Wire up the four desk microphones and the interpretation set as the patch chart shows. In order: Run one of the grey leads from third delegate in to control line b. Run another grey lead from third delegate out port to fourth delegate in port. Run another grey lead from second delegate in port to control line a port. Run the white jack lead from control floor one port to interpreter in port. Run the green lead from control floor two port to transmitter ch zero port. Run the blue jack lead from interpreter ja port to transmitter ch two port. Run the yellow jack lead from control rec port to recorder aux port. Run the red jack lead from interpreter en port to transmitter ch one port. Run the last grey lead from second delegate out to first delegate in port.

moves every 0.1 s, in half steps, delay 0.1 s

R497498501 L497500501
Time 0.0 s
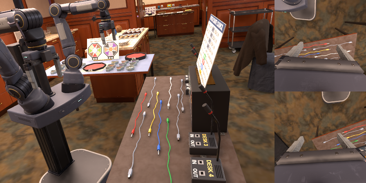C525 R405568434500600500547500588110e335512469 L446566593500600500547500588110e369510607

B503500502
B512500507
B524500514
L505500498 B535501520
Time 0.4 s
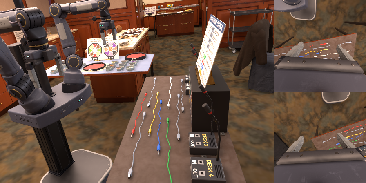C525 R411567433500600500545500589110e341512466 L449566594500600500545500589110e372510605

B544501526
B554501531
B560502534
B563502536
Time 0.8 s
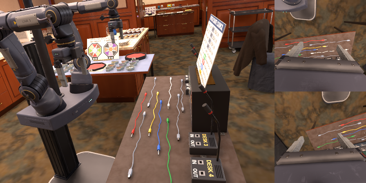C525 R437568430500600500538500593110e360512459 L463566593500600500538500593110e383510600

B565502539
B564502538
B561502536
B558502533
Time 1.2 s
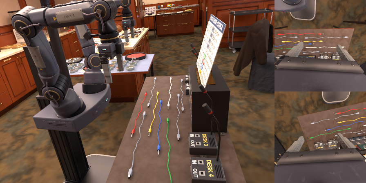C525 R480568430500600500526500597110e404512449 L485566595500600500526500597110e407510591

B550502529
B541501524
B530500517
B519500511
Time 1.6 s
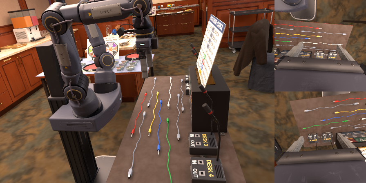C525 R504568433500600500519500598110e424512446 L497566597500600500519500598110e418510588

hold
hold
hold
hold
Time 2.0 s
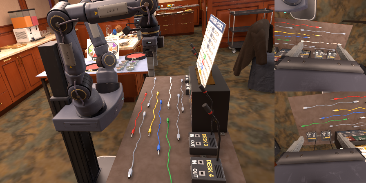C525 R507567434500600500518500598110e430512446 L498566598500600500518500598110e421510587

R504502500
hold
hold
R497500501499502497460 L498502499500500500460
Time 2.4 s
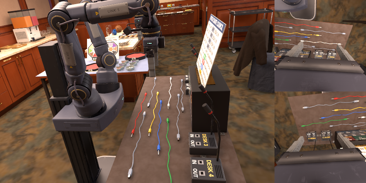C525 R508568434500600500518500598110e431512446 L499566598500600500518500598110e422510588

R504514505496508491460 L506514496496496500460
R510526507490516484460 L515528492489492499460
R513534509485520477460 L521536490487490498460
R515536510484522474460 L523538490486490497460
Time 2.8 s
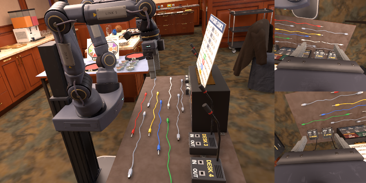C525 R510573435510599493528504596076e426512446 L502572596500600494513506599076e425510590

R516538508484522474460 L524540488486490497460
R516538508484522474460 L525540486487488495460
R513538509484520474472 L525542486487488495472
R513536509484520474500 L524542488484488496500
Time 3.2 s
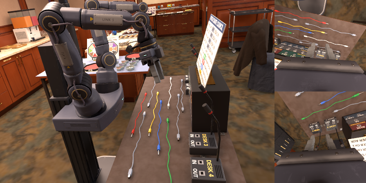C525 R514582436527594478545508589022e422511446 L508581593503599484505516599019e430510593

R514538507482522473500 L526542489483486498500
R514540507481522475500 L529542488484486496500
R515542510481520475500 L530546486484486496500
R515542510482520473500 L530548486483484498500
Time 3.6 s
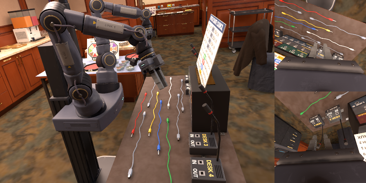C525 R518591438539583460560510579022e425511447 L515591590507596472495529596019e437510597

R515544510482520473500 L531548487483480498500
R514548512482520473500 L533552483481478497500
R516550513482520473500 L536554482480476499500
R518554514482522473500 L539560482480474499500
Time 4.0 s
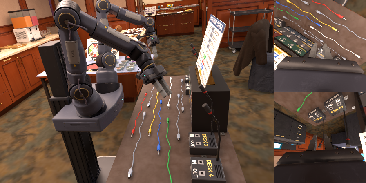C525 R522602441547567443573507568022e439512452 L523603587514591460480542589019e446513603

R517556515485522477500 L541562485484470501500
R516562517486522479500 L542566483486466502500
R514562516490524484500 L542566483490466502500
R512560515495524488500 L541562485494464504500
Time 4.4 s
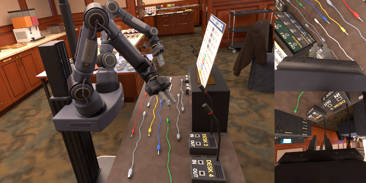C525 R526615445545554429584502554022e462518465 L533618583522586455459550576019e458518610

R511560517501524494500 L539560486497464505500
R510558516505524498500 L535558489503464508500
R506556514509526500500 L533554492507466508500
R506554514513526502500 L531552491508466511500
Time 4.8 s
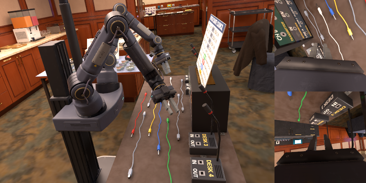C525 R528628448532555423593499537022e477528473 L541631581528588463437547562019e470523611

R506554514516526504500 L529550492511466514500
R506550514519526503500 L526546493512468515500
R505548516521526504500 L523544494514470516500
R503546515522526505500 L521544495515470519500
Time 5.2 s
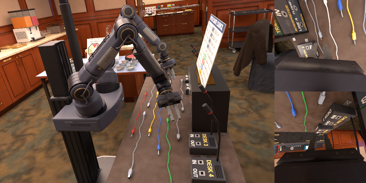C525 R530640452515565426598498517022e484536473 L548642580525594477419533548019e484526602

R503542515523524503500 L518540496515472519500
R503542515524526501500 L518538496515472519500
R503542515526526502500 L518538496514472521500
R505540516526524502500 L516536495513474522500e552538446
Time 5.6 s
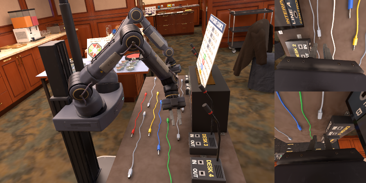C525 R531648455501576435600498500022e488541470 L552650579515598490408518534019e493530591

R504534513522520500500 L512532495511478519500
R503524511516516499500 L509524496509482514500
R500516509512512499500 L506516496506488510500
R500510504509506500500 L504508497504492506500
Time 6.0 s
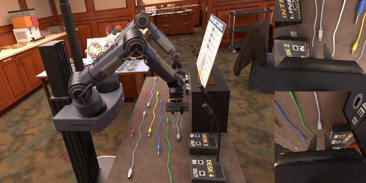C525 R533655458492585448599500485022e491546465 L555657578502600499402503520019e502537581

R499506502 L500504500
R500500500503500499500 L498500499
L498498499500500500500
R498498499
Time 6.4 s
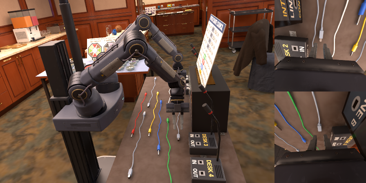C525 R533657459491587451599500483022e491547463 L555658578500600500401500517019e504539579

hold
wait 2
R496498500 L496498500
hold
hold
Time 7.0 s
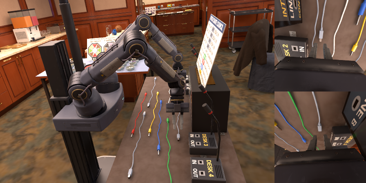C525 R533657459491587451599500483022e491547463 L555658578500600500401500517019e504539579

hold
R498522499498502499500 L498522499
R498544499498504499500 L498544499500502500500
R498546499500504500500 L498544499
R498534499e515528497 L498532499
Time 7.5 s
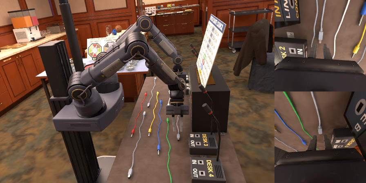C525 R533663458491586450598500481022e494552465 L555664578500600500402500518019e507543578

R498522499 L498522499
R498516499 L498514499
L500506500
hold
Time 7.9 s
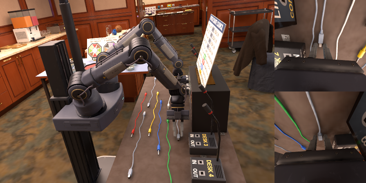C525 R533668458490586451598500481022e496555465 L555669578500600500402500518019e509546578

hold
R497500501500500500478 L496498500500500500481
hold
L498500499
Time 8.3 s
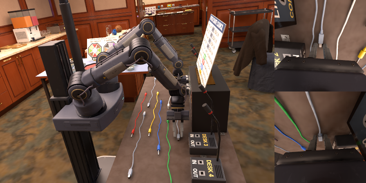C525 R532668459490586451598500481022e496555465 L555669578500600500402500518019e509546578

hold
hold
hold
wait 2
R498490499 L498488499
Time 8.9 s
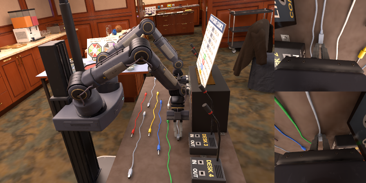C525 R533668459490586451598500481013e496555465 L555669578500600500402500518007e509546578

R498478499503498499500 L499476497498502499500
R500468500509498496500 L496464491497504496500
R501464498518498491500 L494454481496508495500
R502468496527496487500 L492454471494512495500
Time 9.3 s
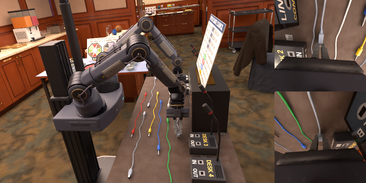C525 R533662459494590456598498482013e492549461 L554662576502600498402502521007e506541579

R504474497534496486500 L493458465491514491500
R504480497534494486500 L492464462489514490500
R504482497534494486500 L491468461489516490500
R504480497535496484500 L489468461490516488500
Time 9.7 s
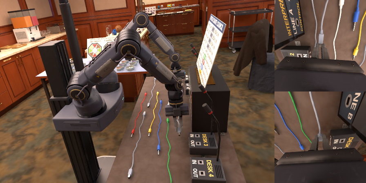C525 R534657458505598480598492485013e483542447 L553654568508599490406511532007e500534582

R504480497535496484500e456496424 L491468457490518488500
R504478497534496486500 L490468454489520487500
R505476494536496487500 L488470449487522486500
R505474494534496486500 L487470442485524486500
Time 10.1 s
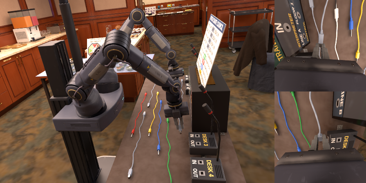C525 R535653458515599503598485485013e476541435 L551648559515597482412521542007e496531584

R505474491532496490500 L485472436483526485500
R503474490529498492500 L485476434482526482500
R501478489525498495500 L485480434482526482500
R499480488523496498500 L483484433482528482500
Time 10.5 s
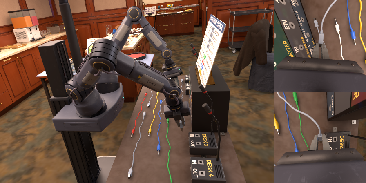C525 R536647455522593528597482483013e464546418 L548643544522591465427539556007e492529591

R500484487522496500500 L481486432482530482500
R501490489524498501500 L481490432482528482500
R501494489526498502500 L481494432482528482500
R502498487529498504500e486564457 L481498432482528482500
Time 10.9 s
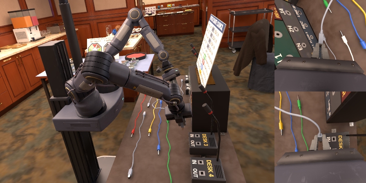C525 R537645452521587545597486482013e459554409 L544641528525582449447556564007e495534598

R505500491534500504500 L483502437484526483500
R507504490538500501500 L484506440484526483500
R506506492538500501500 L484508444485524486500
R508506493538500501500 L483510451487522486500
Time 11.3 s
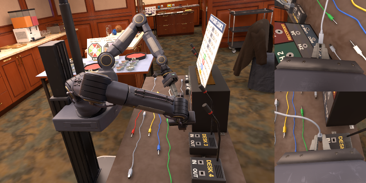C525 R538646450519572566598493480013e457570401 L541642515523573435467568565007e501545603

R508506493536500500500 L483510453489520487500
R507504495531500500500 L488510462489516490500
R505504496524500501500 L490508472490512493500
R503502499518500500500 L493504483494508495500
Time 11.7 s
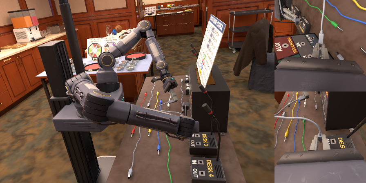C525 R540647448519556581598498479013e457581398 L538644507520566428480575563007e506553605

R502500501511500501500 L495502488497506496500
R500500500504500500500
L498500499
hold
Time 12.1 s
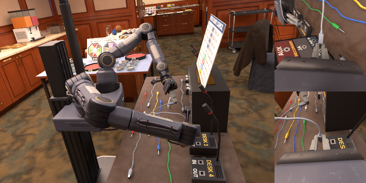C525 R541648448518550584598500479013e458587398 L538645504519564426484577562007e508558606

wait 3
R498498504
L498500504
hold
R499498502
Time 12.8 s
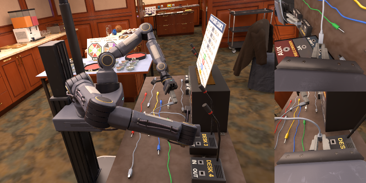C525 R541648448518551584598500479013e458586398 L538645505519564426483576562007e508558606

L497498501
hold
R509498500
R529500497502500501500
R546502494
R549504492e545532526
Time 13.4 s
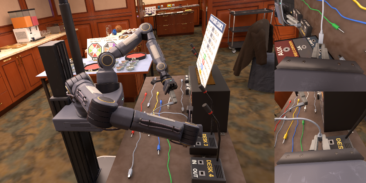C525 R545648448518550585598500479013e463589401 L538645505519564426483576562007e508558606

R539502493501500498500e537530524
R522500496
R510502498500502500500
R502512501
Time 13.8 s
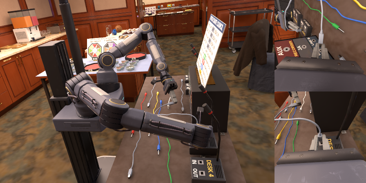C525 R553649446518549585598500479013e469593404 L538645505519564426484576562007e508558606

R499514502
R497514501
R497514501
R497516501
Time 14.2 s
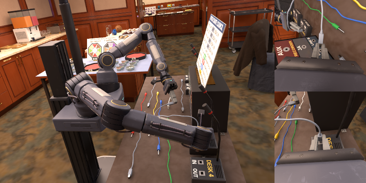C525 R553652446519549585598500479013e469595405 L538645505519564426483576562007e508558606

R497520501
R498522499
R498524499
R498530499
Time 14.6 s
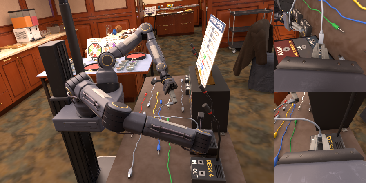C525 R553654446519548586598500479013e470597405 L538645505519564426484576562007e508558606

R497526501
hold
hold
R497514501
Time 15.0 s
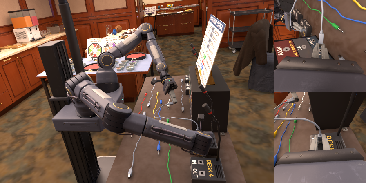C525 R553655446519547586598500479013e470598406 L538645505519564426484577562007e508558606

R497504501
R497500501
R498496499
hold
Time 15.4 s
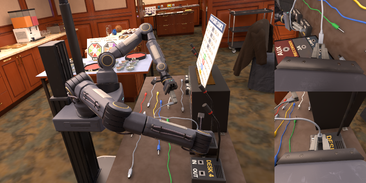C525 R553655446518549585598500479013e470597406 L538645505519564426483576562007e508558606

hold
R498498499500500500511
hold
R498500499
hold
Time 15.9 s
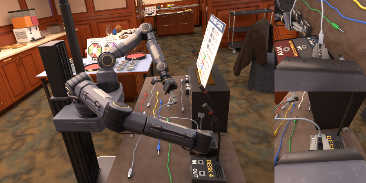C525 R553655446518549585598501479013e470597406 L538645505519564426483576562007e508558606

hold
hold
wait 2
R492478485
R484456465500500500503
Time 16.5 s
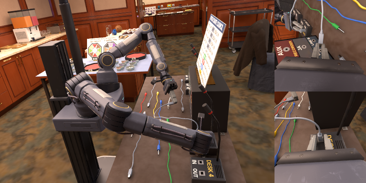C525 R553655446518549585598501479024e470597406 L538645505519564426483576562007e508558606

R480446456
R471444460501498498500
R443450480503494499500e454470472
R415458499505490498500e432472463
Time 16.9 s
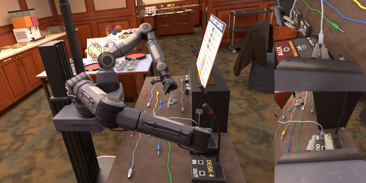C525 R547643437518549586598500480027e465590402 L538645505519564426483576562007e508558606

R399472522508488497500
R393482537508484497500
R390486547507482499500
R393486551505480498500e441480483
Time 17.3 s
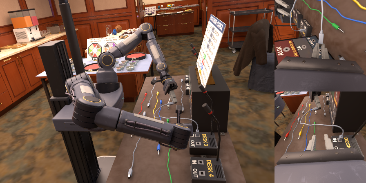C525 R523638443508544590600499491027e445581394 L538645505519564426484576562007e508558606

R397486553503476495500
R401486557499470493500
R425488558494468490500
R453490557489468486500
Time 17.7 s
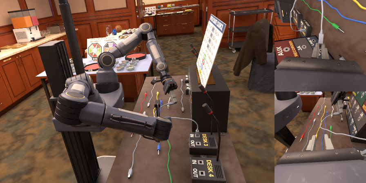C525 R504635454495544590600495508027e437577392 L538645505519564426484576562007e508558606

R482492549484468483500e529484510
R501496541483470480500e538486513
R518498536480474478500e545478518
R527498532478476477500
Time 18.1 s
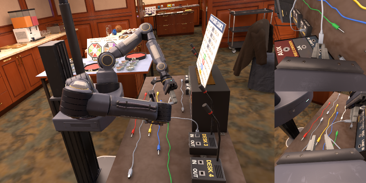C525 R502634464481558579593483534027e444570395 L538645505519564426483576562007e508558606

R533498528479478476500
R537500524479480476500
R536500521479480476500
R538502522480482474500
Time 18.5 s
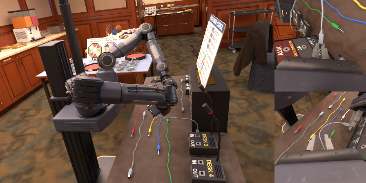C525 R509634469481571567583475550027e452567399 L538645505519564426483576562007e508558606

R537502519481484472500
R537502519479484471500e528482521
R533502519479484471500
R530502520480484469500
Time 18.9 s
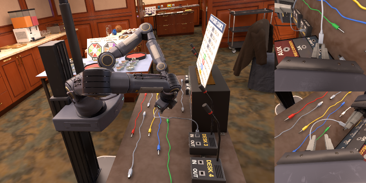C525 R519635474491585551568467566027e460561406 L538645505519564426484576562007e508558606

R527502518482486469500
R525502517482486469500
R522502518483486467500
R519502521484486465500e503478515
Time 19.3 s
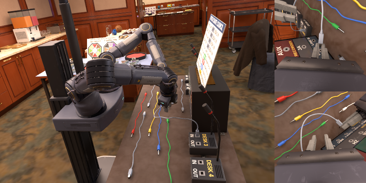C525 R525636478507592539551463577027e462555410 L538645505519564426483576562007e508558606

R512502520486488466500
R510500521490488468500
R507500522491488464500
R503502524494488463500
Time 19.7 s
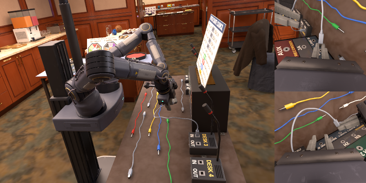C525 R527637482524591533535460584027e462551413 L538645505519564426483576562007e508558606

R502500528499486463500
R503500529502484465500e500484513
R502500530508484466500e503498504
R503498533513482471500e503528481
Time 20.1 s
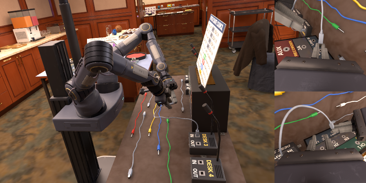C525 R529637489547580539511451587027e461544417 L538645505519564426483576562007e508558606

R507498535518480473500
R512498533521478477500
R513496527519480481500
R511496522516484486500
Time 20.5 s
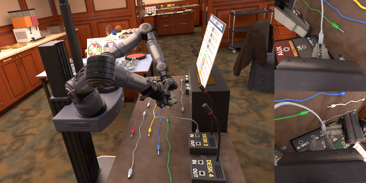C525 R531637496551565556489440579027e462557409 L538645505519564426483576562007e508558606

R508498515511488492500
R505498512507492495500
R502498505504496497500
hold
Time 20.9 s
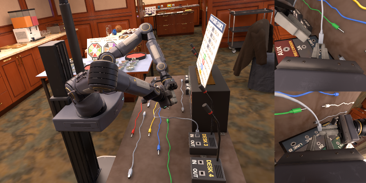C525 R533637498550559564481436574027e464558409 L538645505519564426483576562007e508558606

hold
hold
hold
R495512511498498504500
R494526521499494506500
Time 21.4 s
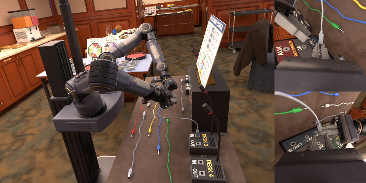C525 R533637498550559564481436574027e464558410 L538645505519564426483576562007e508558606

R494528524
R492522520
R491516513
R495510511
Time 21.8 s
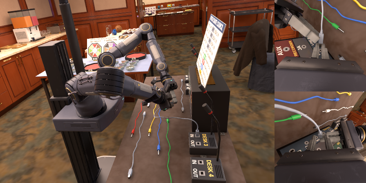C525 R531643503547560565481435574027e468567408 L538645505519564426483576562007e508558606

R496506507
hold
hold
R497498501500500500473
hold
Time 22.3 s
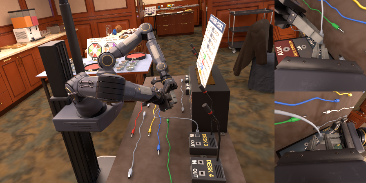C525 R531644504547560565481435574027e468570408 L538645505519564426483576562007e508558606

hold
R497500501
hold
hold
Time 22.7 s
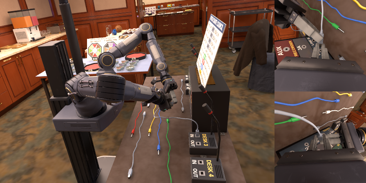C525 R531644504547560565481435574014e468570408 L538645505519564426483576562007e508558606

hold
hold
L499498502500500500517
hold
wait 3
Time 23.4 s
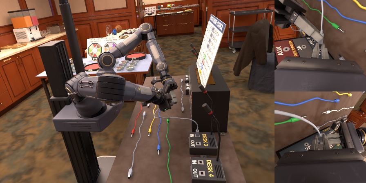C525 R531644504547560565481435574013e468570408 L538645505519564426483576562021e508558606

hold
hold
hold
L495488511
L491478522
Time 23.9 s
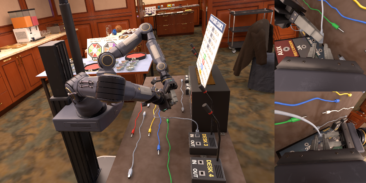C525 R531644504547560565481435574013e468570408 L538644506519565426483576562024e507557607

L491474531
L492476538502498501500
R498502499496498500500 L501490555506490505500
R501506494490496502500 L511504571510482512500
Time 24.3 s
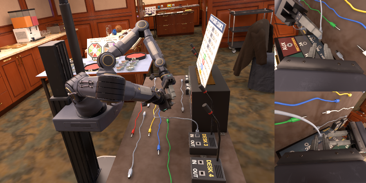C525 R531644504546561565481436574013e468570408 L537640513520566427482575563024e502553612

R503514486484494505500 L518514579512476515500
R504520479476496508500 L519520582516474517500
R505520473471504512500 L518520579517474515500
R507520470472512515500 L516518574515476514500
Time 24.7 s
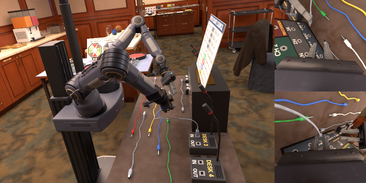C525 R532649499541573554483448583013e475547428 L541644532524576440459564565024e495544613

R508516471475520514500 L516516569513478514500
R507516472478526513500 L514516561511480513500
R506516471478530511500 L512514556512482511500
R505514473478530507500 L511512553512482511500e497488487
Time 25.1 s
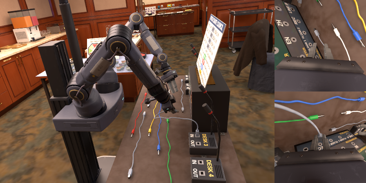C525 R534652493541585533504462592013e478537446 L544648546525584451444554563024e493539610

R504514475479528502500e513516496 L512512556512482511500e499490488
R507514472477526497500 L511516557511482513500e503490486
R509514473475522492500 L512516560511480513500
R509512473474516485500 L513516563511480513500
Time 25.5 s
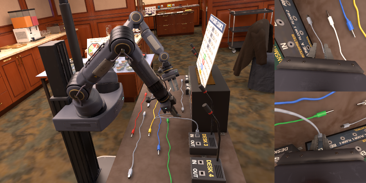C525 R536655488545588512520476595013e480539445 L547651557523589460432544559024e493537608

R511510474472508479500 L512514560512480511500
R510508476472500479500 L510512555512482511500
R509506482476494481500 L506508537508488506500
R506504488480494485500 L502502519504494505500
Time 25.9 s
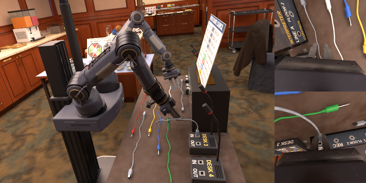C525 R539658483559580492521494598013e486546447 L550654570520594472421533551024e494536604

R503502490487494491500 L499500506
R499500493492496494500
R498500495
hold
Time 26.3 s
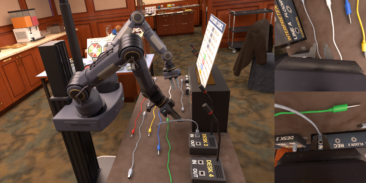C525 R539658481563577488518500598013e488547448 L550654571519594473420531551024e494536603

hold
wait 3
R497500496 L497498496
hold
hold
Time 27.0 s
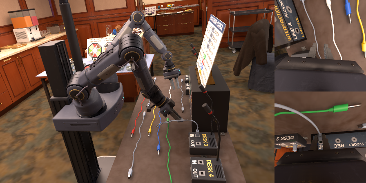C525 R540658481563577488518500598013e488548448 L550654571519594473420531551024e495536603

hold
R517498497
R534496495
R530496495
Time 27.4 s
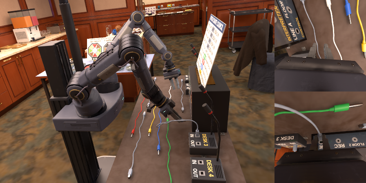C525 R542658480563577488518500598013e488548448 L550654571519594473420531551024e495536603

R518498496
R513498496
R513498496
R515498497
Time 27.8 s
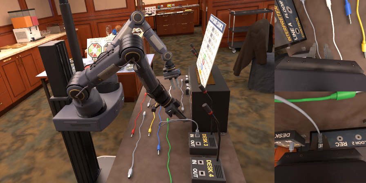C525 R547658480563577488518500598013e488548448 L550654571519594473420531551024e495536603

R518500496
R520498497498500499500
R520498497
R523498494
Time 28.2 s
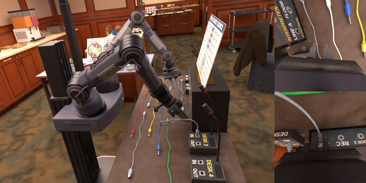C525 R549658479562577488518500598013e489548449 L550654571519594473420531551024e495536603

R523498494e504502506
hold
L500498500
hold
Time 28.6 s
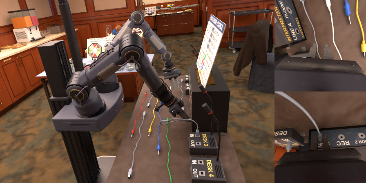C525 R550658479561578488518500598013e489548450 L550654571519594473420531551024e495536603

hold
R511498497
R503498499
R498498499
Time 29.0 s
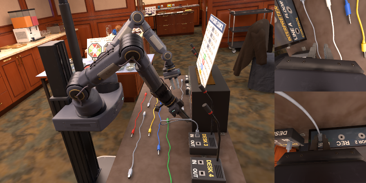C525 R550658479562577488518500598013e489548450 L550654571519594473420531551024e495536603

R497498501
hold
hold
hold
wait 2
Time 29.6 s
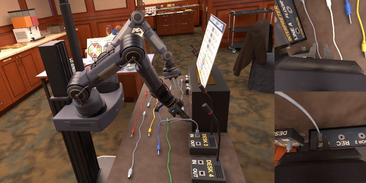C525 R550658479563577488518500598013e489548449 L550654571519594473420531551024e494536603

R496498500
hold
hold
R497498501500500500511
hold
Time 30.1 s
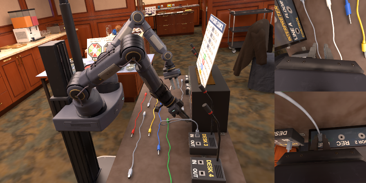C525 R550658479563577488518501598013e489548449 L550654571519594473420531551024e494536603

hold
hold
hold
hold
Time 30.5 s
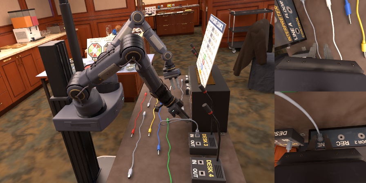C525 R550658479563577488518501598024e489548450 L550654571519594473420531551024e494536603

R501498498
hold
hold
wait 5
R481478502500500500532 L498498504500498500503
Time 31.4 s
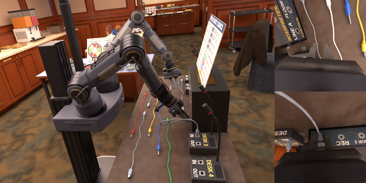C525 R550658479563577488518501598024e489548450 L550654571519594473420531551024e494536603

R464458504 L500498509
R454446506 L503496520502494501500
R455446508 L507496530504490505500
R460456513501504507500 L511496539504486506500
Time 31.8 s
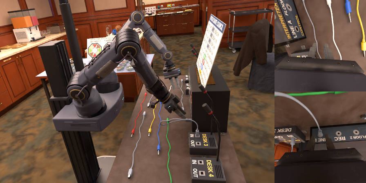C525 R543649480563577488518500598046e482539449 L551654574519595474418530548027e494536603

R466468518503510515500 L512496547504484506500
R477484522505516521500 L512496551506484505500
R489500526505520525500 L511496548506486505500
R494508529507524526500 L512496547505486507500
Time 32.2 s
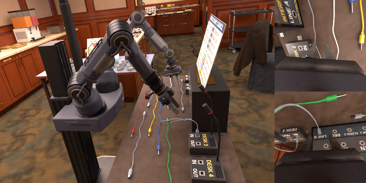C525 R537644484555582486525500597056e478533453 L554653583518596479412525541027e494536603

R493508530508528524500 L511496544505484507500
R493506526506532519500 L511496544504486505500
R493506526503532515500 L510494541504486505500
R494506524501534512500 L509496540504486506500
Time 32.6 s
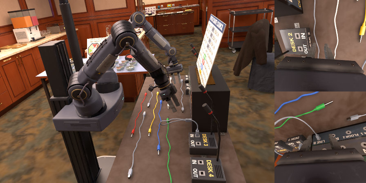C525 R537646491534592480547502588056e483537459 L557653594515598484407519530027e496537603

R495504522500534509500 L509496536504488505500
R496504521498534508500 L508496538504488505500
R495502518497536505500 L508494533504488505500
R495502518496536503500 L508496533504490505500
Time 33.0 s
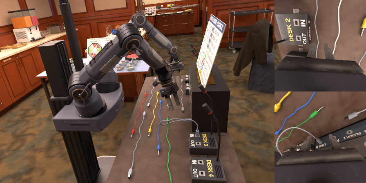C525 R536647495522594473566506575056e487540464 L559652602512599488404515522027e497538603

R495502518496536503500 L506496532504490505500
R496502516495536502500 L508496533504490505500
R498502517494536499500 L507496530504490505500
R497504519494536499500 L507496530503488504500
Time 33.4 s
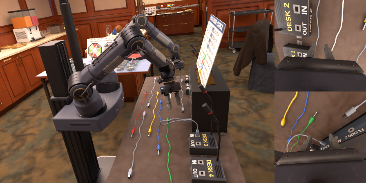C525 R536647500510593464585510551056e491545475 L561652610509599492402510514027e499541603

R495502518495536497500 L506494532503488504500
R495502518494534495500 L505496534504490505500
R498502517494534495500 L508496533504490505500
R497502519494536495500 L509494531504490505500
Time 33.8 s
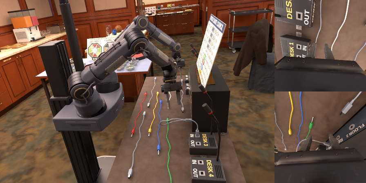C525 R535648504503591459595510529056e492547481 L563651617506600495400507507027e500543604

R497502519493534492500 L507494530504490505500
R497502519493534492500e507524530 L506496532503488504500
R497502519493534492500e508526529 L508496533503488504500
R498500517493528492500e506522528 L505496530503490504500
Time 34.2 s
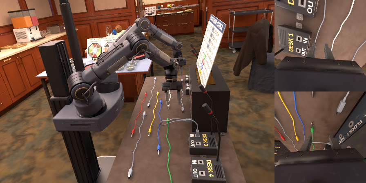C525 R535649509495589454600505499056e494553489 L565651625503600498400503498027e503547604

R498500513493522492500 L504496522503492504500
R497500510496516495500 L502496514
R497500505497510496500 L501498507502498501500
L501496503502498501500
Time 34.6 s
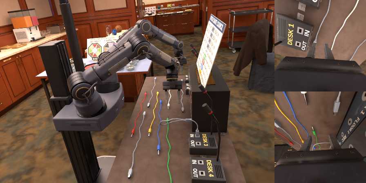C525 R535649512492587451599501485056e494555493 L566651629501600499400501493027e504549605

hold
hold
hold
B500504500
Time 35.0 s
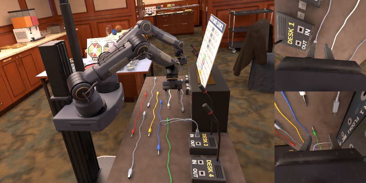C525 R535649512492587451599500483056e494555494 L567650630500600500400500492027e504550605

B499517499
B498530498
B498536498
L496500503 B498532498
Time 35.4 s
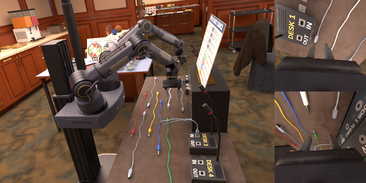C525 R536649522492587451598500483056e495555504 L568650640500600500400500493027e506550615

B499517499
hold
hold
hold
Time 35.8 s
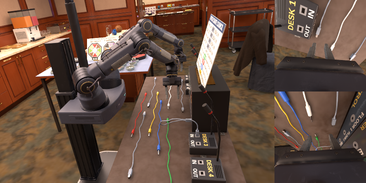C525 R537649525491587451598500482056e496555508 L569650643500600500400500493027e507549619

hold
hold
hold
hold
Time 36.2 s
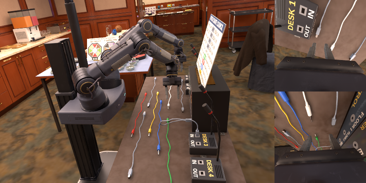C525 R537649526492587451598500483056e496555508 L569651644500600500400500493027e507550619

R516516495 L502514496
R534534491 L507532495
R540542487500502500500 L512542495
R538540488 L512540495
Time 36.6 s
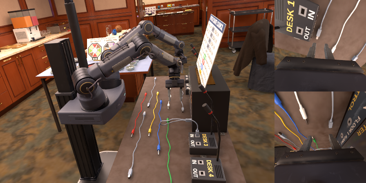C525 R543656525491587451598500482056e498563509 L571657643500600500400500493027e509554619

R524538492 L505538496
R512536495 L501536498
R505534496 L498534499
R501532498 L499530497
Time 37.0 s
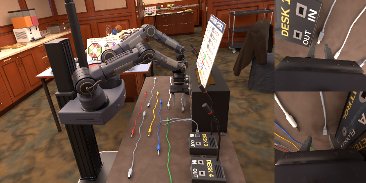C525 R547664524491587451598500482056e500571511 L572665643500600500400500493027e512560619

R500524500 L499520497
R498516499 L496518498
R498508499 L496518498
hold
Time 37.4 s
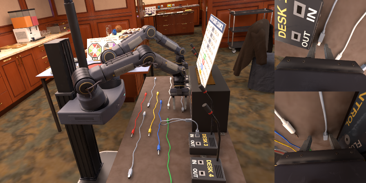C525 R547668524491587451598500482056e501574512 L572667643502600500400502493026e512561620

hold
R500498500500500500460 L496518498500498504474
R500498500500500500460
R498498499500500500460 L494518499502500505500
hold
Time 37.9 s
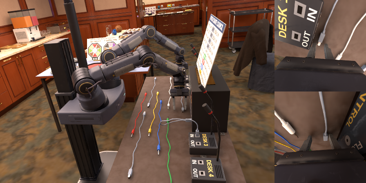C525 R547668524491587451598500482055e501574512 L572667643503600499400503492026e512561620

R500500500500500500460
L492512498
hold
R496498498
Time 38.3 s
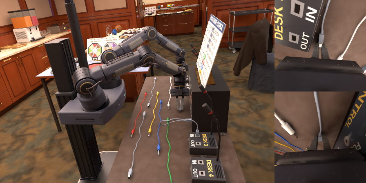C525 R547668524491587451598500482016e501574512 L572669643500600500400500492007e513563620

hold
hold
hold
hold
R496488498 L498488499
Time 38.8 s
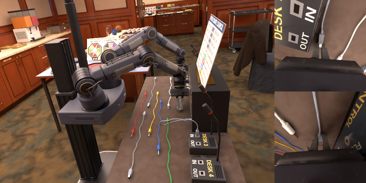C525 R547668524491587451598500482013e501574512 L572669643500600500400500492007e513563619

R495476497502500501500 L497474496498500499500
R488462492507500499500 L492460480493500501500
R481454484513500497500e495442453 L487450460488502501500
R472448472521502495500 L478444433479504501500
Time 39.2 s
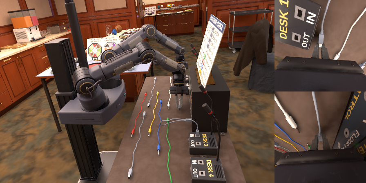C525 R545661522492589455598500482013e500565506 L571662639500600495400500493007e510557619

R459448466530502495500 L473442412470504501500
R454450463532500494500 L467446402467504503500
R453454460534500495500 L468450396465504502500
R451458459535500493500 L468456391462504503500
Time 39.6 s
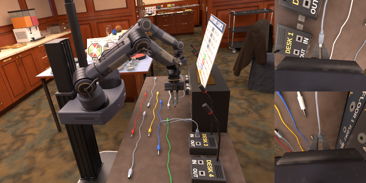C525 R537651515496596474598499481013e495550491 L565652621498597476400497496007e506548620

R453464460535502493500 L467462393462504503500
R451466459537502494500 L466468391461506502500
R450472457537500494500e437472391 L467472389462506501500
R449476456537500494500 L467476389463504501500
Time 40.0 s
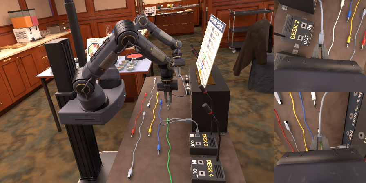C525 R527644507501600501598499480013e483536469 L558644597495586450400495501007e501543622

R448480457537500494500 L469480390462504503500
R447482459538500492500 L468484391461504502500
R448484457538500492500 L468488391462506501500e511528519
R446486457537500494500 L468486391463506501500
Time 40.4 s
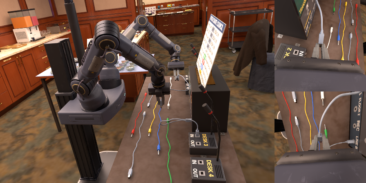C525 R514639496508595531598499480013e462533442 L551640570492566426400495507007e501546625

R449490456537500494500 L468486391462504503500
R453492456539500495500 L468486391461504502500
R458496456539500495500e418558415 L467484393462504501500
R466500458537500494500e423570422 L470482397463504501500
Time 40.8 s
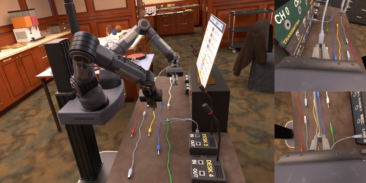C525 R504637487511582556598500480013e443541424 L544637547488543410401496512007e505554627

R471502456538502492500 L469482394461504502500
R479506458536502491500 L470484397463506501500
R487510460536500491500 L472484400463504501500
R493510465532500494500 L477484414468504501500
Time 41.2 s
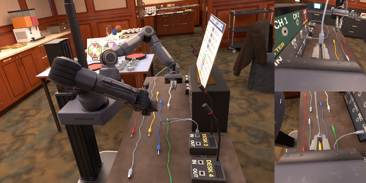C525 R500639478517563576598499479013e429558411 L538633523483516403401498516007e513570625

R497510471525500495500 L481488432475502501500
R497508480517500497500 L485492454482502500500
R497504489510500498500 L490494472488502501500
R497500496 L493496487
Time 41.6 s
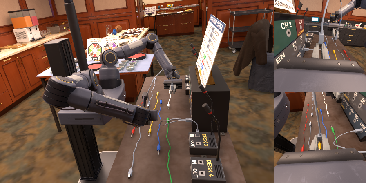C525 R499640473518551584598500479013e425568407 L535631513482502402402500518007e516578622

hold
R499500502
hold
hold
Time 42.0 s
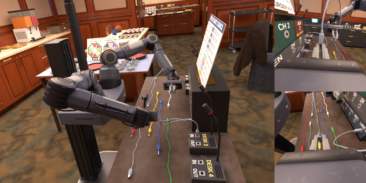C525 R500640472518550584598500479013e424569407 L535631511481501402402500519007e517580622

hold
R498498504
L500500504
hold
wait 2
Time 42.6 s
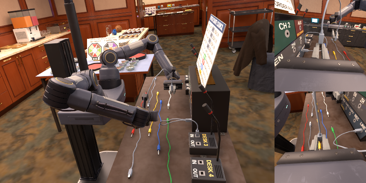C525 R500640473518550584598500479013e424569407 L535631512481501402402500519007e517580622

B500496500
B500484500
B500468500
L496498494500500500500 B500455500
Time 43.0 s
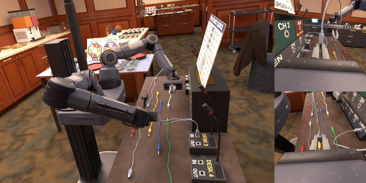C525 R499640469518551584598500479013e423569400 L534631508481501402402500519007e515580615

R496500494503500499500 B500450500
B501451500
B501461500
B500474500
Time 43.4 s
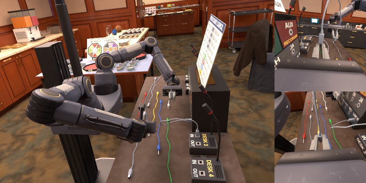C525 R495640447518549585598500479013e420569380 L530631486481501402402500519007e512580595

B500488500
hold
hold
hold
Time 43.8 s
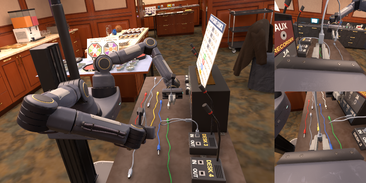C525 R494640443518550585598500479013e419569377 L530631483482501402402500518007e511580592

hold
hold
hold
hold
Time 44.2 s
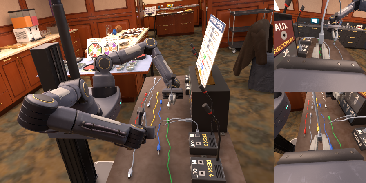C525 R494640443518550585598500479013e419569377 L529631482481501402402500519007e511580592

R537506494 L497492501
R577512486 L497484501
R600516484 L499482502
R605516484e584544507 L499480502
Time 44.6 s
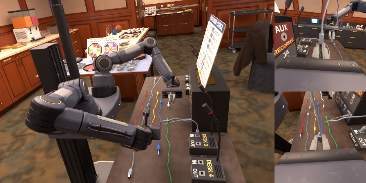C525 R505642441518549585598500479013e431574377 L529629482482501402402500518007e511578592

R606516482e583544513 L497480501
R604516481e584542521 L497480501
R590514486e578536524 L496482503
R568510490e561530522 L496486503
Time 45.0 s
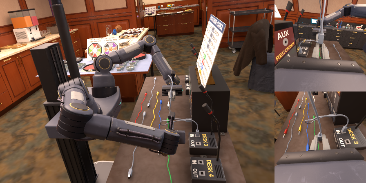C525 R526646437518549585598500479013e445582380 L529626482482501402402500518007e510576593

R547506492e543522517 L497490501
R532504494e531518514 L497492501
R514502498e514508507
R502498501e504504502
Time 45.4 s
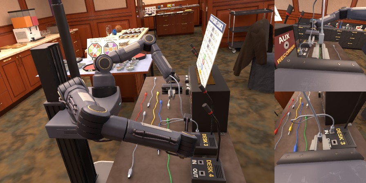C525 R538648435518550585598500479013e455587384 L529624482481501402402500519007e510574593

hold
hold
hold
hold
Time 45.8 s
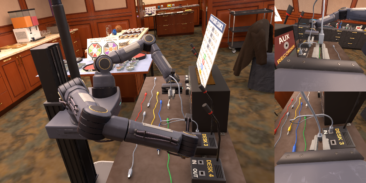C525 R538648435518550585598500479013e455587384 L529624482481501402402500519007e509574593

R498498499
hold
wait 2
R520500497
R540502491
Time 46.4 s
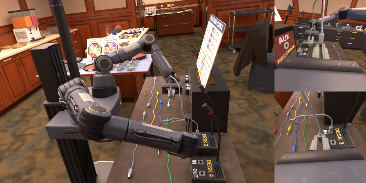C525 R539648435518550585598500479013e457588385 L529624482481501402402500519007e510574593

R549502492
R546502494500500500500
R531502496
R517502497
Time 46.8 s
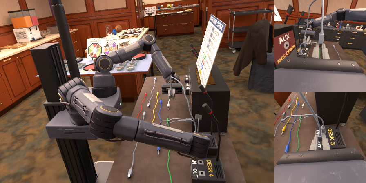C525 R549649433518550585598500479013e466592390 L529624482481501402402500519007e510574593

R505506498
R499512502
R497514501
R497514501
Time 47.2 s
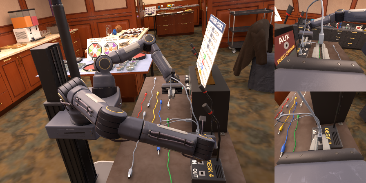C525 R550651432518550585598500479013e467594391 L529624482481501402402500519007e509574593

R497516501
R499518502
R499524502
R499532502
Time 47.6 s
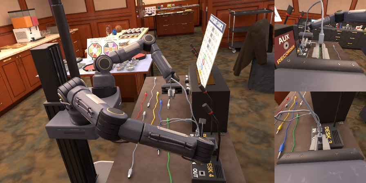C525 R550652432518548586598500479013e467596392 L529624482481501402402500519007e510574593

R499540502
R499546502
R499548502
hold
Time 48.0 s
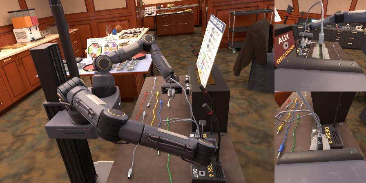C525 R550653432518546587598499480013e468598392 L529624482481501402402500519007e510574593

R497544501
hold
hold
R498530499
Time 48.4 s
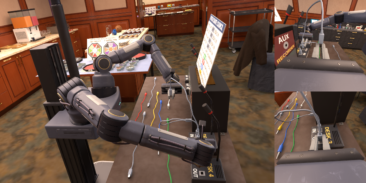C525 R550653433518546587598499480013e468598392 L529624483481501402402500519007e510575593

R498518499
R498506499
R498492499e496490495
R496478498
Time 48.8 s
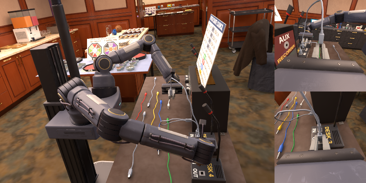C525 R550653433518549586598500480013e467595391 L529624482482501402402500518007e510574593

R493468501
R474476507
R452486509
R441492510
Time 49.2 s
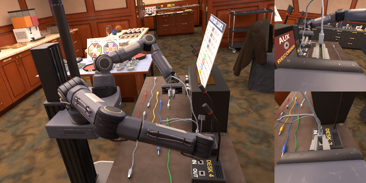C525 R547648433518550585598500479013e462590387 L529624482481501402402500519007e510574593

R445494510
R467496508
R487498503
hold
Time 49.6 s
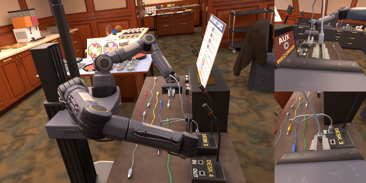C525 R538648435518550585598500479013e456587384 L529624482481501402402500519007e510574593

hold
hold
hold
R499502502505500498500
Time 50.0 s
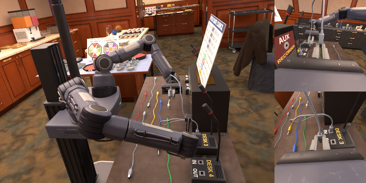C525 R538648434518550585598500479013e455587384 L529624482481501402402500519007e510574593

R498504504510500498500
R499504502513500497500
R499504502510500498500
R499502502505500498500
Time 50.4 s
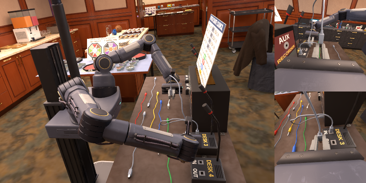C525 R538649435519543588598500479013e455591384 L529624482481501402402500519007e510574593

R499500502503500499500
R499500502503500499500
hold
hold
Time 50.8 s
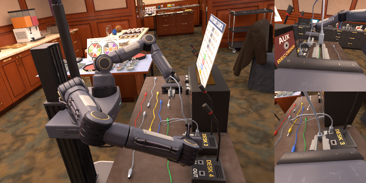C525 R538649435519541589598500479013e455593384 L529624482481501402402500519007e510574593

hold
R519498498
R539500493e538524522
R548502493
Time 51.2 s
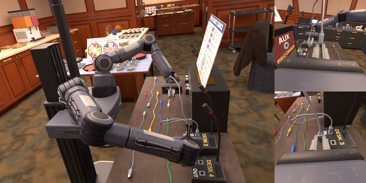C525 R541649434519541589598500479013e459595386 L529624482482501402402500518007e510574593

R546504494
R531502496
R514502498
R504508500
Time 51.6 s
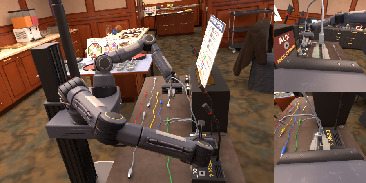C525 R549650433519541589598500480013e466598390 L529624482481501402402500519007e510574593

R500514500 L498498499
R500514500
R499514502
R496516503
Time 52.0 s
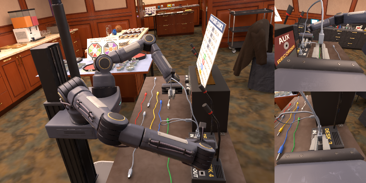C525 R551653433519541589598500479013e467600392 L529624482481501402402500519007e510574593

R497518501
R497522501
R497522501
R497528501
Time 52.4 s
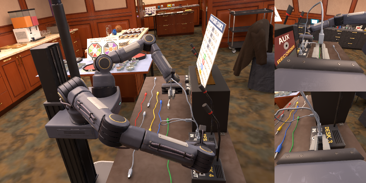C525 R550655433519539590598500479013e468603393 L529624482481501402402500519007e510574593

R497530501
hold
R497526501
hold
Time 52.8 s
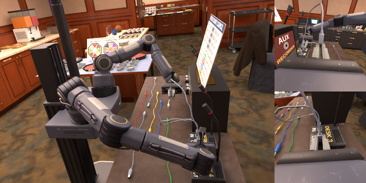C525 R550656433519538590598499480013e468604393 L529624482481501402402500519007e510574593

hold
R497514501
R497502501
R497498501
R497496501
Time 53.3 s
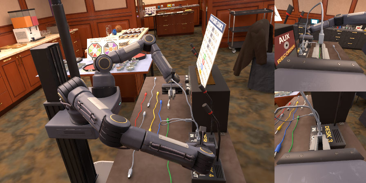C525 R550656433519540590598500479013e468603393 L529624482481501402402500519007e510574593

hold
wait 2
R497496501500500500511
R497498501
hold
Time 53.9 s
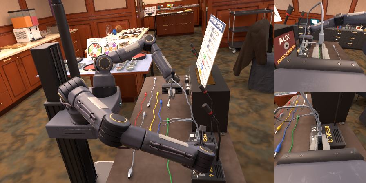C525 R550656433519541589598500479013e468602392 L529624482482501402402500518007e510574593

hold
hold
hold
hold
hold
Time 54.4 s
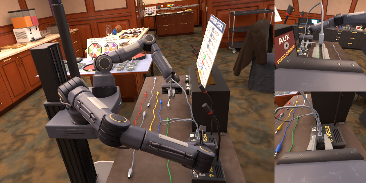C525 R550656433519541589598500479024e468602392 L529624482481501402402500519007e510574593

hold
R491480482500500500503
R485462463
R480450451
R477446452500504500500
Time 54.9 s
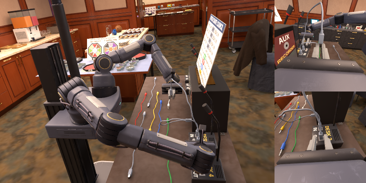C525 R548651427519541589598500479027e466599391 L529624482481501402402500519007e510574593

R473442466496514498500e444458460
R466444487494524499500
R466450509494530499500
R469458525494536499500
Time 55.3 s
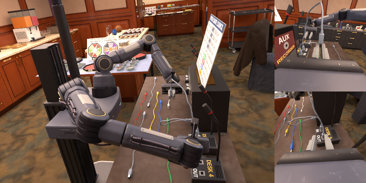C525 R542639422531544585594499467027e454589383 L529624482481501402402500519007e510574593

R473466531493538501500
R475464535493538501500
R484464539496536498500
R492464543499536497500
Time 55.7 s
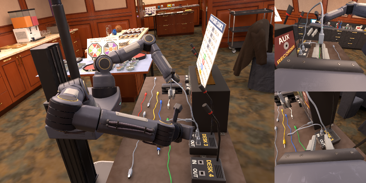C525 R537631430555548569579496439027e434570379 L529624482481501402402500519007e510574593

R502462553502538496500
R514460561507536495500
R520454571513534489500
R521448578516532486500
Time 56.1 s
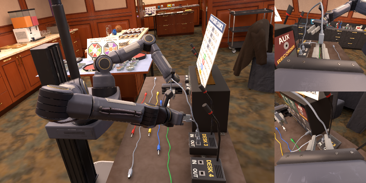C525 R540622443574541553560497420027e432566380 L529624482481501402402500519007e510574593

R505440581515530483500
R488436586515528483500e530534498
R467446582511532488500e546514508
R454460573505534496500e563494521
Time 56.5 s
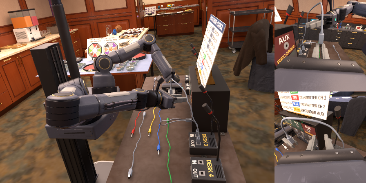C525 R539611459586529541543501410027e436571379 L529624482481501402402500519007e510574593

R451480565501536503500e588480538
R454496555498538508500e612476557
R461510550497536514500
R466520545496536516500
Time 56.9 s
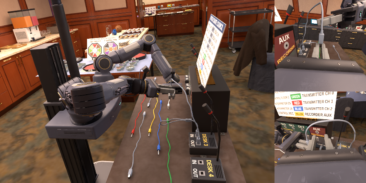C525 R529608472593532517518502402027e454567387 L529624482482501402402500518007e510574593

R472526542497536519500
R475530539497534519500
R478526534498528517500
R482522527498524513500e556498580
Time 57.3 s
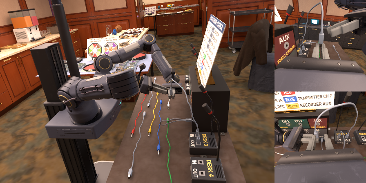C525 R523613481590544494493501400027e479567408 L529624482481501402402500519007e510574593

R485516520499518511500e533488562
R491510513499510506500e517488538
Re505492516
R498500499500502500500
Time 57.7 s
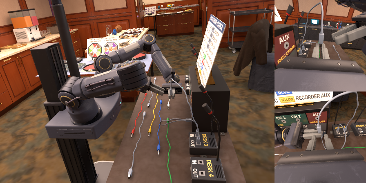C525 R520617485586549484482500402027e488565422 L529624482481501402402500519007e510574593

hold
hold
R516498499498500499500
R532498499495498497500
R536498496
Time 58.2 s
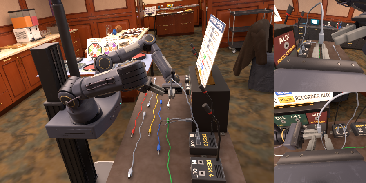C525 R522617485586549484481499402027e488565422 L529624482481501402402500519007e510574593

R530496495
R522496493500500500500
R516498495
hold
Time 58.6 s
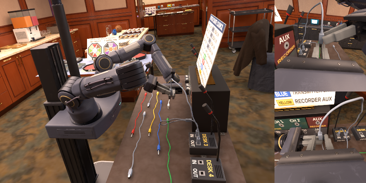C525 R529616484586548483482498402027e486565420 L529624482481501402402500519007e510574593

hold
R497498501500500500473
hold
hold
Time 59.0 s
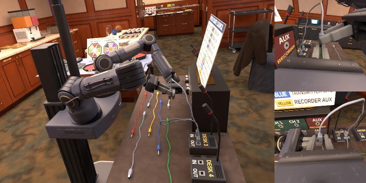C525 R530616484586548483482497402027e487565420 L529624482481501402402500519007e510574593

hold
R498500499
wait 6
R498500499
hold
hold
L497498501500500500517
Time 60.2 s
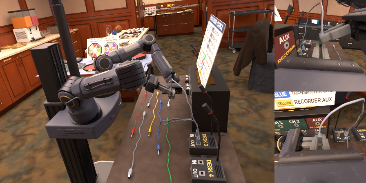C525 R530617484586548483482498402013e486565420 L529624482482501402402500518007e510574593

hold
hold
hold
hold
hold
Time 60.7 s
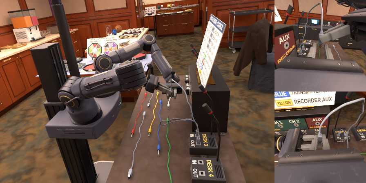C525 R530617484586548483482497402013e486565420 L529624482482501402402500518024e510574593

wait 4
L497498496
hold
hold
hold
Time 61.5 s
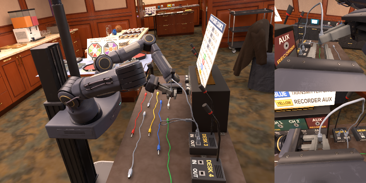C525 R530617484586548483482497402013e486565420 L529624482482501402402500518024e510574593

L501498516
L504498531
L504500540501498498500
L503500542501494498500
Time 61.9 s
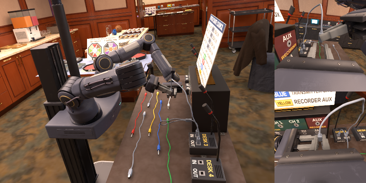C525 R530617484586548483482497402013e486565420 L530624486482501402402500518024e509573595

L500502536502486492500
L495504527505476487500
L492506516510472485500
L493506510517474484500
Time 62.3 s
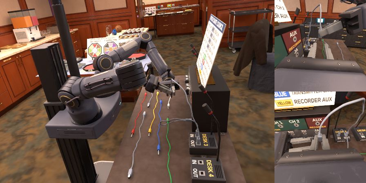C525 R530617484586548483482497402013e486565420 L530625494498506400400508502024e502571605

L495506506523476485500
L495504506529478488500
R498498495 L495504504532482490500
R498496490 L496502503532484490500
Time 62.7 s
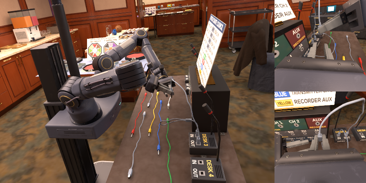C525 R530617484586548483482497402013e486565419 L529626495516525404402519489024e496565610

R497494485502502501500 L498502504534484491500
R497494480504504502500 L496502503535486493500
R498492474503506504500 L496502503536490496500e496508507
R498492470503506504500 L495502504536490496500e504494493
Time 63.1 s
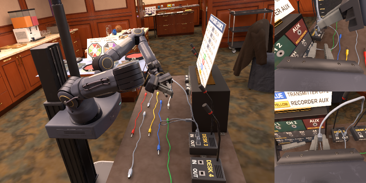C525 R530616480585550482480499402013e484564417 L529627496526545414405527485024e493566613

R497490462504506505500 L495502504539490495500e507470477
R497490458506506505500 L497500505538490497500
R499488450506508505500 L495500504537494499500
R500488448506506505500e458496451 L495500506538496501500e504432444
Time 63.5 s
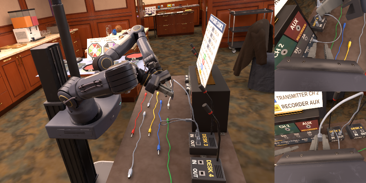C525 R530614470582554479474502403013e476561407 L528627497533568434407534488024e494555606

R500490439506506505500e446498443 L492500507538500506500
R503492429508506506500e434496441 L487500507534506513500
R504498426508502506500e424498438 L484498505524514519500
R505502428506498505500e424502443 L479494501511520526500
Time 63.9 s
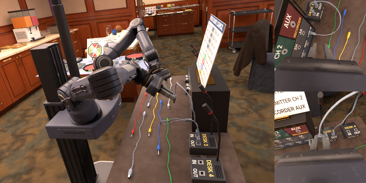C525 R531612458578558479471505404013e467561398 L527627499526583451404529498024e495548598

R505506437504496505500e432506456 L480494499499520529500
R508510446504496505500e443510466 L481494497492520529500
R509518448503496504500e449516467 L485494499490518529500
R510524445502494501500 L487494498490516524500
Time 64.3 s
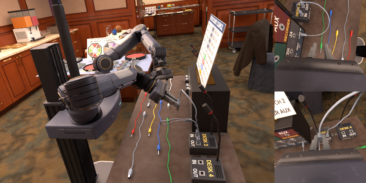C525 R533615443576562484474508404013e449563386 L523626498498585447401506514024e500561603

R517538432500490500500 L491496500493510514500
R522552422499488497500 L496498500
R525562416497490496500
R524564418495494493500e464562475
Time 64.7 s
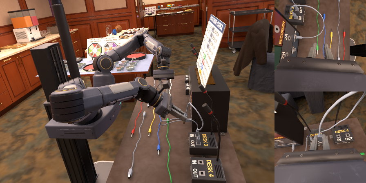C525 R537624429578562489480508402013e440568381 L522626498490582444402500518024e501566604

R527564422492496489500e472572479
R526564423490498488500e477580484
R523554433490502488500
R517542446492502489500
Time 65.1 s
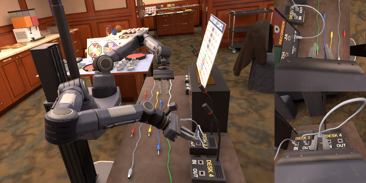C525 R543640410583555487483502402013e432586376 L522626498490583445402500518024e501566604

R512528463493502492500
R505518478496502494500
R501506489
R499500497
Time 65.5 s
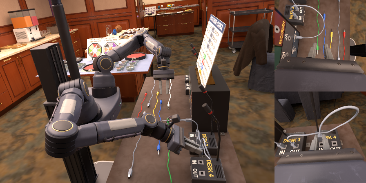C525 R545644404585551485482500402013e430593375 L522626498490583445402500518024e501566604

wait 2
R499498502
hold
R501496503
L498498504
hold
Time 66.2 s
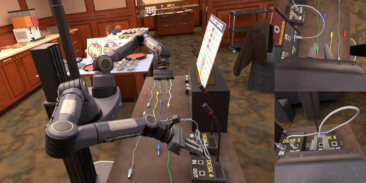C525 R546644404585551485482500402013e430593375 L522626498490583445402500518024e501566604

hold
hold
R496516503497500501500
R496534503
R497534501
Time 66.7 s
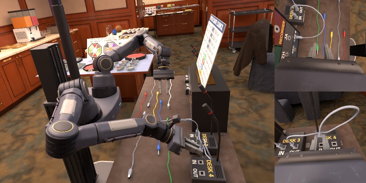C525 R545647404585551484482499402013e431597376 L522626498490583445402500518024e501566604

R497522501
R497516501
R497514501
R499514502
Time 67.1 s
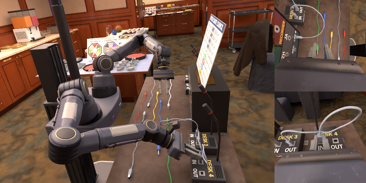C525 R545652404585551484482499402013e431601376 L522626498490583445402500518024e501566604

R497518501
R497522501
R497524501
R497528501
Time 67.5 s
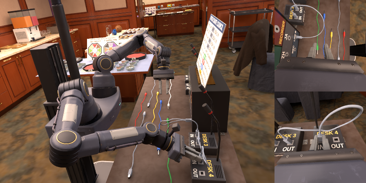C525 R546654404585549484482499402013e430604376 L522626498490583444402500518024e501566604

R497526501
hold
hold
R497514501
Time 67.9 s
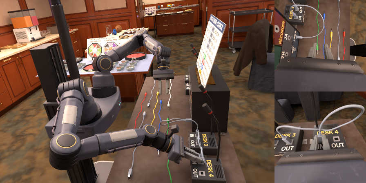C525 R545655404586548483482499402013e429606377 L522626499490583444402500518024e501566604

R497504501
R497500501
R497496501
hold
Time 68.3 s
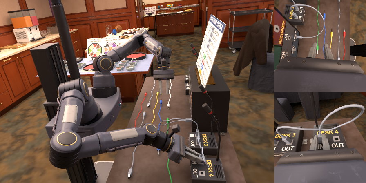C525 R546655404585550484482499402013e430604376 L522626498490583445402500518024e501567604

L497498501
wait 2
R497498501500500500511
R497500501
hold
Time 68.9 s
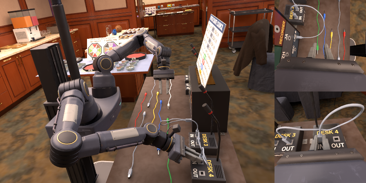C525 R546655404585550484482499402013e430603376 L522626498490583445402500518024e501566604

hold
hold
hold
hold
hold
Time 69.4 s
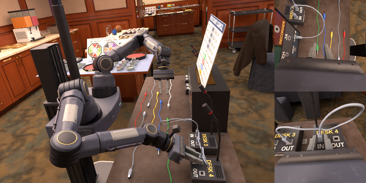C525 R545655404585551484482499402024e430603376 L522626498490583445402500518024e501566604

R479478505500500500495 L497500510502500501500
R460458509 L496504521504500500500
R447448511 L493508539510500498500
R445448515499498502500 L492512559515500497500
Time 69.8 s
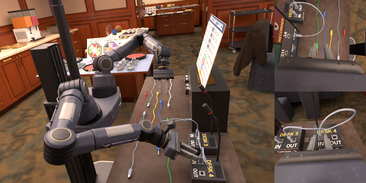C525 R538648406585551484482499402019e425597375 L521627503490585448402500518024e499565606

R448454527497492505500 L493516575520500497500
R452460541493484510500 L493518584522500496500
R460472551487476516500 L490518585522500496500
R466482557486472518500 L491518579522500496500
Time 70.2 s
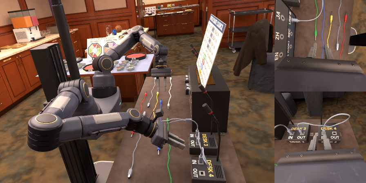C525 R529640412583555489490495401019e420585375 L520630517493591460402500518024e493560610

R469484561487472520500 L493518580522500496500
R469484561487470520500e526402529 L491516579520500497500
R467482560487470520500e525402535 L491514579520500497500
R465482559487470520500 L490514576521500498500
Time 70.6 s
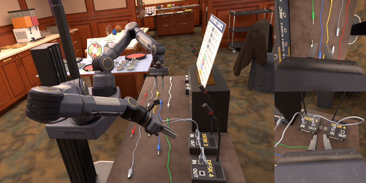C525 R521636426574567502517484403019e426559381 L519634537496597476402500518024e484553615

R464484558487470520500 L491516579522500496500
R463484560487468520500 L491516579522500496500
R464484558485470520500 L492514577520500497500
R463486560485470520500 L492514577520500497500
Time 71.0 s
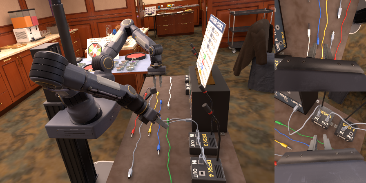C525 R515634437563577509538479410019e430543391 L517637551498599490402500518024e478549616

R462488561487470520500e518442561 L491514579522500496500
R463492560487472520500e517468540 L492514577522500496500
R461500563486470522500e525486522 L492514577521500498500
R460504565487470520500e536504509 L491512574520500497500
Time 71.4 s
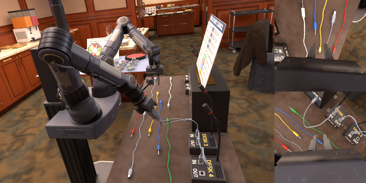C525 R506632453546588513563478425019e435529405 L516641571501600508402499518024e471544618

R461510568487470520500e547514504 L492512577521500495500
R464514569487470520500 L492512577521500495500
R468520571487470520500 L492512577522498496500
R469526574487470520500 L490512576521498498500e488496505
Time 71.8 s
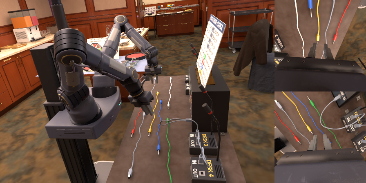C525 R499635468529595512581482444019e448533406 L514644588504597523402500517024e466541618

R472532576487470520500 L490512576521500498500e487500507
R474534577487472520500 L490512576521500495500e488500505
R479538577485472520500 L492512577521500495500e490502506
R481540576486472518500 L491510574520500497500e492504507
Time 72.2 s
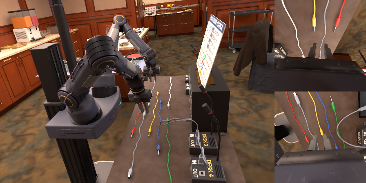C525 R493643485512599506593491465019e471543417 L513648605507592538402500517024e464541619

R484536566490476515500 L493508562517500497500
R487528552493480514500 L493506548515500497500
R490520537495484511500 L494504533513500497500
R494514521497492505500 L496502521
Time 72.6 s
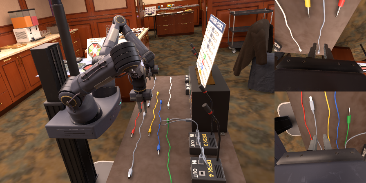C525 R491649496501600501598499480019e483550427 L512649616508588547402500517024e463542620

R495506509499496502500 L497498510503500499500
hold
hold
hold
hold
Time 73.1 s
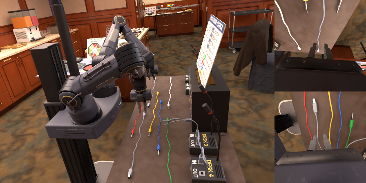C525 R491650498499600500598501483019e486552431 L512650618508587549402500517024e463542620

hold
R497500496 L498498495
hold
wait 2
B500503500
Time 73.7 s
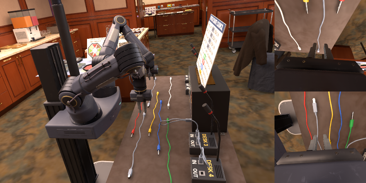C525 R491651498499600500598501483019e486552431 L512650617508587549402500517024e463542620

B500514500
B500529500
B500542500
B500552500
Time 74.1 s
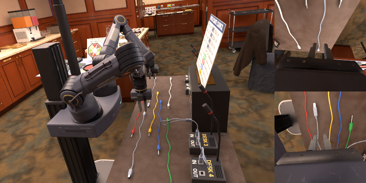C525 R492651503500600500598501483019e487552437 L513649622508587549402500517024e464542626

B500556500
B500556500
B500554500
B500544501
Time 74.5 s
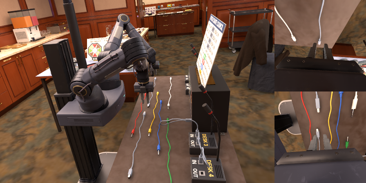C525 R496651528499600500598501483019e491552460 L517650647508587549402500517024e468542650

B500532501
B500518500
hold
hold
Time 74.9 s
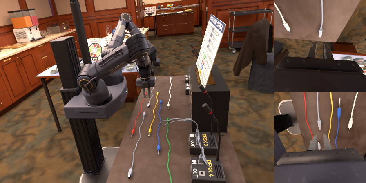C525 R499651542499600500598501483019e494552474 L520650662508587549401500517024e471542664

hold
hold
hold
hold
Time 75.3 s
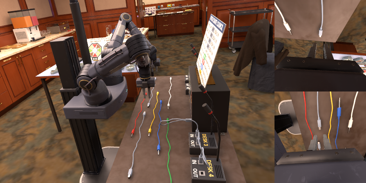C525 R499651542499600500598501483019e494552474 L520650661508587549401500517024e471542664

hold
R498526499 L499524502
R497552501 L500550504
R497562501 L502560505
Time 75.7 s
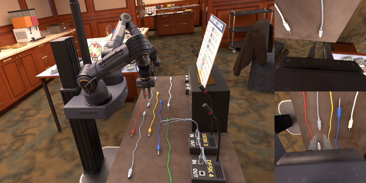C525 R499654542499600500598501483019e496556476 L520653661508587549401500517024e474547666

R497558501501502498500 L501556503501502498500e524554523
R496548498 L498546499e518548518
R496536498 L496534498e514536512
R498522499 L498520499e510524507
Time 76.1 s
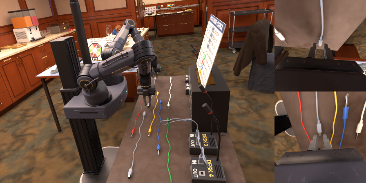C525 R499666542500600500598500482019e500562479 L520665662509587549402500518024e478556670

R498514499 L498514499
R498508499 L498508499
hold
hold
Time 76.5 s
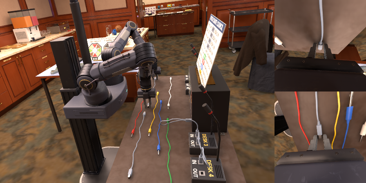C525 R499669542500600500598500482019e501564480 L520668662509587549402500518024e479559671

R498498499500500500481 L498496499500500500476
hold
L498498499
hold
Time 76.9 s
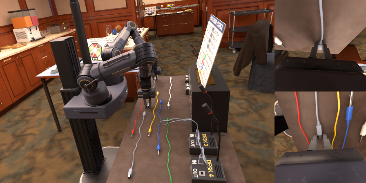C525 R499669542500600500598500482015e501563480 L520668662509587549402500518013e479558671

hold
hold
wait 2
R498488499 L498488499
R499478497501498498500 L500476496
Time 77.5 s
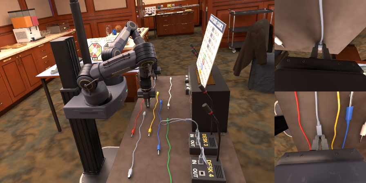C525 R499669542500600500598500482007e501563480 L520667662509587549402500518013e478558670

R502468496500496496500 L505462487495500502500
R506464496501494494500 L510454476487500503500
R514462498504488488500 L521446459478500504500e479458485
R519464498505484482500 L528446445470500505500e477466488
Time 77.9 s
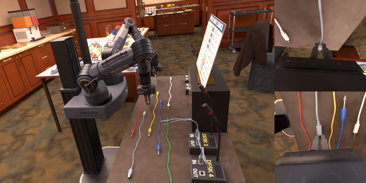C525 R500662542504600501599496486007e499559478 L522659658508590543402500518013e476551668

R521468498506482480500 L532450438466498505500e484478492
R524470497506482480500 L536454435463498506500e493490496
R524472497506482480500 L537460432463500506500e497504505
R523472498506482479500 L536466431463500506500
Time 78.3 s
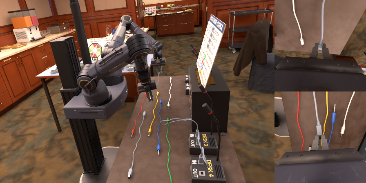C525 R506655542520598507598480501007e493551474 L531648643503599515402500517013e473546666

R523472498506480479500 L532474433463500506500
R523472498506480480500e482488477 L534480434463500506500
R523474498506482480500 L535488432463500506500
R523474498506482479500 L535494432463500506500
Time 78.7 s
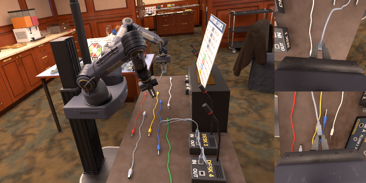C525 R511649542531594514594467512007e490548471 L538644630499600491402500517013e475551668

R521474498506482479500 L535500432463498506500
R521476498506482480500 L535502432464498504500
R523478498505482478500 L535506432463500506500
R521482499506480479500 L534506434464500504500
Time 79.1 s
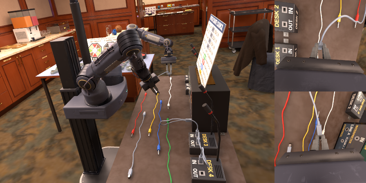C525 R517644542544586524583450524007e485546465 L547644614493592460401500517013e484568671

R521486498506480480500 L534508434464500504500
R521492498506482480500 L534508434463498506500
R522498500506482479500 L536508433463498506500
R521502499506482479500 L536506435466500505500
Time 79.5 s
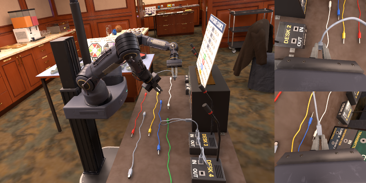C525 R522642542552579533572439532007e484548461 L554646601490579439401500516013e490580670

R519506498506482480500 L535504437466500505500
R521510499506482480500 L535502437463498506500
R519512498505484482500 L527502447469498504500
R513510497506486485500 L522500457476500503500e521564472
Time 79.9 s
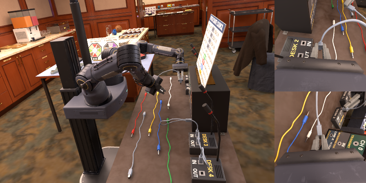C525 R527644542558568545556427539007e484560451 L563648586487558419401500516013e499599664

R508506497503492490500 L516500470483500503500e514552478
R505504498501494494500 L510500480488500501500e508536484
L503498490e505518491
R498500499501500498500 L499498497
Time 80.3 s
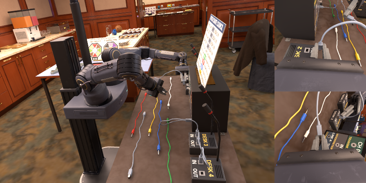C525 R529645541559565549550424541007e483565448 L566648582486550414401500516013e501606661

hold
hold
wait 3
L497498501
hold
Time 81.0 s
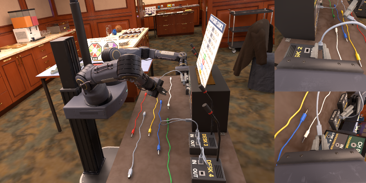C525 R529645541559564549549423541007e484566448 L566648582486550415401500516013e501607660

hold
hold
L521498495499500502500
L541500490
L549502487497500501500
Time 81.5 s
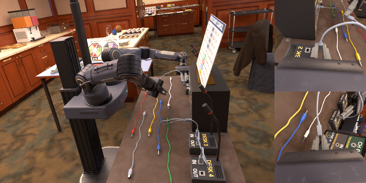C525 R529645541559564549549423541007e484566448 L569648582486549414401500516013e505608656

L548502491498498499500
L530502493
L515502497
L505508498
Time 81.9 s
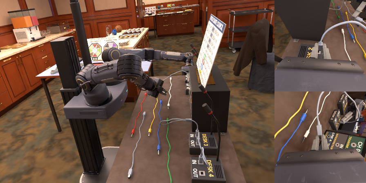C525 R529646541559564549550423541007e484566448 L577649580486549414401500516013e510608650

L498514499
L498516499
L498514499
L498514499
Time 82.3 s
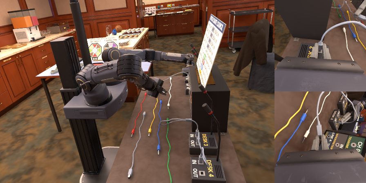C525 R529645541559564549550423541007e484566448 L578651580486549414401500516013e511610649

L497516501
L498520499
L498522499
L498526499
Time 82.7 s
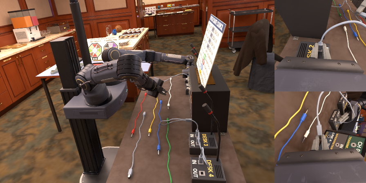C525 R528645541559564549549423541007e484566448 L578654580486548413401500516013e511612647

L498528499
hold
L498524499
hold
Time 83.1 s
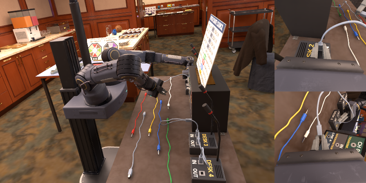C525 R528645541559564549549423541007e484566448 L578655580486547413401500516013e511613647

hold
L498512499
L498504499
L498498499
L498496499
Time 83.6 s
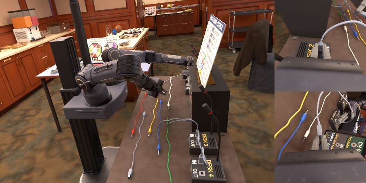C525 R529646541559564549550423541007e484566448 L578655580486548413401500516013e511612647

hold
hold
L498498499500500500511
hold
hold
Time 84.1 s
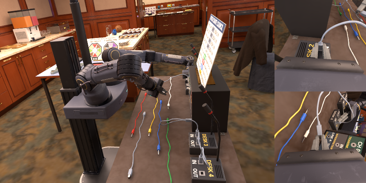C525 R529645541559564549550423541007e483566448 L578655580486549414401500516013e511612647

hold
L497500501
hold
hold
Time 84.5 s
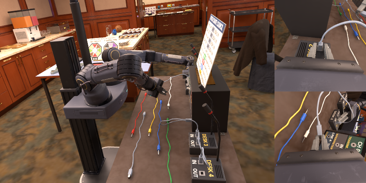C525 R529645541559564549550423541007e484566448 L578655580486549414401500516024e511612647

L498498499
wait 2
L498478517500500500503
L499458538
L498448548
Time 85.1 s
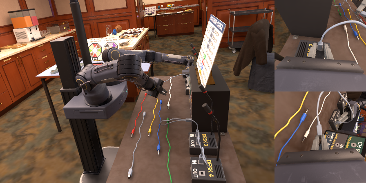C525 R529645541559564549550423541007e484566448 L578652582486549414401499516024e510610649

L491446552501500498500
L467460551504500493500
L439480549506500488500
L415498542509500482500
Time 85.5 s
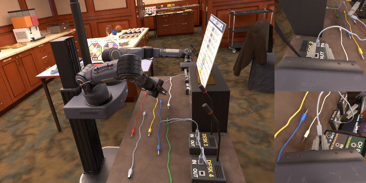C525 R529645541559564549550423541007e484566448 L575644592487550414401502515027e506605656

L402510533512502477500e404480581
L396514528515504474500e397474573
L398510524519504472500e398466562
L413502516520506470500
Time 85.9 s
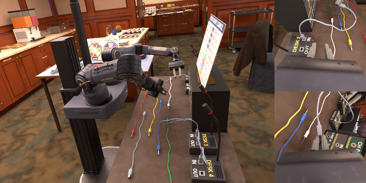C525 R529645541559564549549423541007e484566448 L556645600496559420403516517027e485601674

L430492509522508471500
L452484502523510473500
L466480496524512474500
L479476489526512475500
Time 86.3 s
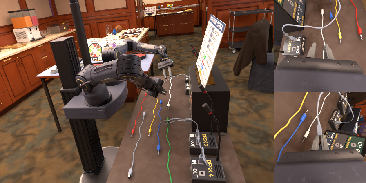C525 R529645541559564549550423541007e483566448 L540644603507573432411535528027e468588682

L487474486526510475500
L494472481524512474500
L500472478524512474500
L506472476526510475500
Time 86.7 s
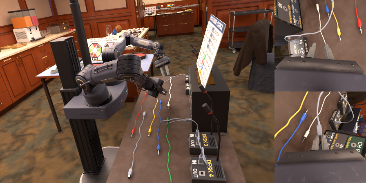C525 R529645541559564549550423541007e483566448 L538638600517582446422545543027e469575680

L508474475526510475500
L510476471525512473500
L512478468524512472500
L512480468521512472500
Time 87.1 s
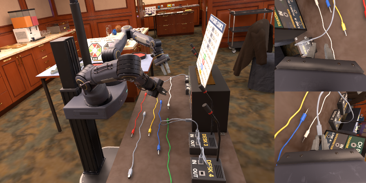C525 R529645541559564549550423541007e483566448 L540633594531587461436549558027e474561674

L512482463520512470500
L508486462517514471500e532472472
L506490458517516471500e537490476
L505494455513518471500e539506482
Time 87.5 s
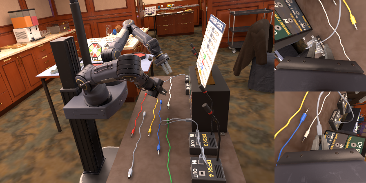C525 R529645541559564549549423541007e483566448 L543630587544584469451552570027e479555669

L501498454508522471500
L494502454505526473500
L491506452501528476500
L487508455498530479500
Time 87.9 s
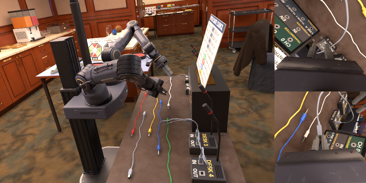C525 R529645541559564549550423541007e484566448 L543630576557574465478555581027e487560666

L484508456496534482500e511548513
L483508460494534486500
L482510461492536489500
L481508463493536492500
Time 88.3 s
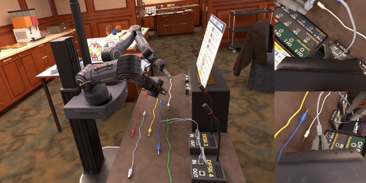C525 R529645541559564549550423541007e484566448 L540633566555566448506559580027e489568668

L480508465494538495500
L477508466495538497500
L476506468495538497500
L477506470495538497500
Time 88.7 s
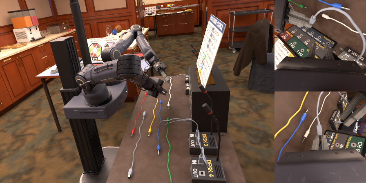C525 R529645541559564549550423541007e484566448 L536635559542561433528562574027e490564666

L478506473496538500500
L479504476497536501500
L479502476497536501500
L479504480499532502500
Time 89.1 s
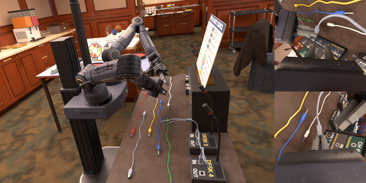C525 R529645541559564549550423541007e484566448 L532636554522559422547564561027e495549653

L482504486502526501500
L488502489500518500500
L493500492500512500500
L493500496
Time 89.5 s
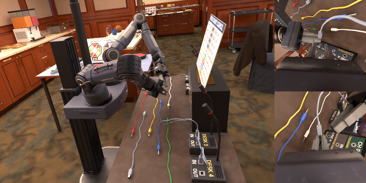C525 R529645541559564549550423541007e484566448 L529637550505558419558564550027e499544643

hold
hold
hold
L493512492504502502500
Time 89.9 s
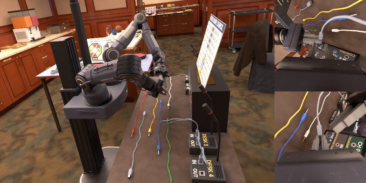C525 R529645541559564549549423541007e484566448 L528637550503559419559564549027e500544642

L485524486504504505500
L481526484
L481524488
L486518493
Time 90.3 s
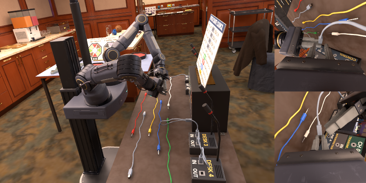C525 R529646541559564549550423541007e484566448 L526641547500560420559564549027e503546640

L489512495
L493504496
hold
hold
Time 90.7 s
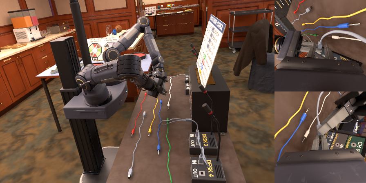C525 R529645541559564549550423541007e484566448 L524644546500560420559564549027e505550641

L498500499500502500473
hold
hold
hold
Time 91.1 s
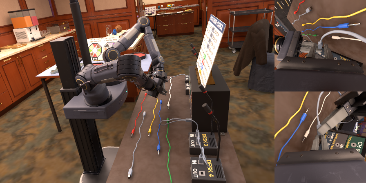C525 R529645541559564549550423541007e484566448 L524644546500560420559564548017e505550641

hold
hold
hold
hold
R497498501500500500517
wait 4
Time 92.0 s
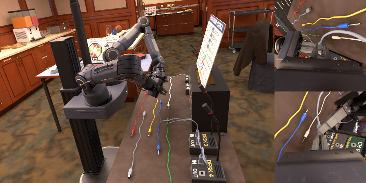C525 R529645541559564549550423541015e484566448 L524644546500560420559564548013e505550641

hold
hold
hold
R488490492
R480480483
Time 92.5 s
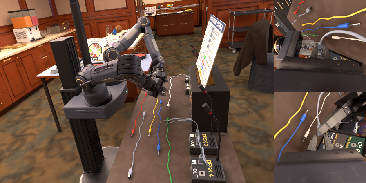C525 R528645541559564549550423541024e483565447 L524644546500560420559564548013e505550641

R476472477
R479472471497502501500e463460488 L498500499501498498500
R496484460490510506500e471442508 L502502501504496497500
R512498450483516511500e484430532 L510504503506492496500
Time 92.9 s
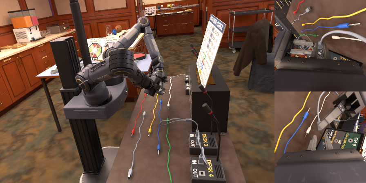C525 R524640534559567545553426541024e476555446 L524645546501561421559563550013e505550641

R520522461478520513500e514452548 L521510504513486493500
R521546472475524514500e544482559 L529516506517480489500
R518556478477524515500 L535516507521476486500
R515552479477522515500 L538516508523474485500
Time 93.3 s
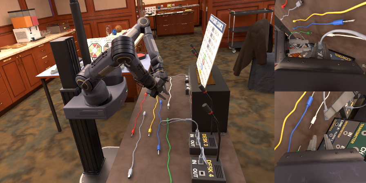C525 R529648527557579523567439543024e482550457 L530648547517569430556552565013e506552642

R510534485484516510500 L537516508523476485500
R504516493491508504500 L537516508522476484500e521540498
R500506496 L537516508522474484500e526542493
L536516509522474484500e528530476
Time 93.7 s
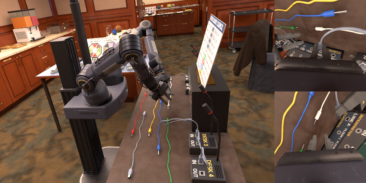C525 R531653525555583512573446542024e487550463 L539652549536577447547534582013e510559641

L537516508523474485500e531522462
L536516509523472485500
L536514509522474484500
L533514510522476484500
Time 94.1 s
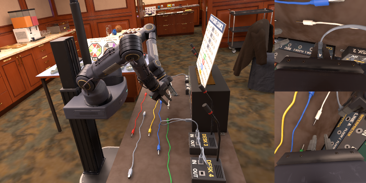C525 R531653525555583512573446542024e487550463 L547656551554579469532515594013e517564632

L528510507520478488500
L521508506516482490500
L515504506510488494500
L509504505506492496500
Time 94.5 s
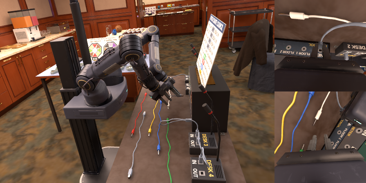C525 R531653524555583512573446542024e487550463 L552658552562577486520501598013e521566623

L504500502504496497500
hold
L497498501
hold
hold
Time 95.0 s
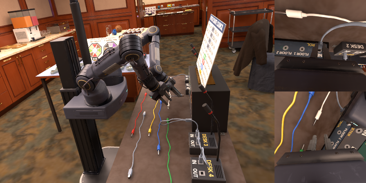C525 R531653525555583512573446542024e487550463 L553658552563577489518500598013e521566621

hold
hold
R498500504
hold
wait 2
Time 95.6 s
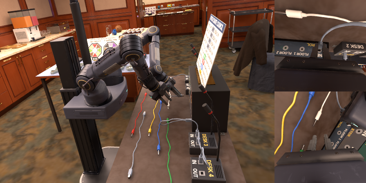C525 R531654525555583512573446542024e487550463 L553658552563577489518500598013e521566621

R498498499 L516498495
L533498492e503506499
L530500493
L520500497
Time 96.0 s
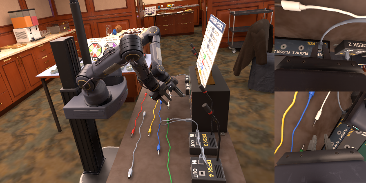C525 R531653525555583512573446542024e487550463 L558658551563577489518500598013e521566621

L513498497
L513498497
L515498497
L518498496
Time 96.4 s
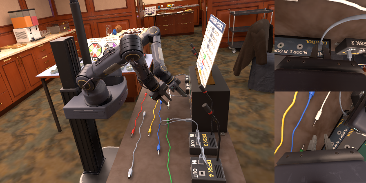C525 R531654525555583512573446542024e487550463 L561658550563577489518500598013e522567620

L520496497
L520498497
L522498496
L522498496
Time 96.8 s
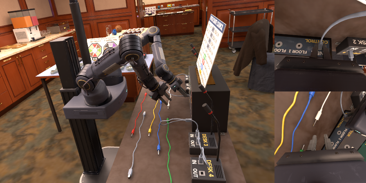C525 R531653525555583512573446543024e487550463 L564658550562577489518500598013e522567620

hold
hold
L510498498
L503498499
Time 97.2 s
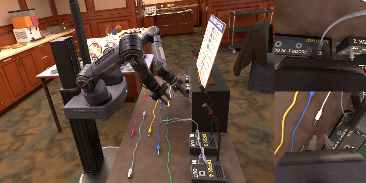C525 R531653525555583512573446543024e487550463 L564658550562578489518500598013e522566619

L500498500
L497498501
hold
hold
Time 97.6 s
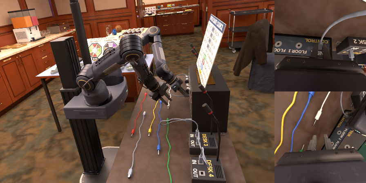C525 R531654525555583512573446542024e487550463 L564658550563577489518500598013e522566619

hold
L500498500500500500511
hold
hold
L500498500
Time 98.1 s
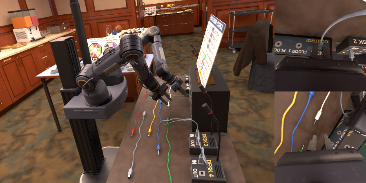C525 R531653525555583512573446542024e487550463 L564658550563577489518500598022e522566619

Le502508505
hold
hold
L498498499
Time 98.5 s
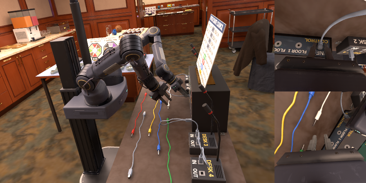C525 R531654525555583512573446542024e487550463 L564658550563577489518500598024e522567620

hold
hold
R498498499497502501503 L482478504500500500503
R496500498496504503500 L463456506
R490500497493508505500 L455444508
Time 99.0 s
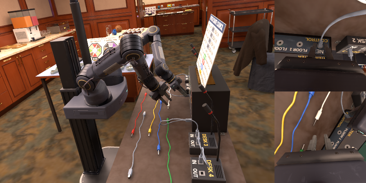C525 R531654525554584510574447542024e487550464 L560654551563577489518500598024e520563621

R489502495489510508500 L452442511498500499500
R489502495487512507500 L453434525496496500500e465446534
R488504496485514508500 L454424542493492501500e449436548
R491504500484514510500 L458424555489488503500e433430560
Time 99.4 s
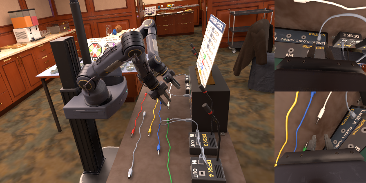C525 R529654524549587497580456540027e490548471 L550639556563576488515503599027e512550628

R494502504486514509500 L465428568487484504500e417430565
R494500508486514509500 L470434581487480504500e404430561
R494500512485514508500 L470444588489476503500e395430552
R494500515485514508500 L475466593495472506500e407444533
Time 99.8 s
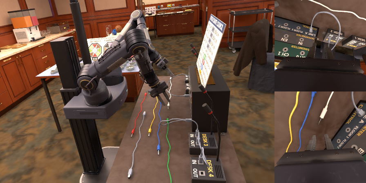C525 R528655525543589485586464536027e492548478 L544626571563577489503512599027e497538639

R494502520484516510500 L481484598498466508500e420456520
R494500521485514508500 L488502593500464509500e449474512
R494498521486512509500 L494516587502464510500e476492508
R495498518489512508500 L496526581506464510500e500506509
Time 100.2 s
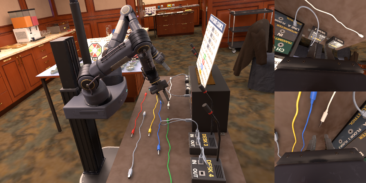C525 R527655529535589470592474530027e497550489 L541624591559581503478513597027e480528644

R496498516490512506500 L501530577506464510500e513516509
R496500516488510505500 L504534572506464510500e523522512
R495498518487510507500 L506538573507464508500
R496498516489512508500 L508540572507464508500
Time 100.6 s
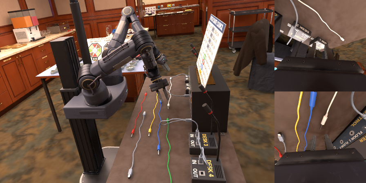C525 R526655533527587460595482524027e499553497 L542632608549584521452506587027e481530646

R497500514490512506500 L511540571507464508500
R500500513488510505500 L514540570506464505500
R501500512487510507500 L514540573508464502500e532542516
R503500511487512507500 L516542578509464500500e531546518
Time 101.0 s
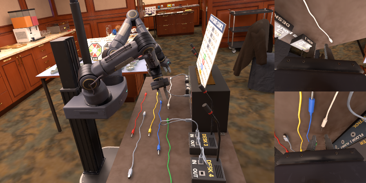C525 R526655537517584449598489516027e502557507 L545642626536585539427499569027e489540649

R508502511487514507500 L518542579508464497500e530546516
R511502510486512509500 L519540577508464493500e529544513
R514502507486512509500 L520540580512466490500e527546514
R514502507490510506500 L515534571511472492500
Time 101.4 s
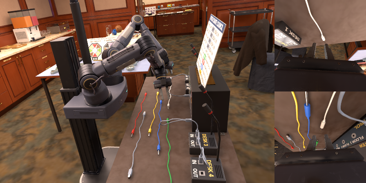C525 R529656539506580440600497506027e503564515 L550652644526581553411498546027e495550653

R512502504491508504500 L511526553508478493500
R508500502494506504500 L508516538506486492500
R504500502496504503500 L504508522505492496500
L501502512
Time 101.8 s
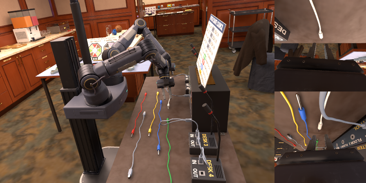C525 R532656541501577436600501502027e504568519 L552657653523577560406500535027e498555654

L499500502501498498500
hold
hold
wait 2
R499498497
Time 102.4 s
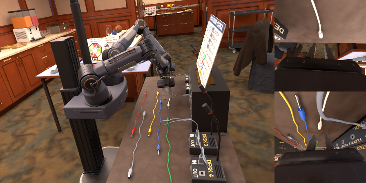C525 R532656541501577436600501502027e504568519 L552657654522577560406501534027e498555654

hold
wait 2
R498524499501504498500 L499518497
R498546499501506498500 L500538496
R500546500 L500542496
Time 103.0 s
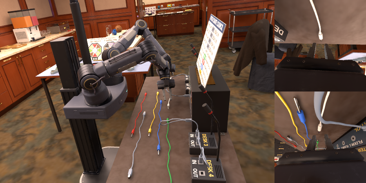C525 R532660540500577436600500500027e504569519 L552660653522577560406501534027e499556654

R498534499500502500500 L499532497
R496524498 L498522499500502500500e509526505
R498516499 L496516498
L496508498500500500500
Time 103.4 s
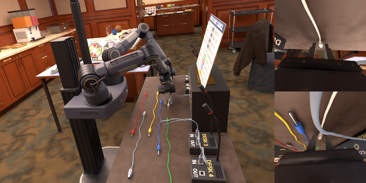C525 R532668541499577436600500498027e505576521 L552667653523577560406500535027e502563654

hold
hold
R496498498500500500473 L498496499500500500473
hold
hold
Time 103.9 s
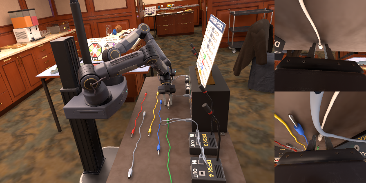C525 R532668541499577436600500498027e505576521 L552668653522577560406500535026e503563654

R499500497
hold
hold
hold
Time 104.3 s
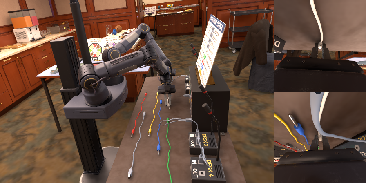C525 R532668541499577436600500498013e505576521 L552668653522577560406500535012e503563654

hold
R488480501 L487478503
R473462504 L471456503
R453458508 L447454507
R436466510 L431464507500502500500
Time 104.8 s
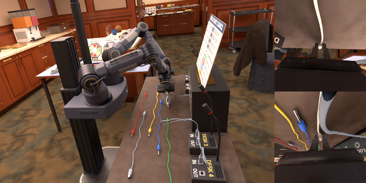C525 R529664541499577436600500498013e505573520 L550663654523577560406500535012e500559655

R419476513501496498500 L435468496502508501500e463464510
R414484514504490497500 L447464477502514501500
R448484509511480497500 L469458459500520500500
R491482500515472497500 L493452447500524500500
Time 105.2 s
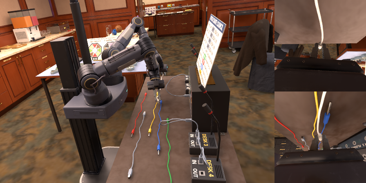C525 R512658544504578437600498505013e502562519 L536654651527577558410500543012e490547655

R512480495516468495500 L506454445500524500500
R518478496516466495500 L507458447500524500500
R519476498513464496500 L506460449500524500500
R520474497512464495500 L504460448500524500500
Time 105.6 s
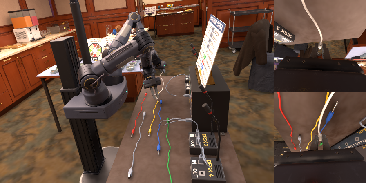C525 R515654544521584450596493528013e500554511 L537645640538576552419500558012e487539651

R521470495509464496500e490472454 L507458443500526500500e485474486
R522470493506464496500 L507458438500526500500e485476486
R524470492502462496500 L506460436500528500500e485476481
R525468490498462495500 L506458431500530500500e483474480
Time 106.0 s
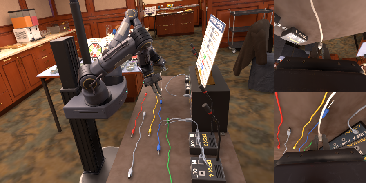C525 R520648543536586463584488553013e497548502 L539636627547577544432500573012e484533647

R526470489492464494500 L508458428500532500500e485474481
R527476487488466492500 L507460425500532500500e487478482
R531484487485466490500 L506460422500534500500e487480482
R531490487483468489500 L504462419500536500500e490484484
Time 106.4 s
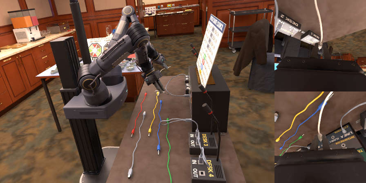C525 R525643541547583469568488572013e495545499 L540629614555577533449500586012e481529643

R531502487481470488500 L504468417500538500500
R534514486484470487500 L504472414498538499500
R537526485488472492500 L504478412498538499500
R534532486491474495500 L504484414500538500500
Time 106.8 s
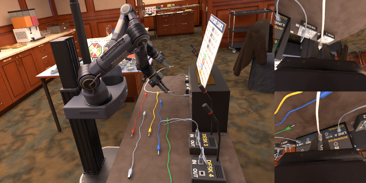C525 R533643538561574472548494588012e495545499 L541622596562577516475500597012e480526640

R536542487493472501500 L506490413500538500500e528514494
R533544488497474505500 L505496420500536500500e533520497
R531542489499478506500 L503502429500532500500e534518495
R522534491501482507500 L501502445500526500500e528514494
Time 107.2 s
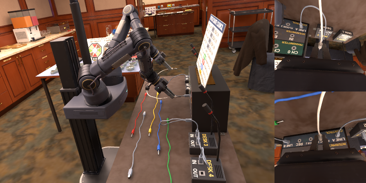C525 R542653535565573482528499596012e498551495 L543620575564577497506500600012e487529637

R514524494501486507500 L502502461500520500500
R507516495500492504500 L500500473498512499500
R501506498499496502500 L499498488498504499500
L497498496500502500500
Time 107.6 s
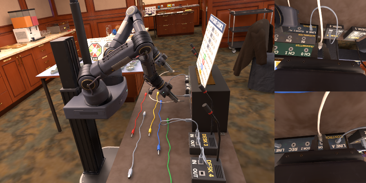C525 R545658534564576488519500598012e499553492 L544620568563577489518500598012e490531637

hold
hold
hold
R519498498503500504500
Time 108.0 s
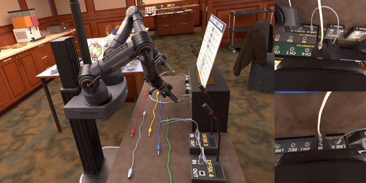C525 R545658534564576488519500598012e499553492 L544620568563577488519500598012e490531637

R536498496504500506500
R530498493
R519498494
R513498496
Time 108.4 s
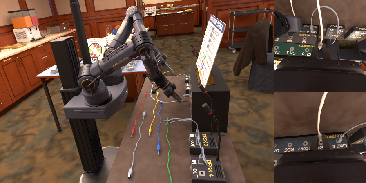C525 R551658533561578489519499598012e499553491 L544620568563577488519500598012e490531637

R513498496
R518498496
R521500495
R523500494e505510496
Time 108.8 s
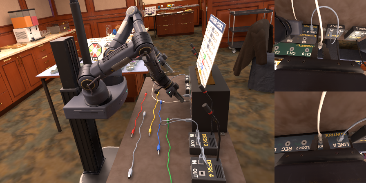C525 R555658533561578489519499598012e499554491 L544620568563577488519500598012e490531637

R528500494e505512494
R528500494e505510496
R529498492
R530498493
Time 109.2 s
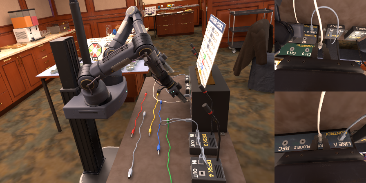C525 R558658532560579489519500598013e500555490 L543620568563577488519500598012e490531637

R525498495
R521498495
hold
hold
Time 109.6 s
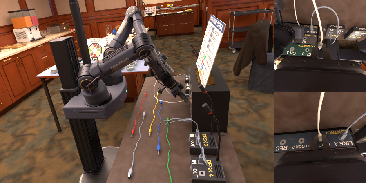C525 R560659532560580489518499598012e500555490 L543620568563577488519500598012e490531637

R511498497
R504498497
R500496500
R497496501
hold
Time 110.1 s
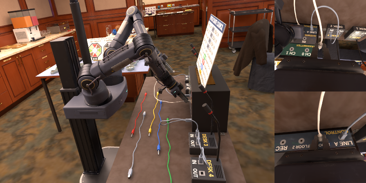C525 R560659532560579489519499598012e500555490 L544620568563577488519500598012e490531637

hold
R500498500499500497511
R501498498
hold
hold
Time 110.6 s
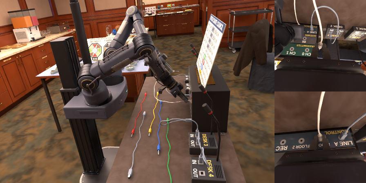C525 R560659532561579489519500598012e500555491 L544620568563577488519500598012e490530637

hold
R498498499
hold
hold
R485482503 L498500499
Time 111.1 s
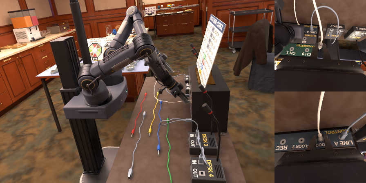C525 R560658532561578489519500598023e500555491 L544620568563577488519500598012e490530637

R470464505 L499504497
R462452503 L502510496
R462454496500502500500 L504514493
R464462475500512500500 L505520487
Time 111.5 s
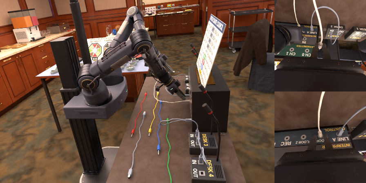C525 R555652532562578489518500598023e497549490 L544622567563577488519500598012e491532636

R466470449500522500500e476474477 L505524482
R470480426500530500500e480480469 L504524475
R472488414500534500500e480484469 L501522471
R474490410498534499500e479484471 L501520467
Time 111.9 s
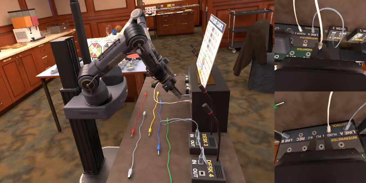C525 R548645523559578480532499595023e491543485 L545627564563577488519500598012e498537634

R473492408497536501500e479486471 L499522466
R472490409500536500500e479486471 L499520466
R472490414500534500500e479486471 L501520467
R471490411498534499500e479488471 L501522467
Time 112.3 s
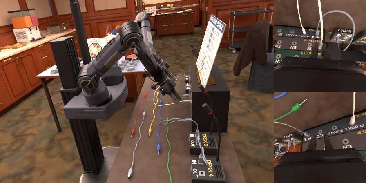C525 R542643501551578463559500581023e485538477 L546632556563577488519500598012e508544626

R472490414498534499500 L500522469
R471490411500536500500 L499522470
R473490417499534502500 L499518470
R477490427498528499500 L500516473
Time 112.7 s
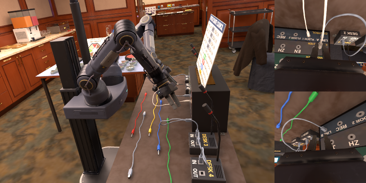C525 R536641481540578451578500563023e480535471 L547637549563577488518500598012e514549619

R481492445498522499500 L501514480e518524482
R486494461500516500500 L500508487
R492496476500510500500 L499504493
R495498488 L497502496
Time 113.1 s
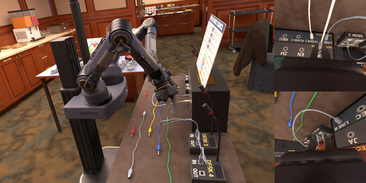C525 R533640470532577445586500550023e477534469 L547640545563577488519500598012e516552616

hold
R497498501
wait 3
R499498502
R498498504
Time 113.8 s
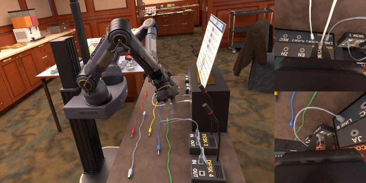C525 R533640469531577445587500550023e477534469 L547641544563577488519500598012e517552616

hold
R499500502
hold
R498498499500502500500
R497498501 L508498497
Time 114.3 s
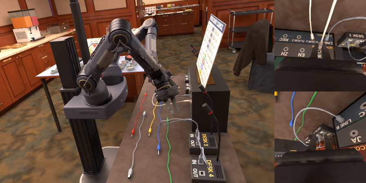C525 R533640470531577445587500549023e477534469 L547640544563577488519500598012e517552616

L526500493498498499500
L532500494
L524498497
L517498497
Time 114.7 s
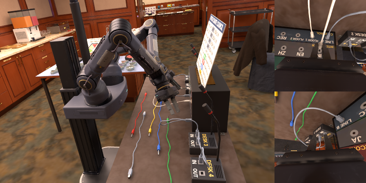C525 R533640470531577445587500549023e477534469 L552641543563577488518500598012e517553616

L513498497
L515498497
L520498497
L522498496e504512502
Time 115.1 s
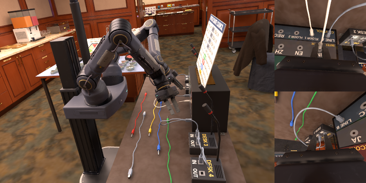C525 R533640470531577445587500549023e477534469 L556641543563576488518500598012e517554615

L527498496
L530498495
L530496495
L532498494
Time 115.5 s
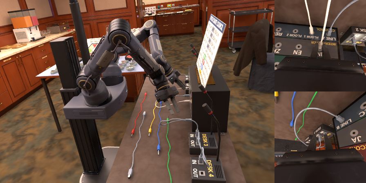C525 R532640470531577445587500549023e477535469 L559641542562578489518500598012e518555615

L527498496
L520498497
L517498497
hold
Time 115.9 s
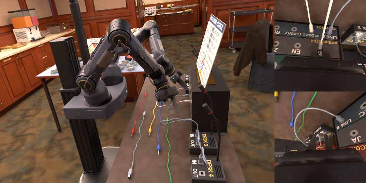C525 R532640470531577445587500549023e477535469 L562641541562578489518500598012e518555615

hold
L510498498
L503498499
L500498500
L497498501
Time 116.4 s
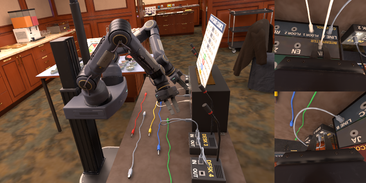C525 R533640470531577445587500549023e477535469 L562641541562577488518500598012e518555615

hold
hold
hold
hold
L495498502
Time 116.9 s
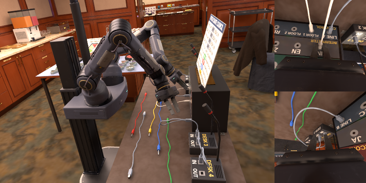C525 R533640470531577445587500549023e477535469 L562641541563577488518501598012e518555615

hold
hold
L497498501500500500512
L499498502
hold
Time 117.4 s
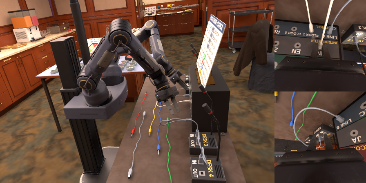C525 R533640470531577445587500549023e477534469 L562641541563577488518501598012e518555615

hold
hold
hold
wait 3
R499492497500500500503 L483482503500500500503
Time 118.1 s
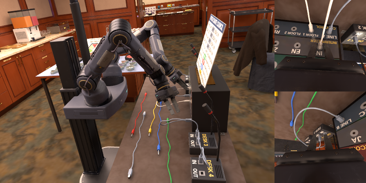C525 R533640470531577445587500549023e477535469 L562641542563577488518501598024e518555615

R500484491500502500500 L469462504e486474509
R502468483500504500500 L461452507e481468511
R505454473500508500500 L461456507500496500500e481468506
R508442463498510499500 L466470501500486500503e490480488
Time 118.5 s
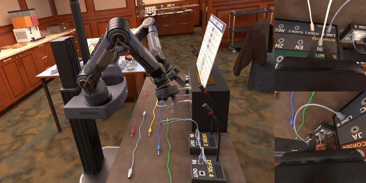C525 R533637468530577444588500548026e475532468 L557634542563577488518501598024e515550617

R506440458498510499500 L474490493499476502503
R505448455500510500500 L480504487498470504503
R503460454500510500500 L484510487498466504500
R501472454500510500500 L487514486498464504500
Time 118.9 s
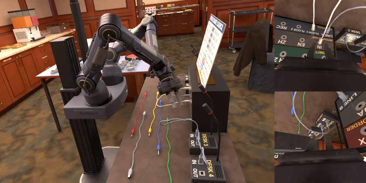C525 R535625459526577442591500541026e467528466 L551631541563577497502502600027e515548611

R500478453498510499500 L485516486499462502500
R496488451498510499500 L484514487499464502500
R494494450500510500500 L484514487498466504500e511526452
R494500450500510500500 L485514486498464504500e511530452
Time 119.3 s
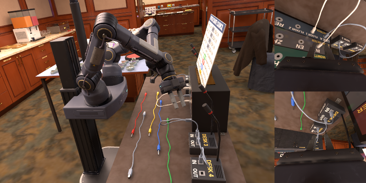C525 R535620447521577439594500533026e463527464 L547635538559579516471503596027e518553597

R494506450500510500500 L485514486498464504500
R492508449498510499500 L485516486498464504500
R492510451498508499500 L485516486498464504500
R493510452500508500500 L485516486497464501500
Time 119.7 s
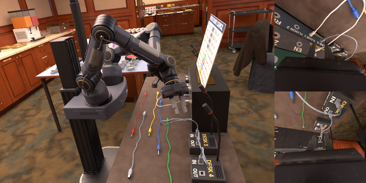C525 R534622435516577438597500526026e463529461 L544639534550581530446502584027e519558586

R493510452500510500500 L485516486497466501500
R492510453500510500500 L485516486498466504500
R494508454498510499500 L485516486498464504500
R496506455498510499500 L485516486498464504500
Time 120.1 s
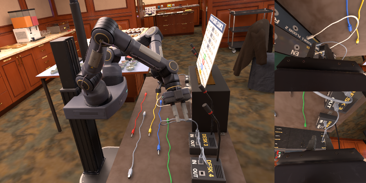C525 R533624426512577437598501520026e464531459 L542642531541582540428502569027e519562580

R495506457500510500500 L483518485498464504500
R495504457500510500500 L483518485496466503500
R495500457498508499500 L483518485496466503500
R496500464498508499500 L489514487499470502500
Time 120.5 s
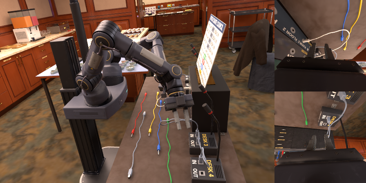C525 R532626414507577436599500511026e465534455 L538647527525584549410501544027e519570571

R496500473500506500500 L490510488499476502500
R498498481500504500500 L493508492497484501500
R499496488 L495504497499490502500
L496500500500496500500
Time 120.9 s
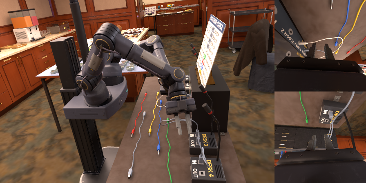C525 R532626408504577436600500507026e465536454 L536649524515585551404500528027e518573568

R497498501
L499498502
hold
hold
hold
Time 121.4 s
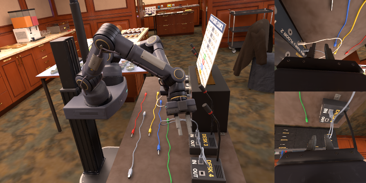C525 R532626408504576436600500507026e465536454 L536649524515584551404500528027e518573567

L500498504
R498496504
hold
L499500502
hold
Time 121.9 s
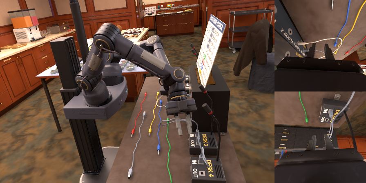C525 R532626408504576436600500507026e465536454 L537649525515584551404500528027e518573568

hold
B497498500
B490490500
B479480500
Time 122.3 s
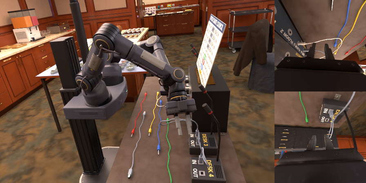C525 R531626407504576436600501507026e465536454 L536650524515585551404500528027e518573567

B469470499
B463464499
B461462499
B460461499
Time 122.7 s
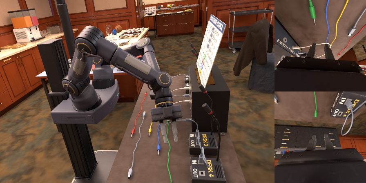C525 R514626396504576436600500507026e450535444 L519649513515584551404500528027e504573558

B465465499
B471472499
B481482499
B492492500
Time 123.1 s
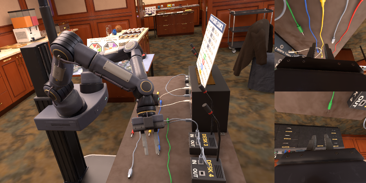C525 R497626385504577436600500507026e433536432 L502649501515584552404500528027e486573546

hold
R501498503500502500500
hold
hold
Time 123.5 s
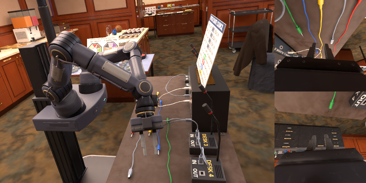C525 R497626385504577436600500506026e431536431 L502650501515585551404500528027e484573544

hold
hold
hold
R513524500 L516504499
R528552498 L534508495
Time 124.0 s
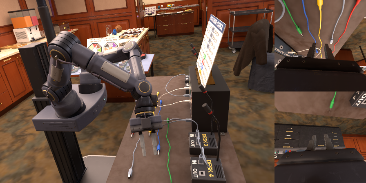C525 R496627384504577436600500506026e432537430 L502649501515584551404500528027e483574544

R536568496 L544512493
R538568497 L546512494
R538568497500498500500 L548512493498498499500
R538566497 L548514493
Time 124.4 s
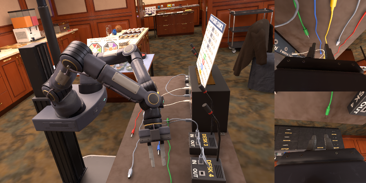C525 R505642383503577436600501506026e443550429 L512652499515584551404500528027e483579540

R531560496 L548516493
R523546498499498497500 L542514497
R516530499 L530510499
R511518501 L520508501
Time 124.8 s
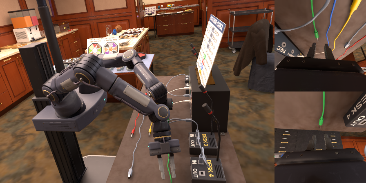C525 R511654382504577436600500507026e449560428 L522656497514585551404500527027e481585535

R504508502
L502500501
hold
hold
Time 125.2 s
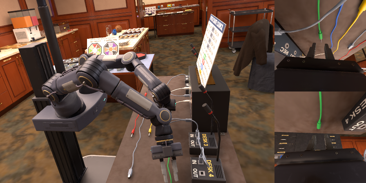C525 R513656382505577436600500507026e450561428 L524657497515585551404500527027e480586534

L498498504
hold
R499510506 L499510502
R497532510499502502500 L498532499499502502500
R497544510 L498544499
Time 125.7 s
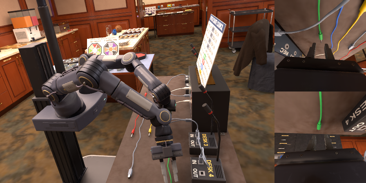C525 R512660382504577436600500507026e451563429 L524660497514585551404500528027e480588534

R497536505 L499538502
R496526503 L499528502
R496518503 L497520501
R498510504 L497512501
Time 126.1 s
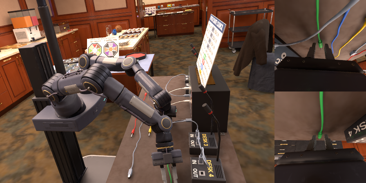C525 R512666383503576436600501506026e453567429 L525667497514585551404499528027e479592532

hold
hold
R499498502500500500474 L498498504500500500473
hold
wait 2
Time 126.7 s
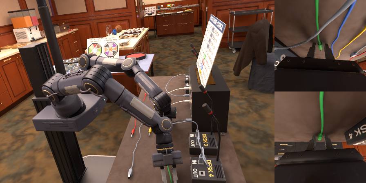C525 R512668383503577436600501506026e453569429 L525668497514585551404499528023e479593532

hold
hold
hold
hold
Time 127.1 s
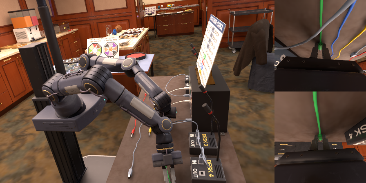C525 R512667383504576436600501506012e453569429 L525668497514585551404499528012e479593532

hold
R497498501
L496498503
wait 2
R497498501
hold
R496496500 L496496503
R487478504 L487480504
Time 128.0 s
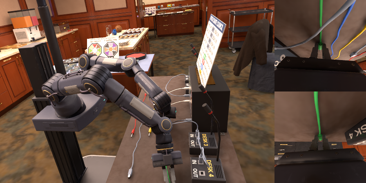C525 R512667383503577436600501506012e453568429 L524668497514585551404499528012e479593532

R474460507 L474466507
R454456510 L458462512
R436464515 L442466513
R425472527501496498500 L427474514
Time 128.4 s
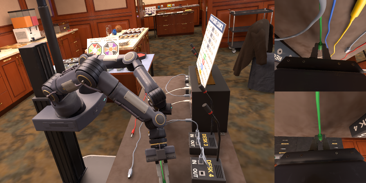C525 R503660385504576436600500507012e447557428 L516661498515585551404500528012e483584539

R427474541502492496500 L423482519500502500500
R462462561501484494500 L433482526499506502500
R503450578503476490500 L452476532497512505500
R522442588505470491500 L489466535496522507500
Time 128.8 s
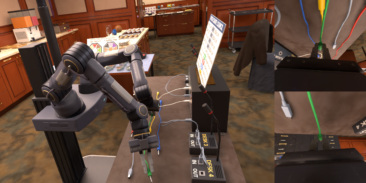C525 R494652397516577438598495518012e439543431 L502656503517586549406499533012e485575547

R524438593504466493500 L519458537496528507500
R523438595501466494500 L532454539495530509500
R524436598501466494500 L537452542495532509500
R521440594499466497500 L538452540495532509500
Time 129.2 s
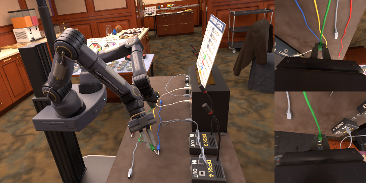C525 R500638417534577446590490543012e432532437 L508647511522588542416495554012e487567560

R523442595496464500500 L538452540496532507500
R524444598493464501500 L537454542495532506500
R526448599490464502500 L535456541494532508500
R529458598489464503500e504490522 L535460541495532509500
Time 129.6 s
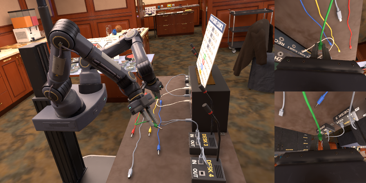C525 R505627438548574453575493566012e429526444 L516637520525591532432493573012e487559574

R533464602487464503500e515498523 L537462542495534509500
R536478601487466503500 L537468542494534508500
R540488606487466503500 L538472544494536508500
R542504602487468503500 L537480542495534509500e494504560
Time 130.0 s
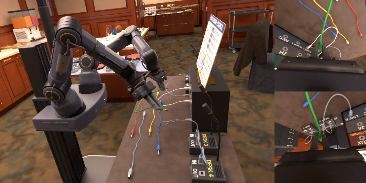C525 R514622461557572460555502584012e434526450 L525630529527594521454493589012e484556588

R543516601490470502500 L535484541495534509500
R543530596495474502500 L534488538495532506500
R543540592497478501500 L531488536495530506500
R543548587500482500500 L529492535496530507500
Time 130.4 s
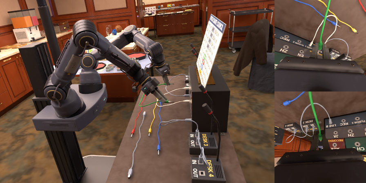C525 R524628482563571468537508592012e447533459 L533627537525596511478495597012e483557600

R543556587504482502500 L529492535496528507500
R541560582505484503500e558562536 L527492532495526506500
R539566581507486504500e556568535 L525492531495526506500
R539570576507488504500 L525494531497526505500
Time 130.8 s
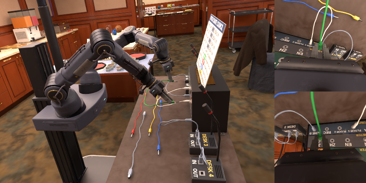C525 R533641500565573478526506596012e460545468 L539626545521598503498497600012e481560607

R537570573509490505500 L524492528497526505500
R531560563507492504500 L519492523497522505500
R523548548507492504500 L515492519498516504500
R515534532 L510494512499510502500
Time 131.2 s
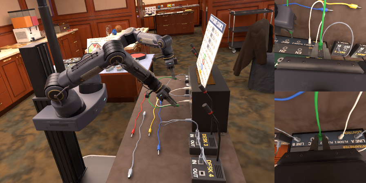C525 R540654514564576485520502598012e466556475 L544625550518598498514500599012e481562609

R510520521504498500500 L505496507499506502500
R504508509 L501496503500504500500
hold
hold
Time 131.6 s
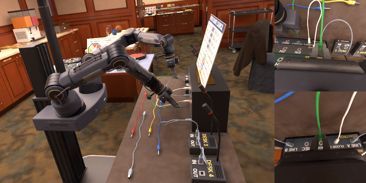C525 R542658517563576488519500598012e469562478 L545624551517599497518500598012e481563610

R496498498
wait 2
R497498496 L497498496
hold
L497498496
R499498497
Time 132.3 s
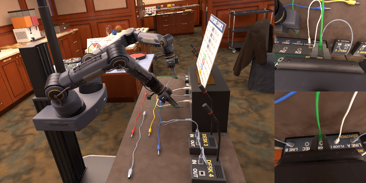C525 R542658517563576488519500598012e469562478 L545624551517598497518500598012e481563610

hold
hold
R514496498500498500500
R530496495
R528498494
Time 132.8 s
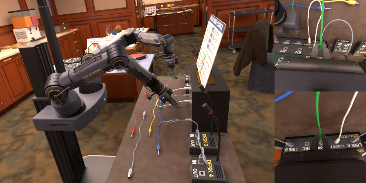C525 R543658517563576488518500598012e469562477 L545624551517598497518500598012e481563610

R518498496
R513498496
R513498496
R516498495
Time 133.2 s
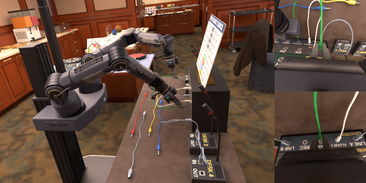C525 R549658516563577488518500598012e470565478 L545624551517599497518500598012e481563610

R521498495
R523498494
R526498493
R526498493
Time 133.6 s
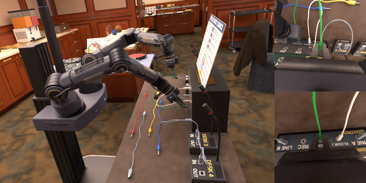C525 R554658515563577488518500598012e471568478 L545624551517598497518500598012e481563610

R526498493
R524498492500500496500
R518498496
R513496496
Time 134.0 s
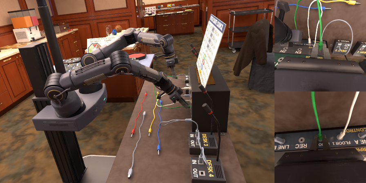C525 R557658515563577488518500598013e471569478 L545624551517598497518500598012e481563610

hold
hold
R506496496
R502496496
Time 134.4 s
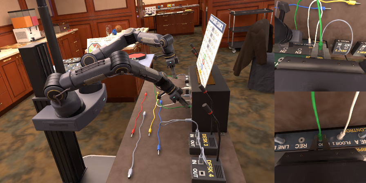C525 R557658515562577488518500598012e471570478 L545624551517598497518500598012e481563610

R498496499
R496496500
hold
hold
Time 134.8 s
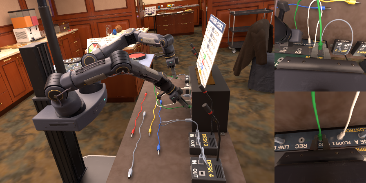C525 R557658515563576488518500598012e471569478 L545624551517599497518500598012e481563610

R498496499500500500512
hold
R501496498
hold
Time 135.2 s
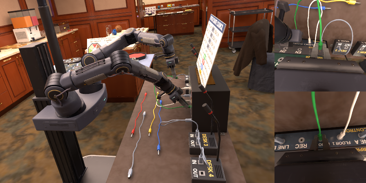C525 R557658515563577488518500598012e471569478 L545624551517598497518500598012e481563610

hold
hold
hold
hold
R481482502
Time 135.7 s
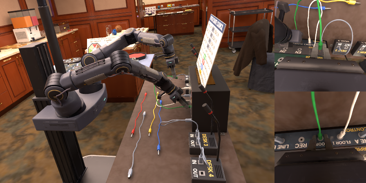C525 R557658515563577488518500598024e471569478 L545624551517599497518500598012e481563610

R469464504 L498498499499500497500
R461454505 L498498499498500495500
R460456500500502500500 L501496498497500492500
R463462484500512500500 L501496498497500487500
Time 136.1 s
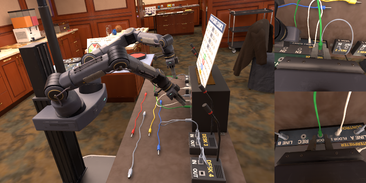C525 R551650516564576488518500598024e468559476 L545624551519598496518501598012e481562611

R470472467500522500500 L501498498498500486500
R475482453500530500500 L501498498498500486500
R478488446500532500500 L501498498497500487500
R479490444500534500500 L501496498497500487500
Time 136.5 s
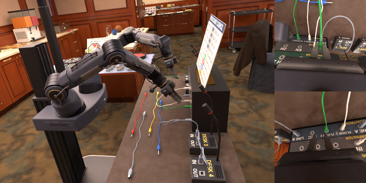C525 R545645509561576479532500595024e466555475 L546624551528596494518500598012e479561614

R479490440500536500500 L501496498497500487500
R478490442500534500500 L501496498497500487500
R478490442500534500500 L501496498497500487500
R479490444500534500500 L501496498497500487500
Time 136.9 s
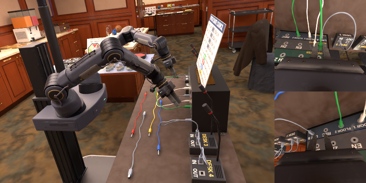C525 R541643495553576463558500582024e464552472 L547624551538592492518501598012e477559617

R479490444500534500500 L501496498499500488500
R477490443500536500500 L501498498499500488500
R479492444500534500500 L501498498497500487500
R482492452500530500500 L500498500497500487500
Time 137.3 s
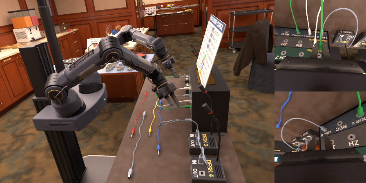C525 R537642485543576452575499566024e463551471 L548623550545589491518500598012e475558618

R485492463500522500500 L498496499498500490500
R489494474500516500500 L498496499e500506504
R491496482500510500500 L498498499499500497500
R494498490500506500500
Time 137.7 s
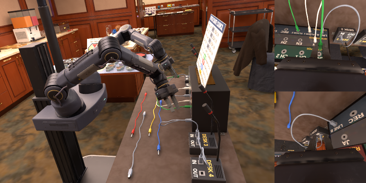C525 R534640477534576445586499551024e463551469 L548623550551585490518500598012e474558620

hold
hold
hold
L513496496502500501500
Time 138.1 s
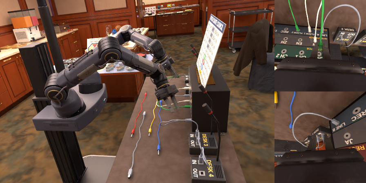C525 R533640475532576444587499549024e463551469 L548623550552585490518501598012e474558620

L529496492
L527498491502500501500
L519498494
L513498496
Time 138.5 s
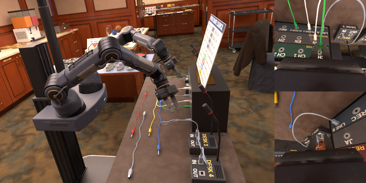C525 R533640475532576444587499549024e463551469 L554623549551586491518500598012e477560616

L511498497
L516498495
L521498495
L526496493
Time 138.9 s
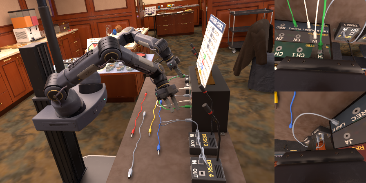C525 R533640476532576444587499549024e463551469 L557623549550586491518500598012e478561615

L526496493
L526496493
L525496495
L528496494
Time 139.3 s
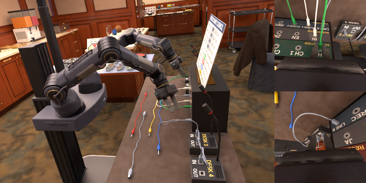C525 R533640476532576444587499549024e463551469 L561623548550586491518499598012e481564611

L521496495
hold
L513496496
hold
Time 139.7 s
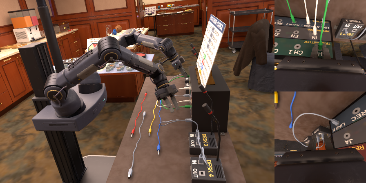C525 R533640476532576444587499549024e463551469 L563623548549587492518499598012e482564610

hold
L508496497
L501496498
L498496499
L496496498
hold
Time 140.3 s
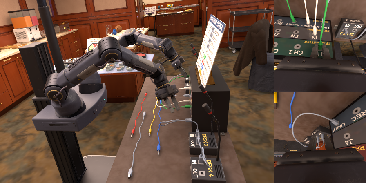C525 R533640475532576444587499549024e463551469 L563623548550586491518499598012e481564611

hold
L499496497501500498512
hold
hold
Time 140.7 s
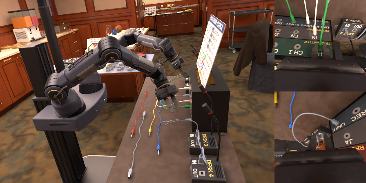C525 R533640475532576444587499549024e463551469 L563623548550586492518499598012e481563611

hold
L498498499498500499500
hold
hold
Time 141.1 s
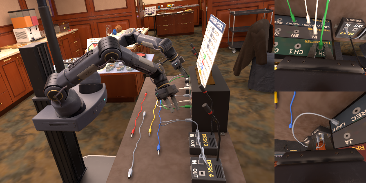C525 R533640475532576444587499549024e463551469 L563623547551586491518500598024e481563611

L498498499
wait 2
R496498500500500500503 L486478502500500500503
R488498501500502500500 L473458504e487482511
R477494502500506500500 L466448505
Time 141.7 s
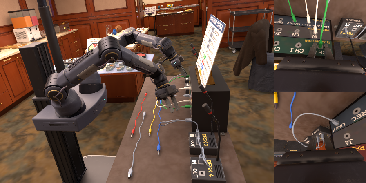C525 R532640476532576444587499549024e463550469 L560619548551586491518500598024e479561613

R468492501500508500500 L460452504500498500500
R458490503500510500503 L450476501498488504500
R452490502500514500500e493488496 L438506498495476506500
R454492499500514500500e494492495 L433528499494468508500
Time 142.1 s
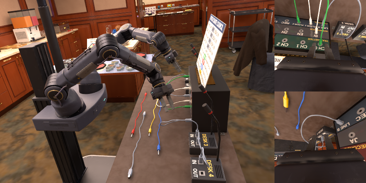C525 R525639476528576442590499543027e461548469 L552613549550586493512501599027e476556615

R460494495500514500500 L435536500495466509500
R466498492500514500500 L439538500497466510500
R471500490499512502500 L444534500498464508500
R475502483499510502500 L447530502501464507500
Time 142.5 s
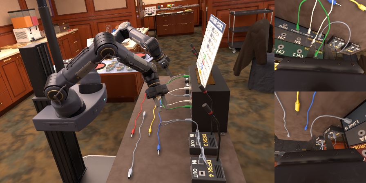C525 R517638475521576439595500532027e459546468 L537622549545589504482505598027e474552614

R474506480500510500500 L449528503503466508500e512504481
R474510476500510500500 L449528503504466506500e515506480
R476512472500510500500 L450526506504464506500
R476514468500510500500 L449524503504464506500
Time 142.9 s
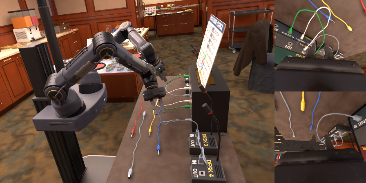C525 R512640470516576437597500525027e459545465 L526628550538591517457501590027e476552610

R477514466500508500500 L451524504504464506500
R478518464500508500500 L452526507504464505500
R480520460500510500500 L453526508504464502500
R483522458500508500500 L458530508504464500500
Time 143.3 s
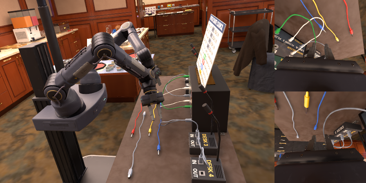C525 R508644463513576437598500520027e458545462 L517634551530592527437498577027e478552606

R487522455500508500500 L460534509505464498500e518522478
R490522454500510500500 L465538511506464496500
R492526453500510500500 L468546515507464495500
R496526451500508500500 L472550515508466493500
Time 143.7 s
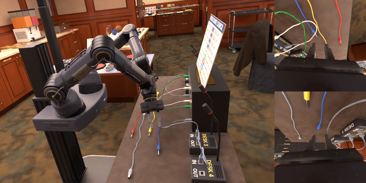C525 R506650452508576436599500512027e458548457 L509643554522589539416496554027e482557600

R499526450500508500500 L477554515509466491500
R501522458500508500500 L484548514506472492500
R501518467500506500500 L486540513505478494500
R500510478501504498500 L491528509505484496500
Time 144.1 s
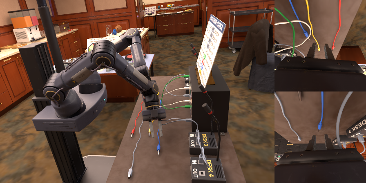C525 R506655443504576435600500507027e459551454 L505653557517586548407499536027e486562596

R500506487 L495516506504490497500
R499502493500502500500 L496508503501496498500
hold
hold
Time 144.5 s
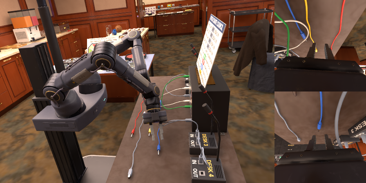C525 R506656441503576436600500505027e459553452 L504657558516585550405500530027e487565594

hold
hold
hold
L499498502
R499500502
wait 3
R498520499
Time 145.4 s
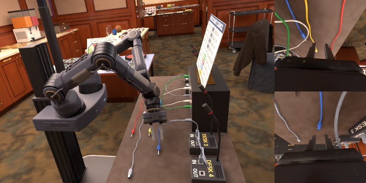C525 R506656441503576436600500505027e460553452 L504657558516585550405500530027e487565594

R497542501
R497544501500502500500
R497534501
R499522502
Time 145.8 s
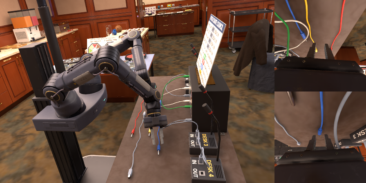C525 R506664441502576436600500504027e463559453 L504657558516585550405500530027e487565594

R499516502
hold
hold
R498498499501500498473
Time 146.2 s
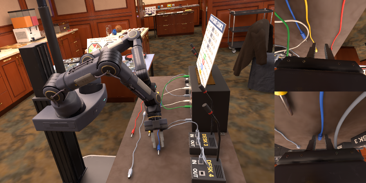C525 R506667441502576436600500504027e464561453 L504657558516585550405500530027e487565594

hold
R498500499500500500500
hold
R497498501
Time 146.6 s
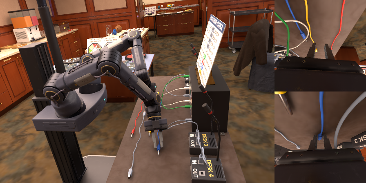C525 R506667441503577436600500504013e464560453 L504657558516585550405500530027e487565594

hold
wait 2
R496494498 L496494495e504508497
R493488492 L494490486
R482480477 L492482467
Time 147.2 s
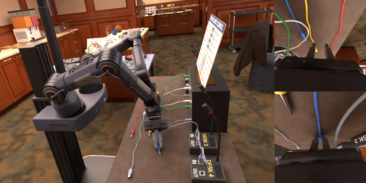C525 R506667441503577436600500504012e463559453 L504656557516585551405500530027e487565594

R474474462 L494476450
R479472444 L510478436
R488474431 L529486425
R496486424 L540500422
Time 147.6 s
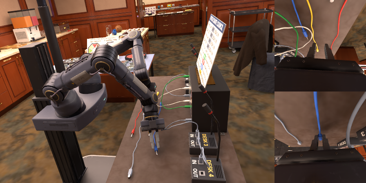C525 R502662433503577436600500504012e459554448 L504652548516585550405500530027e488565586

R503498428 L543514430
R503504437 L538520443501500498500e508540446
R499506450 L532518456
R499506466 L522514471
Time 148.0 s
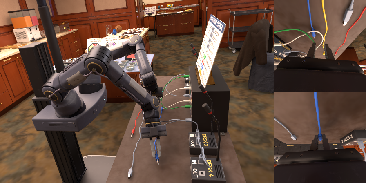C525 R502662416502577436600500504012e454554440 L514655531516584551405500530027e491573570

R498502481 L514510482498500499500
R497502492 L506506492
hold
R499498502 L499498502
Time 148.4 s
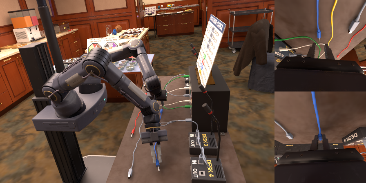C525 R502662412503577436600500504012e454555439 L517657527516585551404500530027e491575567

hold
hold
hold
L501510494500506500500
L505522487500512500500
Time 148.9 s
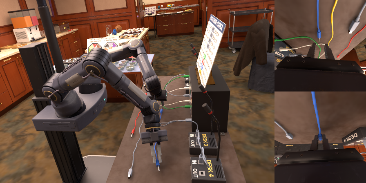C525 R502662412503577436600500504012e454555439 L517658526517585550405500531027e491576566

L504526488500512500500
L503524495
L501528498500502500500
L500530500
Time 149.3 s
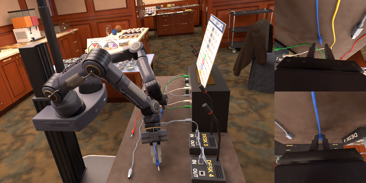C525 R502662412503577436600500504012e454555439 L518664524519585550407500536027e491579564

L497524501
L496516503
hold
hold
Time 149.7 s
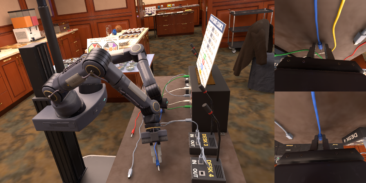C525 R502662412503577436600500504012e454555439 L518668525519585550407500537027e491582563

L500498500498500499473
hold
L499500502
hold
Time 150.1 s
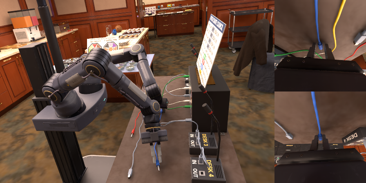C525 R502662412503577436600500504012e454555439 L518668524520585549407500537016e491582563

hold
hold
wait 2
R487474503 L487476504
R472452506 L470452507500502500500
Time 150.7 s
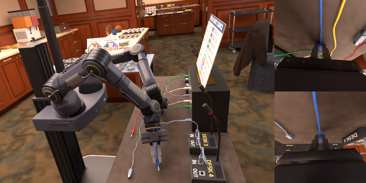C525 R502662412503577436600500504012e453553439 L518667525519585549407500537012e491580564

R451450517500496500500 L450450510500504500500
R441458528500492500500 L439464514499506502500
R460452543500484500500 L458466508496516507500
R490444558500476500500 L489464499493528510500e498478530
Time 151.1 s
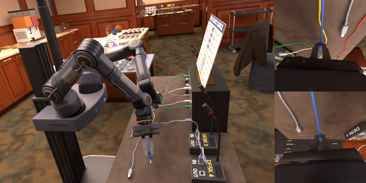C525 R492652416506577436600499509012e445541440 L508658526521585547409500541012e490572569

R514440565499470502500 L513462496492534512500e498480535
R523438566499468502500 L522460496492536512500e497480537
R524438564500468500500 L523460494490534511500
R526436567500468500500 L526460493490534511500
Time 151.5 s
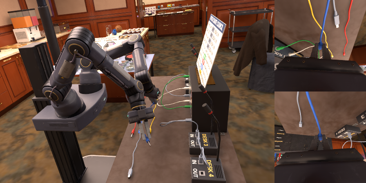C525 R495641428518577438596500528012e440534443 L510651525524589538420496560012e490568575

R528440568500466500500 L526462493491534513500
R530446565500466500500 L528464494493534514500
R532450564500468500500 L530464495493534514500
R535456567500468500500 L528464494493534514500
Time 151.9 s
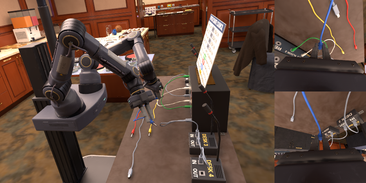C525 R501628443533577445586500552012e434527447 L516643524523594525439494579012e488564582

R541468568500464500500 L530466495493536514500
R546480568501464498500 L530468495494536512500
R548496569501464498500e522514505 L532468494495536511500
R551508571500462500500e532522503 L533468492495536509500
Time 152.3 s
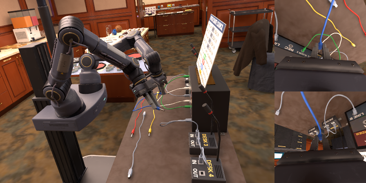C525 R512620459548577457567500574012e435526450 L524635522518597514466493594012e488564587

R557524569500460500500 L535472493496538507500
R560538571501460498500 L535472493495538504500
R558552570501462498500 L535474493495536502500
R557558568500464500500 L535476493494534499500
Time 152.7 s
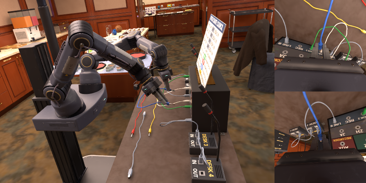C525 R523626473557577470546500589012e442531452 L531629521516599507491495599012e488565587

R548554556500468500500 L530482495495530497500
R537546546501474498500 L522484496495524497500
R525532531501482498500 L515488497496516498500
R517520520500488500500 L510492498498510499500
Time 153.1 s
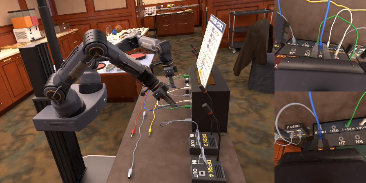C525 R535639486563577486522500598012e454543455 L538625519517599498515499599012e488566588

R506508510
L498498499500502500500
hold
hold
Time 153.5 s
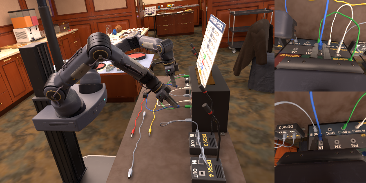C525 R536640488563577488518500598012e455544456 L539624519517598497518500598012e488566588

R518500496501500503500
R534500491502500505500
R531500491503500504500
R519496494
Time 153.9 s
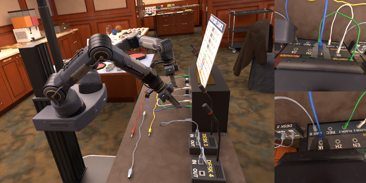C525 R540641487561578488518500598012e456546456 L539624519517598497518500598012e488566588

R513498497
R513498497
R517498497
R521498495
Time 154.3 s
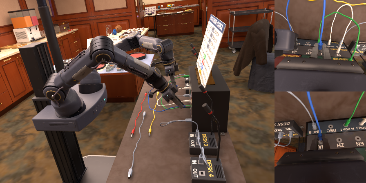C525 R545641486561578489518500598012e458548456 L539624519517598497518500598012e488566588

R525498495
R528498494
R526498493
R526498493
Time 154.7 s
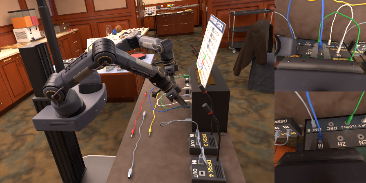C525 R549641486560579489518500598012e460551456 L539624519517598497518500598012e488566588

R523498494
R519498494
hold
hold
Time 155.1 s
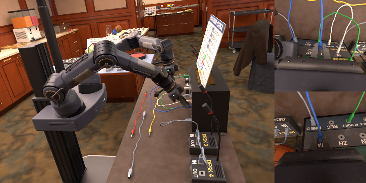C525 R551641485560580489518500598012e461552456 L539624519517598497518500598012e488566588

R509498496
R502498496
R498498499
R496498500
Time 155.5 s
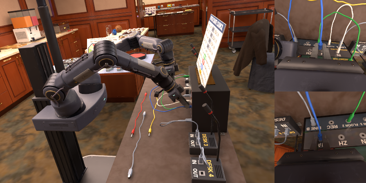C525 R551641485560579489518499598012e460552456 L539625519517599497518500598012e489566588

hold
hold
hold
hold
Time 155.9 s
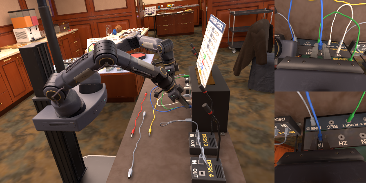C525 R551641485561579489518499598012e460551456 L539624519517599497518500598012e489566588

R498498499500500500512
R501498498
hold
hold
hold
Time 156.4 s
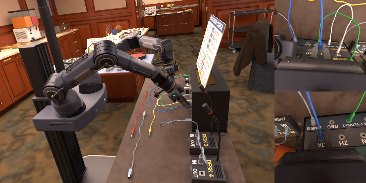C525 R551641485561579489518499598024e460552456 L539624519517598497518500598012e488566588

hold
hold
R483480503 L499492506
R470462505 L498484513499500497500
R462454508 L498470526498500495500
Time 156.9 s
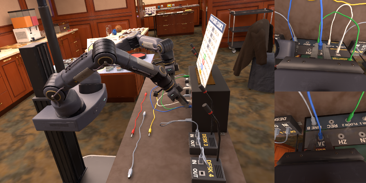C525 R549637485561579489518499598024e458548455 L539623520518598497518500598012e488565589

R456458507500504500500 L500460536498500490500e487484538
R447474502500512500500 L501460534497500487500
R440494498502520501500 L501466525497500487500
R434512493501528503500 L501480507497500487500
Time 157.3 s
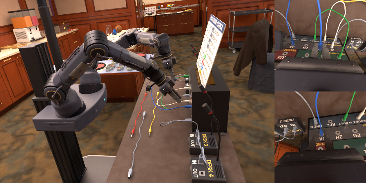C525 R538631486560579485526499596024e452540455 L540615527526596495518500598012e485560597

R430524491501534503500 L499500488497500487500
R430528491502536501500 L500512473497500487500
R431528489502534501500 L499518468497500487500
R430528491503534504500 L497518467497500487500
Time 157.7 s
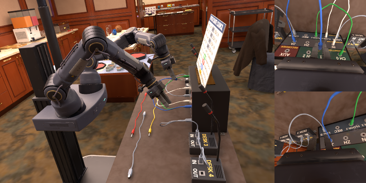C525 R525636484554579473547498588024e451537459 L540616524534594494518500598012e484560597

R429530490503534504500e509506509 L498514470497500487500
R431530489501534503500 L500512473497500487500
R430534487501536503500 L501512476497500487500
R431536485502534501500 L500510478497500487500
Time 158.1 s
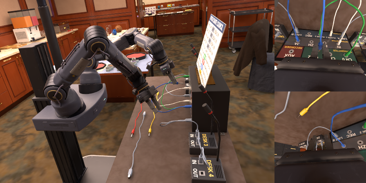C525 R508644482542581460571498571024e453538462 L541620517543590492518500598012e486561594

R434536484504534502500 L498508479497500487500
R444532487504528502500 L498506479498500490500
R454526490501522503500 L498506481498500490500
R468518493499516502500 L499506488
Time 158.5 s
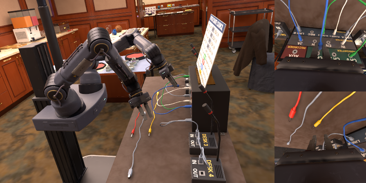C525 R496651479532582453584498554024e455540464 L541622512551586491518500598012e486561591

R478512495500510500500 L497504492499500497500
R487506498500506500500 L497500496499500497500
hold
hold
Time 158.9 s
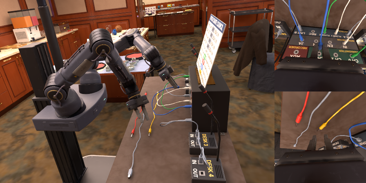C525 R493653478529582451587498549024e456541465 L541623511552585490518500598012e486561591

hold
L515500497
L530500493501502503500
L529500492
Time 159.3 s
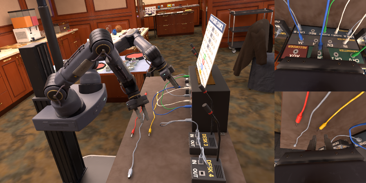C525 R493653478529582451587498549024e456541465 L543623511552585490518500598012e487562590

L520498497
L514498498
L514498498e506514492
L516500495
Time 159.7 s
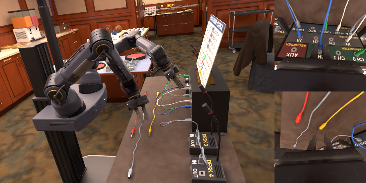C525 R493653478529582451587498549024e456541465 L548623510551586490519500598012e488565587

L521498495
L525498495
L528498494
L525498495499500497500
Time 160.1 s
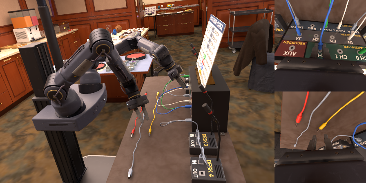C525 R493653478529582451587498549024e456541465 L552624509550586491519500598012e489566585

L530498495
L530498495
L522498496
hold
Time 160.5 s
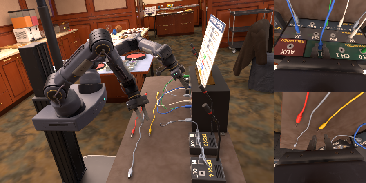C525 R493653478529582451587498549024e456542465 L555623508549587491519500598012e489568582

hold
hold
L508498497
L503498499
L498498499
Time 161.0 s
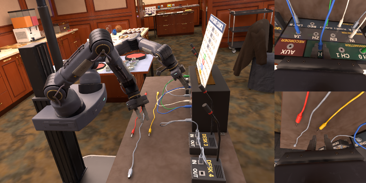C525 R493653478529582451587498549024e456542465 L555624508550586491519500598012e489567583

L496498500
hold
hold
L498498499501500498512
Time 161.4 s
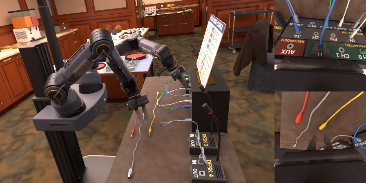C525 R493653478529582451587498549024e456541465 L555624508551586490519500598012e489567583

L501498498
hold
L501498498498500499500
hold
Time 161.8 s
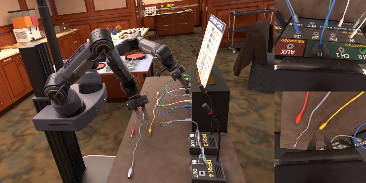C525 R493653478529582451587498549024e456541465 L555623508551586490519500598024e489567583

hold
hold
hold
R498498499502500501503 L485478503
R498500499502502501500 L472458506500500500503
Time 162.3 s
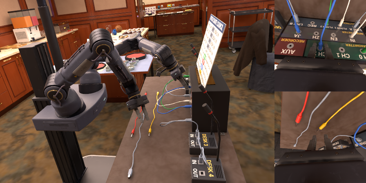C525 R493653478529583452587498549024e456541465 L555622508551585490519500598024e489566584

R500500500500506500500 L466446509
R501500498500510500500 L463450515500496500500
R502502496500512500503 L459472535501484498500e485474528
R502502496502514501500 L459500558502474496500e485480537
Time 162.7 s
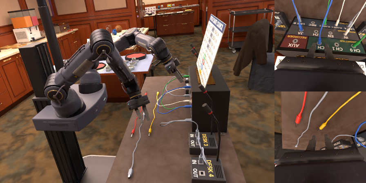C525 R493653478526583450590498544027e457542465 L548613511552585491516500599027e486560587

R501502498502514501500 L457520575503468495500e484482544
R504502497502514501500 L454528586503464495500e482482545
R504502497500514500500 L452534590502466496500e481486546
R504502497500514500500 L448536592501468498500e480488548
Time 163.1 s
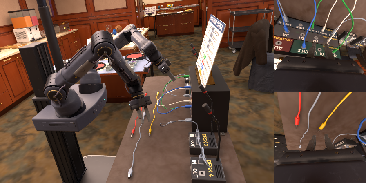C525 R494654477520584449594498534027e458544465 L539618528555583506491499600027e483555596

R503502499502514501500 L448536588499470502500e480490548
R501502498502514501500 L448536588501472503500e477492549
R501502498502514501500 L448540588501474503500e476494546
R503502499502514501500 L450542584499474502500e479500545
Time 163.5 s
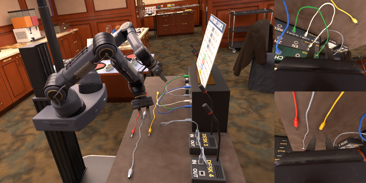C525 R495655477513584448597499523027e459546465 L526627550552583519468499595027e476552610

R503502499500514500500 L455546583499468502500e484506539
R503502499500514500500 L462550582500464500500e491514531
R503502499502514501500 L472548573502464496500
R503500499502510501500 L481542560504464497500
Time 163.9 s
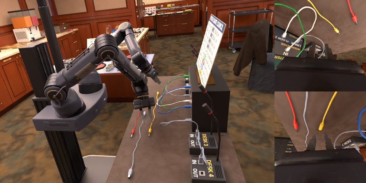C525 R496656477507585447599499512027e461548465 L519638568547583531445500583027e474554617

R501500498500510500500 L489540553504464497500
R501502498500508500500 L496536547505464496500
R501502498500508500500 L498536544505464496500
R501500498502508501500 L499534542505464496500e518536496
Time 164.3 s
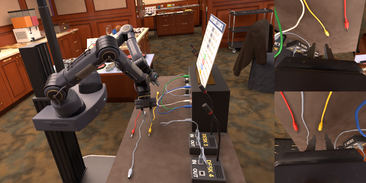C525 R497656477503585447600500505027e462549466 L517647579538581545424499565027e476559617

R500500500502506501500 L501532538506464496500e519536494
R500500500500506500500 L503532538506464496500e519536494
R500500500500506500500 L502526530505470496500e514530494
R500500500500504500500 L501520525505476496500e511524497
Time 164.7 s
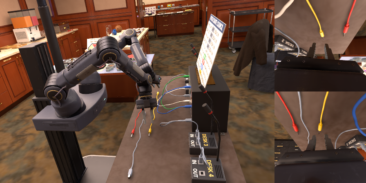C525 R497656477500585447600500501027e462550466 L518653586528578556411499545027e479565616

R498500499500504500500 L501514516504484497500
L500508509503490499500
L498502504
hold
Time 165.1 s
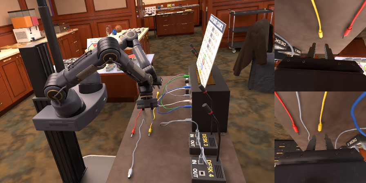C525 R498657477499585447600500499027e462551466 L519656590522576560406500535027e481569615

hold
hold
R500522500 L500522496
R500544500501498498500 L501544494498502499500
R501546498 L500546496
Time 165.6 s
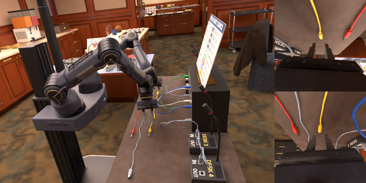C525 R498660477499585447600500499027e463552466 L519660589523577560406500535027e482570615

R498534499 L498532499
R498524499 L496522498
R497516501 L496514498
R498506499 L498508499
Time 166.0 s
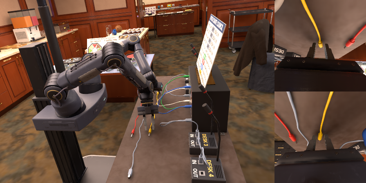C525 R498667477500585447600500500027e466557467 L519667589523577560407500536027e483576614

hold
L498498499
R498500499500500500473 L498498499500500500473
hold
hold
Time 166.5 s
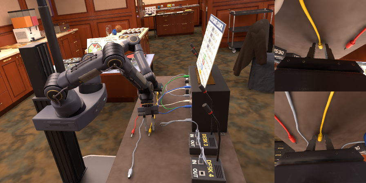C525 R498668477500585447600500500027e466558468 L519668589523577560407500536027e484576614

hold
hold
hold
hold
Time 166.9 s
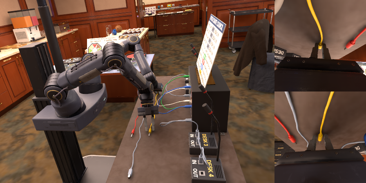C525 R498668477500585447600500500013e466558468 L519668589523577560407500536012e484576614

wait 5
R496500498
hold
hold
hold
R487476500 L486474502e493488510
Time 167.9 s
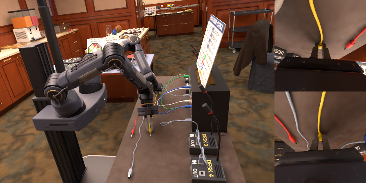C525 R498668477500585447600500500012e466558468 L519668589523577560407500536012e484576614

R471454503 L469454504e485470517
R452450509500496500500 L444454505e481464519
R441460510500492500500 L428464501500504500500e481466515
R453460508500484500500 L423460479498512499500e486466506
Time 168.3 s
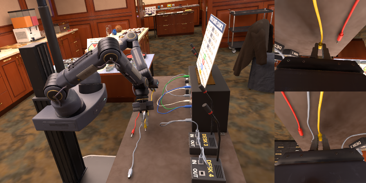C525 R489659478502585448600499503012e461548466 L508659590524577559407501538012e480569618

R477456506499476502500 L432454454496520498500e494468490
R495452504499470502500 L451446434495526497500e499466475
R505448503500466500500 L467440425495532497500e499460470
R513446502500464500500 L488440431493536496500e491460482
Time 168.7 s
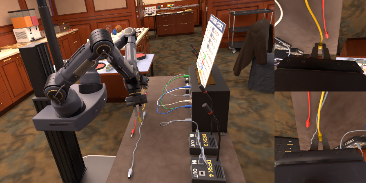C525 R487648480513585449597500525012e454539464 L497647577537578550417504555012e479561614

R515448501500464500500 L508446446494538495500e483462498
R519452503500464500500 L522454457493538496500e477466510
R523454503500464500500 L530460464493536496500e473470518
R529456501500464500500 L529466461493536496500e477478519
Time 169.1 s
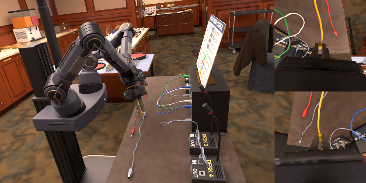C525 R491637480526585455586500551012e446532460 L501637567551579533435510576012e474553615

R531462500501466498500 L522474453493538496500
R537466499501464498500 L512480437492538494500
R541468499500464500500 L501488420492538494500e515506483
R544472498500464500500 L495498401493536496500e533522465
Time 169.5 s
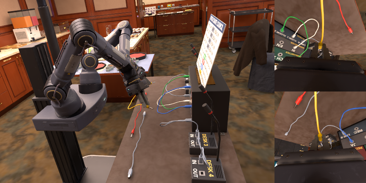C525 R499630480538585463570500572012e441529455 L504633553561579513460516590012e473551615

R547478500501464498500 L498508391493536496500e543532452
R548482498501466498500 L508520387493534496500e545540442
R547484497500470500500 L521528394493530496500e543546446
R544488498500474500500 L538534405493528496500e536550456
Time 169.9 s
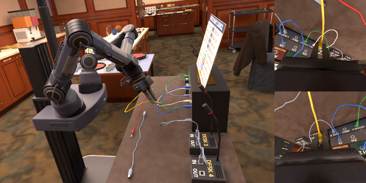C525 R509626480545585473551500586012e439529451 L506636532563577496481521596012e480557606

R541490499501474498500 L554540413495528497500e530552464
R539492498501476498500 L564546423495524497500e526554471
R537492499500478500500 L571546431495522497500e523554473
R534494499500480500500 L579546442495520497500e518550478
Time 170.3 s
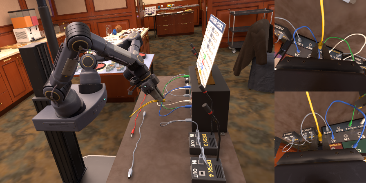C525 R518625479549585482534500594012e439531448 L518646513562576481500524597012e488568597

R532494499500482500500 L582546450495520497500e515550480
R526496498500486500500 L570538460496516498500e511540479
R518496500501488498500 L557528468496512498500e508532480
R513496500501490498500 L542520479496508498500e506522485
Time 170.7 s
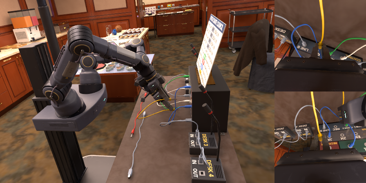C525 R525624479551585489522500598012e441534445 L534655502560575470514527595012e491578591

R509496500 L525514490499506497500e503516495
R502498501500498500500 L511506497
hold
L500496500
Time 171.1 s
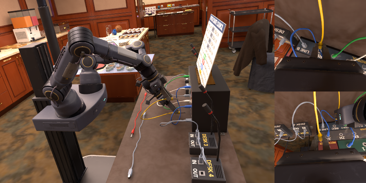C525 R527624479552585491518499598012e441535444 L539658500559574468518527595012e492582589

hold
L502498501499500502500
L514500498500500504500
L527500496500502504500
L527500496500502504500
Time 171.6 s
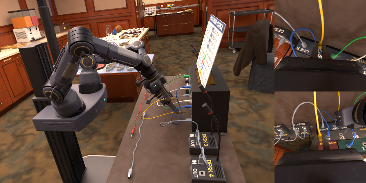C525 R527624479552585491518499598012e441535444 L541658499558575467517528595012e492581588

L519500498
L514498498
L514498498
L517498497
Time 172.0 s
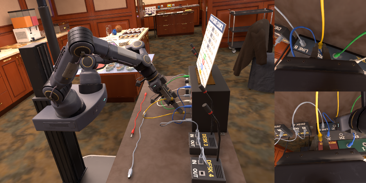C525 R527624479552585491518499598012e441535444 L546658499556576467517528594012e492581587

L520498497
L525498495
L530498495
L527498496e502514492
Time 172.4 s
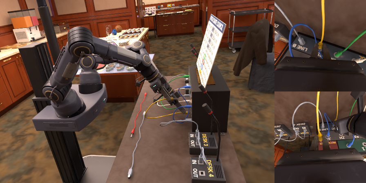C525 R527623479552585491518499598012e441535444 L550658498556576467517528594012e492582585

L529496497
L529496497
L520496497
L517496497
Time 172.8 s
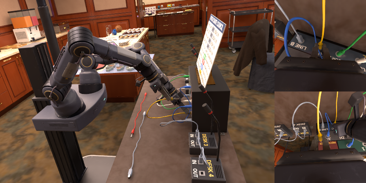C525 R527624479552585491518499598012e441535444 L553658497555577467517528594012e492583583

hold
hold
L510496498
L504496500
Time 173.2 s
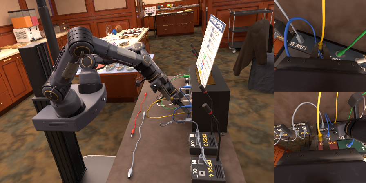C525 R527624479552585491518499598012e442535444 L553658497555577467517528594012e492583583

L500496500
L497496501
hold
hold
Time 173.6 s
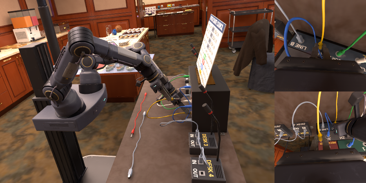C525 R527624479552585491518499598012e442535444 L553658497556576467517528594012e493583583

L500496500501500498512
L502496501
hold
L502496501498500499500
L500498500
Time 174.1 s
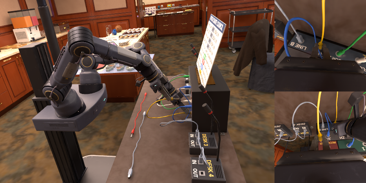C525 R527624479552585491518499598012e441535444 L553658497556576467517528595016e492583583

hold
hold
hold
R499498497 L485480508
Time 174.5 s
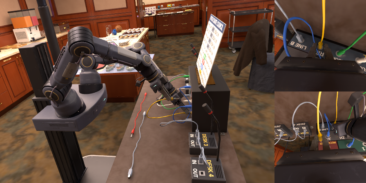C525 R527624479552585491518499598012e441535444 L554658497557575467518528594024e492583583

R502496492 L471462517
R504492484 L460448522
R506490479 L451444522502498501500e489458530
R506490479 L438436515502494501500e486452522
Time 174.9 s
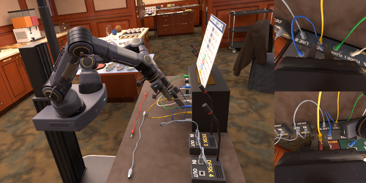C525 R528622475552585491519499598012e440535442 L546648501557575467517528595024e490574590

R506492485 L427432512501490503500e483444516
R505494491 L418432512503486504500e481442511
R505496496 L415434513503484504500e479442501
R504496500 L412438518503482504500e478442500
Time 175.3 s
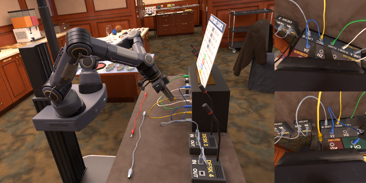C525 R530621473552585491519499598012e440536441 L529634504559577474507527596024e486561593

R504496505498500499500 L412446527504478505500e477446497
R507498513 L417466547505472507500e478454504
R509500518 L430492565505468507500e482468509
R509500522 L454524573505466507500e494492508
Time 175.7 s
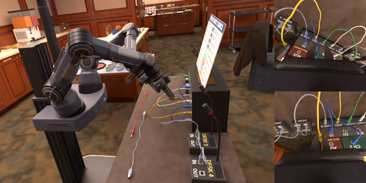C525 R532621475552585490519500598012e442536443 L512626514559580488488524596024e481551594

R507502526 L473550569505464507500
R507502526 L482562558507462508500
R507502526 L483560545508464506500
R508504524 L483556538506466505500
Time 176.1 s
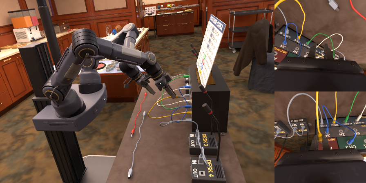C525 R534622481552585490519500598012e445538446 L508638526556583507461519590024e483555592

R507504522499500502500 L482558540505464507500e521540481
R507502517 L485552537505468507500e519540489
R504502513 L487544534504476505500
R502502510 L491532527504484502500
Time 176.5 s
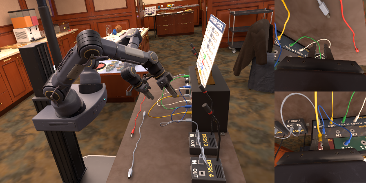C525 R536623484551585490519501598012e448539448 L505650535549584522441513579024e487562589

L494522520502490501500
R499498502 L497510510
L496502503500498500500
L498498499
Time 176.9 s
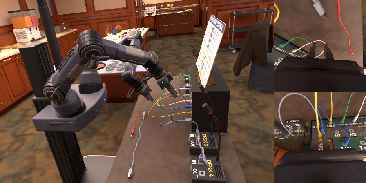C525 R536623485551585490519501598012e449540449 L504653537547584525437512577024e488564589

hold
R502500501
R517500497501500498500
R531500496
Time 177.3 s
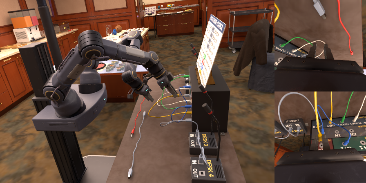C525 R537623485551585490519501598012e449540449 L504653537547584525437512576024e488564589

R531498496501500498500
R521498498
R513498497
R513496497
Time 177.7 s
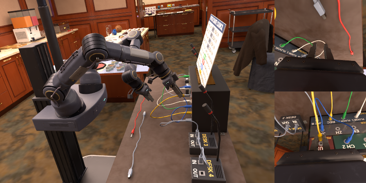C525 R543624484552585490519500598012e452543449 L504653537547584525437512576024e488564589

R518498496
R521498495
R522498496
R530498495
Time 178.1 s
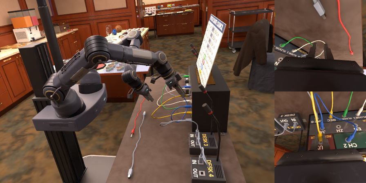C525 R547623483551585490519500598012e455546450 L504653537547584525437512576024e488564589

R530498495
R532498494
R530500493
R521500495
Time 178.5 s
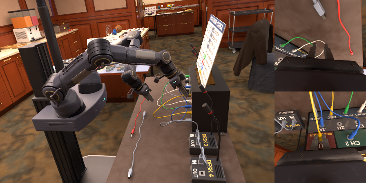C525 R551623483551586490519500598012e457549451 L504653537547584525437512576024e488564589

hold
hold
hold
R508498497
R503500499
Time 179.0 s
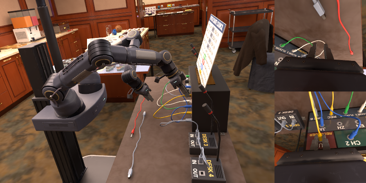C525 R551623483550586490519500598012e457549451 L504653537547584525437512576024e488564589

R498498499
R496498500
hold
hold
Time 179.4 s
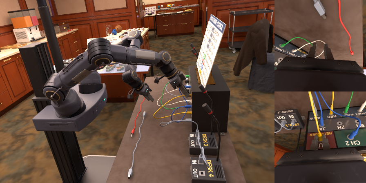C525 R551623483552585490519500598012e456548451 L505653537547584525437512576024e488564589

hold
hold
R497498501500500500512
R500498500
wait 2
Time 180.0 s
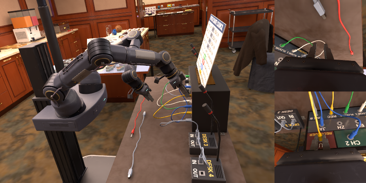C525 R551623483552585491518500598012e456548450 L504653537547584525437512576024e488564589

hold
hold
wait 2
R485480503 L497500505500500500503
R472458506498500499503 L495500511500498500500
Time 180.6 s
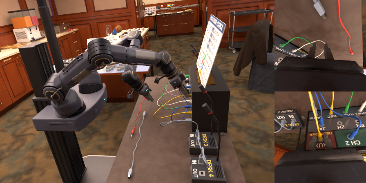C525 R551623483552585490519500598024e455547450 L504653537547584525437512576024e488564589

R463446506 L494498521501494503500
R457452505500504500500 L493498532501490503500
R445474501500516500500 L490500542502486501500
R432500497498526499500 L488500550504486502500e493500530
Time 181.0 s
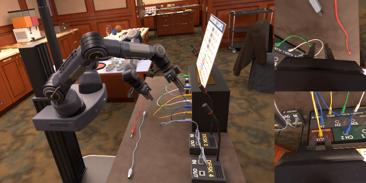C525 R544614484552585489520500598024e450541449 L503653541545585528433511574027e487563592

R425518493497532496500 L489500548503486504500
R424526490497536496500 L491500545501486503500
R422530489496538498500 L491500545502488501500
R424530490496536498500 L492502543502488501500
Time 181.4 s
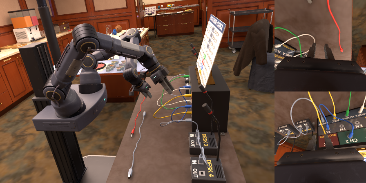C525 R526617482549583474545501589027e443532453 L501653553540585534425509565027e485562600

R425532493496538498500 L493502544503488504500
R425534493496538498500 L492502543503488504500
R428536492496538498500 L491502545503486504500e492502529
R432538492497538496500 L493502544502488501500
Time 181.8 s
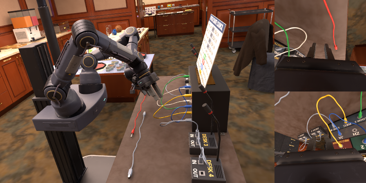C525 R512624481543581461565502576027e443530457 L500654561535585538420506559027e483560604

R434544493496538498500 L495502545502488501500
R437544495498536499500 L494502542501488503500
R442546495498536499500 L492502541503488504500
R444548496496536498500 L492502543504488502500
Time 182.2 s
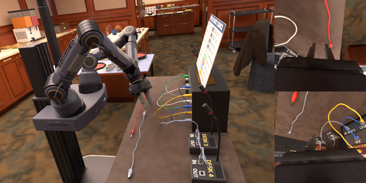C525 R497635479530580447586502551027e449533465 L499655572529586543414504550027e479559611

R446552495497538496500 L493504544502486501500
R445554497497538496500 L493502544501486503500e484504530
R445552497496536498500 L493502544503488504500e485502528
R447550498496536498500 L492502543504488502500
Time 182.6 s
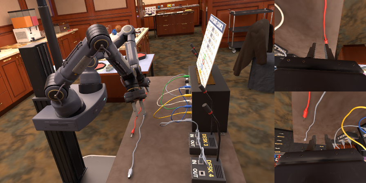C525 R485646478515578439597501525027e456540471 L498656582523585547409502542027e476559617

R454542497499530497500 L493502535502490501500
R463534497499524497500 L495500527502492501500
R472524497498518499500 L496498521502494501500
R483516498500512500500 L496500512500496500500
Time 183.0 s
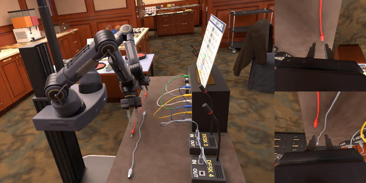C525 R476655478503576436600499504027e461546474 L497657589519585550406500535027e474558620

R491506500 L497500505
R496502500 L497498501
R498500499500500500500
hold
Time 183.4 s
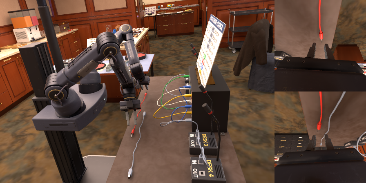C525 R475657478501577436600500501027e461547474 L497657591518585549406500534027e473557621

hold
hold
hold
L497498496
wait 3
R496520500500504500500 L498522499500502500500
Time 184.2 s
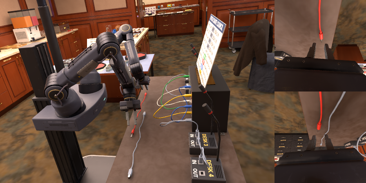C525 R475657478501576436600500500027e461547474 L496657590518585549406500534027e473557621

R495540502500506500500 L496544498
R497542501 L496544498502502501500e521540495
R498534499 L498532499e514534498
R498524499 L498522499
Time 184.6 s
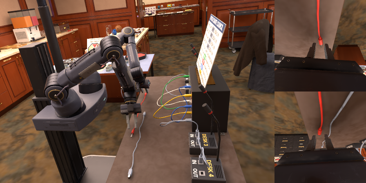C525 R474664478499576435600500498027e465554476 L496665590518585550407499536027e477565620

R498516499 L498516499
R498508499
hold
L496498498
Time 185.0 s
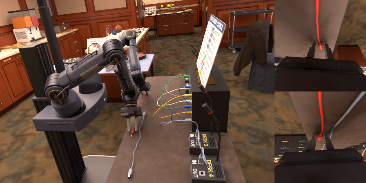C525 R475667478499576435600500498027e466555477 L496668590518585550407499536027e478567620

R496498498500500500473 L496498498500500500473
hold
R498500499
L498500499
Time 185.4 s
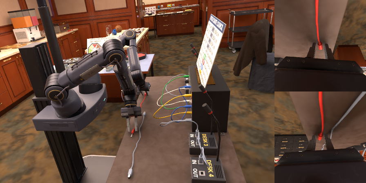C525 R474667478499576435600500498015e466555477 L496668590518585550407499536026e478567620

hold
hold
hold
hold
R498490499 L498488499
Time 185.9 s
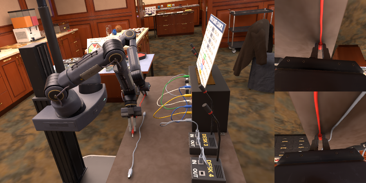C525 R474667478499576435600500498012e466556477 L496668590518585550407499536012e478567620

R500476500502498501500 L500474500
R505456507503490499500 L504452497501508498500
R515440514502480496500 L508436493501514498500e476452508
R523436521502470496500 L514428491500518500500
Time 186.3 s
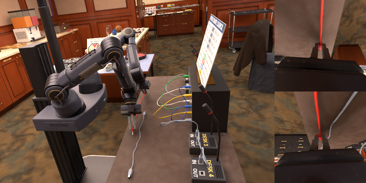C525 R476661479502577437600499503012e462548476 L497661590521585549408500539012e474559620

R527438525503464495500 L518430491500522500500
R531444527503462495500 L519434489500524500500
R533444528503462495500 L520436488500526500500
R532448530505464496500 L520440488500526500500
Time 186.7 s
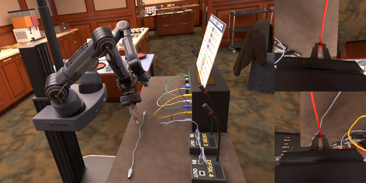C525 R481649484520578440596496527012e457540475 L501647588527585545415500552012e468549621

R533448533505462496500 L522440489500526500500e462462508
R536448534505462496500 L522442489500526500500e462468508
R537450537502462496500 L524444488500526500500e463470506
R540454541502462496500 L525448486501526498500
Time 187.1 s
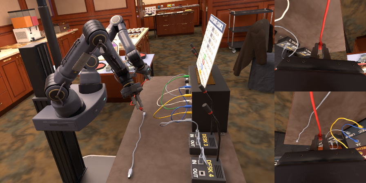C525 R489638492538579451585492552012e450532472 L506635586536585539427500568012e460540622

R544454545505462496500 L528450485501528498500
R550454552505462496500 L531452487500532500500
R555454560502460496500 L536456487500532500500
R560460567499462497500 L540464484500534500500
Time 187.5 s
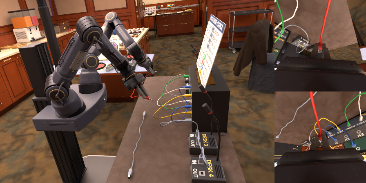C525 R499628502552578466566489574012e445528470 L512624583543585530443499582012e452534623

R565468570498464499500 L545472483500536500500
R572480570497466501500 L550478481498538499500
R573494564495468502500 L550488481498538499500e511522519
R573512551490472502500 L552498477501538498500e521532520
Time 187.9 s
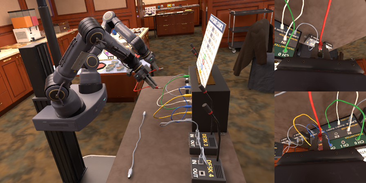C525 R514621517559578480543490590012e448531472 L522618579550585517468500595012e449534625

R577530539486476502500 L554506474501540498500
R575548520483482503500 L553514471500538500500
R571560507481484502500 L553518471500538500500
R560562497481488502500 L545518474500532500500
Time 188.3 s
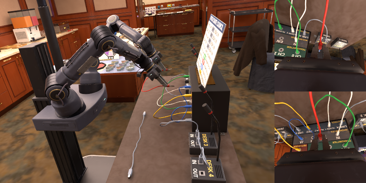C525 R531627526561578483526501596012e458542480 L535619574553585502496500600012e455542628

R545554492484490501500 L533516479499524497500
R530538490489494499500 L523510485499516497500
R518524491494498499500 L514504491500510500500
R507512495 L505500494500506500500
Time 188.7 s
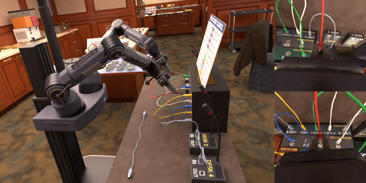C525 R543639525561576478519513597012e465554486 L544623569552585491517500599012e462550629

R500502496498500499500 L499500497
hold
hold
hold
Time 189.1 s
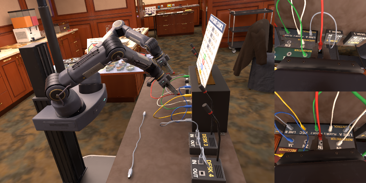C525 R543640525562575477519514597012e465554486 L544624569552585490518500598012e462550629

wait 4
R516498495502498501500
R533498492
R530498493
R518498496
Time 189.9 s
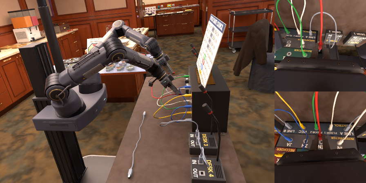C525 R547640524561576478518514597012e466556486 L544624569552585490518500598012e462550629

R513498496
R513498496
R516496495
R519498494
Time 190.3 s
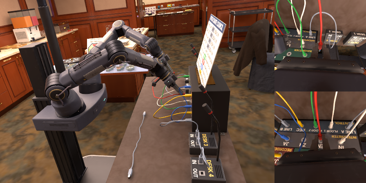C525 R552640523561576478518514597012e467559486 L544624569552585490518500598012e462550629

R524498492
R529498492
R526498493
R529498492
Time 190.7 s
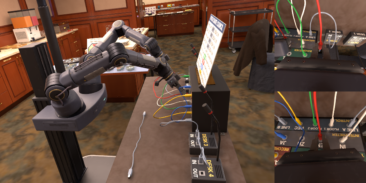C525 R555640522560577478518514597012e468562486 L544623569552585490518500598012e462550629

R524498492
R517498493
R519498494
hold
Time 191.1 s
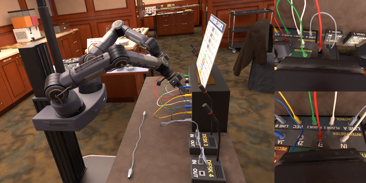C525 R558640522560577478518514597012e469565487 L544623569552585490518500598012e462550629

hold
R510498494
R502498496
R497498496
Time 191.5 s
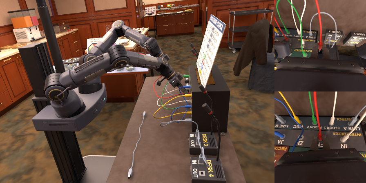C525 R558640522560577478518514597012e469564487 L544624569552585490518500598012e462550629

R496498498 L496496498
hold
R496496498
hold
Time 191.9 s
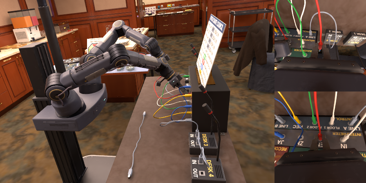C525 R558640522561576478518514597012e469563486 L544624569552585490518500598012e462550629

hold
R499496497501500498512
hold
hold
R499498497
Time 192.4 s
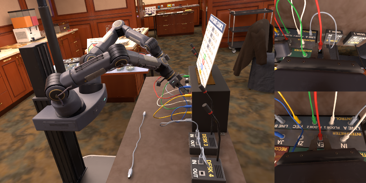C525 R558640522561576479518513598024e469563486 L544623569552585490518500598012e462550629

hold
hold
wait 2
R484480505
R469462509
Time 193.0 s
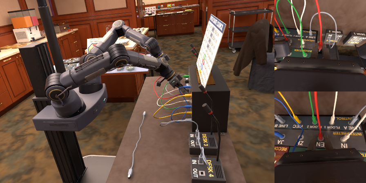C525 R558640522562576479518513598024e468562486 L544623569552585490518500598012e462550629

R459448510500502500500
R455444504502504501500
R452438484505512503500
R450428461509520505500
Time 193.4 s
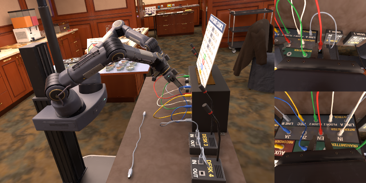C525 R551631524561576478519513597024e465554485 L544623569552585490518500598012e462550629

R454434440512526506500
R458444424514532507500
R466468417516532508500 L497492492
R471484411516534508500 L496484482
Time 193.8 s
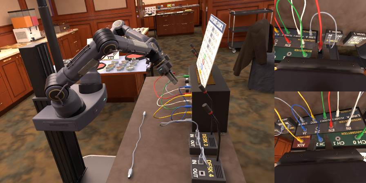C525 R541617513554580474536506593024e458542475 L544623569552585490518500598012e462550629

R477498409516534508500 L490468459
R479508409514532507500 L485456436e517488471
R479514409514532507500 L487458419
R480520411514532507500 L493472409
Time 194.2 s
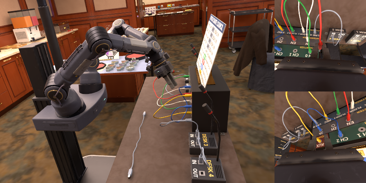C525 R536616494543586472557498582024e454539463 L542617561552585490518500598012e463548625

R481528414514532507500 L498498402
R483534419514532507500 L504520405
R487532437512526506500 L508532423
R492526453509518505500 L508534441
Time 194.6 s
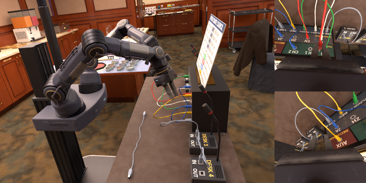C525 R532623473530592473577493563024e451541451 L543618538552585491518500598012e476550609

R495514475504510502500 L504526462
R496504491502504501500 L501514476
R496500498 L500506491e511516492
L499500497
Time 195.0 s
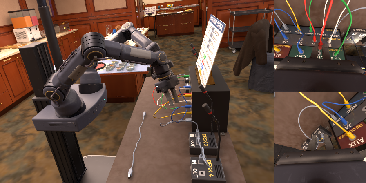C525 R531626468527593474582492557024e451542449 L544623531552585491518500598012e479553604

hold
hold
hold
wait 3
R497498501 L517500497
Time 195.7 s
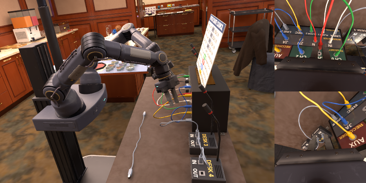C525 R531626468526593475582492557024e451542449 L544623531552585490518500598012e480554604

L534502495
R499500502 L530502495
L520498497499500497500
L514496498
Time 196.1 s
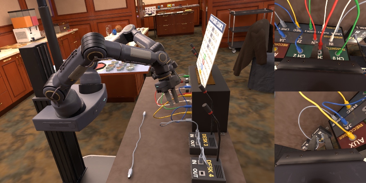C525 R531626469526593475582493557024e451542449 L550624530552585490518500598012e482557602

L513498497
L516498495
L521498495
L524498497
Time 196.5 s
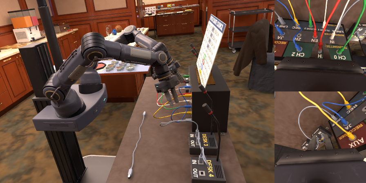C525 R531626469527593475582492557024e451542449 L554623529553584490518500598012e483558601

L528498494
L528498494
L530498495
L527500496
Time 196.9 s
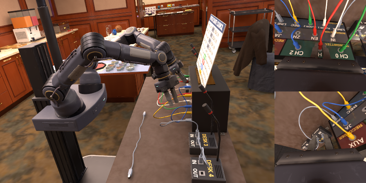C525 R531626469527593475582492557024e451542449 L559623528552585490518500598012e485561597

R498498499 L517498497
L517498497
hold
hold
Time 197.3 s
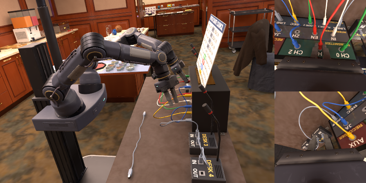C525 R531626469527593474581492557024e451542449 L559623528551586491518500598012e485561597

L509498500
L502498501
L497498501
L496498500
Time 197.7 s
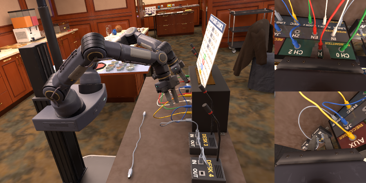C525 R532626468526593475582493557024e451542449 L559623528552585490518500598012e485560598

hold
hold
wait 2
L495498502
hold
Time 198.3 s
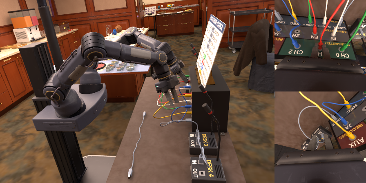C525 R531626468526593475582492557024e451542449 L559623528553584490518500598012e484560598

hold
L495498502500500500512
L497498501
hold
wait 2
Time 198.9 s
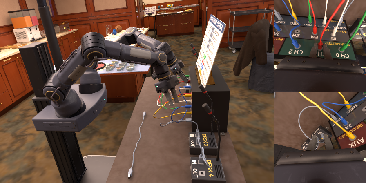C525 R531626468527593475582492557024e451542449 L559623528553584490519500598024e484560598

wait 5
L500498500
hold
hold
hold
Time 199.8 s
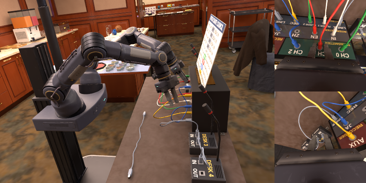C525 R531626468526593475582493557024e451542449 L559623528553584490519500598024e484560598

R493496496499502493495 L485478503500500500497
R489492490498504486500 L472458506500500500497
R479484480498506479500 L466448505
R471480474498510470500 L462452503500498500500
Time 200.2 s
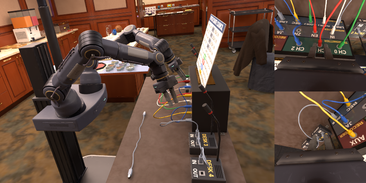C525 R530625467533591473582487556019e449540449 L556618529553584490519500598021e482557600

R466482469500512464500 L462470503502490501500e489482503
R464484466501512462500 L463490501500484500500
R461488462505512464500 L458510499499474502500
R457492460510514467500 L450522497499466502500
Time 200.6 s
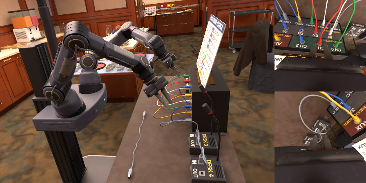C525 R522621459555577469579462548019e435528446 L546614529553584496506500600021e479551600

R456502455519514472500 L443526493500464500500
R457510453526512475500 L442528495500462500500
R458518454531510482500 L444526496499464502500
R461522458536508487500 L447526498499466502500
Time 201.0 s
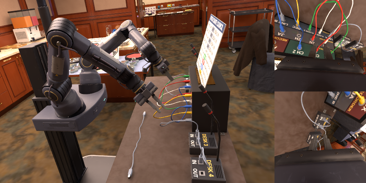C525 R514623450566571476575443534019e426525442 L536619528553584509482501598021e479549595

R464526461538506492500 L449526499499468502500
R465528464539502495500 L452524498499468502500
R466528465539502498500 L454522497500470500500
R467530463538502499500 L454522497500472500500e511512470
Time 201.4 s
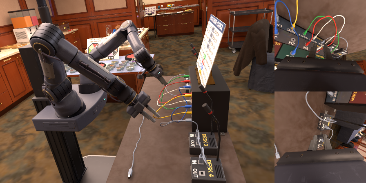C525 R505630441569572496572432511019e414529428 L524625528548585522456501590021e481548587

R467528463538502501500 L454524497501470503500e513516471
R466528462538502504500 L456526498499470502500
R462532460537500508500 L454530497499468502500
R460534455535502511500 L451534495499464502500
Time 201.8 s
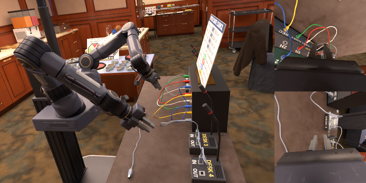C525 R499635433567573514574433493019e407535419 L516630527542585531440501580021e482551582

R459536452529502517500 L452538493499462502500
R458536451520502522500 L454540492500462500500
R456536450510504528500 L454542492500462500500
R454536449501504534500 L455542491499464502500
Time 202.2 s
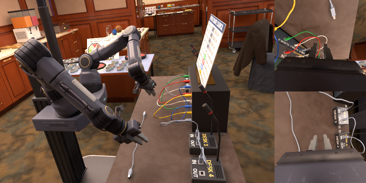C525 R490644422557577527582447479019e407537417 L506639525531586541419501559021e485555573

R457534453491502536500 L462540492499466502500
R462530456484502535500 L468536493499470502500e510534476
R465526459483502534500 L471532494499474502500e508530480
R467522463480500535500 L474530493498476499500e506526483
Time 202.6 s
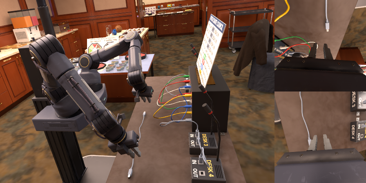C525 R481651412535591520593469480019e417535423 L498648523519586547407500537021e487562566

R468520466478500534500 L477528493498478499500e506528483
R472520468479500532500 L479526494500480500500
R476516472484498528500 L482522495499482502500
R480512478486498522500 L486518497499486502500
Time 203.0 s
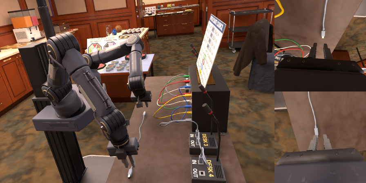C525 R474657403509599506598492484019e432536431 L493655521510586550402500520021e488569562

R484508487489498517500 L489512499500492500500
R491502491493500510500 L491506500498496499500
R495500497495500504500 L496502500498496499500
hold
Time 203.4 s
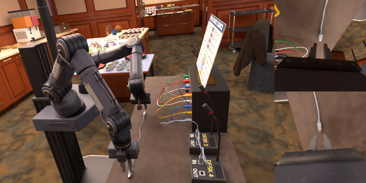C525 R472658400501600500599499484019e436537434 L491656520508587550401500515021e488570561

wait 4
R498498504 L498500504
hold
L498498504
L498498504
hold
R499502502 L499502502
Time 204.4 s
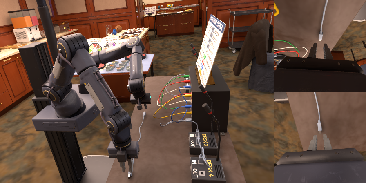C525 R472658401500600500599499484019e436537434 L491657520507587550401500515021e488570561

R500520500 L499522502500502500500
R498540499502502501500 L499544502
R498542499 L500544500500502500500
R500532500 L499534502
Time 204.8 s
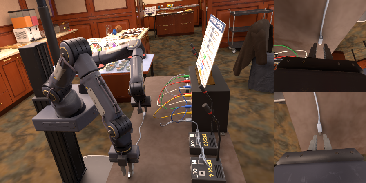C525 R472665400500600501599500484019e439542432 L491664520508586550401500516021e489574559

R496522503 L499524502
R498514504 L499516502
R499506502 L499506502
hold
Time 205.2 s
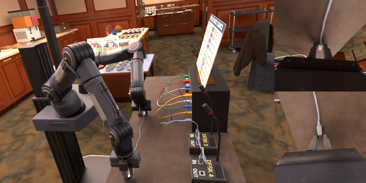C525 R472669400500600501599500484019e441545431 L492668520508586550401500516021e489577558

hold
R499498502500500500481 L497500501500500500479
hold
hold
L498498504
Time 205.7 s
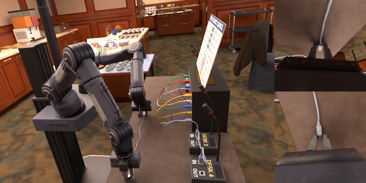C525 R472669400500600501599500484019e441545431 L491668520508586550401500516021e489577558

hold
hold
hold
hold
R498488504 L499488502
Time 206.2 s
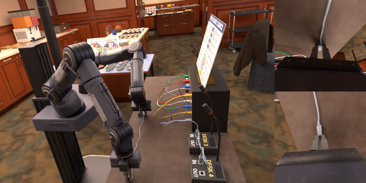C525 R472669400500600501599500484007e441545431 L491668520508586550401500516013e489577558

R499474506 L499478502496500498500
R500462518503500499500 L504468502489502490500
R499456533507500499500 L509466505484506483500
R500456545513500497500 L513468505479506476500
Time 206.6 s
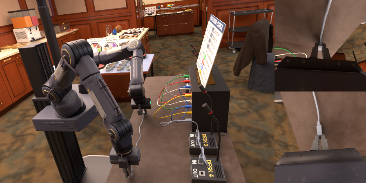C525 R472664403500600502599500484007e438540433 L492663520513588545402505517013e489570563

R500462549514500498500 L515476506475506474500e496464543
R501468550514500498500 L516480504473506473500e497470546
R502472553515500497500 L515482506473504473500e495474540
R499474554515500497500 L513482505473504473500
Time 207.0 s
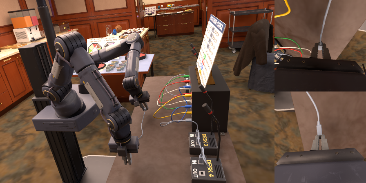C525 R472656413502599512599500484007e433534435 L496658521532591528406528519013e488563572

R499476554517500497500 L513484505473504475500
R501476555517500497500 L515484506473502475500
R499478558517500497500 L514482507472502476500
R501478559515502497500 L512480506469502477500
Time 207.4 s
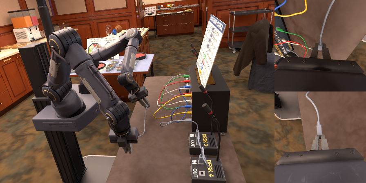C525 R473651425504597525599500484007e429531435 L499655522550586508414549512013e486558580

R502480562517502497500 L512480506469502477500e498502548
R500482565520500497500 L512480508468500479500e499510554
R500486570521500495500 L511480510466500483500
R501488572521500495500 L510480512464502486500
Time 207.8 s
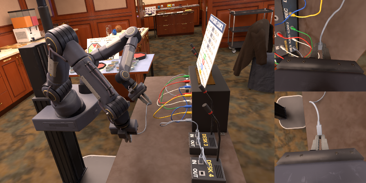C525 R473647438507593537599500483007e426529435 L502650523563577488423563499013e486559592

R501490577522500496500 L510482512463502488500
R502494580524500497500 L507482513463504492500
R501496581524500497500 L504482513462506499500
R501498586525500495500 L503482517462508503500
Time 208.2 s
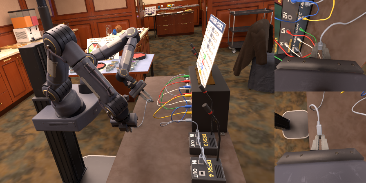C525 R474646455509585553599500483007e427531434 L504646526567566467427566483013e482563610

R501500586525500495500 L501486521465510507500
R501500586525500495500 L499488520467512512500
R502498584525502495500 L496490521469516513500
R500498583525502495500 L494490524470518514500
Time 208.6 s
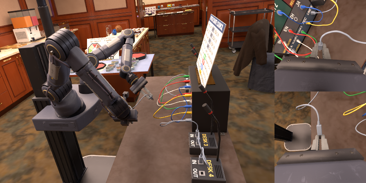C525 R474646474512573567599500483007e429535430 L504644530559560446420554473013e471567630

R501496586527500496500 L493492528472520519500
R502492584525500495500 L491494527476522521500
R501488586527502496500 L492494529477522519500
R500484588527502496500 L490494533479524519500
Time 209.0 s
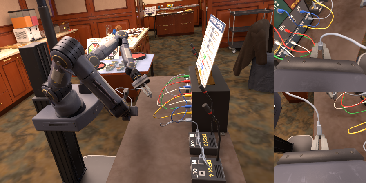C525 R475645493514558580598500482007e434544426 L503642536541554427410537477013e457571644

R500478592528500494500e521558472 L488494537482526522500
R502472598530500493500 L486494540485528524500
R502464602532500494500 L487494543488528523500
R500460606532500494500 L490494546492526520500
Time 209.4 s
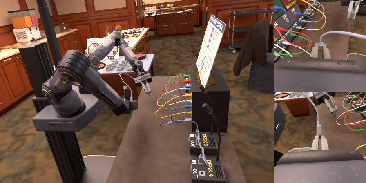C525 R476641511516542589598500482007e438553422 L501641543520549415403521489013e452570647

R500456606532502494500 L491494547496524516500
R500452606535502493500 L491496549501522516500
R501452599532502494500 L491496547503520515500
R501458586528500494500 L494496542505516512500
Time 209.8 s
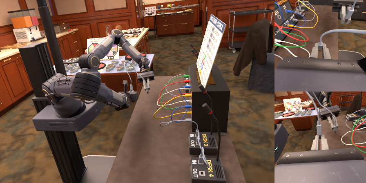C525 R476630537518515597598500481007e448580419 L500641555496548412400506508013e452565646

R500468565521500495500 L495498531505512507500
R499476546515500497500 L496498521504508505500
R497484528510500498500 L498498513503504504500
R498492513 L499498506502502501500
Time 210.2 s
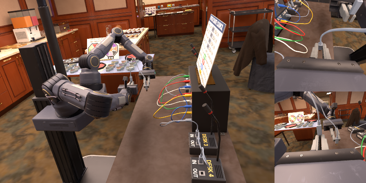C525 R477624551518500598598500482007e452594422 L499640562486550415401500516013e453564644

hold
hold
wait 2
L497498496
R496500498 L498498495
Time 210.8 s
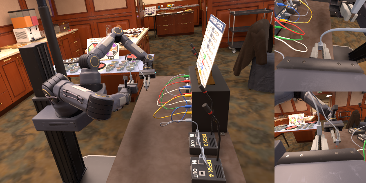C525 R477623552519499598598500481007e452594423 L499640563486551415401500516013e453563644

R497500496
hold
hold
hold
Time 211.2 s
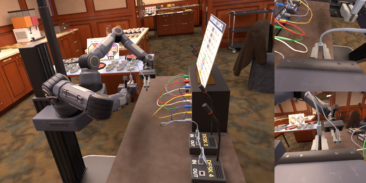C525 R477624551519500598598500481007e452594422 L499640562486551415401500516013e454563644

B502503500
B507511500
B514522500
B521532500
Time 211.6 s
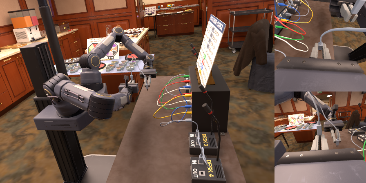C525 R481623555519499598598500481007e456594427 L503640566486551415401500516013e458563648

B527541500
B531547500
B532550499
B532550499
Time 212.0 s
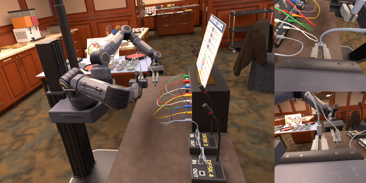C525 R497624572519500598598500481007e472594444 L520640583486551415401500517013e474563665

B531547500
B527541500
R496498498 B521532500
B514522500
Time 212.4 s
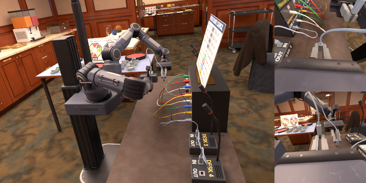C525 R512624588519500598598500481007e487594459 L535640599485550415401500517013e489563680

B507511500
hold
hold
hold
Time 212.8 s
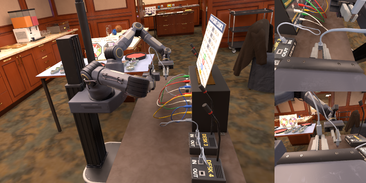C525 R514623590519499598598500481007e489594461 L536640600486551415401500517013e491563683

hold
hold
hold
hold
R511482474 L523504494
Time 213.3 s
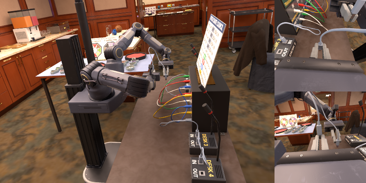C525 R514624590519500598598500481007e489594461 L537640601486551415401500517013e491563683

R526464448 L549510492
R536458435 L562514489
R537458432 L565514488
R541464429 L565514486
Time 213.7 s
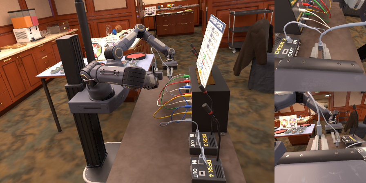C525 R520617579519500598598500481007e484574458 L548643599485551415401500517013e500570678

R543480430 L562514489
R542506432503500499500 L559512490500498500500e535538475
R540530435 L553510489
R533542449 L542510492
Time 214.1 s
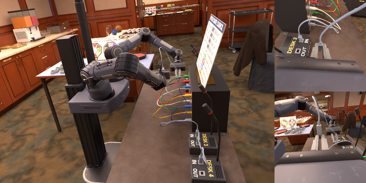C525 R530615564519499598598500481007e480568457 L561646597486550415401499516013e508577672

R522540466 L528506494
R514530478 L518502496
R507520486 L510500498
R502510492
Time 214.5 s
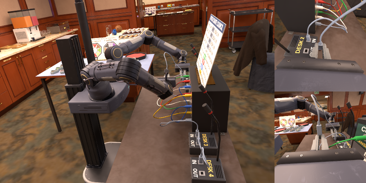C525 R535623556519499598598500481007e482573457 L568647595486550415401500516013e511580669

hold
hold
L498498499
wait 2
R499498502
R499496502
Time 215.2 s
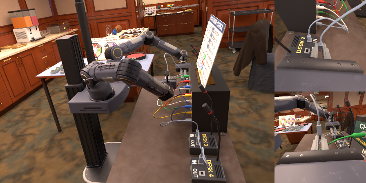C525 R535624556519499598598500481007e482573457 L568647595486550415401500516013e511580669

R500496500
hold
hold
hold
L521500495
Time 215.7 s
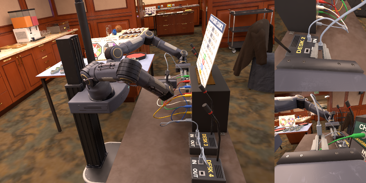C525 R535624556519499598598500481007e482573457 L568647595486550415401500516013e511580669

L542502492
L550504490
L545504492499498497500
L532502494
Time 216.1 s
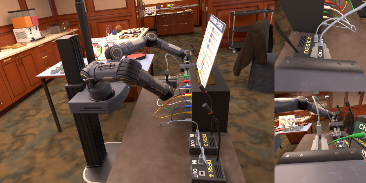C525 R536624556519499598598500481007e482573457 L577648594486550415401500516013e516584663

L517502497
L505508498
L498514499
L498514499
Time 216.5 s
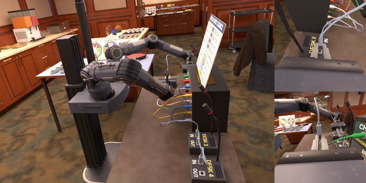C525 R535624556519499598598500481007e482573457 L581651593487550414401501516013e519588660

L497512501
L498514499
L498518499
L500522500
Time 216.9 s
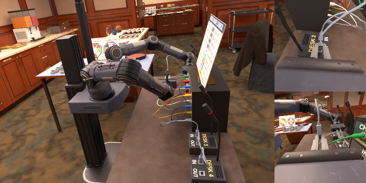C525 R535624556519499598598500481007e482573457 L580653593487550414401501516013e519589659

L500524500
L500528500
L498526499
hold
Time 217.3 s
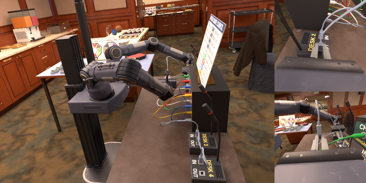C525 R535623556519499598598500481007e482573457 L580655593486548413401501516013e520592658

hold
L498514499
L498504499
L498500499
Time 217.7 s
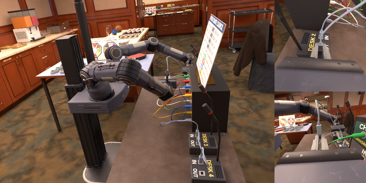C525 R535624556519499598598500481007e482573457 L580655593486549414401501516013e520592658

L498498499
hold
L500496500
hold
hold
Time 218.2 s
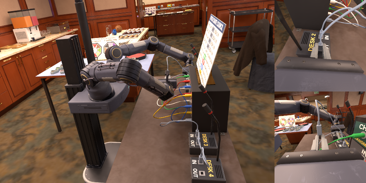C525 R535624556519499598598500481007e482573457 L580655593487550415401500516013e519591659

L500498500500500500511
L500500500
hold
hold
hold
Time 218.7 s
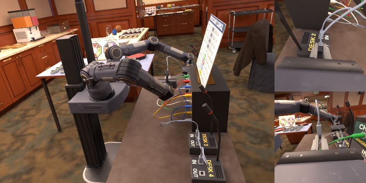C525 R535624556519499598598500481007e482573457 L581655593486550415401500516024e520591658

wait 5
L497498501
hold
hold
hold
L498480517500500500503
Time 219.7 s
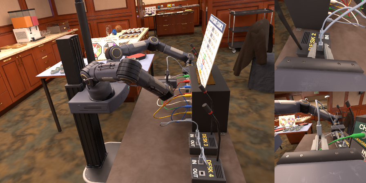C525 R535624556519499598598500481007e482573457 L581655593486550415401500516024e519591658

L498460535
L497448546
L495446545500498500500e480474526
L484442537500492500500
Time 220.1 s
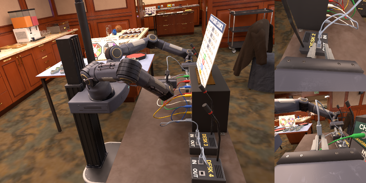C525 R535624556519499598598500481007e482573457 L580645602487550414401500515027e516585663

L468442519502484501500
L449446494504474502500
L437452474503468504500
L432456465503464504500
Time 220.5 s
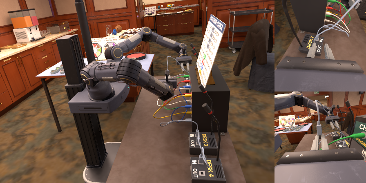C525 R535624556519499598598500481007e482573457 L571634602502552415400499497027e503567674

L438458464503464504500
L442456459502464505500
L449458456504466506500
L453460451504466506500
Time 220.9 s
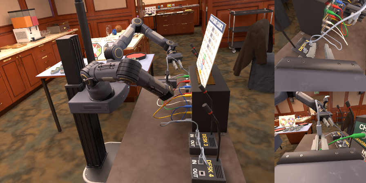C525 R535624556519499598598500481007e482573457 L559625593523554419405495470027e490550676

L457462449502466505500
L458470447502466505500
L458480447503466504500
L458488447502464501500
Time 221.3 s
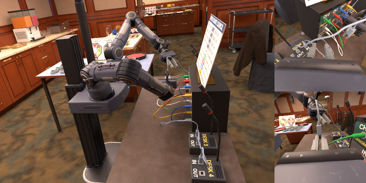C525 R535624556519499598598500481007e482573457 L549619582541557429416493446027e484540672

L458494451500464500500
L458498456501464498500e535514489
L458500458502464496500e554516474
L462498460500464496500e570522460
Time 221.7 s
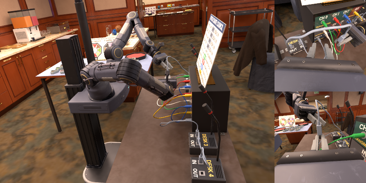C525 R535624556519499598598500481007e482573457 L541618573557557441431494428027e487541671

L461498462500464496500
L466496465501466494500
L466496465502464492500
L468496466502464492500
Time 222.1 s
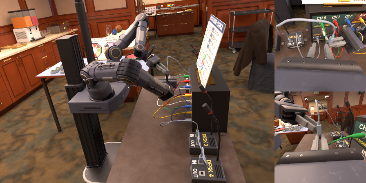C525 R535624556519499598598500481007e482573457 L533618564574554461456496410027e509547651

L472494468504464493500
L475492474504468493500
L480492478504474493500
L485494486503482495500
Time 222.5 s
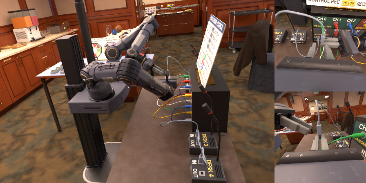C525 R535624556519499598598500481007e482573457 L528617558583552478475499403027e518549630

L489496490502490496500
hold
L497498501500498500500
hold
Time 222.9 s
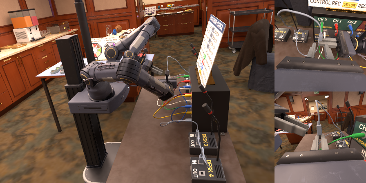C525 R535624556519499598598500481007e482573457 L526616556585550484482501402027e519550618

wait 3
L499500502
L501500503
hold
hold
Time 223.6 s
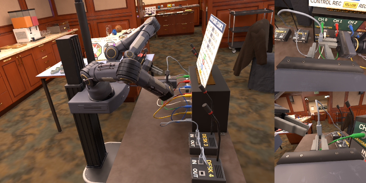C525 R535624556519499598598500481007e482573457 L526617556585550484482501402027e519550619

hold
L513500497499500497500
L530502495497500496500
L535500493497500496500
L530498495
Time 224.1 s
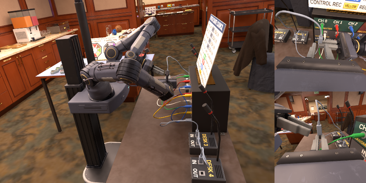C525 R535624556519499598598500481007e482573457 L530617555586549484482500402027e520551620

L520498497e503506515
L514498498
L507498499
hold
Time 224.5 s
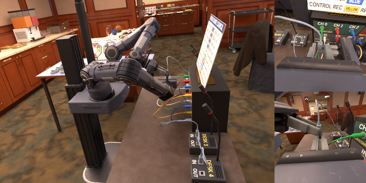C525 R535624556519499598598500481007e482573457 L535617554586548484482500402027e520552623

hold
L497498501500500500473
hold
L499500502
hold
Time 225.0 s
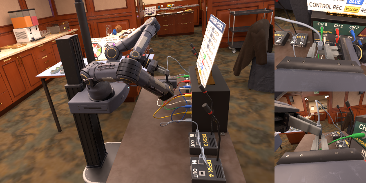C525 R535624556519499598598500481007e482573457 L535617554586548484482500402021e520551623

hold
hold
hold
hold
R497498501500500500517
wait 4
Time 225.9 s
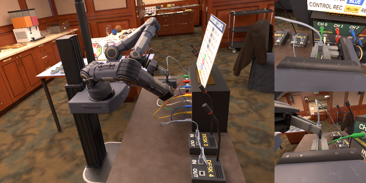C525 R535624556519499598598500481017e482573457 L535617554586548484482500402013e520552623

hold
hold
hold
R497500485
R491500469
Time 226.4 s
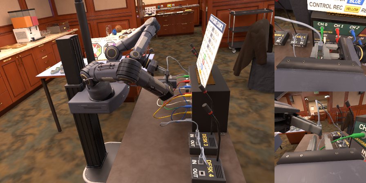C525 R535624555519499598598500481024e481573457 L536617554586548484482500402013e520552623

R490494459498498499500
R486482457497496496500 L499498502
R482452461491492491500 L508494511
R476428472483488485500 L519490523
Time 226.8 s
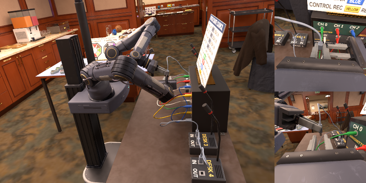C525 R532619545516501599599497484024e476565455 L536617555586548484482500402013e520551624

R472432485480484478500 L535484545
R471454492478480477500 L552480565
R475490501476480477500 L560482576
R477518506476480477500 L562484581e443480606
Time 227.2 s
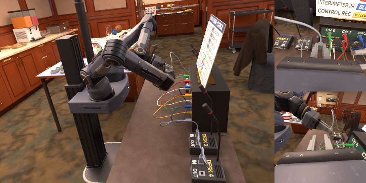C525 R527610543504517599598479499024e470550459 L547613567586548484482500402013e512546642

R472532510476480477500 L558494584e443486594
R471534512476480477500 L555502582500500500500e446490580
R471532512476482477500 L550514582e455502567
R472528510476482477500 L549528579502500501500e467514560
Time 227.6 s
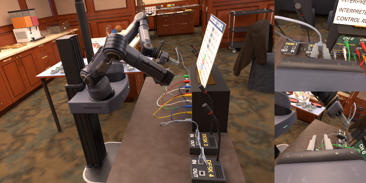C525 R521617545495534594591464518024e471546462 L560614585586549484482500402013e500544661

R472530510476480477500 L549542579
R476532508478482477500 L550552577500500500500
R485522503487488486500 L550560573
R493508501494496495500 L549564570
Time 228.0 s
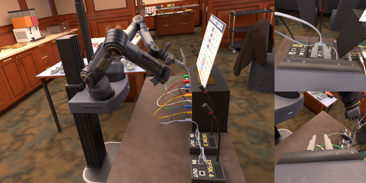C525 R517623547490549587582454535024e472543466 L571625602586549484481500402013e497553672

L551566571
L549564568499500502500
L541556559
L533544546
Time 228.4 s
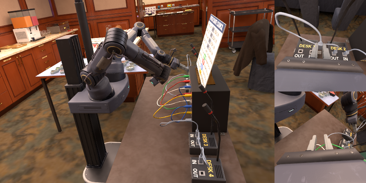C525 R517623547490550586581454536024e472543466 L581638615585550484481500402013e497562678

L522528532
L514518521
L504508509
R498500499 L499500502
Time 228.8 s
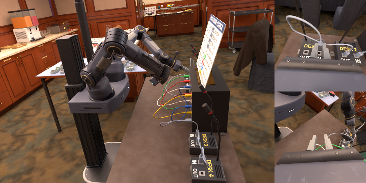C525 R516623547490550586581454536024e472543466 L586644621585550484481499402013e496570681

hold
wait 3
L498496499
L499496497
hold
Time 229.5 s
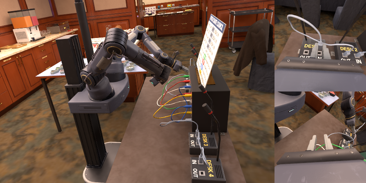C525 R517623547490550586581454536024e472543466 L586644621585550484482499402013e496570681

hold
hold
L496518500503500499500
L495534502
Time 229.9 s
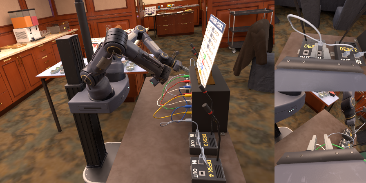C525 R517623547490550586581454536024e472543466 L586644621585550484481500402013e496570681

L496532503
L497522501
L498516499
L498514499
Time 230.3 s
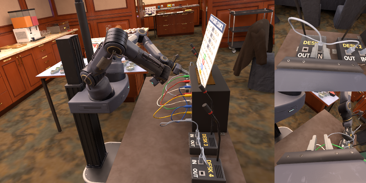C525 R517623547490550586581454536024e472543466 L586651621585550484481501402013e497576682

L497514501
L497516501
L496520500
L496522500
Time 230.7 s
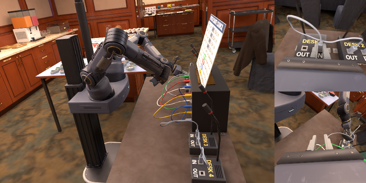C525 R516623547490550586581454536024e472543466 L586654621586549484481501402013e498581683

L496526500
L496528500
L495524502
hold
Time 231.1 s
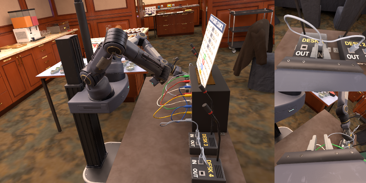C525 R516623547490550586581454536024e472543466 L586655621587547484482501402013e497584683

hold
L496514500
L496504500
L496500500
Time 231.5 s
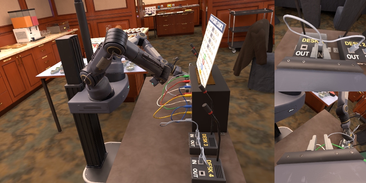C525 R517624547490550586581454536024e472543466 L586655621586548484482501402013e498583683

L496498500
L496496500
hold
hold
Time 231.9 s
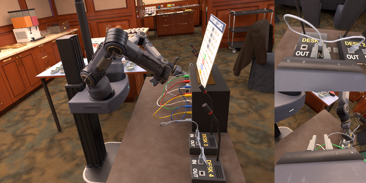C525 R517623547490550586581454536024e472543466 L586655621585550484482500402013e498582683

L496498500500500500511
L496500500
hold
hold
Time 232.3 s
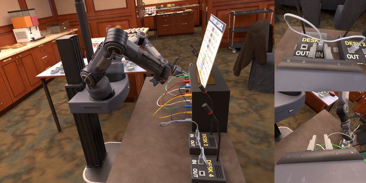C525 R516623547490550586581454536024e472543466 L586656622585549484482500402024e498582683

hold
hold
hold
R496496491 L479480502
R492494480 L461460507
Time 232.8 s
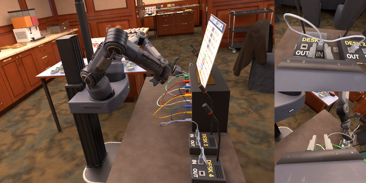C525 R517623547490550586581454536024e472543466 L585655622585550484482500402024e498582683

R484488460 L450450510
R481484441 L445448510
R477480427 L442444517
R473476417 L436442528
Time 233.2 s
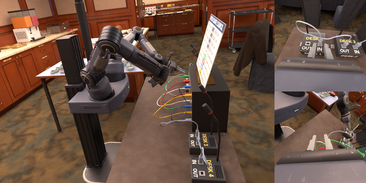C525 R514621537490550586581454536024e466540464 L574644624585550484482500402024e490572686

R472476414 L433442540
R473476412 L430440549
R473474412 L430440554
R472476414 L431444555
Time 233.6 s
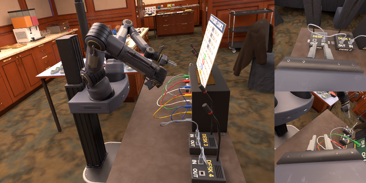C525 R507615515490550586581454536024e453535462 L557630635585550484482500402024e465552689

R476480429e471496492 L441454544500500500500
R482484443e478500491 L453462534
R487488460 L467472526
R490492475 L479482519
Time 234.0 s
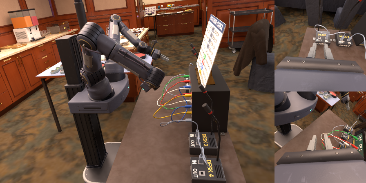C525 R503611503490550586581454536024e448534460 L548622642585550485482501402024e450544687

R495496488 L489490508
hold
hold
hold
hold
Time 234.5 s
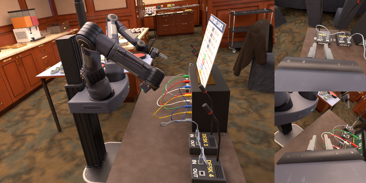C525 R503611500490550586581454536024e447534460 L546620644585550484482500402024e444542686

hold
L496500503
hold
hold
hold
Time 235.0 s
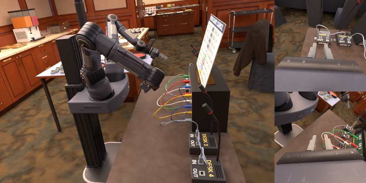C525 R503611501490550586581454536024e448534460 L546621644585550484482500402024e444543686

hold
hold
hold
hold
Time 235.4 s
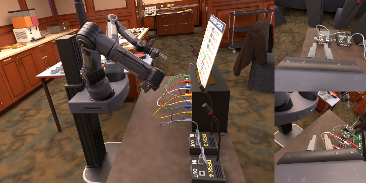C525 R503611501490550586581454536024e448534460 L546621644585550484482500402024e444543686

hold
hold
hold
hold
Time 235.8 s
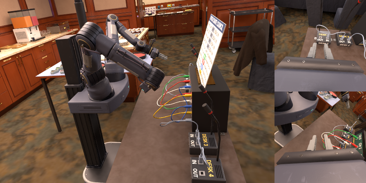C525 R503611501490550586581454536024e448534460 L546621644585550484482500402024e444543686

done
